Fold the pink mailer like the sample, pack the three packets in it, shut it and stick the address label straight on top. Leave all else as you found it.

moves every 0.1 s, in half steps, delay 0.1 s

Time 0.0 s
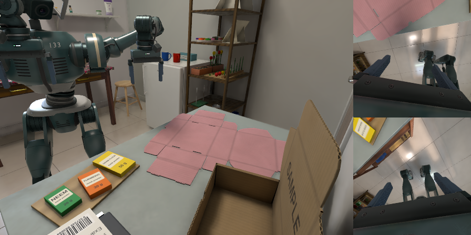C525 R392546391501600500410501457110e322502365 L472558446500600500410500457110e474504521

hold
R500494500 L500494500
R500480500e500482500 L500480500e500482500
R500462500e500464500 L500464500e500464500
R500450500e500452500 L500450500e500452500
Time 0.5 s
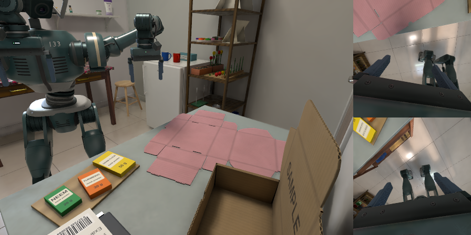C525 R392543391501600500410501457110e322501365 L472555446500600500410500457110e473503521

R500448500e500452500 L500448500e500452500
R500452500e500452500 L500450500e500452500
R500462500e499456499 L500462500e500456500
R500480500e499472499 L500480500e501472499
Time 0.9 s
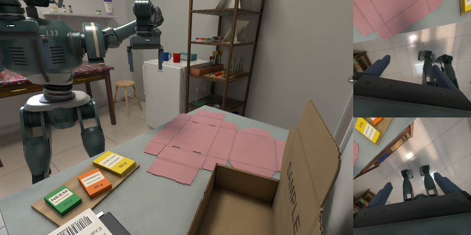C525 R392533391501600500410501457110e322491365 L472544446500600500410500457110e473493521

hold
hold
hold
hold
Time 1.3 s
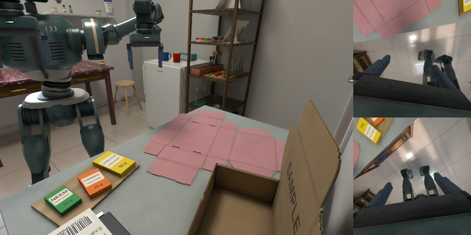C525 R392532391501600500409501457110e322488365 L472543446499600500410500457110e474489521

hold
B502502504
B506507514
B511513528
B516520541
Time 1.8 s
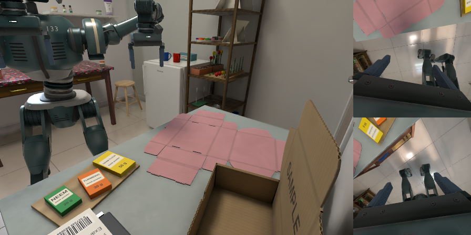C525 R396531391501600500411501455110e325488364 L475542448500600500411500455110e474489522

B521525552
B524530562
B527534570
B529538576
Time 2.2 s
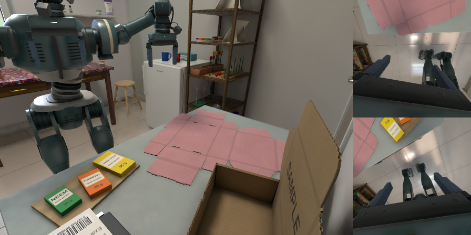C525 R422532396501600500419501442110e353488358 L490543464500600500419500441110e478489536

B530539579
B530540580
B529538578
B528536574
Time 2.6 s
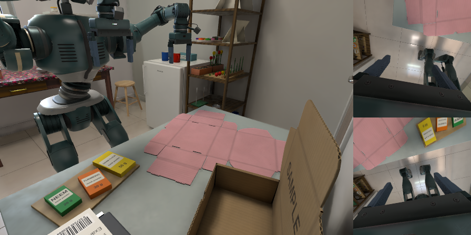C525 R458532409500600500434501425110e398488357 L509543492499600500434500425110e480490558

B526533568
B523529559
B519524549
B514518537
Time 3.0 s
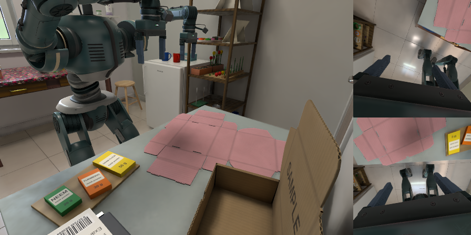C525 R484532427500600500449500414110e437488365 L519543517499600500450499414110e478490578

B509511524
B504505511
hold
hold
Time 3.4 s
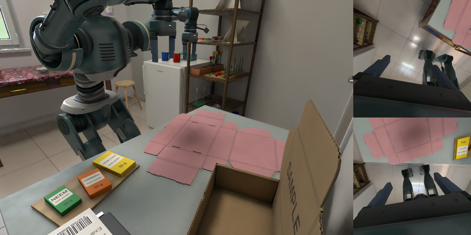C525 R492532434500600500455500411110e452487370 L521543526499600500455500411110e475490586

hold
hold
R502508496515516510488 L502514482486506502488
R502518490532534522475 L502528462470510506475
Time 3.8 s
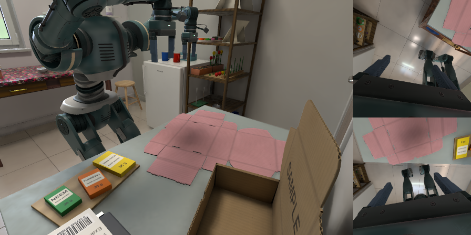C525 R491532433500600501454501411110e452487370 L520543525499600499455499411110e475489586

R506522486543544528500 L505536451463512508500
R507520487546548531477 L507536449462512506473
R512518486552556534500 L510534446456510503500
R519516485553562535483 L513530444455506502479
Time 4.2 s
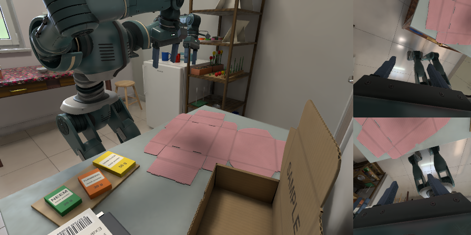C525 R492536431486593534427513433074e449498361 L521550516493596473448474419078e478499588

R526510481554566537500e457564452 L518524444455504499500
R532506478553566538484e454560458 L522520448458502496484
R537504473551566537500e449558461 L527516453461498493500
R543504467550568538484e447554465 L528514454463496493484
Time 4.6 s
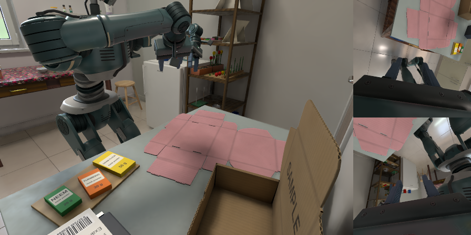C525 R498538426490568573402508479049e440512351 L525555504493583445446450432049e478504590

R550502460547570538500e448544472 L529510458466494494500
R553502455547570538484 L532508461469492494484
R555504448547568538500 L532508464473492495500
R557506440547568538484 L532504464476492495484
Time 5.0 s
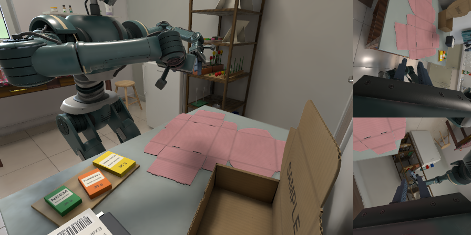C525 R508538418518539590406480527024e429522345 L531557496499568426447437443024e480508590

R558506436546568539500 L532502464477494497500
R557508432547568541485 L529498464480494497484
R555512431547568541500 L526496461482496498500
R553514428549568539500 L525492460483498500500
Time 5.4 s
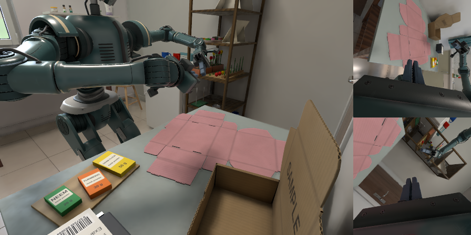C525 R520540404553519583438442553000e419528342 L538557488504556417448430451000e485514588

R547516430549568539500 L522488457486500502500
R544518433549568539500 L521484455487502504500
R537518440549566539500 L518478452490506507500
R532518447550566538500 L514474451493508510500
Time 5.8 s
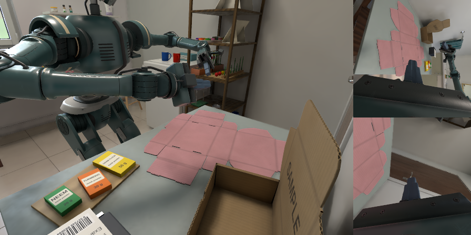C525 R530543389583513555484412545000e412529341 L542555479502547412449424459000e491523585

R527516455550566538500 L511472451497510511500
R519516465549568536500 L511470451501510513500
R512514472547570535500e532452508 L514470454508510517500e533522471
R506514478547572535500 L514474456517508520500e561520434
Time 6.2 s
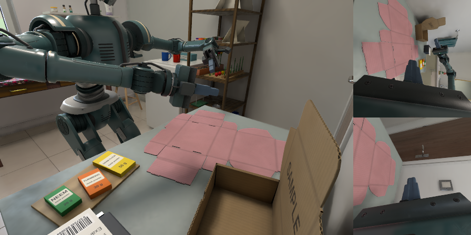C525 R534546381596523518522403508000e414518341 L544549469491545411453420463000e501532576

R500512480543572534500 L518484458526506522500e564512425
R496512479537574533500 L524498461535502525500
R495510472535576533500 L528512462542496524500
R494516464533578535500e575468539 L528528462549492520500
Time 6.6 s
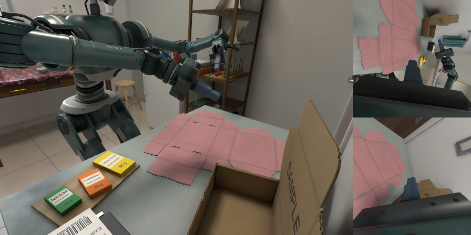C525 R534549377587545480536414463000e424512344 L548546460480560423465422448000e513534561

R495524455532578536500 L525544460552492514500
R495532452533576538500 L524554461554492510500
R494542450539574538500 L522560462552496503500
R491550453543572536500 L522562465548498495500
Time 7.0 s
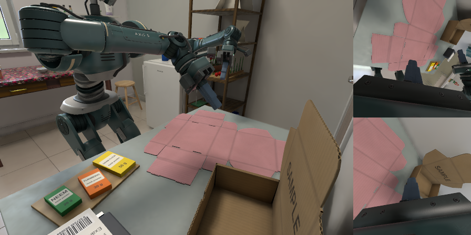C525 R533554368553572456525437427000e439508351 L553556452476582449475444421000e523530541

R490552460545564532500 L523560475544500488500
R489552469543556528500 L524556485539504485500
R491548473543552522500 L527548494534506484500
R492544474541548517500 L530542499530506482500
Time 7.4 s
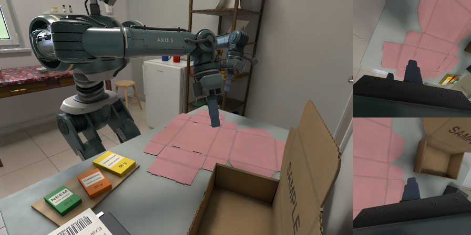C525 R531565360517593467498467406000e449513358 L558568447483596476470472409000e527527524

R493540476536542512500 L532534505526506481500
R493536479534536509500 L532526508522506482500
R495532483528532506500 L529522511519506485500
R496526484524530505500 L528518512516506488500
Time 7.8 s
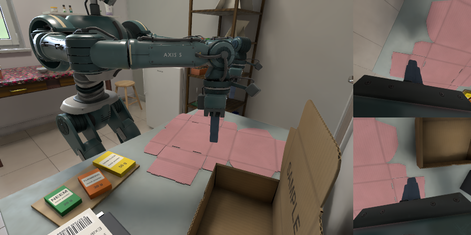C525 R530573356502600491471492405000e453519362 L565575448495600494464493407000e527526515

R499516490516518502500 L518512507509504492500
Le502494496
Re499494499 L500500500
L500498500500500500500
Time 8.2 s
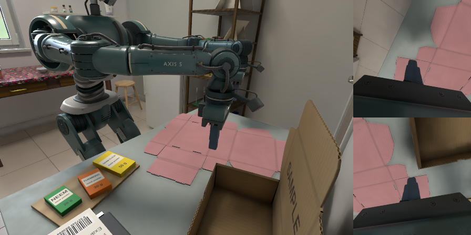C525 R529576354500600500461500408000e455522363 L568577449500600500461500408000e527525512

hold
R500508500 L500508500
R501534501 L501534499
R501562504 L502564496
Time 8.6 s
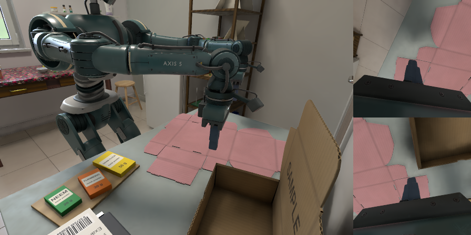C525 R529577354500600500461500408000e455521363 L568578449500600500461500408000e527525512

R503580503 L502582496
R503580503 L500580494
R503572506 L500570494
R503558506 L499558493
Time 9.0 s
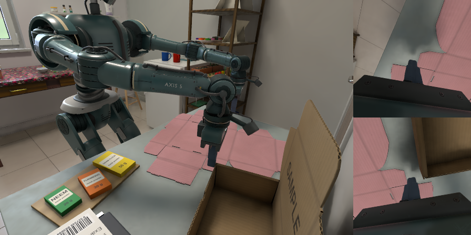C525 R530593355500600500461500408000e456528365 L568594448499600500461500408000e526532510

R501540504 L499542496
R500526503 L499526499
R500516500 L500516500
R500512500 L500512500
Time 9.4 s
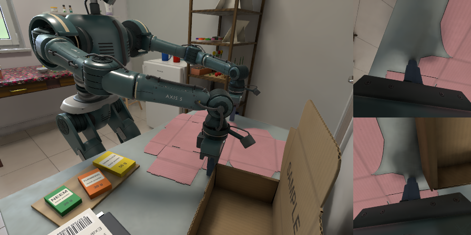C525 R530601356500600500461500408000e457533368 L568602447500600500461500408000e524536508

hold
hold
R504504507 L497504491
R507502516 L495502486
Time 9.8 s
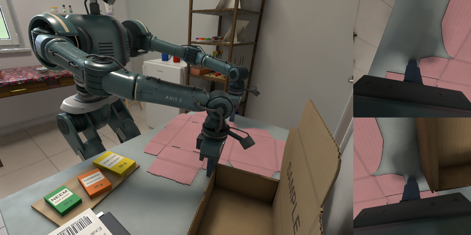C525 R530601356500600500461500408000e457534368 L568603447500600500461500408000e524537508

R508502520 L493502484500502500500
R505500514 L495500489
R504490507 L496490490
R503476506e502482493 L497478491
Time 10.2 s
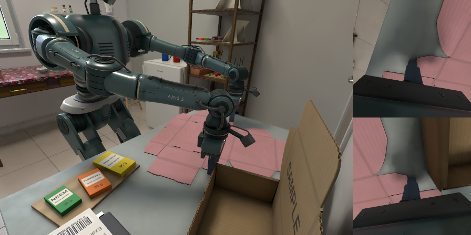C525 R531601358500600500461500408000e458534369 L567603446500600501461500408000e524537506

R505462511 L495462489e507478502
R507456519 L492456483
R509460521 L491458479
R508470520 L491470479
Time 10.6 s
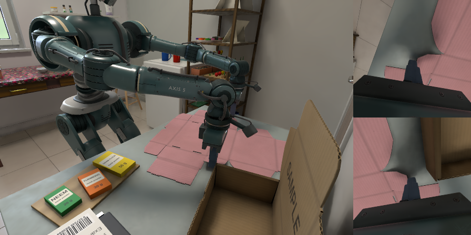C525 R532594359500600499461499408000e458530368 L566596444500600501461501408000e525534506

R503492506 L497490494
R495512489 L504512513
R488534470507500499500 L512534530493500501500
R484542463510500496500 L515542536489500503500
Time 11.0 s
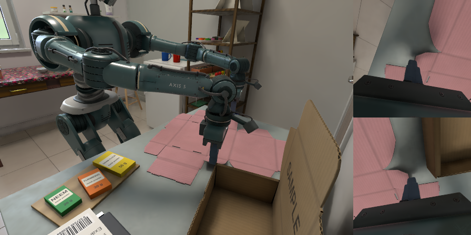C525 R531593359500600500461500408000e458529367 L566595445500600500461500408000e525533506

R491536476510502496500 L509536524490500504500
R500522500507500496500 L501522501493500504500
R508508517506500497500 L495510483494500503500
R509500524507500496500 L491502476493500504500
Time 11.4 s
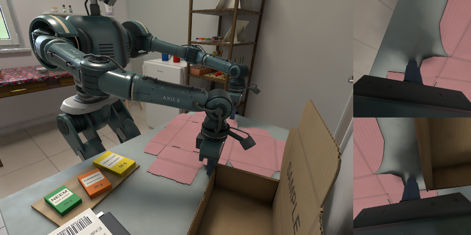C525 R530600356503600506461507408000e456533366 L568601448497600493461493408000e525537511

R512486527520500492500 L487486471480500508500
R511474529534500487500 L487472471466500513500
R516464543543500484500 L483462459457500516500
R523460559541500483500 L476460443459502517500
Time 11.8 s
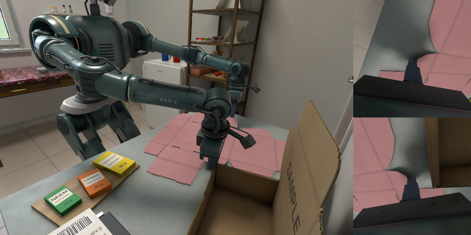C525 R532596360510597522462524411000e455534365 L566597443491597477463476410000e525538513

R531468576530498488500e503498503 L468468426470502512500e499502487
R531480570514500495500 L469480427486500505500
R529496574 L469496427
R529518574 L471518429
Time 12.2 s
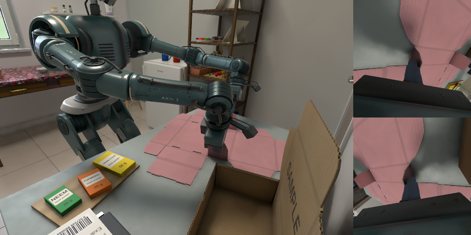C525 R538590374516591539464542417000e455534365 L560591430484591461465458416000e525539512

R527534563 L476532434
R521536551 L481536449
R512534530 L487534469
R505528514 L493530487
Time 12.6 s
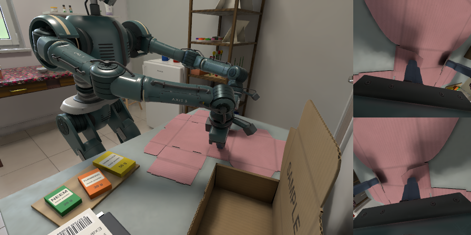C525 R543596386516591539464542417000e460537372 L555598417484591461465458417000e522541501

R501508501 L500508497
R500482500 L500484500
R500454500 L500454500
R496428498497500500500 L497428503501500499500
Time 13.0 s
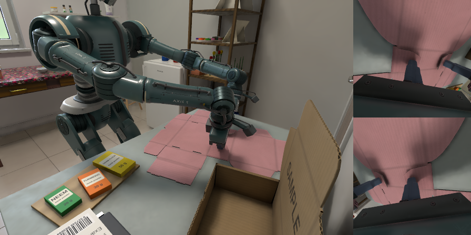C525 R543596387516591539464542417000e460538373 L554598417484591461465458416000e521542500

R475420497487500504500e480452459 L484420521511500495500e519454526
R448428489476500509500 L471428545524500491500
R417454480471500513500 L454452571531500489500
R396480472470500515500 L444478592533500488500
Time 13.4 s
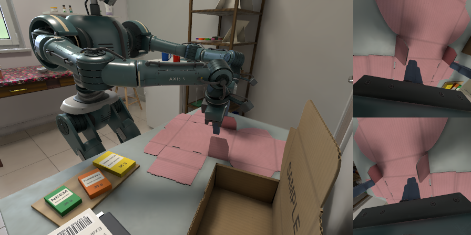C525 R536581386513595528463531412000e456529365 L550582422488595471463469413000e525534505

R374504460471500513500 L438504617530500488500
R360516454474500511500e403488427 L435518631526500489500e500494605
R369526462481500509500e407494440 L436528619520500495500e494500595
R392530473487498507500e422500459 L441530595514500498500e490504576
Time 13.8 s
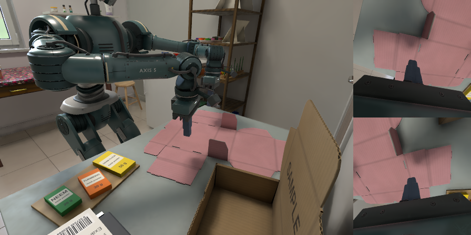C525 R510582378505599509461510409000e439525351 L538583447497599490461490408000e526531523

R415534484491498505500e440504472 L449536571510500499500
R429538493494500506500 L455538554507500499500
R439540497496500504500 L459542544507500499500
R445544497497500503500 L462544539
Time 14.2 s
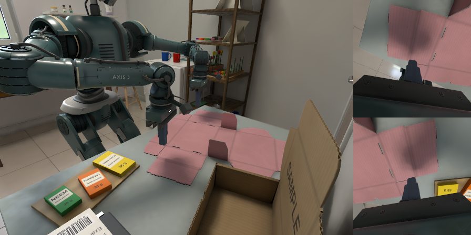C525 R493589376501600503461503408000e425526344 L528590461499600496461496408000e524533537

R445544497497500503500 L462546539504500499500
R446542499496500501500 L462542539504500499500
R465526501 L477528525
R487510501 L490512510
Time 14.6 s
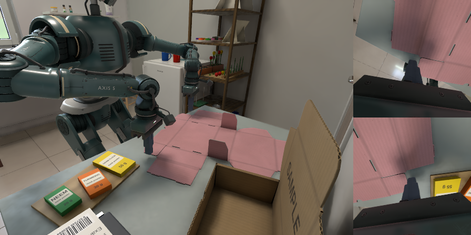C525 R482597376500600500461500408000e417529342 L520599469500600499461500408000e522536543

hold
hold
R500508503 L497508497
R501516504 L492516494
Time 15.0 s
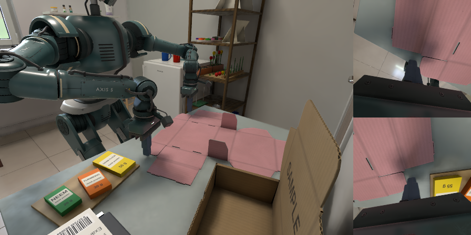C525 R482598376500600500461500408000e416529342 L520599469500600500461500408000e521537544

R503520506 L489518491
R504516507500498500500 L490514490
R503508509 L493508490500498500500
R503504509 L493506490
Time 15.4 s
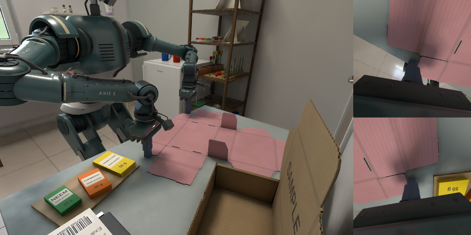C525 R482601377500600500462500408000e417531342 L518602468500600500461500408000e521539542

R503502509 L493506487
R504500507 L493504487
R504490507 L495494489
R503476506 L496482490
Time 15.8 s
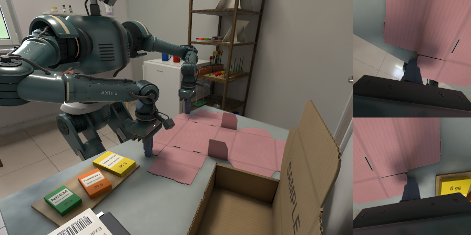C525 R482601378500600499462500408000e418531342 L517602467500600501462501407000e522539541

R505462511 L495466486
R508456517 L491456481e509478486
R509460521 L491458479
R508472520 L491470479
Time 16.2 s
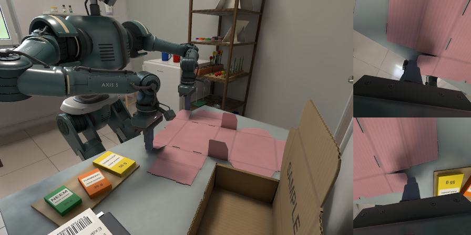C525 R483594379500600499461499408000e419529342 L517595465501600501462501407000e523537539

R503492506 L497492494
R495514489 L505514511
R488534470507500499500 L512536530493502504500
R485544464510500496500 L513544537490500504500
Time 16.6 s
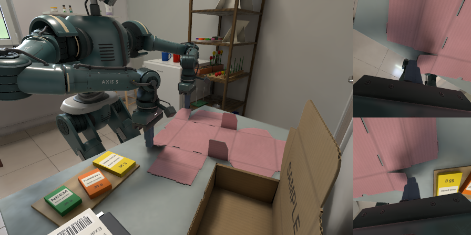C525 R483593379500600500462500408000e419528342 L517595465500600500462500408000e523535539

R491536479510500496500 L508536523490500504500
R499522499507500496500 L500522500
R507508516506500497500e503498500 L495508483494500503500
R511500523507500496500 L491500476491500503500
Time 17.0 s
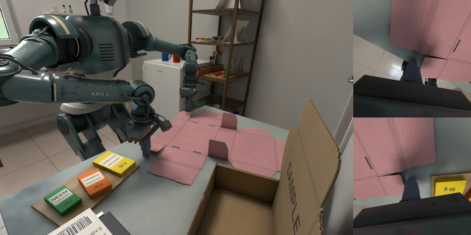C525 R481600376503600506462507408000e413531341 L518601468497600494462493408000e520538547

R512486527520500492500 L491486473479500507500
R512474530536500488500 L488474470466500513500
R516462543544500483500 L483462459456500517500
R521460557541500483500 L476458443457502516500
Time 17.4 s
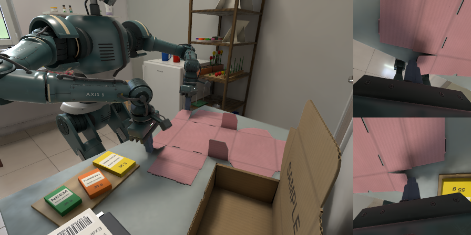C525 R484596380509597522462524411000e411530341 L516598464491597478463476410000e519538549

R528468573530498488500 L469466427470502512500
R531478573514500495500 L473478426486500505500
R531496576 L471498426e523512437
R528518573 L472518427
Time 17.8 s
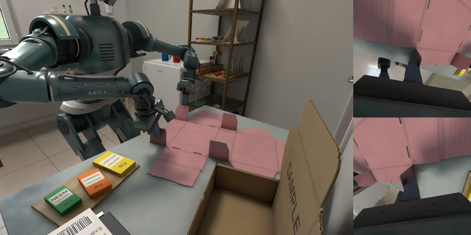C525 R489590394516591539465542416000e411532341 L510591450484591461465458416000e519540548

R524532563e553516518 L475532436
R519536551e543516517 L480536450
R513534531 L488534470
R505528514 L495528486
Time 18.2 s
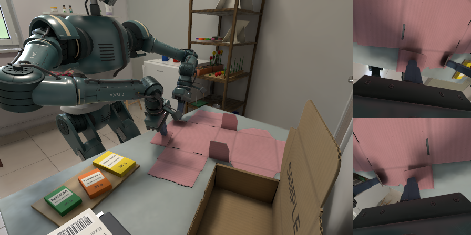C525 R494596406516591539465542416000e422535344 L505598438484591461465458416000e522544535

R501506501 L499508496
R503484500 L500484497
R517450500490500501500 L499454499
R535422499480502502518 L499430501501500499510
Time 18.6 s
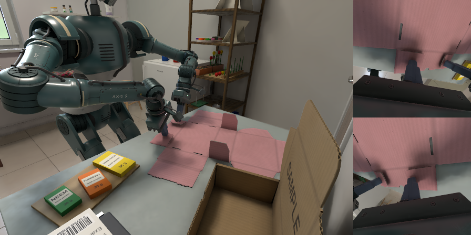C525 R495596407516591538465542416000e423536345 L505597437484591461465458416000e521546533

R555438497472502502500 L498422507507496487500
R568476490469504502540 L497430514515494478513e518448475
R577506485466502502537 L495448521521492469500e518448469
R581518483467502501540 L494470528523494469505
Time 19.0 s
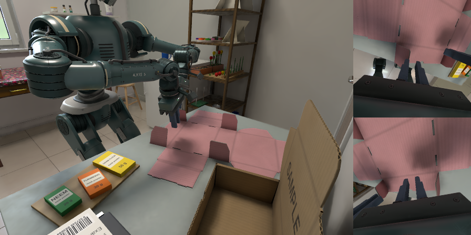C525 R507586406515597519462524410022e436529350 L505582439495594467463468413017e524538531

R573526483470502501536 L496490537525496474500
R563532482476502501540e557494548 L500500544525498479506
R553534483482500501536 L502504548524498482500
R546532487486500500500 L500504547523500486500
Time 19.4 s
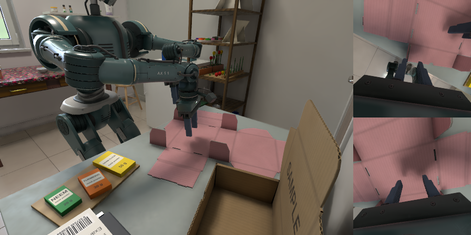C525 R521592402513599500461505408058e451527360 L504580447513598484462490408028e526531525

R526522492492500500500 L499502528514500492500
L500502511
R501500499
hold
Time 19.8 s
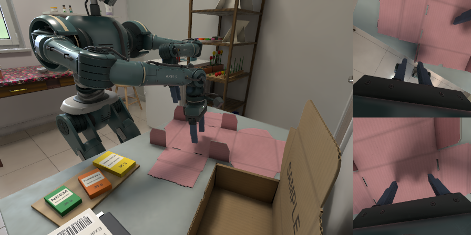C525 R526595401513599495461500408080e456528365 L504581452519598492462500408028e527530524

hold
hold
hold
L499502499
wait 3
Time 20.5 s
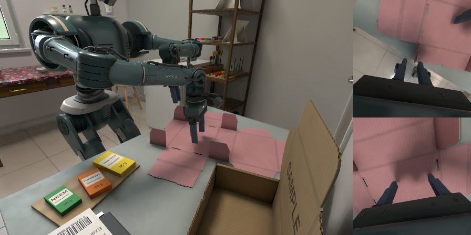C525 R526595401513599495461500408080e455528365 L504581452519598492462500408028e527530524

R500510497 L497508489500498497500
R503520494500498500500 L499518479499498496500
R503526494 L502528482497498491500
R502524496500498500500 L506534492496500490496
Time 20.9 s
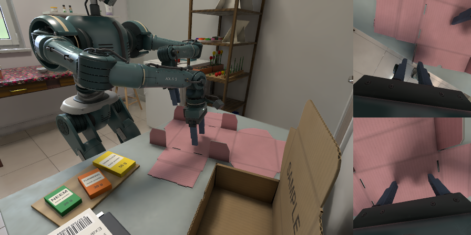C525 R526598400513599495462500408080e455529365 L504584449521597492462500407028e527531521

R501522499 L506534494496500490500
R501520499 L507532493497500491500
R501524499 L507524493497500494496
R500528497 L506518497499500496500
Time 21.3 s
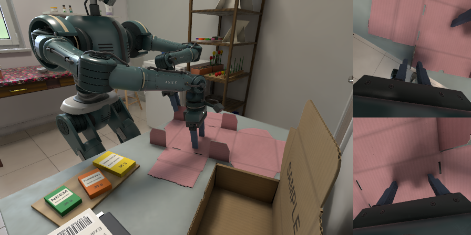C525 R526600400513599495463501407080e455531365 L505590448527596489463500407020e526534520

R500528497499500501500 L504508499499500499496
Le501494501
L504502499500500500496
hold
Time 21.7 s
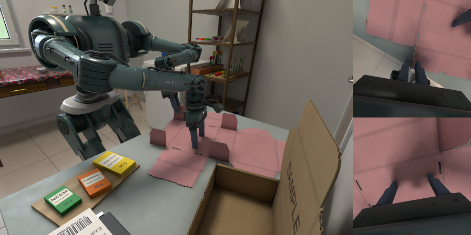C525 R526600400513599496463501407080e456531365 L505592448529595488463500407012e526535520

L503502497500500500497
L501500499
L501500499500500500497
hold
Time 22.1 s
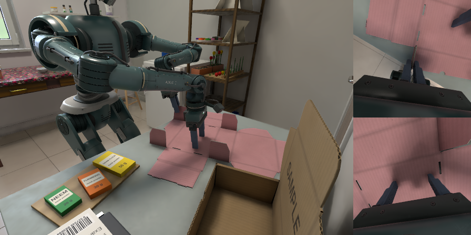C525 R526600400513599496463501407080e456531365 L505592448529595488463500407004e526535520

hold
hold
L504500502501500501497
hold
hold
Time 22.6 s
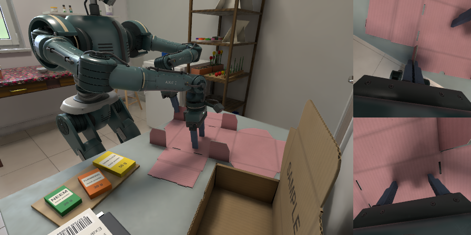C525 R526600400513599496463501407080e456531366 L505592448529595488463499407002e526535520

L504502502501500499506
hold
hold
L513494496504500504500
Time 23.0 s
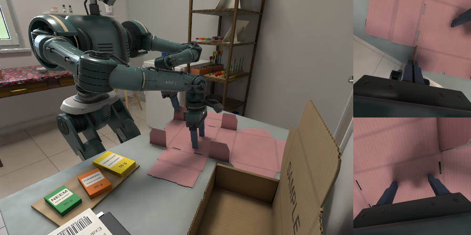C525 R526600400513599496463501407080e456531366 L505592448529595488463499407002e526535520

L524488493508500514500
L537486490517498539500
R499528499 L547484486525498561500
L551490481528498570500
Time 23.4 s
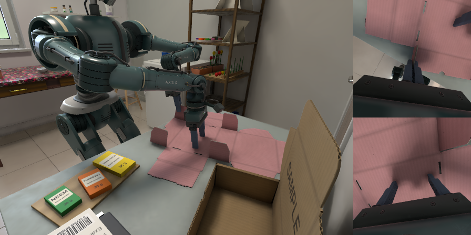C525 R526600400513599495462501408080e456531366 L508590447515599494462500407003e526533520

L551500481527498569500
L553510480517498547500
L556522480505498520500
L556530480500498500500
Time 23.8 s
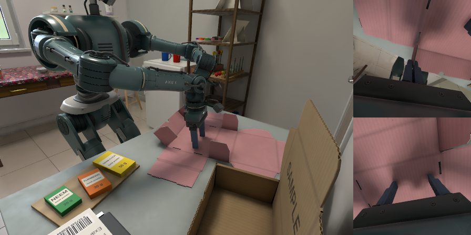C525 R526600400514599495462501408080e456531366 L516586443467593514462500408003e525534510

L551536481
L546538484
L540540487
L531536489
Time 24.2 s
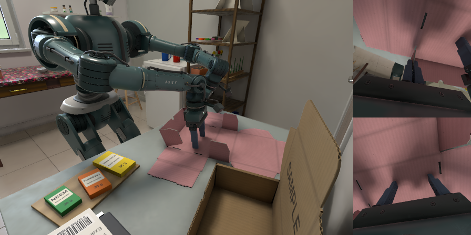C525 R526600400514599495462501408080e456531366 L525590440465592514462499408003e524535504

L524532493
L516526496
hold
hold
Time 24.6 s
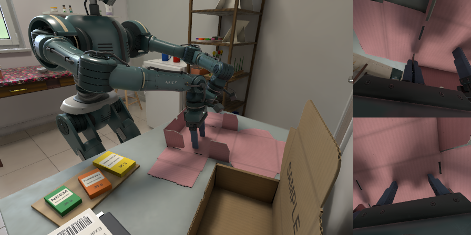C525 R526600400514599495462501408080e456531366 L528593438465593513463499407003e523536501

hold
L499500501500500497510
L490490504499502493523
L483490505493502476500e510482546
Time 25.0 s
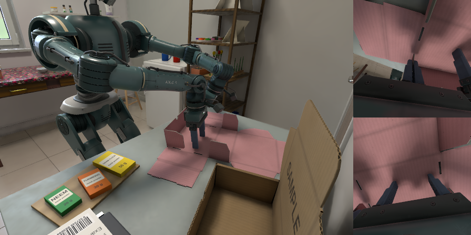C525 R527600400513599495462501408080e456531366 L529593438466593513463499407003e524536502

L486502505484502454527
L487514507477500439500
L490518504472500430521
L493518501469502424500
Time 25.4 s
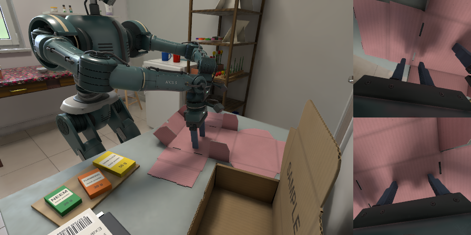C525 R527600400513599495462501408080e456531366 L525593440494600504462501408038e526533513

L494518500468502423515
L496516498470502431500
L502514496477500444515
L520510489485500464500e497514491
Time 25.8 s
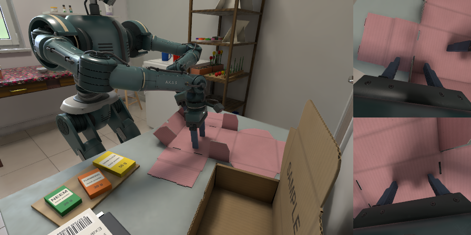C525 R527600400513599495462501408080e456531366 L523596441544588482462500408062e526536520

L537510484492500480513e500502494
L549504481499500496500
L544506483504500507506
L547514483507500516500
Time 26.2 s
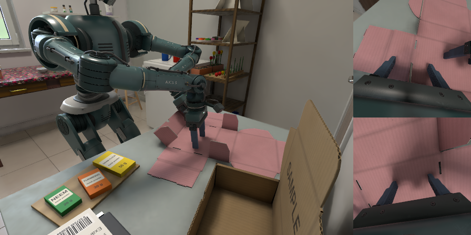C525 R527600400513599495462501408080e456531366 L528597438558578476462500408083e525537519

R499526499499498501495 L546524484507500519500
R499518499 L540530487505500514500
R499504499499498501484 L530536491505500509500
R499466496 L519542493
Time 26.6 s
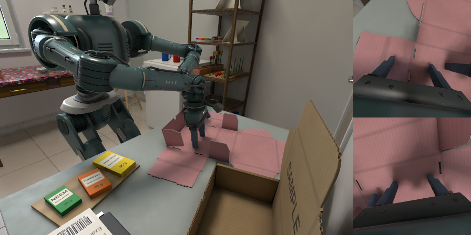C525 R527600400514599495462501408077e456531366 L537599435550584479462500408088e526536518

R503426489499502501484 L507544499501500501500
R516404479504502499500 L500540503
R531416463509500497484e495458489 L500540503
R545440440510500499500 L500540503501500499500e497512494
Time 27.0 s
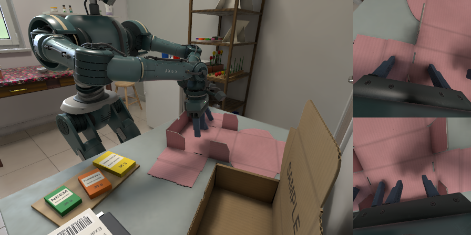C525 R527588398514599496461501408051e455526364 L539601434547586480462499408087e525537517

R554462426508500500489
R551486423503500506500
R547500425497500511500
R546506426494498514496
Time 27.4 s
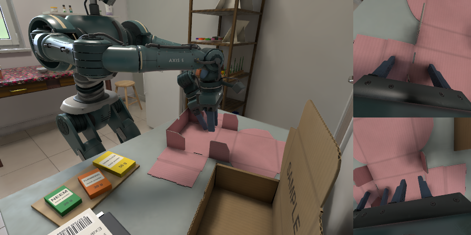C525 R536578384513599501461506408031e457522365 L539601434547586480462499408087e526536517

R535512441495500513500
R523520464
R515532483497500503500
R509542492499498501489
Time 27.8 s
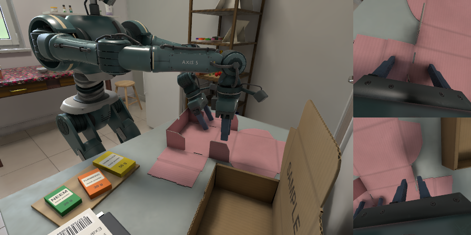C525 R542580373505600499461501408027e465523377 L539601434547586480462499408087e526536517

R507546499
R506542500500500500490
R507532502
R506524500
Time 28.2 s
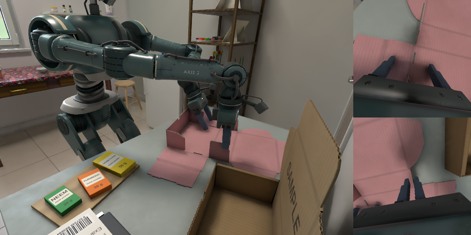C525 R543587372505600498462500407008e467527381 L539601434547586480462499408087e526536517

R504514502
hold
hold
hold
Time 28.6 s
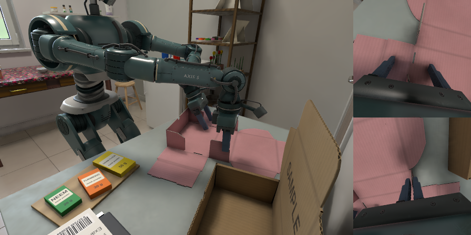C525 R544590373505600498462500408008e467528381 L539601434547586480462499408087e526536517

hold
R506506497
R506508497
R506508497
hold
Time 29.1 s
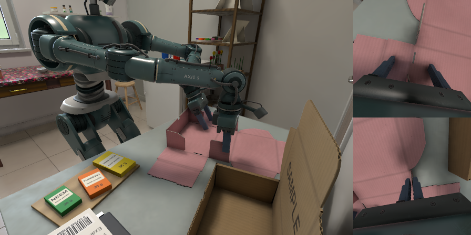C525 R544591372505600498462500408008e467528382 L539601434547586480462499408087e526536517

hold
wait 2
R504504499500500500497
hold
hold
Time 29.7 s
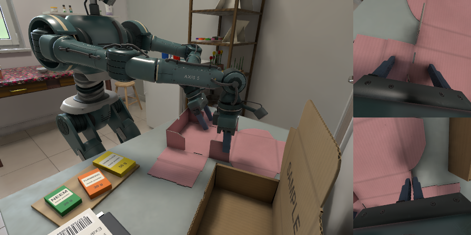C525 R544591372505600498462500408006e468528383 L539601434547586480462499408087e526536517

R503504500
hold
hold
R497500503497500494500
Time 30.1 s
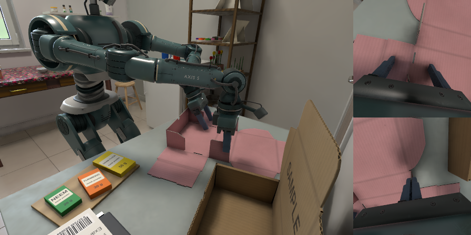C525 R544591372505600498462500408003e468528382 L539601434547586480462499408087e526536517

R490494504495500489500
R484492507492500480500e444484412
R480492508489500471500
R479494509488500467500
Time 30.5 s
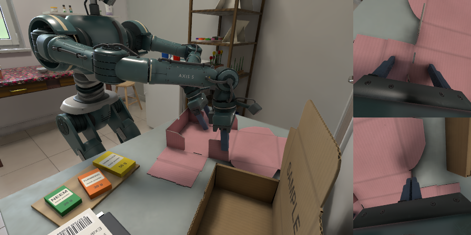C525 R543589373515599493461499408003e461527371 L539601434547586479461499408087e526536517

R477496511489498466500
R474500511485498461500 L500540503
R467504512481498451500e435498446
R460508516479498446500e436506453
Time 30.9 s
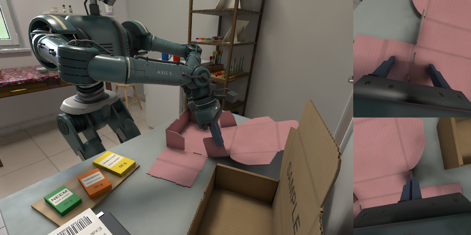C525 R539586374541589482461499408003e448525357 L539601434547586479461499408087e526536517

R454516522487498460500
R451528524496498484500
R449538524505498509500
R451544524511496526500
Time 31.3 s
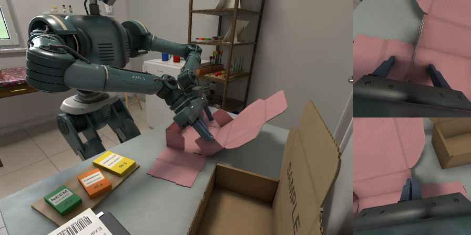C525 R531584377567568471460500408003e437527350 L539601434547586479461499408087e526536517

R459546520512496533500
R464544518512498533500
R473540515511498529500e510492504
R480534511509498521500
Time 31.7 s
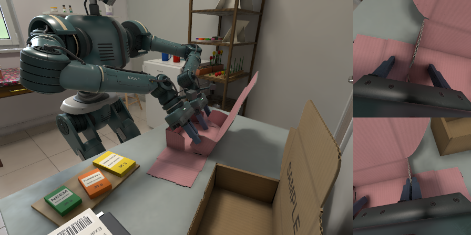C525 R523589381557578475461500408003e435527349 L539601434547586479461499408087e526536517

R488526508507498516500
hold
R496518504
hold
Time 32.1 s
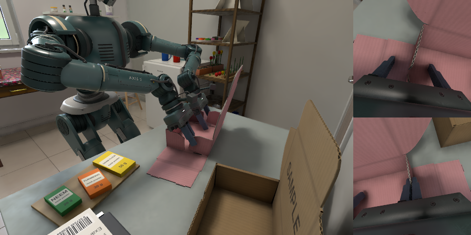C525 R521591382552583478460501408003e436526349 L539601434547586479461499408087e526536517

hold
R497518503
R496520504
R496522504
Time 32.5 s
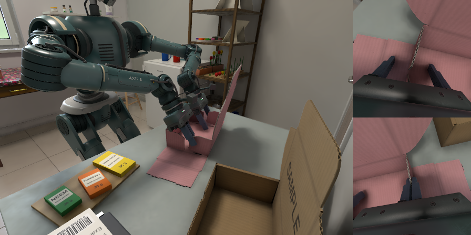C525 R521591382551583478461500408003e436526349 L539601434547586479461499408087e526536517

R494522503
R496520504
R497520503
hold
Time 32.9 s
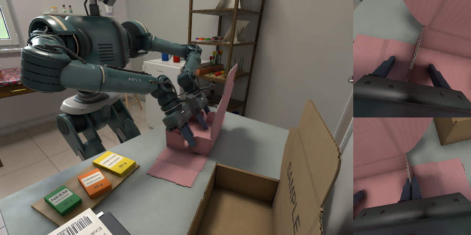C525 R520592382552583478460501408003e436526349 L539601434547586479461499408087e526536517

hold
L501522501499500490500
L501506501496500484460
L501504501496500487460
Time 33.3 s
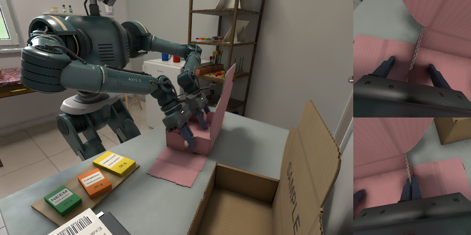C525 R520592382551583478461500408003e436526349 L539600434548585479461499408088e526536517

L501508501497500491460
L501512501499500496460
L501512501500500497460
L500514503500500497460
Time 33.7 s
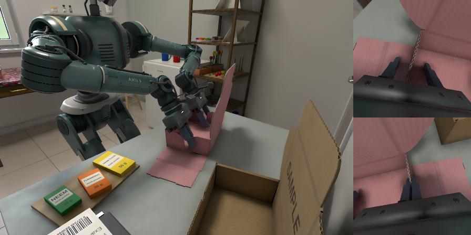C525 R520593382551583479461500408003e436526349 L540599433552583477461499408058e526536517

L500514503500500497460
L500514503500500497460
hold
hold
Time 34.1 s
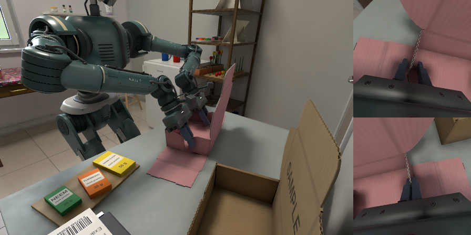C525 R520593382551583479461500408003e436526349 L539599434552582478461500408022e526536517

hold
hold
R501514501501498504514
R503510500 L503514503
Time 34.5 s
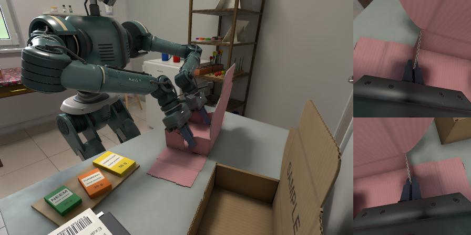C525 R520593382551583479461500408003e436526349 L539599433552582478461500408003e526536517

R503502500501498501500
R503470500503500489500 L503512503
R499444499505502479500
R492424486512502480500e444474470 L503510503
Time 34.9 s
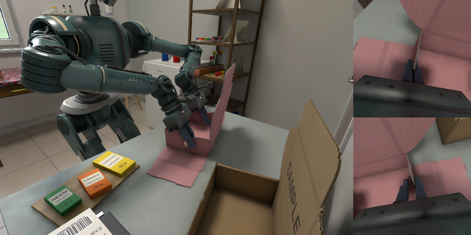C525 R520591383553583480461502408017e435526348 L539599433552582478461500408002e526536517

R482416467521500491500
R467432440538496505500e403484465 L503510503494502500500
R455454415551492518500e390516469 L503510503489502503500
R450468401557490523492e404534481 L503510503484502504500
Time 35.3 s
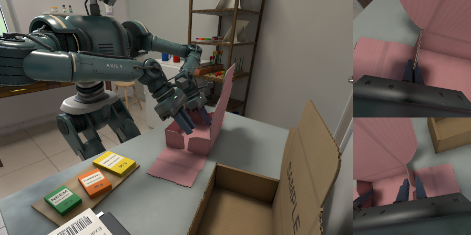C525 R516575376559581492462519409017e420521342 L539599434552582477461498408002e526536518

R446480400552488517500e421528490 L503510503474500508500
R446494405545486510484 L503512506467500512500
R452504424541488505500 L503512506469500511500
R469512455540490501500 L503512503477500508500
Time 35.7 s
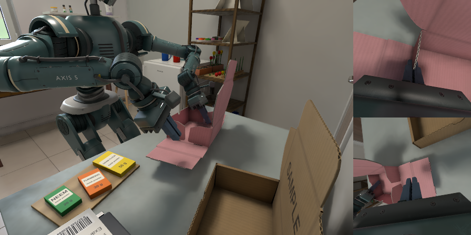C525 R504571355549583527465547419000e403526339 L540599434546581463462480410002e525538527

R493532504540494492500 L501512501487500504500
R515550541540498487500
R524556557533500488500
R527548569523498492500 L499512496500500497500
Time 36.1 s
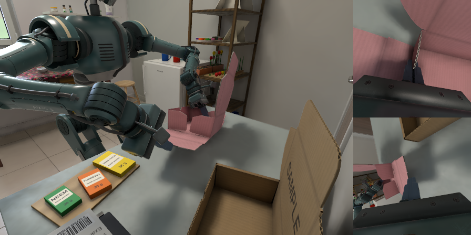C525 R501576352551570550471569434000e400532340 L540599435543579455463470412002e524539532

R523528553510498496500 L500512497509500495500e503500480
R516512543 L497512494519500491500e508492462
R515504539 L499512493524500488500
R516502537500500500510 L499510493526500486500
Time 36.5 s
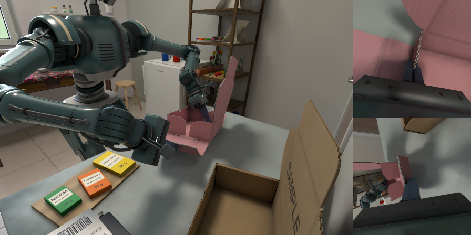C525 R504581361553562558475577441000e402536341 L540599435545581462462479410002e525537528

R515500533500500500508 L499510496526500486500
R516500537500500500520 L499510496520500489500
R519492546e517494500 L500510497513498493500
R521486551500500500536e520492500
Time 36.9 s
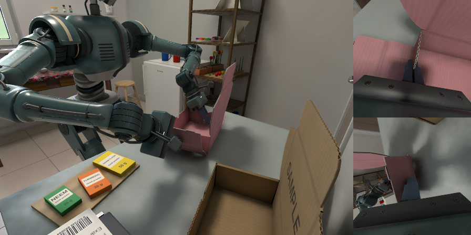C525 R508582368553562558475577441000e405537341 L540599434551582475460497408002e526536519

R521484551e523492501
R520488547500500500540
R519498543500500500536
R519512543500500500540
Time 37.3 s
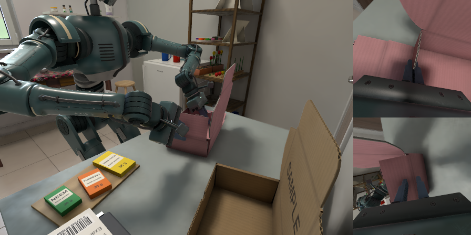C525 R512579379553562558475576441027e409536341 L540599434552582477461499408002e526536518

R516524537496500501534
R515530536490500504500
R513524531476502507500
R512518524460504510500
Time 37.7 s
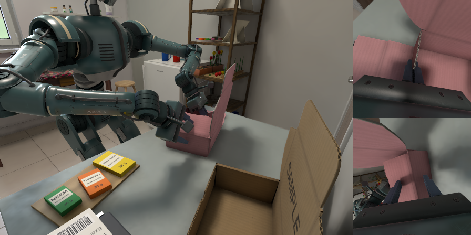C525 R515582386552565555473574438063e413537342 L540599434552582477461499408002e526536518

R511514512446506513500
R511514503439506514496
R511514497437506513500e570458521
R510516493440506510493e570468527
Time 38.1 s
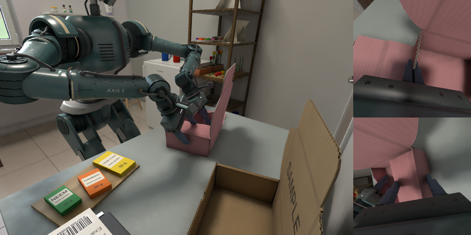C525 R518585390547583529466547419069e424529344 L540599434552582478461500408002e526536518

R510518490448504506500e559478527
R512522489455504505490e555490528
R510532488466502502500e542498524
R513542485477502499487e528510518
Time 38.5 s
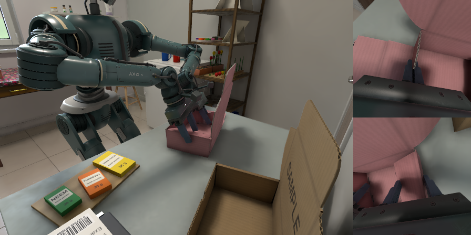C525 R519588389543590494461512409055e436524349 L540599434552582478462500408002e526536518

R512546483486500497500e512522510
R507542487490500498490e507522507
R502532484493500501484e504514504
R499520487496500501490
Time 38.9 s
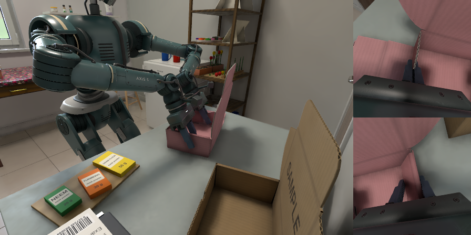C525 R521595386543588482460500408036e440526351 L540599434552582478462500408002e526536517

R497514489499500501490
R498510486499500501490
R499506490501500501490
R499504493506502500490
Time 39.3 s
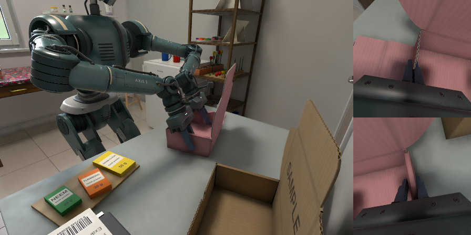C525 R520595384544588481461499408021e439526351 L540599434552582478462500408002e526536518

R500504494516502496491
R500504497523500492500
R501504499513500496506
R499506499494502500500
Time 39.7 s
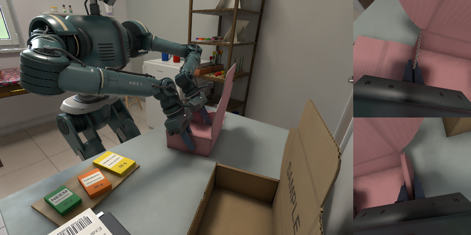C525 R520595383547588490461510408013e434528348 L540599434552582478462500408002e526536518

R493510498482502495500
R487510501476500490482
R489506500483500491500
hold
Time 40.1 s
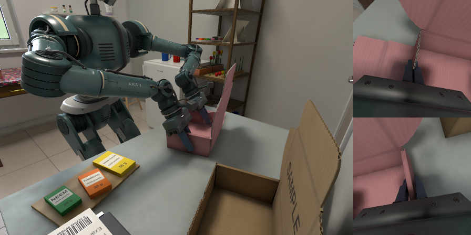C525 R519596383550584481461503408015e435529349 L540599434552582478461500408002e526536518

R499504499497500500500
hold
hold
R501510501500500500497e506498503 L500510500501500499505
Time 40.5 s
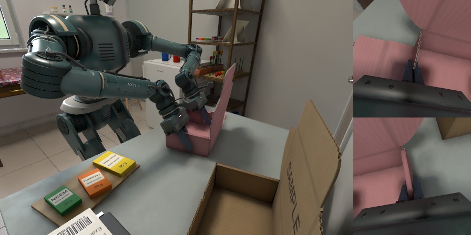C525 R518596383552583478460500408009e435529349 L540599434552582477461500408002e526536518

R501516501
R500526503
R500538503500500500505
R500546503
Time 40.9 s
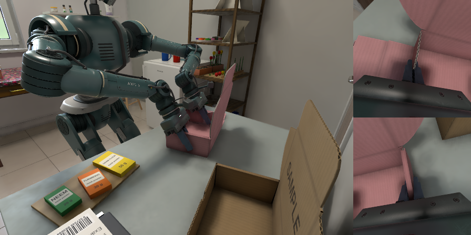C525 R518596383551583478460500408009e435528349 L540599434552582477461500408003e526536518

R500552503500500500510
R500554503500498503505
hold
R501544499
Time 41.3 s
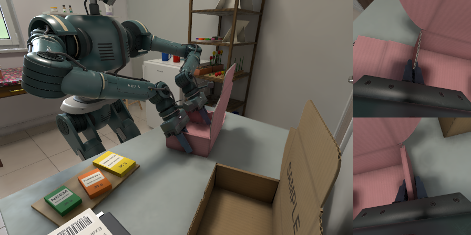C525 R518598383551584479461501408019e435529349 L540599434552582477461500408003e526536517

R503542497496502496500 L500510500501500499517
L497506500
R503538497 L493502501
R503520497 L481488507
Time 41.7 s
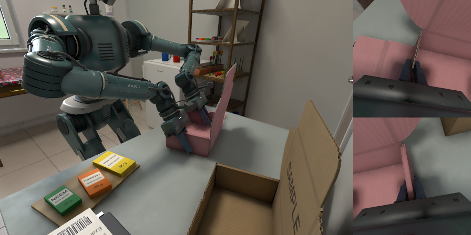C525 R518598384550584480462501408015e435529349 L539599434552582478461500408017e526536517

R504500496496502496500 L474468511
R509498495497502503500 L473448512499500499500
R513498493503502511500 L476442512497500503500e505468517
R516504493505502517500 L491442520491502514500e503462541
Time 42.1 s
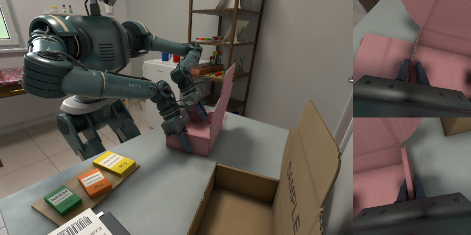C525 R518597383548585480462500408015e436529349 L534593436553582478461500408020e526534519

R511500495507502519495 L504444524482502525500
R507500499505500511500 L512446533478502535500
R503498500503500503497e504488502 L512450533477504536500
R500500500500500500500e504490502 L508468520484504524500
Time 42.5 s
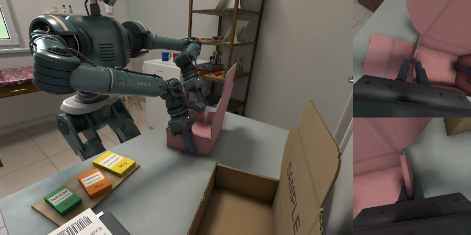C525 R520598382538591484461500408010e439527351 L534581441539586469461485409020e526527532

R500500500e500498500 L503488509
R500502500500500500497
hold
hold
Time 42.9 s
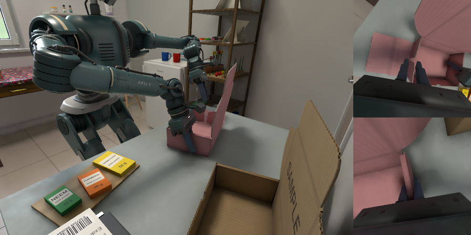C525 R520598382538591484461500408009e440526351 L535576444529588462462474411020e524526540

hold
R499500501
R496498501
hold
hold
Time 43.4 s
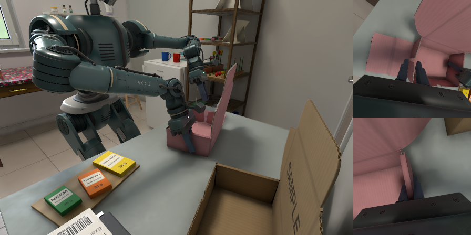C525 R520598383538591484461500408009e439526351 L535577444529588462462474411020e524526539

hold
R500500500500500500506
hold
hold
hold
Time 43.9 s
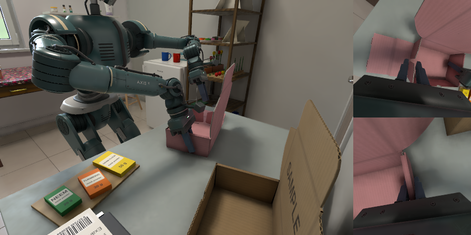C525 R520597383538591484461500408015e439526351 L535577444529588462462474411020e524526539

R500500500499500499500
R496498501495500489500
R493498501492500480497
R490498504492500477500
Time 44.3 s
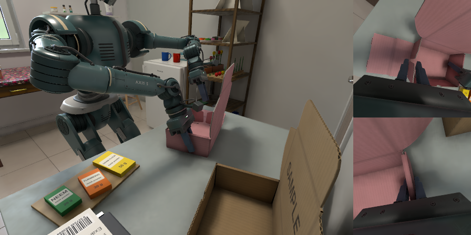C525 R519597383542589482461500408014e439527351 L535577444529588462462474411020e524526539

R493498504493498481496
R497504503496498490500
R499516501497500497497
R499528501
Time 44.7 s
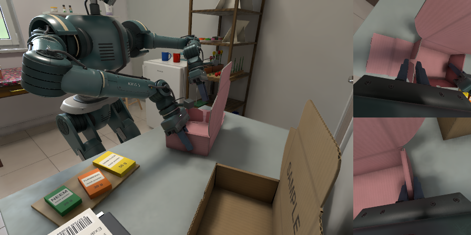C525 R518596383551583479461500408010e435528349 L535576444530588462462474411020e524526539

R499536501
R496542501
R496548501500500500506
R494552503e504516504
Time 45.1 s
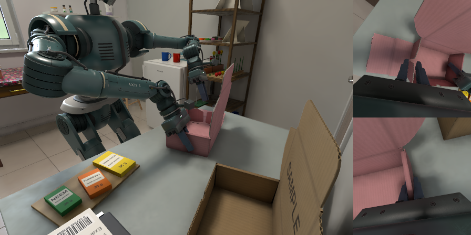C525 R519597383552583478461500408010e435529349 L535576444530587462462474411020e524526539

R496550501e506518506
hold
R497544500496500496500
L503502497
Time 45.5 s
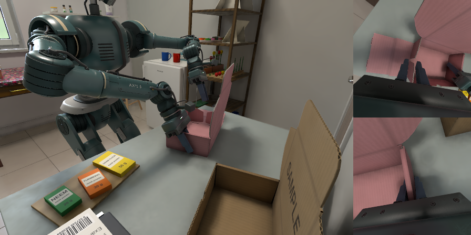C525 R519598383550585480461501408015e436528349 L535576444530588462462474411020e524526539

hold
hold
R499520499
R499502499496500496500
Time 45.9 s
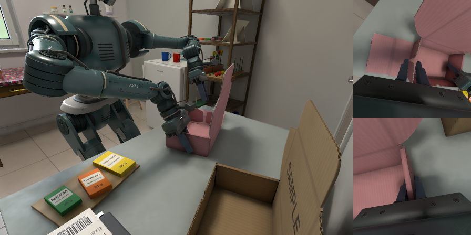C525 R519598383550585481462501408015e436528349 L535577444530588462462474411020e524526539

R503496497499502501500
R509496495501502510497
R513498493505500517500
R510500496508500520500
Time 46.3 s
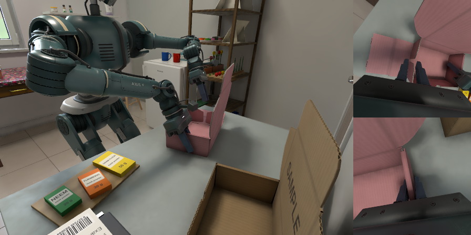C525 R519598383545587481461500408012e437528350 L535577444530588462462474411020e524526539

R507498499505500514500
hold
R500500500
R500502500500500500497
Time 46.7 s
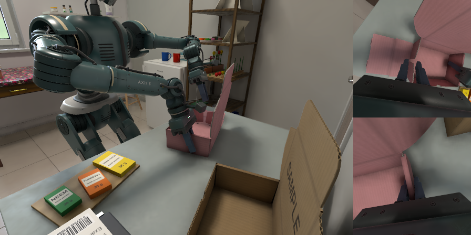C525 R520597382537591484461500408013e440526351 L535577444529588462462474411020e524526539

R500502500500500500497
R500502500500500500497
hold
hold
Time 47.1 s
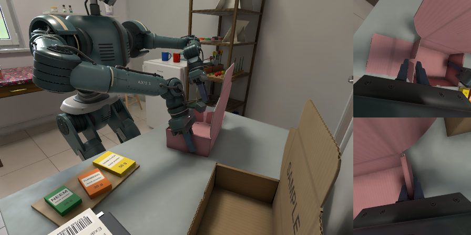C525 R520597382537591484461500408009e440526351 L535577444529588462462474411020e524526539

hold
R500502500500500500495 L512484530493498507500
R499502499501500499500 L524468560486500514496
R499502499509500497500 L534470579480502519500
R499502499516500493500e475502485 L534484579480504519493
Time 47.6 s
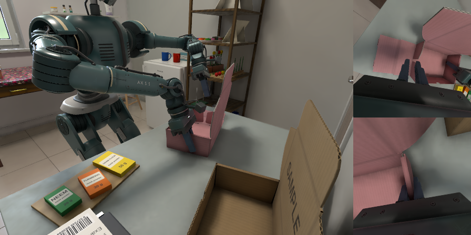C525 R520597382538591485461501408009e439527351 L539572451524587456464466413016e522525547

R499502496529500489500 L538496583481504521500
R499502496534500487500 L539502584481506521493
R499502496531500487500 L531508570481508521500
R499502496524502491500 L519512546478508521500
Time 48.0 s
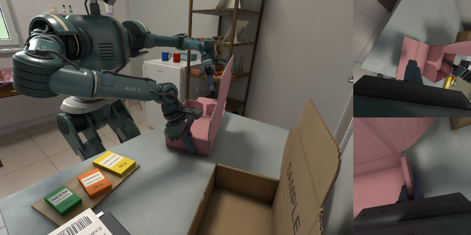C525 R520597382545589503462523410009e432528347 L547572468510582444467450420000e511525566

L500530500468506519500
R501502499504500499500 L485548461461502517500
L477556444466500513500
R501502499499500501500 L479546446477500508500
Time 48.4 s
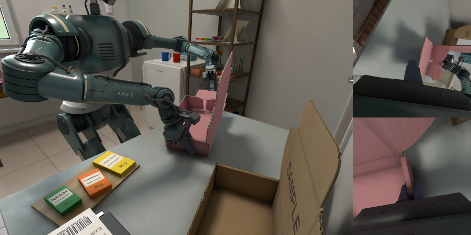C525 R520597381548587510463531412009e427530345 L546579467498568427473429435000e507529570

R501502501490500504500 L484524457489500505500
R501502501479500509500 L489506469496500501500
R501502504471500511500 L491498476e510496490
R501502504470500512500e550482524 L488498473500500500510
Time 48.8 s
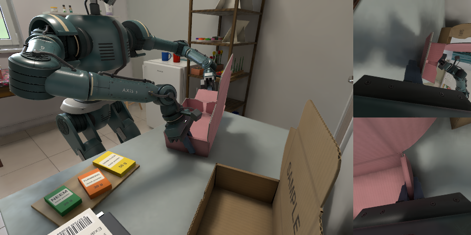C525 R520597382545590502462520410009e430529347 L543583459496562421476423441000e509534566

R503502503471500511500 L489500469500500500508
R501502501476500509500 L487500463500500500520
R501502501484500507500 L483494456
L480484450500500500527
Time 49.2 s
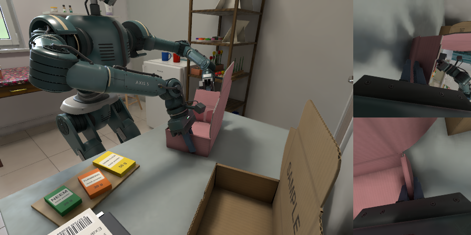C525 R520597382538591486461502408009e438526350 L540583452496562422476423441013e512534563

L480482447
L481486451500500500527
L483496456
L483508459501500499526
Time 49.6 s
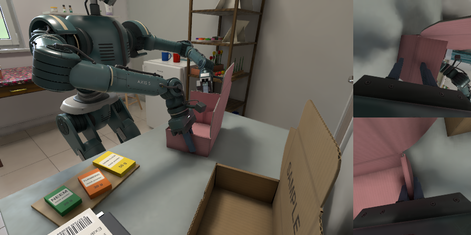C525 R520597382538591485461500408009e440526351 L536580442496562422475423441049e516534556

L484522460503500497500
R500502500 L485528461509500497500e521496458
L489524469521498491500e525482451
L495516474534494481500
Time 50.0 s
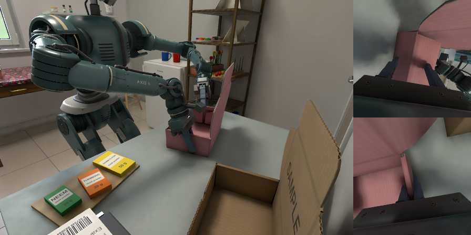C525 R520597382538591485462500408009e439526351 L533584435497566425474427437070e520534549

L500514483547492471500
L506512489553492466496
L510514493555492464500
R501502501500500500500 L511516497550494466496
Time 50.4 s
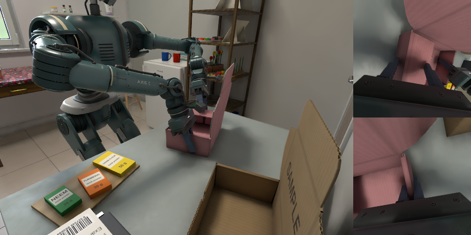C525 R520597382537591484461500408009e440526351 L533587431516585449465457417066e525528535

L513518499545494469500
L514522500537496473490e505482427
L516530502526496478500
L518538505516498482487
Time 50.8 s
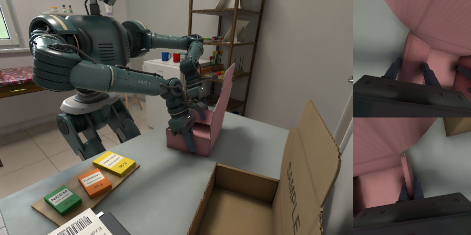C525 R520597382537591484460500408009e440526351 L534590431536590476462490408053e527524518

L520542506510500488500
L515538505507500493490
L512528510507500496485
L508516512504500499490
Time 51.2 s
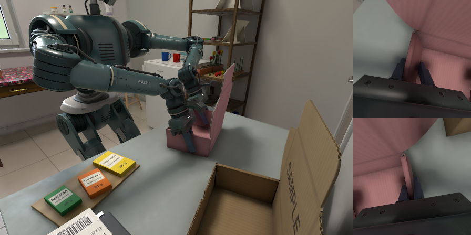C525 R520597382537591484460500408009e440526351 L538597432543588483462500407033e527526512

L505512511503500500490
L507510516503498500490
L507506516503498500490
L507504513499498501490
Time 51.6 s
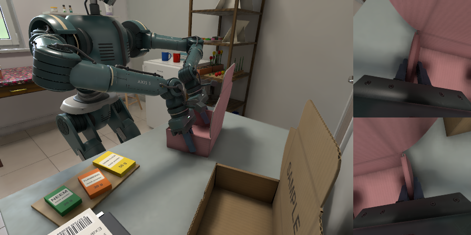C525 R520597382538591484461500408009e440526351 L538597433543588481461499408024e527526514

L505504509489498505490
L504504507480500508497
L504506504490500504500
L503506503504500499500e500496492
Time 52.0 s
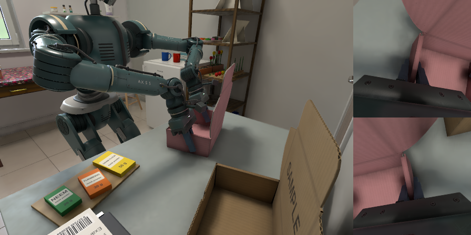C525 R520597382538591484461500408009e440526351 L539597434540587472462488408019e527527520

Le502488484
R500500500500500500500 L500500500496500501500e498506504
L500500500494500503500
hold
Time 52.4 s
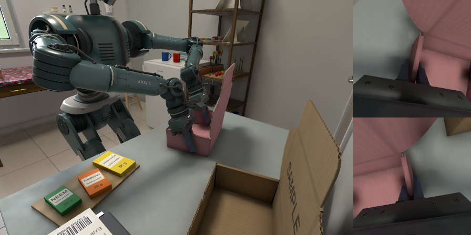C525 R520597382538591484461500408009e440526351 L539597434540587472462488408018e527527520

hold
hold
L494504503507498485497
L488506508515498472500
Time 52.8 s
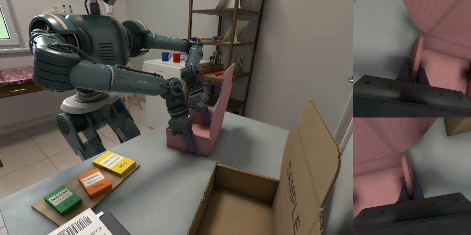C525 R520597383538591484461501408009e440526351 L539597434541587473462489408019e527528521

L488506508512498478483
hold
L497508506504500499500
hold
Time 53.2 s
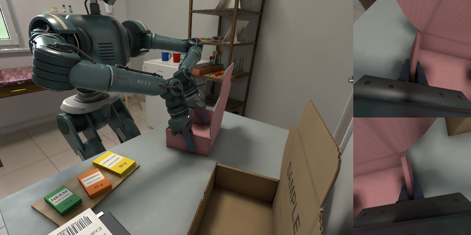C525 R520597383538591485462501408009e440526351 L538597435552582477462498407013e527528517

L497508503
hold
hold
hold
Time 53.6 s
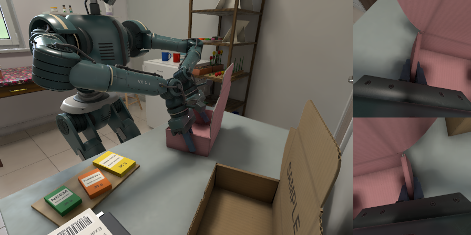C525 R520597383538591485462501408009e440526351 L538597435552582477462498407011e527528517

hold
hold
L497508500501500501500
L497508500489500505500
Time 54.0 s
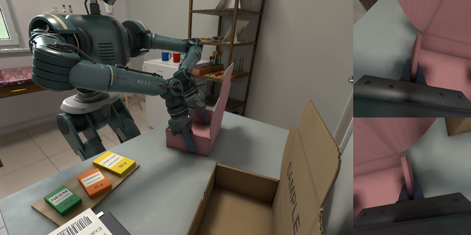C525 R520597383538591485462501408009e440526351 L538597435552582478462499407009e527528517

L497506500477500511510
L496506498481502509509
L497506500497502506500
L500506497514502509500
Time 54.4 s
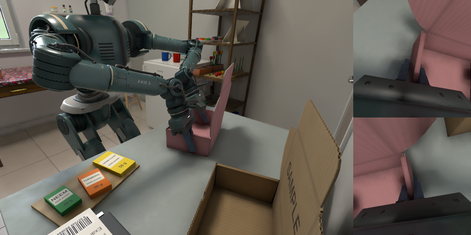C525 R520597383538591485461501408009e440526351 L537597435549583471462490408018e527530521

L503510497522500517500e504480469
L503510497523500525500
L503510497522500523500
L500506497514502514500
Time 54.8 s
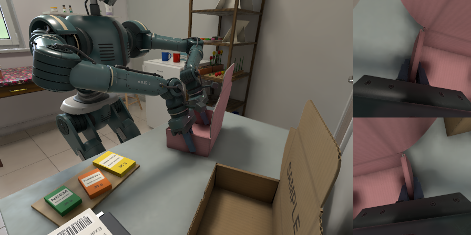C525 R520597382538591484461501408009e440526351 L538599435538591485463500407018e527527515

hold
hold
L500500500500500500482
hold
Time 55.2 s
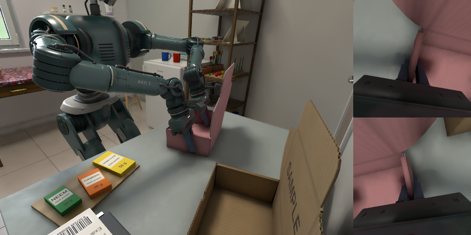C525 R520597382538591484461501408009e440526351 L538600435534593488462502408017e527527513

hold
hold
L500502500501498499506
hold
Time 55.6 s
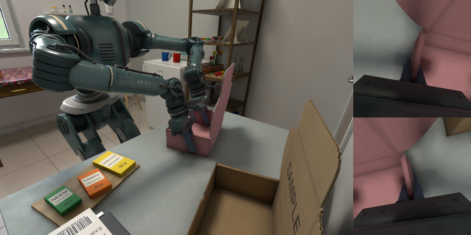C525 R520597382538591484461501408009e439526351 L538600435533593487462501408010e527527514

L500500500503500497500
L499498501497500489500
L499492501491500479500
L497490503487500471500
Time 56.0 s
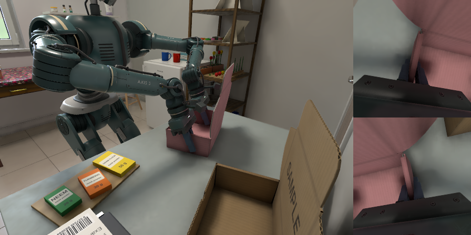C525 R520597382538591485461500408009e440526351 L538599435539591486462502407015e527527514

L497490503487500471500
L497494503492500483500
hold
hold
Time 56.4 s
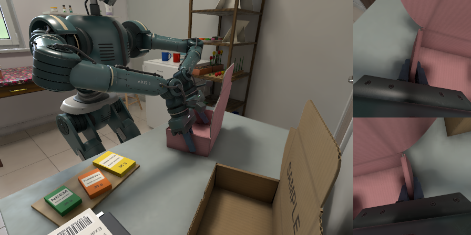C525 R520597383538591485461501408009e440526351 L537598435552583479462500407015e527528516

L500500500500500500485
hold
hold
hold
hold
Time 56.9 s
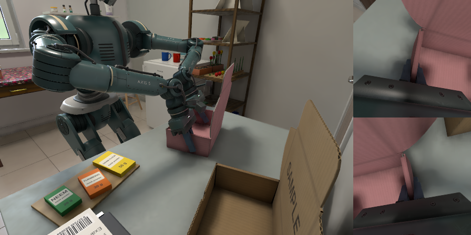C525 R520597382538591485461501408009e440526351 L537597435552583479462500407009e527528516

hold
L500506500501500499505
L500512500
L500522500e499508493
L500534500e499508490
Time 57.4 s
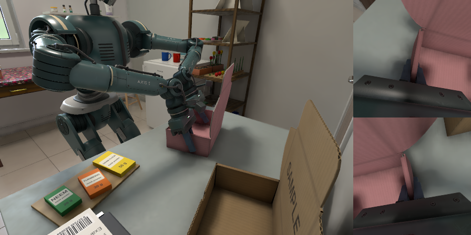C525 R520597382538591484461500408009e440526351 L537598435552583478462500408009e527528516

L500542500e497518489
R503502500 L500550500501498499510e497524491
L500552500501498499505
L501544501500498497500
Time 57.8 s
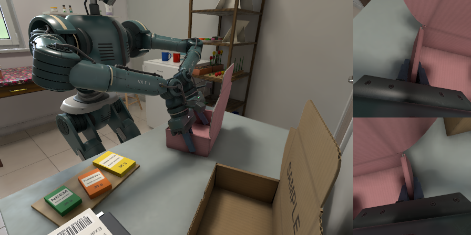C525 R520597382538591484461500408009e440526351 L537599435550584478461499408019e527528516

L504544502
L504544502
hold
L504540502
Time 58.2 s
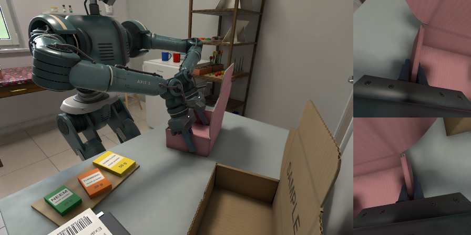C525 R520597382538591484461500408009e440526351 L537600435549585478461498408015e527528516

L504518502
L506500503502498493500
L508496500503498497500
L511496497506498506500
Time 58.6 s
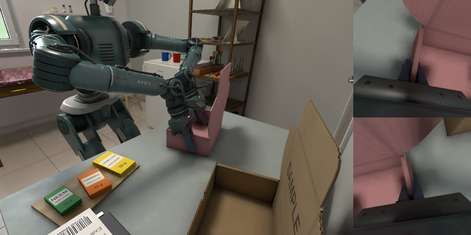C525 R520597382538591484461500408009e440526351 L537599435548585479461499408015e527528516

L514500495508498514500
L511500495508500520500
L506500497505500514500
hold
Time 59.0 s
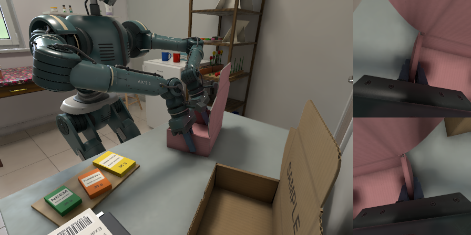C525 R521597382538591485461501408009e440526351 L539599434538591484462500407015e527527515

L500500500
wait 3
L501502501
hold
hold
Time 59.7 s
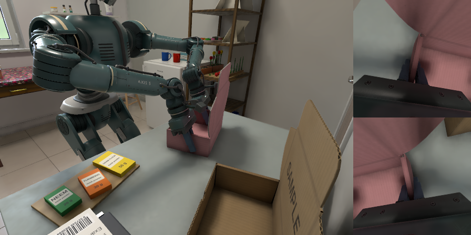C525 R521597382538591485461501408009e440526351 L539599435538591485462500407015e527527514

hold
R500500500500500500510 L500500500500500500504
hold
hold
hold
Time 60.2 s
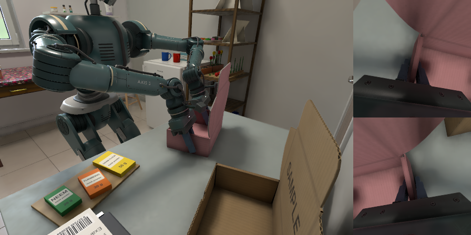C525 R521597382538591485461501408019e440526351 L539599435538591485462500407019e527527515

R500490500500500500507 L500488500500500500507
R500470500 L500468500e501478501
R500442500 L500442500e503464506
R500418500 L500422500e503456509
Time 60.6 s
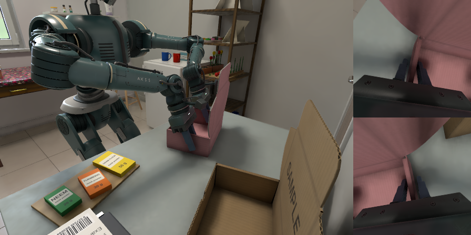C525 R521593382538591485461501408026e439524351 L540594435538591485462500407026e527525515

R483416488500504503504e497476494 L501414507500508500500e502456526
R453426471501510504500e455462476 L504414518496524498500e499458554
R419454453504516507509e426468463 L506426533493542498500e494466583
R400478441505520509500e405480458 L509434541492558497500
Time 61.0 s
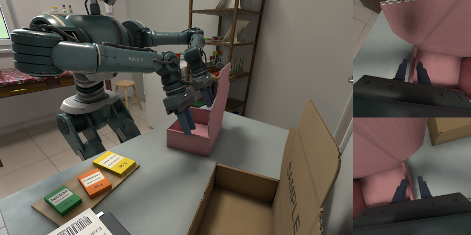C525 R514577379535592484457501410034e435517348 L540577437537591478452499412026e527516521

R388496435507522510510 L513440543490566496500
R383502432508524512500 L515444539490568496500
R383502432508526512512 L518446533490568496500
R383502432505524511500 L518448530490568496500
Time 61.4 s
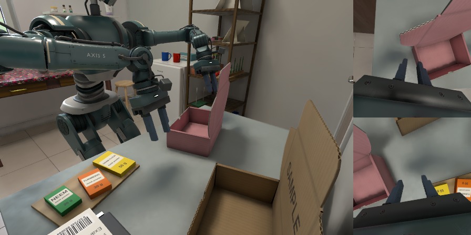C525 R491575366527595484443502418053e413515341 L543565445524587457418495443026e524513542

R388502435505522511512 L516454526492568494500
R395502440505518509500 L515460522493566496500
R400510441504516507500 L515468513492562497500
R404522443503512506500 L515476505492556497500e503504494
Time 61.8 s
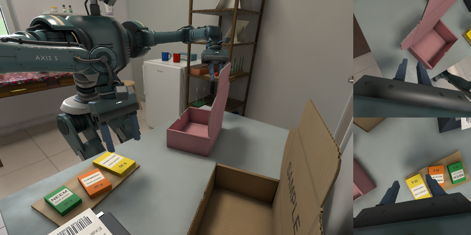C525 R468576353518597484432501427069e389517340 L547555450503583445401495487026e520514551

R413530450503508506500 L520486495493550496500
R432532460503506503500 L529490481493546496500
R457526475 L537496473494542497503
R480514488500502503500 L543496470494538497500
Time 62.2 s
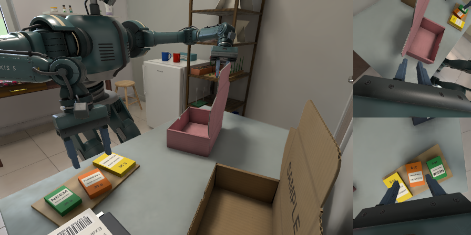C525 R452581344515598485427501431069e371520344 L552552448485580442402498522026e522516547

L534496478496530496500
L517500489
hold
hold
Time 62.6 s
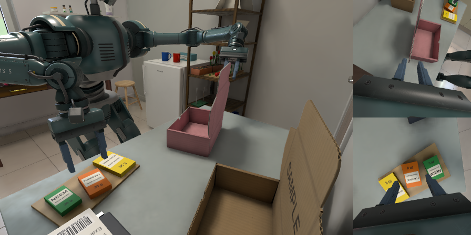C525 R451583343514598485427500431069e369520345 L557551444477579443408500538029e526517536

L501500501500500500500
hold
hold
hold
R503522500500500500497
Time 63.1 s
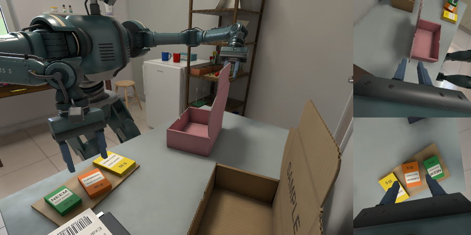C525 R451583343514598485427500432069e369520345 L558551445477579443408500538029e526517535

R504544499
R503556497500502500500
R503552497500502500497
R501544499 L500500500
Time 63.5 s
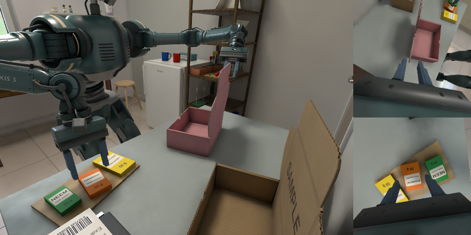C525 R451590342514598485427500432066e370520344 L558551445477579443408500538029e526517535

R500534500499500499497
R500522500
R500512500501500499497
hold
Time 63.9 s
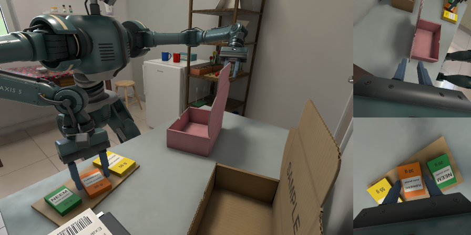C525 R451597342514598484427500432060e372521343 L558551445477579443407500538029e526517535

R500502500500500500500
hold
R501500501500500500497
hold
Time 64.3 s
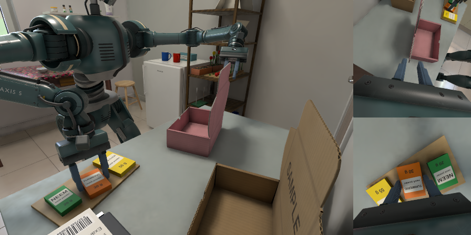C525 R451598342514598485427500432057e373521343 L558551445477579443407500538029e526517535

R500500500500500500497
hold
R500490500
R500474500
R500454500
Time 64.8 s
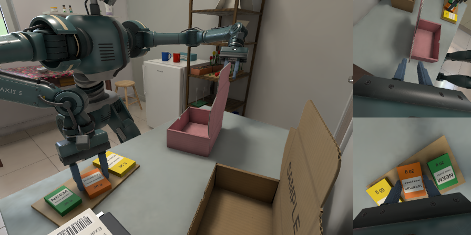C525 R452597342514598485426500432055e372521343 L558551445477579443407500538029e526517535

R500442500
R500450500
R500474500
hold
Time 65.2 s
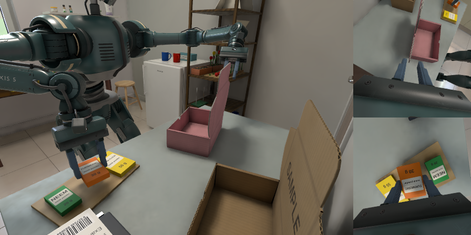C525 R452587342514598485426500432055e370520344 L557551445477579443407500538029e526517535

hold
hold
hold
R532478530500494500500
R565456562500490500500
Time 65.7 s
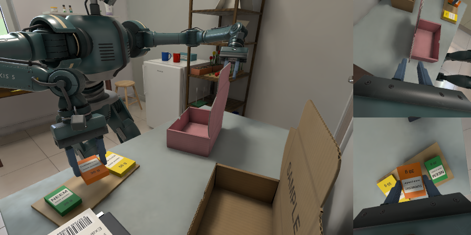C525 R452586343514598485427500432055e370520344 L557551445477579443407500538029e526517535

R584452583500488500500
R587464585500488500500
R589478587500486500500
R590490588500484500500
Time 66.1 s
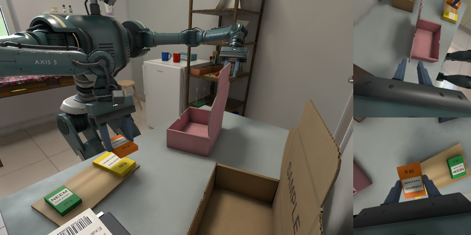C525 R469578359515598486433500426055e388519340 L557551445477579443407500538029e526517535

R593496591500482500500e631464510 Le500502500
R594498593500480500500e635460523
R597496593499480499500e628476533
R594500596501480499500e622498544 Le500496500
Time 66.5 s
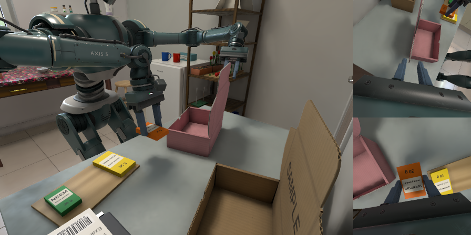C525 R489576378517598488443499418055e415514341 L558551445477579443407500538029e526517535

R593498594501480499500e613498552
R591496593501482499500e608498561 L500498500
R588498590500484500500e598502565
R586500584499486499500e588502569
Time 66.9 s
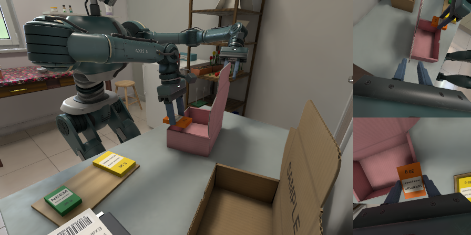C525 R508576397518598491455500411055e440514351 L558551445477579443407500538029e526517535

R579502577499490499500e576504571
R573502571501492499500e566508569
R566520564501496499500e556516568
R559542559 Le500496503
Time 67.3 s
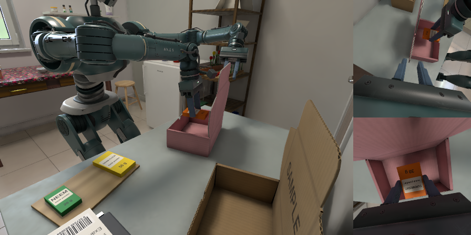C525 R524577413518598492461500408055e457515366 L558551445477579443407500538029e526517535

R540566539e534540550 Le500496500
R521572519e519548529
R504582504e507550513
R503568500
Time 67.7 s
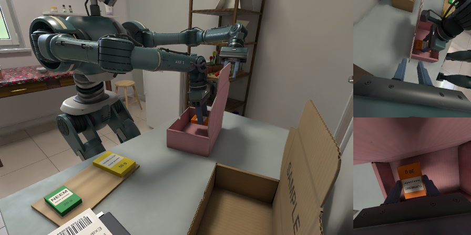C525 R532590420519598492461500408055e465522377 L557552445477579443407500538029e526517536

R499550499
R499528499500500500512
hold
hold
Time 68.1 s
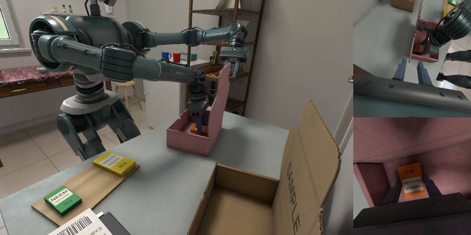C525 R532599420519598492461500408062e465527378 L558551444477579443407500538029e526517535

hold
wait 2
R500466500
R500434500
R500414500
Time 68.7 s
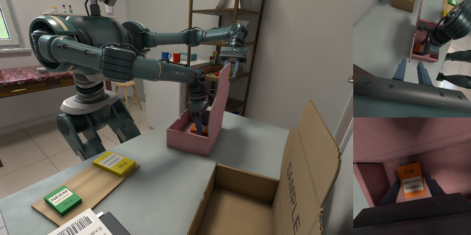C525 R532597420519598492461500408067e465526378 L558552444477579443407500538029e526517535

R496418496e495452489 Le500502500
R474424478
R446436458500502500503
R421462437500504500500
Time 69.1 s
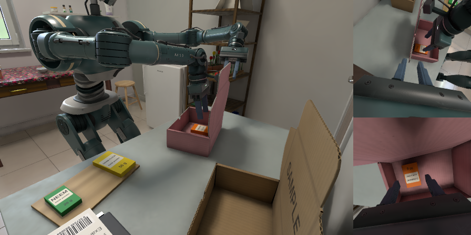C525 R530580419519598492461500408067e463517374 L558551445477579443407500538029e526517535

R407486426500504500500
R397500418500504500500e409490413
R392502415501504501503
R387504414500504503500
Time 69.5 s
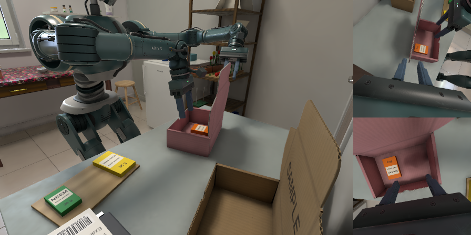C525 R512575404520598491459500409070e447513357 L558552444477579443408500538029e526517535

R387506414500504503500
R392506415500504503500
R396508420500504500504e365504457
R406508427500504500500
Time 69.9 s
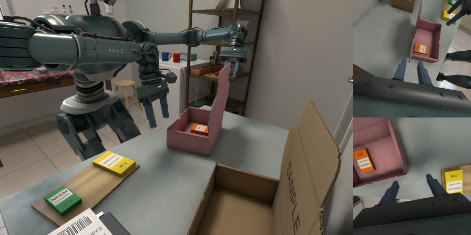C525 R489575387519598491456500410073e422514343 L557551444477579443408500538029e526517535

R415508434
R426510443500502503500
R436512450500502503500
R446516458
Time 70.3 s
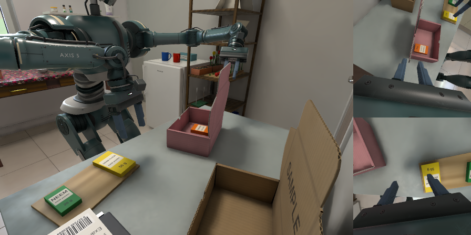C525 R471577374519598491454501411077e397516339 L557551444477579443407500538029e526517535

R453520462
R456522465500502500500
R458520468
R474512481
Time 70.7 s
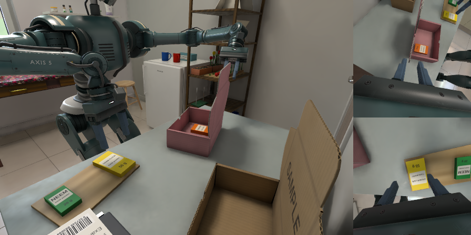C525 R460581365519598491453500411077e381519341 L558551445477579443407500538029e526517535

R490504493
hold
hold
hold
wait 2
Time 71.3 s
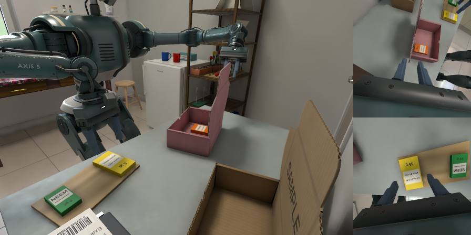C525 R457582363519598490453500412077e376519342 L557551445477579443407500538029e526517535

R503500500
hold
hold
hold
R504522499
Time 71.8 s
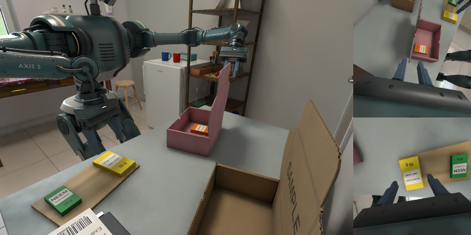C525 R457582363519598490453500412077e377519342 L557551444477579443407500538029e526517535

R507546499
R508558500
R507554499500500500497
R504544499
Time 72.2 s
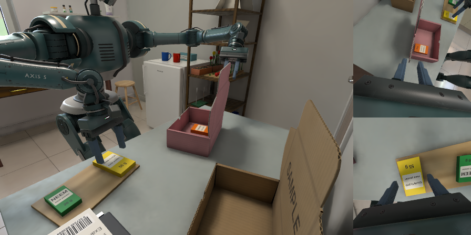C525 R458591363518598491453500412077e379521341 L558551444477579443407500538029e526517535

R501534499
R500520500500500500497
R499512501
R500504500500500500497
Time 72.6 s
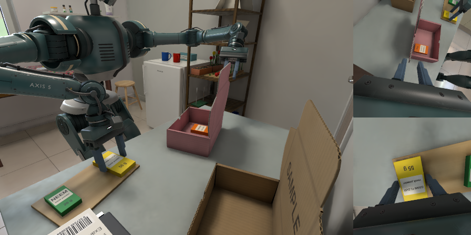C525 R459597363518598491453500412071e382522341 L557551444477579443407500538029e526517535

hold
R501498501500500500497
hold
R500500500500500500497
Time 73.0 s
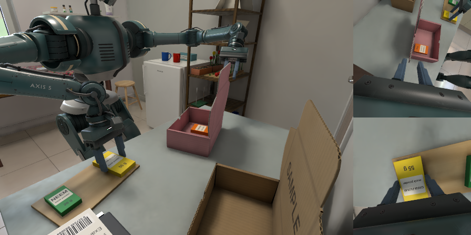C525 R459598363518598491453500412065e382522341 L557551444477579443407500538029e526517535

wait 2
R500498500
R500484500
R500464500
R500448500
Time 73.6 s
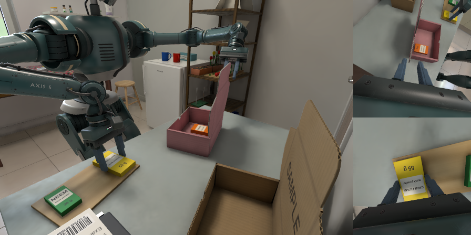C525 R459597363518598491453500412064e382522341 L558551444477579443407500538029e526517535

R500444500e492484500
R500462500
R500484500
hold
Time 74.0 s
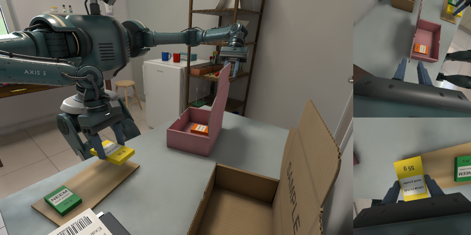C525 R459587363519598490453500412064e380519341 L557551444477579443408500538029e526517535

hold
R539478524
R580456546500498500500
R603452559e630476489
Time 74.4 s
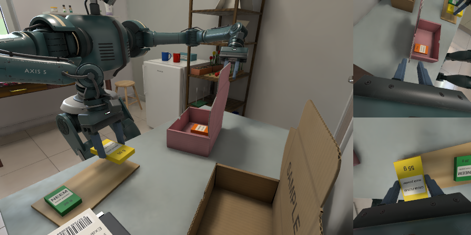C525 R461585364518598491453500412064e383519341 L557551444477579443407500538029e526517535

R602462560499496499500e632474502
R596476557499496499500e626480513
R594490555500494500500e613490520
R591496552500494500500e607492528
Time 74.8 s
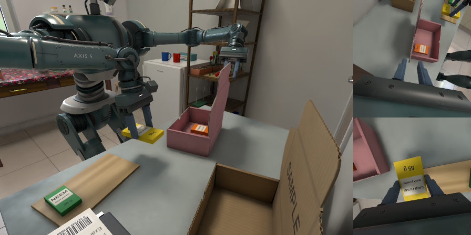C525 R482577376519598491455500411064e410515340 L557552445477579443407500538029e526517535

R588496552500494500500
R585496551499494499500
R582500549500494497500
R578500547
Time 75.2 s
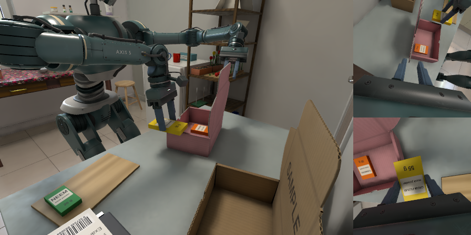C525 R501576387518598491459499409064e431514346 L557551444477579443407500538029e526517535

R575502544500498500500
R575520544500498500500
R571542543e562518551
R547564529
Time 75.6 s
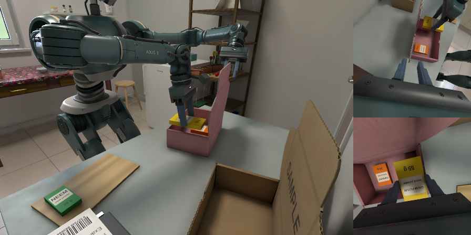C525 R517578396519598492461500408064e447516356 L557551445477579443407500538029e526517535

R525574515
R508576503
R501570499
R499550499
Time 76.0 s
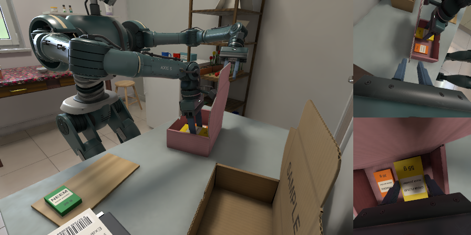C525 R524592400519598492461500408064e454523362 L557551444477579443407500538029e526517535

R499528501500500500512
R500508500
hold
R499498499
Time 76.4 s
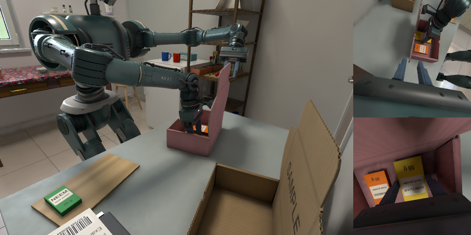C525 R524599400519598492461500408074e454527363 L557551445477579443407500538029e526517535

hold
hold
hold
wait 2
R500468500e500476497
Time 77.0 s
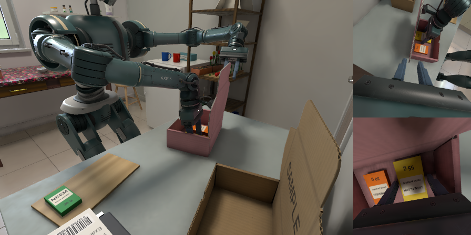C525 R524599400519598492461500408076e454526363 L557551445477579443407500538029e526517535

R501434499
R501414499
R496418498
R474424478500502500500
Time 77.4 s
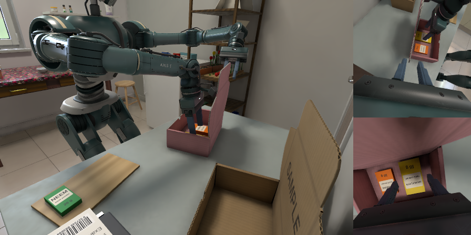C525 R524586400519598492461500408076e453520362 L557551445477579443407500538029e526517535

R449434455500504500497
R424460435500506500500e424474440
R410486426500506500500e405484436
R403500419500506500500
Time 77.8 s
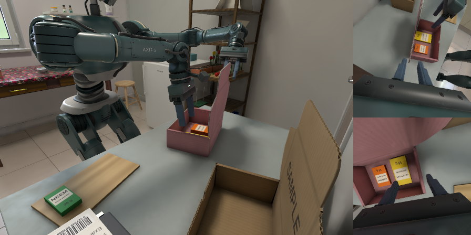C525 R512574390519598491458500409073e443514353 L557551444477579443408500538029e526517535

R399504414501508501495
R396504411500508503500
R393504411500506503497
R395504413499506501500
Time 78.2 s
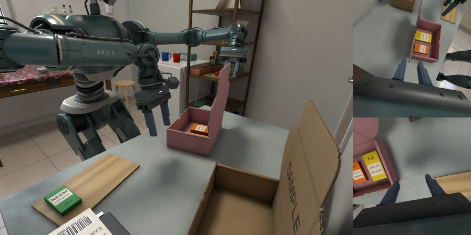C525 R490575373519598490454500411065e418514342 L557551444477579443408500538029e526517535

R395504413500506500500
R399506414500506500500
R401506417501506501495
R407506423500506503500
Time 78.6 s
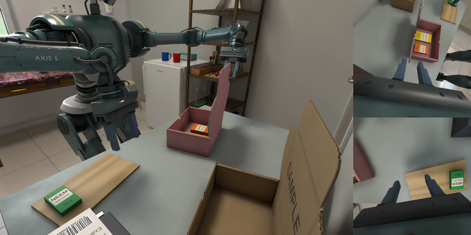C525 R469576355519598490450500413061e390517340 L557551444477579443408500538029e526517535

R414506427499506501500
R425508436
R431510442500504500500
R439516448
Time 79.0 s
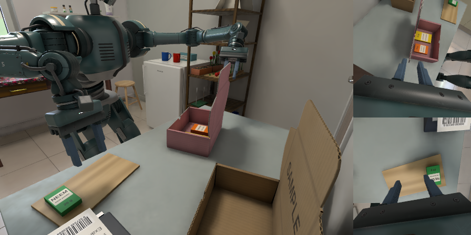C525 R451577341518598489448500415060e368519345 L557551445477579443407500538029e526517535

R445522453501504501500e453510526
R449528458e460512525
R456526462
R471516475
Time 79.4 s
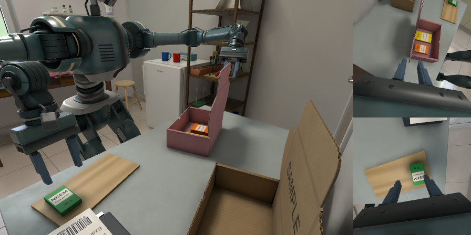C525 R440582331517598489446501416060e357521351 L558551444477579443407500538029e526517535

R489506491
hold
hold
R503520497
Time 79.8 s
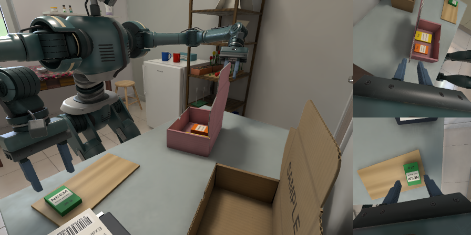C525 R437583329517598489446500416060e355521352 L558551445477579443407500538029e526517535

R504540496
R504552496
R504548496499500499497
R500542497
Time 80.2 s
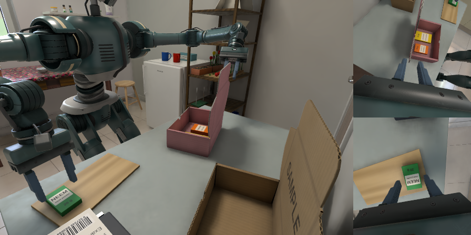C525 R438591328517598489446500416059e357521351 L558551444477579443407500538029e526517535

R500534500500500500497
R500522500
R500510500500500500497
R500504500
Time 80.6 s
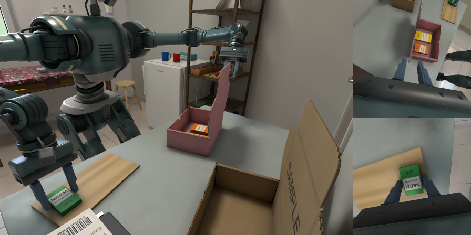C525 R438597328517598489446500416051e359521350 L558551444477579443407500538029e526517535

R500502500500500500497
hold
R500500500500500500497
hold
R500496500
R500482500
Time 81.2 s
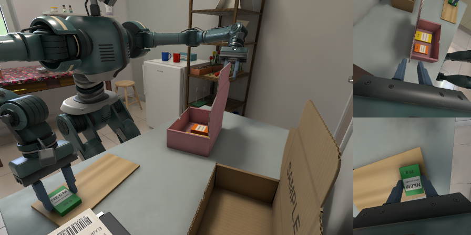C525 R438598328517598489446500416048e359521350 L557551444477579443407500538029e526517535

R500464500
R500448500
R500444500
R500462500
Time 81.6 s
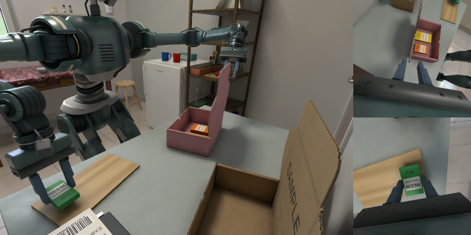C525 R438591328518598489446500416047e357521351 L557551444477579443407500538029e526517535

hold
hold
hold
R535478528
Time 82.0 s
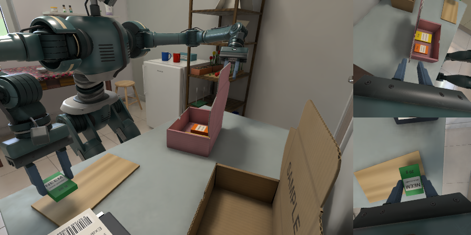C525 R438586328518598489446500416047e356521351 L557551444477579443407500538029e526517535

R568456557500496500500
R590450577500494500500
R592462579500494500500e587490461
R594478581500494500500
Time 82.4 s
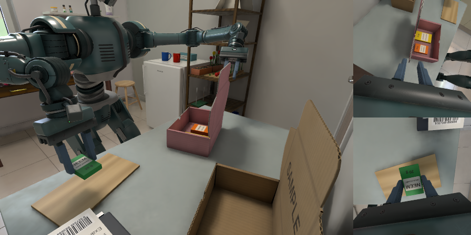C525 R452579340518598489448500415047e365520347 L558551445477579443407500538029e526517535

R597490581500494500500
R598498586500492500500
R600498584500492500500
R600498587500492500500
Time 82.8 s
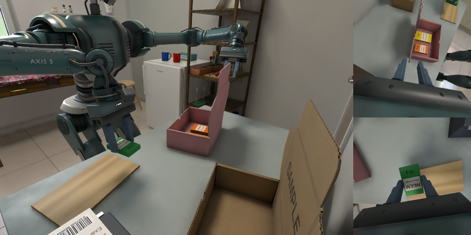C525 R472577357518598490452500412047e387519340 L557552444477579443407500538029e526517535

R603498587499492499500e636460512 Le500502500
R603498587499492499500e631452521
R599496583499492499500
R593500583501492499500
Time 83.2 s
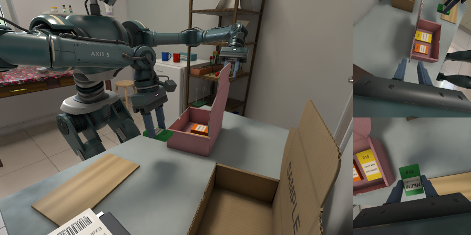C525 R493576374518598490457499410047e416514341 L558552445477579443407500538029e526517535

R590500577501494499500
R583498570501496499500
R576502565e584498553
R571518560
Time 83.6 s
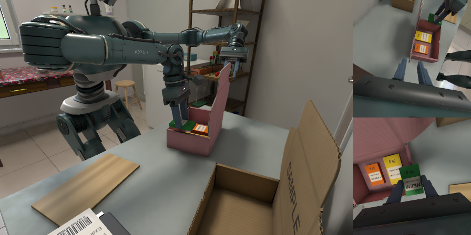C525 R512576390519598492460500408047e438514350 L558551445477579443407500538029e526517535

R564536555
R544552538
R521560519
R507562504
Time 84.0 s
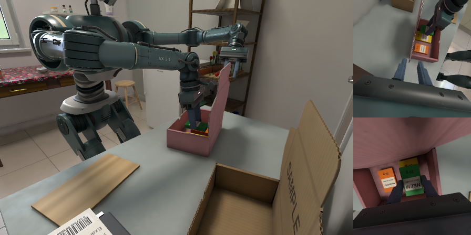C525 R523584400519598492460500408047e452517360 L558552445477579443407500538029e526517535

R500558500
R499542499
R499524499500498500512
hold
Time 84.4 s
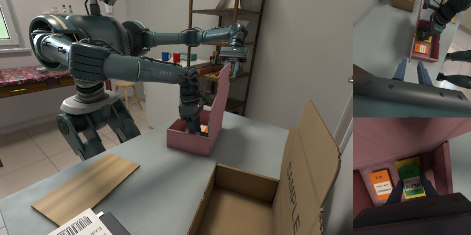C525 R523595400519598492461500408047e453524362 L558551444477579443407500538029e526517535

hold
R500498500
hold
hold
hold
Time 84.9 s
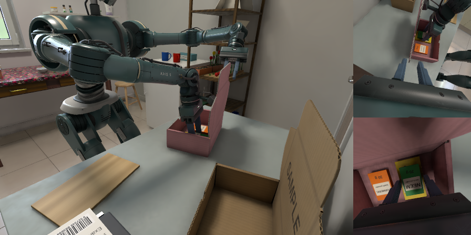C525 R523595400519598492461500408059e453524362 L557551445477579443407500538029e526517535

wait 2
R500472500e503476500
R500442500
R500422500
R500420500500498500490
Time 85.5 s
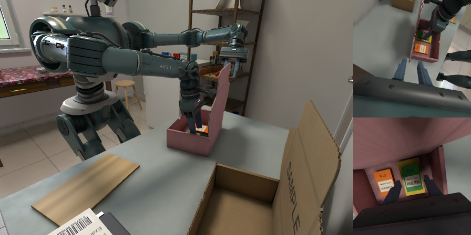C525 R523587400519598492461500408059e453520361 L558551445477579443407500538029e526518535

R499422496501484499500
R496422493502466496486
R490424487503442494500
R489422486504422493489e456476465
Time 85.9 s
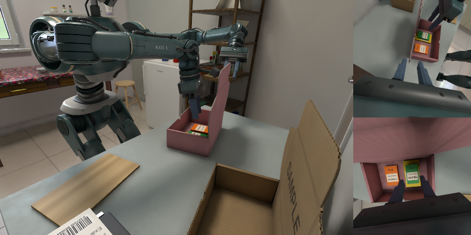C525 R523571399522597496477502403040e450514359 L558551444477579443407500538029e526518535

R489422483506414492500e454478466
R489418483506412492500
R496412479506416492500
R512402475506418492500
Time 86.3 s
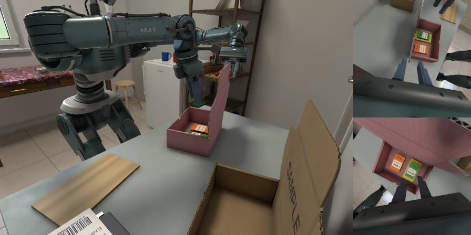C525 R520554395525596515537505407030e441509353 L557552445477579443408500538029e526517535

R525400471506422492500
R537406470504426493500
R547424471503438494500
R551446476502450493500
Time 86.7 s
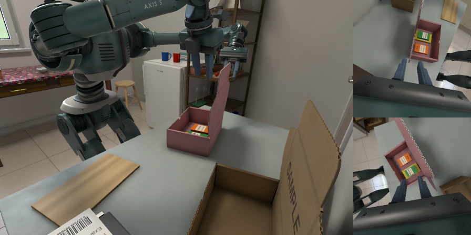C525 R526534389518594530579504439030e444506355 L557551444477579443407500538029e526517535

R553464477502464496500
R553476477500476497500
R537486487500486497500
R516496493
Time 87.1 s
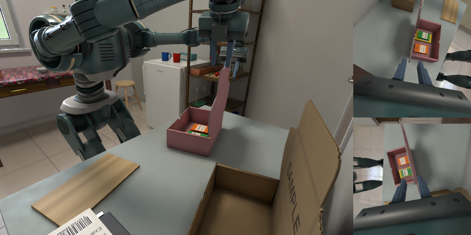C525 R536527385512593536592503460030e457501369 L558551444477579443407500538029e526517535

hold
hold
R496510501 L502504493500496503500
R493520504499502499500 L502510484501492504500
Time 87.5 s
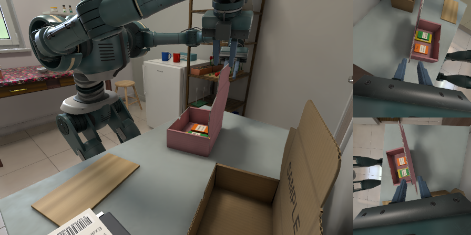C525 R537527384513593536592502461030e459500372 L557551444477579443407500538029e526517535

R494536508e484516471 L496522476
R500546514500500500496 L492532472501498501497
R507552519500500500500 L489540471
R509548519500500500481 L491540473500500500483
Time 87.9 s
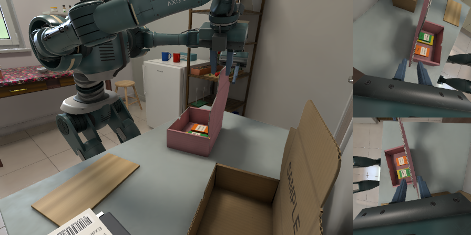C525 R536534386514593535592501461026e457504368 L557556439477579443406498535026e526518533

R505536514 L492528480
R503520509500500500483 L495516489500500500483
R500508503 L499506496
hold
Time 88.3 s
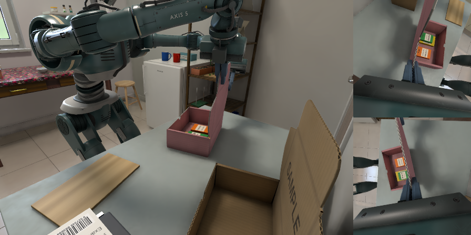C525 R537541389514593535592501461003e457508367 L555561436477579443406498535003e527521530

hold
R501504501499500496500
R499504501492500480500
R494506503484500463500
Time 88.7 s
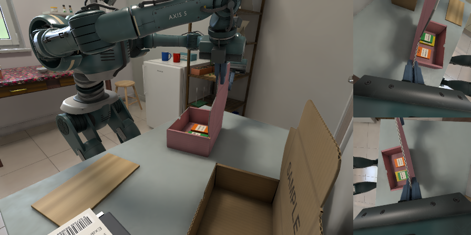C525 R537541389516593534592499461002e456508366 L555561436477579443406498535002e527521530

R490508504479500449500e421510426
R490510504473500440500
R490512504472500436500
R491514503472500436500e425516453
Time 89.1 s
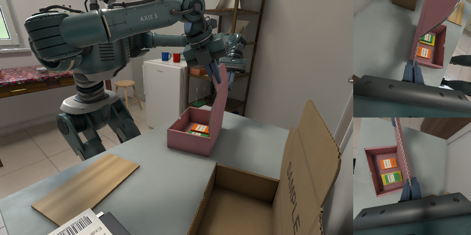C525 R535541390550584520584459464002e442510353 L555561436477579443406498535002e527521530

R491516503470502437500e436516465
R493518504472502439500
R494518503473500440500
R498518504473500443500e471580489 Le500498500
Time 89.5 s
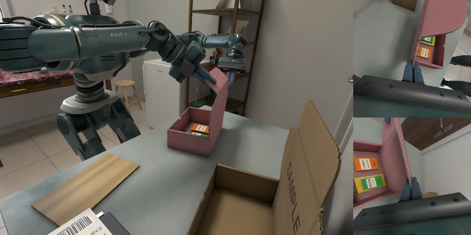C525 R533543391583555506555420475002e427515345 L555561436478579443406498534002e527521530

R498518504474500444500e475606499
R498516504477502450500e479604507
R501514504481502460514
R504506502494502494500
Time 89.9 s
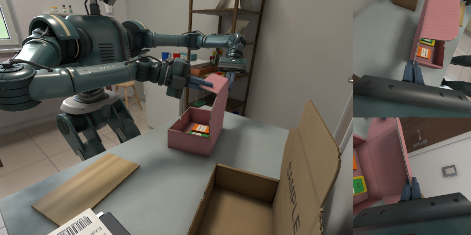C525 R531545391598519499519402491003e420534344 L556561436478579443406498534002e527521530

R507498499509500530519
R504492490519500551500
R498494480521502557500
R492492466524500557500
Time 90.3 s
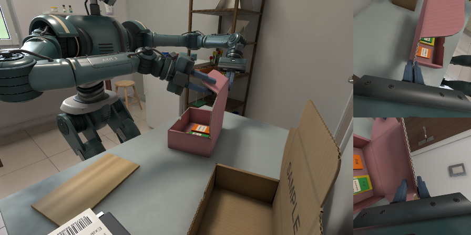C525 R532544390592538501538409484026e422529343 L555561436477579443406498535002e527521530

R487492452528494553500e493460496
R483492439531490550500e492496497
R483502430538488552500e503506500
R486508428545486556500e525504509
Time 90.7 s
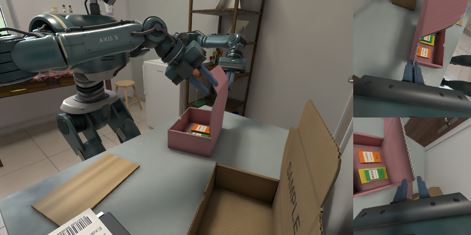C525 R529543379572568515569434470026e422520343 L555561436477579443406498535002e527521530

R489512433548488556500e546498517
R489516445544490555500
R488520450538496552503
R488524459533498546500
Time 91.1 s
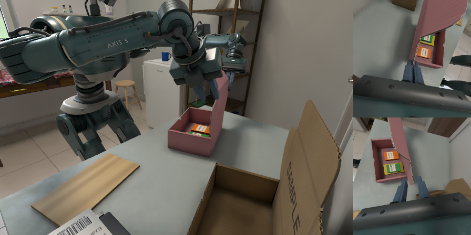C525 R527545366540580545589477462026e430520346 L555561436477579443406498535002e527521530

R491532473525500537500
R500542497514500520500
R508550520504502507497
R513550531
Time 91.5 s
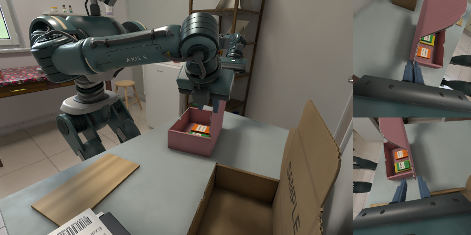C525 R526553363523578558592502461029e442521352 L555561436477579443406498535002e527521530

R515542533497502500484
R511530526499500499500
R505520514500500500483
hold
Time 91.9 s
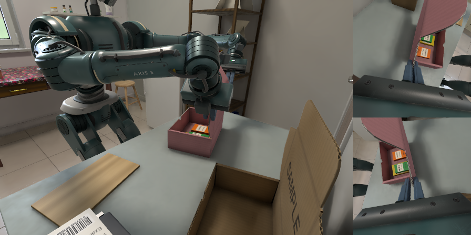C525 R528560369523579557592502460006e442526353 L555561436477579443406498535002e527521530

hold
hold
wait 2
R494504506499518501500e469496479 L496504501500486500500
R488506508499538501500 L490504501500470500500
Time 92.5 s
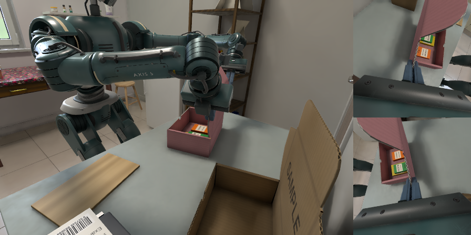C525 R528560369524579557591502459002e442526353 L555561436477579443406498534002e527521530

R483506514499558501500 L484504501501452499500
R483506517497570503500 L482504501501438499500
R484506521498574504500 L479504498501430499500e489466538
R487506521498572504500 L479502495501430499500e493456518
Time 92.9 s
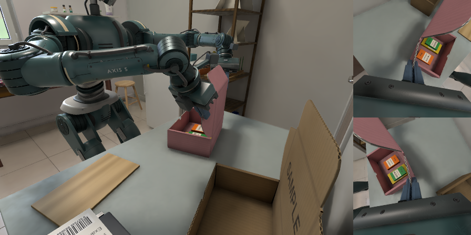C525 R525560371546579541566501424002e427526345 L552561436500579439400498498002e525519539

R490506521498570504500 L479504492503430500500e499466499
R492506521498570504500 L479504490503428500500e506498480
R497506523497570506500e515494505 L479504487503426500500e514524456
R499506523497574506500e538524514 L481502483501424499500e519534433
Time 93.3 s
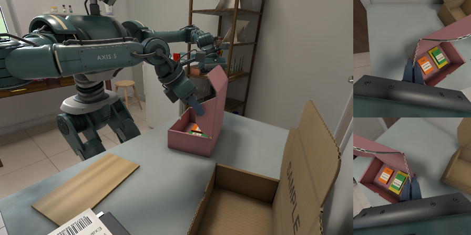C525 R523560376560579514521501402002e420522342 L547561435530580447414499449002e524513540

R502506523497578506500e559528524 L482502478501420499500e515522408
R502508520497576503500 L482502478500422497500e514508401
R498510518496568496500 L482506481496434490500e506502408
R491514514492552483500 L479510490491452481500
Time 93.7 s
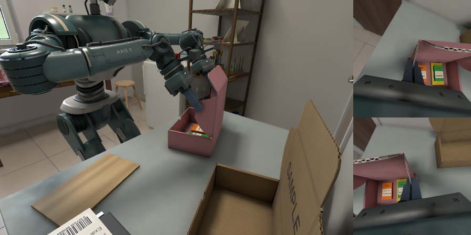C525 R523560382559578482469501405002e429526346 L543561432554579471454500411002e527518523

R480522511488530470500 L476518501485474467500
R470528506483512459500 L471526511483492456500
R464534506478504451500 L470534515480498447500
R466538508476504449500e467560501 L470538515476498443500e498546474
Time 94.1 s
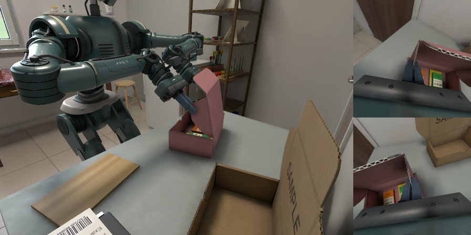C525 R518564385573558464454504411002e431532347 L537565432576559473467498405002e527521515

R470540506476504449500e476560507 L473540515477498444500e491550464
R473538506478502451500e481558512 L476540512479498449500e488554459
R482532504484502463500e488548514 L481532509483498459500e488548464
R489522503488502476518 L488522508487498471500e489534474
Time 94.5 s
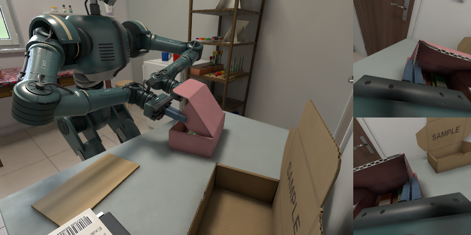C525 R512572387588521458455506411002e425544348 L532573434591522466466495406002e526531508

R494510500493500490500 L494512506493498484500
R491504503494496500500
R476498507494496503500
R460496513494496503500
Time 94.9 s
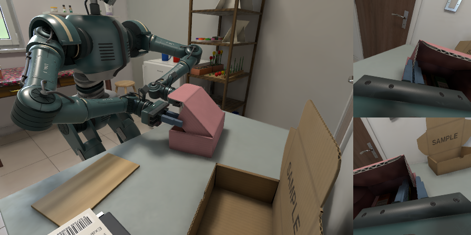C525 R511574387590512458457504410020e423548349 L530575435593512466466494406002e524536505

R453494517496494504500
R457492510497492506503
R473494489501484518500e455456471
R489496469505476531504e430424456
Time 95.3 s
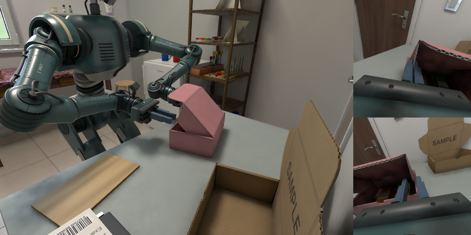C525 R502573390591514462462500408023e418548347 L530575435593512466466495406002e524536505

R495494457510470540500e415406460
R495494457513470543500e416410473
R494494459515470544500e424416484
R494494464513470543504e442422492
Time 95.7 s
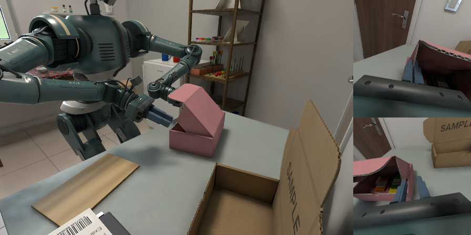C525 R500572382589542483482499402027e402531340 L530575435593512466466495406002e524536505

R492492472509472541500e466428496 Le501500501
R492490477506474538500e486438502
R492488480503476538500
R495476489496472537504
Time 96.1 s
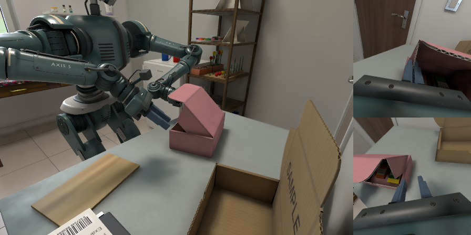C525 R499570376575566502501503400031e394516339 L531575435593512466466495406002e524536505

R496458507484460538500
R497440528472446538504
R499428548464432537500
R503430558461428534504
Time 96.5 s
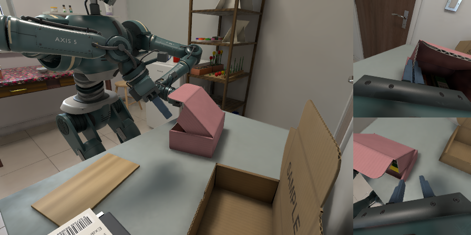C525 R498560378553584512532493405039e400505340 L530575435593512466466495406002e524536505

R508444561464432529500
R518464565470440529500e601442545
R534486576474448531500e619450561
R549500586478456532500e634466577
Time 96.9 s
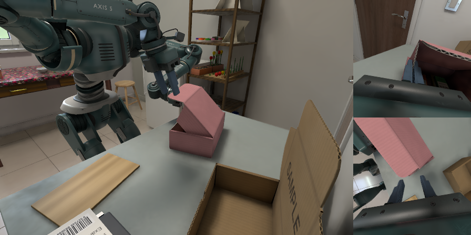C525 R501550391527596508573485433043e419492347 L530575435593512466466495406002e524536505

R560508592484462532500e639486591
R560506586487468529500e622494596
R549508569491476522500e593504583
R533514546495484513500e558510555
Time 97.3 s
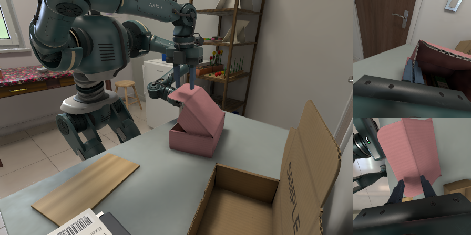C525 R513551409504600501590497456043e446487364 L531575435593512466466495406002e524536505

R512526522
R500534506
R497528500499500499500
R499518499
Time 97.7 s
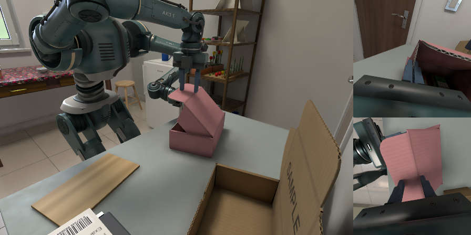C525 R515556413500600500592500461043e454490371 L530575435593512466466495406002e524536505

hold
hold
hold
L499500501500502500518
L494500506504506499500
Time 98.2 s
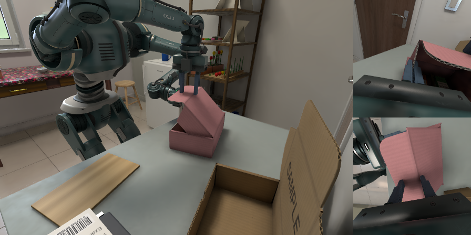C525 R515557413500600500592500461043e454491371 L531575435593512466466495406002e524536505

L474498514504506499500e501508513
L456494520503506497500
L446494524503506497500e496522504
L451494527504506504497e489556541
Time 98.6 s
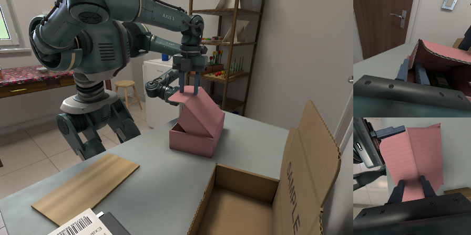C525 R515557413500600500592500461042e454491371 L526574438592512463463498407020e524537506

L488500542505504528500e490558609
L528502561502504554497
L548504565500508569500
L548508559498510576500e476440666
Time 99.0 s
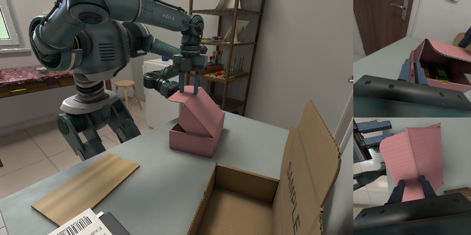C525 R515557413500600500592500461043e454491371 L523574446587530460460493409014e523544525

L550510546502510575495e467440639
L560512525510512568500
L574510502513516563500
L591510485516516560500
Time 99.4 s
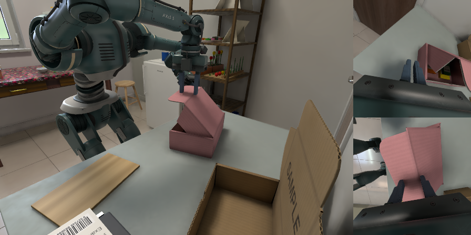C525 R515557413500600500592500461042e454491371 L534576456558569457462476411008e519531552

L598508475513516557492
L591508465502516551500
L580512454490516545500
L568524435483514541500
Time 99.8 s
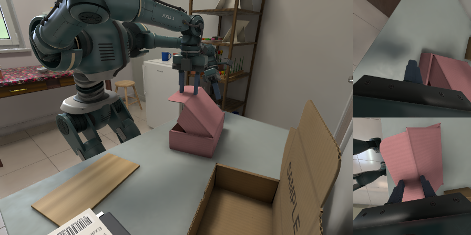C525 R515557413500600500592500461043e454491371 L553577450521588458463467413000e522526546

L556534419478514538500
L535542412475512532500
L516544410475510526500
L488540415478508521500
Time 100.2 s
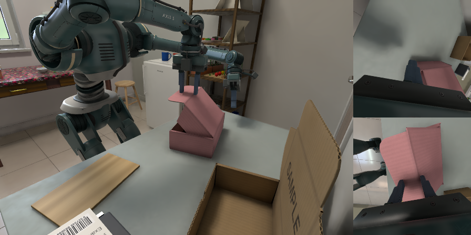C525 R515557413500600500592500461043e454491371 L565583435493583445467446423000e526533526

L464534421481504515500
L451526434484502510500e492528474
L448518445487500504500e496520490
L447510465493500501500
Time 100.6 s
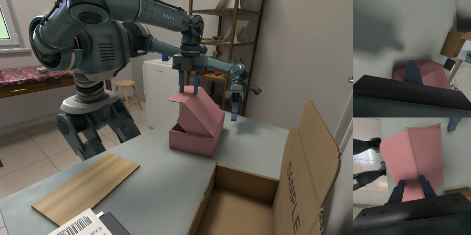C525 R515557413500600500592500461043e454491371 L560589419481573434472432433000e524541514

R500502500 L449506485
R500508500499500496500 L466502499
R501514499496500490500 L482500504
R506518497489500474500
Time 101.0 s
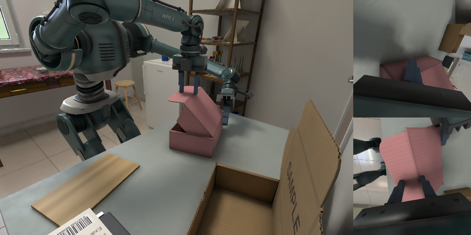C525 R515558413501600500592499461043e454491370 L551590414481571432472429435000e524543516

R509520497484500463500e480474494 L492502500
R510522496485500461500
R513522496489500471500
R513526496493500481500
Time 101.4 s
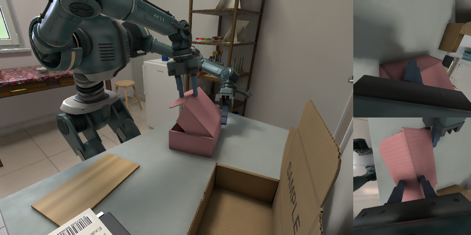C525 R516561413522597491589476462043e451487369 L550590415481570432472429435000e524543517

R511528495496500490500
R509530495497502494500
R506532497497502491500
R499532499493500484500
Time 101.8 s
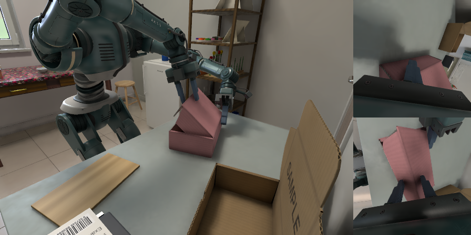C525 R517565412530594487587467463043e451488369 L550590415481570432472429435000e524543517

R493532501489500477500
R491530503488500473500
R491532503489500471500e511498514
R491532503488500470500
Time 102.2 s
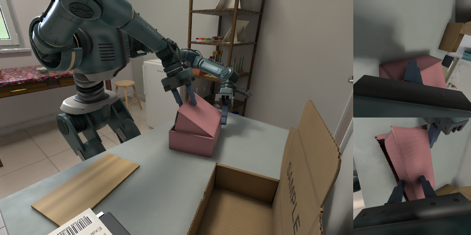C525 R516571413543589481581454465043e452488370 L550590415481570432472429435000e524543517

R491528503488500473509
R483516508497500494500
R474506511507502516515
R473504512511502523500
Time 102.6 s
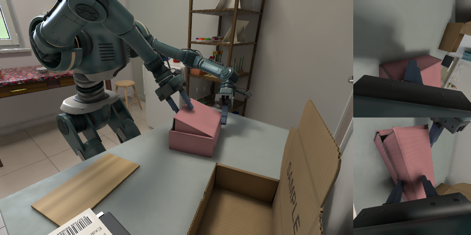C525 R513577414554581477574441469052e455489372 L549590415481570432472429435000e524543517

R474514511508500520500
R480524508
R483536508
R487540507501500501500e514518506
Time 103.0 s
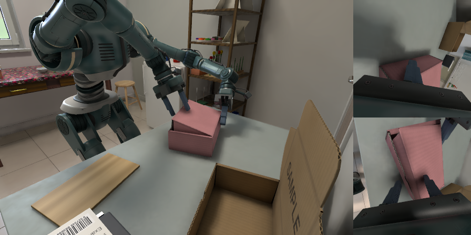C525 R509579416544588481581452465059e454490371 L549590415481571432472429435000e524543517

R490540504
R494536503
R496532501
R499516501 L504500499
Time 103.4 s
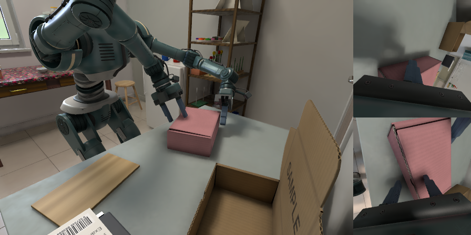C525 R507586417544588481581452465059e457494372 L549590415481571432472429435000e524543517

R497498500 L509500497
R497484500 L514500495
R500472500 L513500493
R503476500
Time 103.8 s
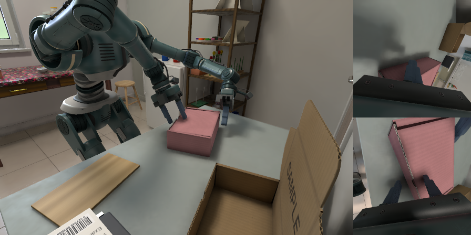C525 R506586417543588481581453465058e457494372 L551591414481571432472429435000e524543516

L504500499
hold
hold
hold
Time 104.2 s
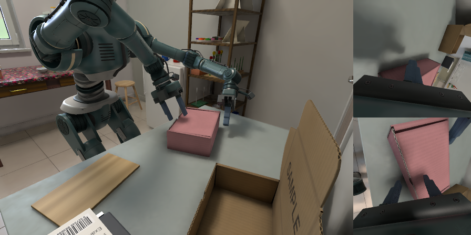C525 R507583417543588481581453465058e456492372 L552591414481571432472429435000e523543514

hold
R495476491 L508482509
R488452481 L517462517
R484446474e458460476 L519436526
R480460467500500500495e457468475 L513424529
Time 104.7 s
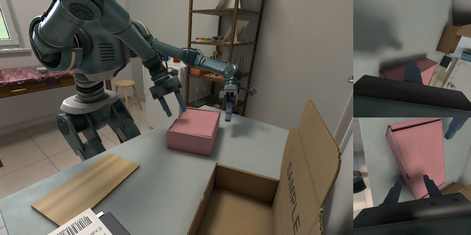C525 R505577415544588481581453465058e453489370 L554585416481571432472429435000e524541516

R474474453499500499500 L509416527
R466484436499502496496 L502422523
R458488418496504493500e422510433 L494448514500506497500
R451490403495504489496e399544411 L487474507502514493500e504480504
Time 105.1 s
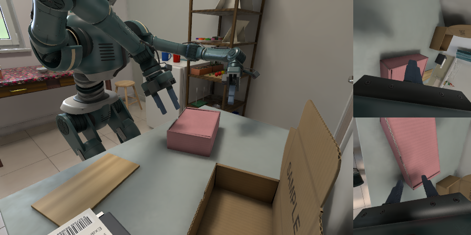C525 R499572404545587480579451465049e442484362 L556569421481571432472429435000e526534521

R446490388492506486500e368582396 L480490502505526485500
R441492374492508483496e339592410 L475492499506538478500
R437492364491508481500 L470494498505550470500
R437492361491508481496 L469494499508560465500
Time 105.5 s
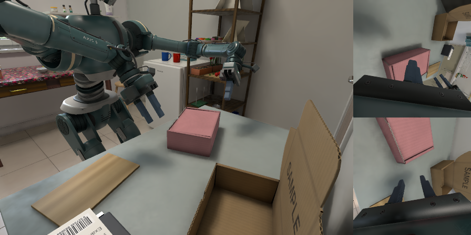C525 R487570380554580474572440465041e415498344 L551567421476575438450436442000e526531520

R438492363491508479500 L466496499509566461500
R441494366491510479497 L466498499509570458500
R442494370491510479500 L467500501508572456500e502476470
R444494371489510480496e366568559 L469500499510574455500e502470470
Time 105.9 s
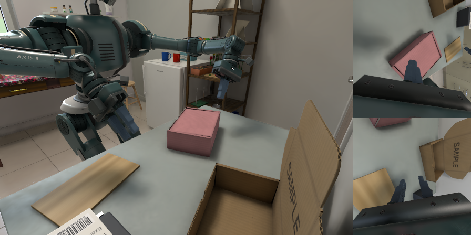C525 R474568352563570465560428465034e375516343 L544566421474585455413459473000e527527514

R446494380491508481500 L472498499508572456500
R450496390490508484500 L475498497508566459500
R461502407492508483500 L480500500506556466500
R467514419492506483500 L482500498506546472500
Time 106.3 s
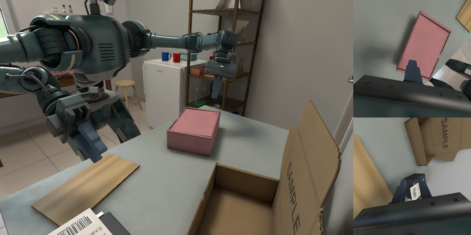C525 R463567328569558457548419468030e352527355 L539566421483594471402488519000e527522509

R471526426493506484500e477518522 L487500498505532482500
R472538430493506484500 L492500497503520489500
R472542433493506484500 L496500498502510493500
R473542437492506486500
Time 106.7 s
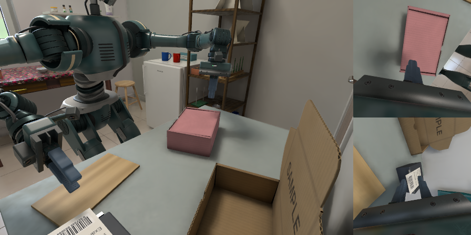C525 R457573312573548451537412470030e347530360 L536566421489596476408500539000e526521507

R483528459 L500500500500500500500
R493512484499502496500
hold
hold
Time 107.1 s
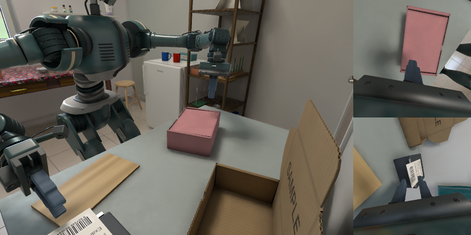C525 R454578305575542448532409472030e346534361 L536566421490597476408500539000e526520507

R501500499
R503504497500500500497
R510508490
R520514483
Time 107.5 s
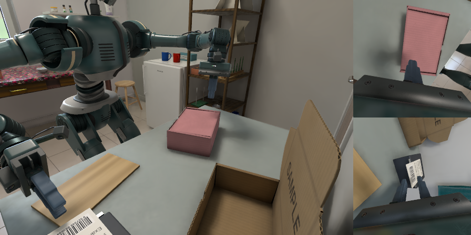C525 R454578305575542448531409472027e346535361 L536566421490597476408500539000e526520507

R529514481
R529514481500500500487e533490471
R522508485e527478474
R513502490500500500488e519480482
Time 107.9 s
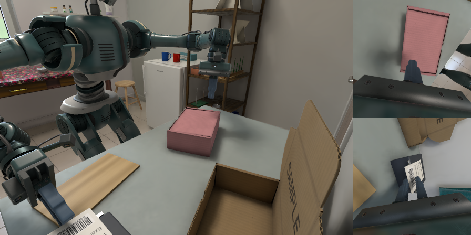C525 R460581301575542448531409472015e352535357 L536566421490597476408500539000e526520507

R506494497
R501490499
R500492500
hold
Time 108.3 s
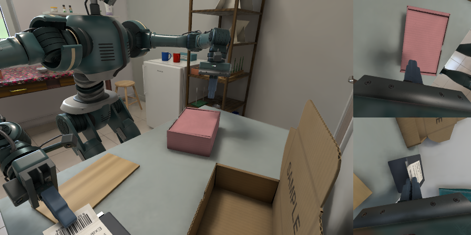C525 R461580300575542448531409472004e354532354 L536566421490597476408500539000e526520507

hold
R500500500499500501495
hold
hold
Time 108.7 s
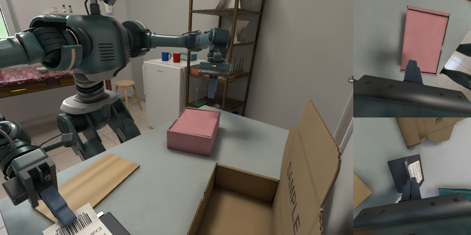C525 R461580300575542448532409472000e354531354 L536566421490597476408500539000e526520507

R499492501
R497482503e494480500
R494472506
R496462507
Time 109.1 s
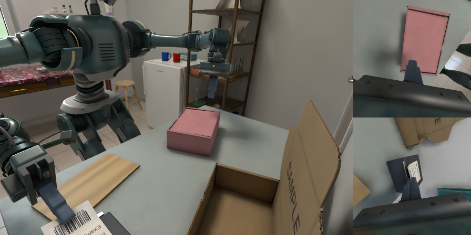C525 R460577301575542448532409472000e353530354 L536566421490597476408500539000e526520507

R494450506
R494440508
R493436513
R493438513
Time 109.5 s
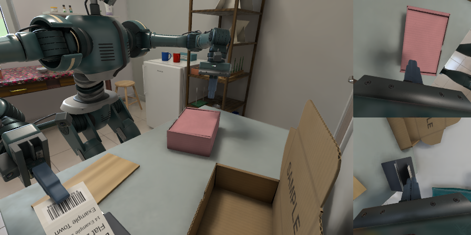C525 R459567302574542448532409472000e350525356 L536566421490597476408500539000e526520507

R497460508
R500484503
L500500500
hold
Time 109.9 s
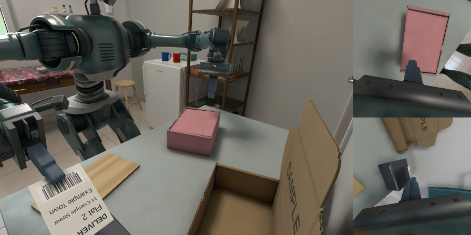C525 R458560304574542448532409472000e348522358 L536566421490597476408500539000e526520507

R504500510501498499500
R532504563499492496500
R564508619495486491500e517528489
R579506643495482489500e533522477
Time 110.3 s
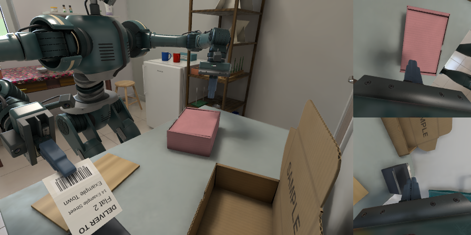C525 R463561312577540451531409474000e348523357 L536566421490597476408500539000e526520507

R573504638495482489500e549494464
R565506626495484491500e569474454
R562506617495484491500e583474451
R560506609496486490500
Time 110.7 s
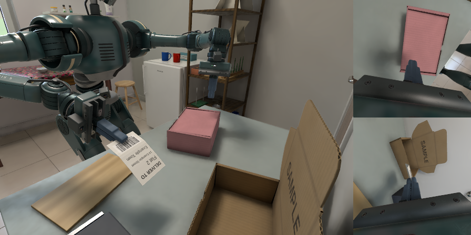C525 R478562340585533459527406482000e358523350 L536566421490597476408500539000e526520507

R554506603497486491500
R550506599496488493500
R549506594496488493500
R547506593497490494500
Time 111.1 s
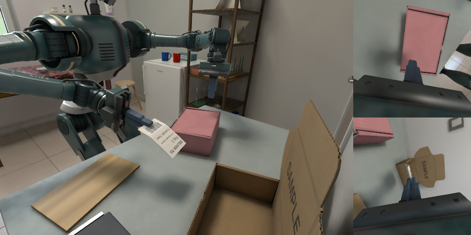C525 R489563361590526466523404487000e378521342 L536566421490597476408500539000e526520507

R546508592497490494500
R546508594496490496500
R546510594496492496500
R543510592497492497500e621526525
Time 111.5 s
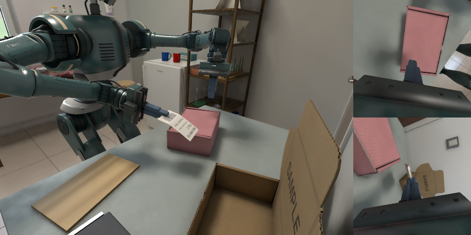C525 R499564380593522472520402491000e403524339 L536566421490597476408500539000e526520507

R542512587499494496500e612526531
R540512586497494497500e604530539 L497500503500496500500
R540514586497494497500e597532546 L494500503500492500500
R540514589497494497500e591532552 L491502505500490500500
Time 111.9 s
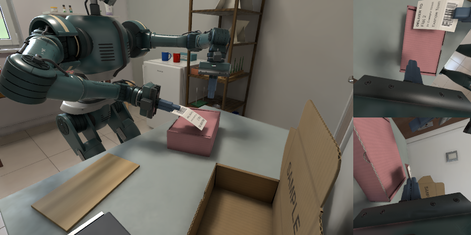C525 R508567398595519475518402493000e427530345 L536566421490597476407500538000e526520507

R540512586499494496500e581532556 L490502504500490500500
R524508557e550520538 L494502503500492500500
R509502521
hold
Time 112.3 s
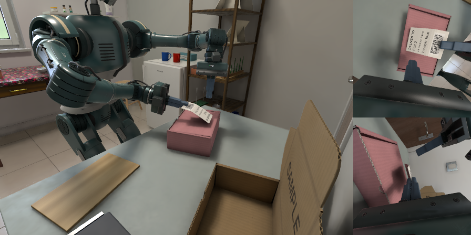C525 R515569412596517478516401494000e443536355 L534566422492597475405500532000e527520509

hold
hold
hold
R504508502500498500500 L497504489506500497500
R507516502500496500500 L495510477513500496500
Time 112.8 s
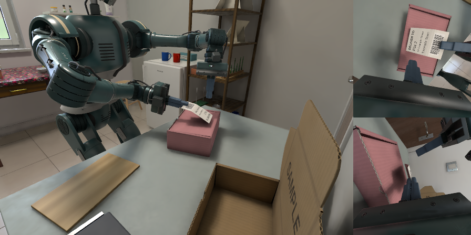C525 R515569412596517478516401494000e443536356 L534566422492597475405500532000e527520509

R504524502 L494512470516500496500
R499526501 L495510472514498495500
R493528504 L495510474513498496500
R491528503 L495514474513500496500
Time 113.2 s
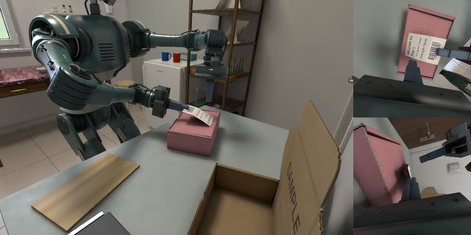C525 R516573413596517480516401495000e443538356 L533568417495599485405500532000e525519499

R493524501 L495520472510500496500
R493520501 L494528470507500496500
R496512501 L495540472506500497500e484510460
R499508501 L495550474504500499500e485512464
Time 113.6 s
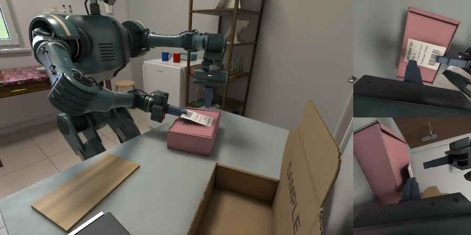C525 R514578413596517480516401495000e442542357 L532572411497600492405500531000e522520489

Re503498500 L498550486e493518479
L500542494
L500528500
R500502500500500500511 L500522500
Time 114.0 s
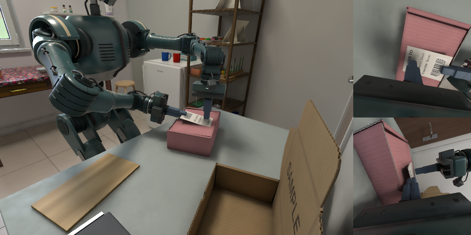C525 R514579413596517480516401495000e443542357 L531582408498600494405500531000e519523485

R500498500
R497496500
R486494502 L500504500
R472494505 L500502500
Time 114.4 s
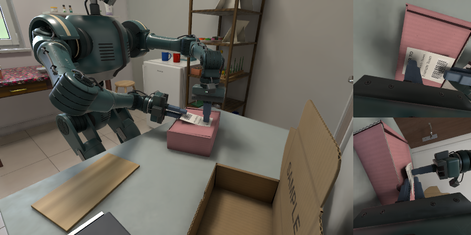C525 R514579413596517480516401495011e443542357 L531584408498600494405500531000e519524485

R460490508 L500488500
R459488506501500501507 L494474503
R465486495506502506500 L469474511
R475486480514506512513e479480478 L443490518
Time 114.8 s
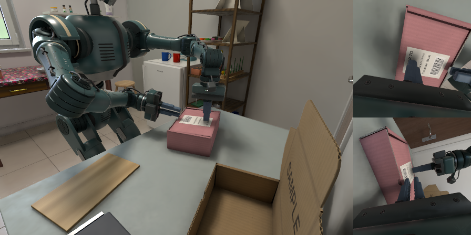C525 R507577415596517480517402494015e440543356 L531582408498600494405500531000e519523485

R480488456531512523500e457462461 L453516514
R476490434544518535511e428450445 L481534507
R468488420554522542500e401436437 L497530500
R465486417558522544509e384432445
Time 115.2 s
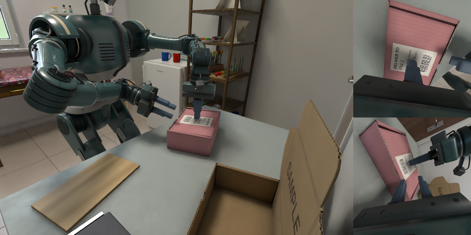C525 R502575406591536478530408473037e431536348 L523584410498600494405500531000e521524489

R465484423554520539500e381432456 L499490499
R466482427546518534508 L493472501
R466480433540516531500 L466470511
R466478433538516528508 L442486520
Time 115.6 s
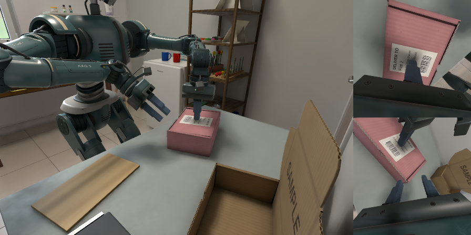C525 R494571390574566486545436438054e408523340 L522582410498600494405500531000e521523489

R466476433538514528500 L452516516
R465474431536514529508 L479538507e500512500
R463472430539514532500 L496536501
R465472434539514529500 L500518500
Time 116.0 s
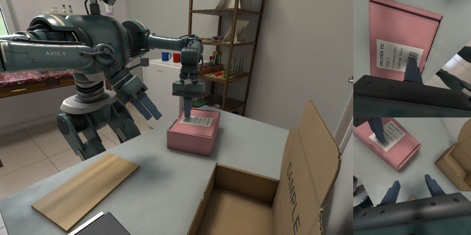C525 R487565376559581499547464420070e389517340 L514584414498600494405500531000e522524491

R477482458526508519500
hold
hold
hold
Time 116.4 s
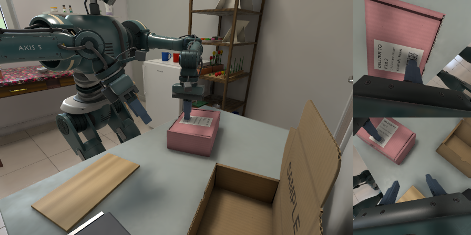C525 R482561367548587512546487412070e383516340 L514585413498600494405500531000e522524491

R500502500
hold
L501498501500500500510
L501472504500500500508
R500500500 L504448510500500500515
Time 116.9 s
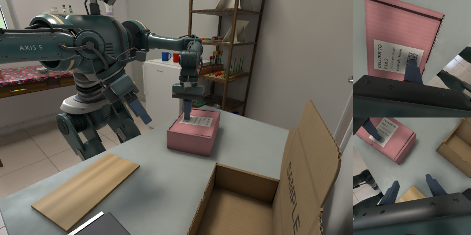C525 R482561367548587512546487412070e384517340 L513584414498600494405500531000e522524491

L505440514
L508450523497496500520
L513462534494490503500
L520470550490484501514
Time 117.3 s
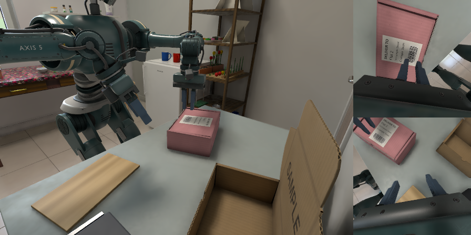C525 R482561367548587512546487412070e383517340 L515574416499600493405501530024e524519495

L524474566487480501500
L529476577484474501513e513492606
L535476589482470504500
L539476599480468505513
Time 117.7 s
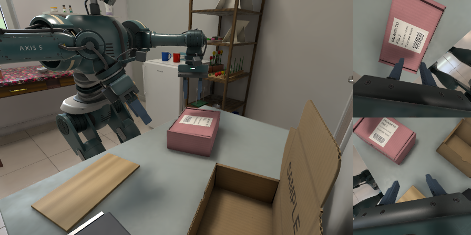C525 R482562367548587512546487412070e383517340 L520568429499599484401502516046e527518512

L540474606479464504500
L541472610477462502513
L545468614477462502500
L537474591482470504500e454498611
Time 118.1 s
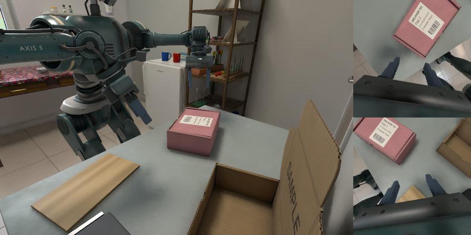C525 R482561367548587512546487412070e383517340 L528563450503595469400500491068e524519542

L519488549491484503500
hold
hold
hold
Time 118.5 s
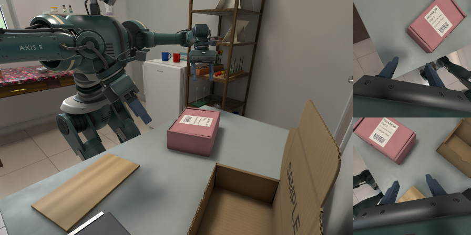C525 R482561367548587512546487412070e383517340 L533559462506592462403497477070e518519556

hold
hold
hold
hold
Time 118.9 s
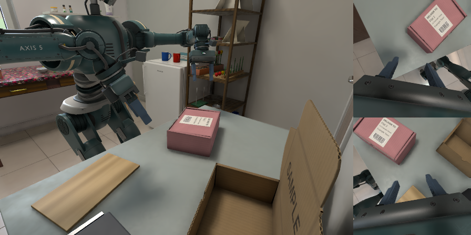C525 R482562367548587512546487412070e383517340 L533559462506592462403497477070e518519556

hold
hold
hold
hold
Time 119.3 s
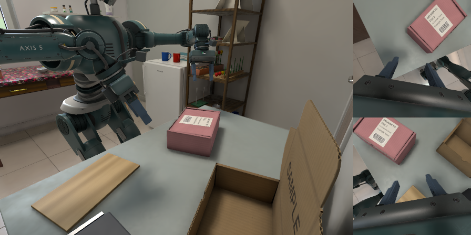C525 R482561367548587512546487412070e383517340 L533559462506593463403497477070e518519556

done
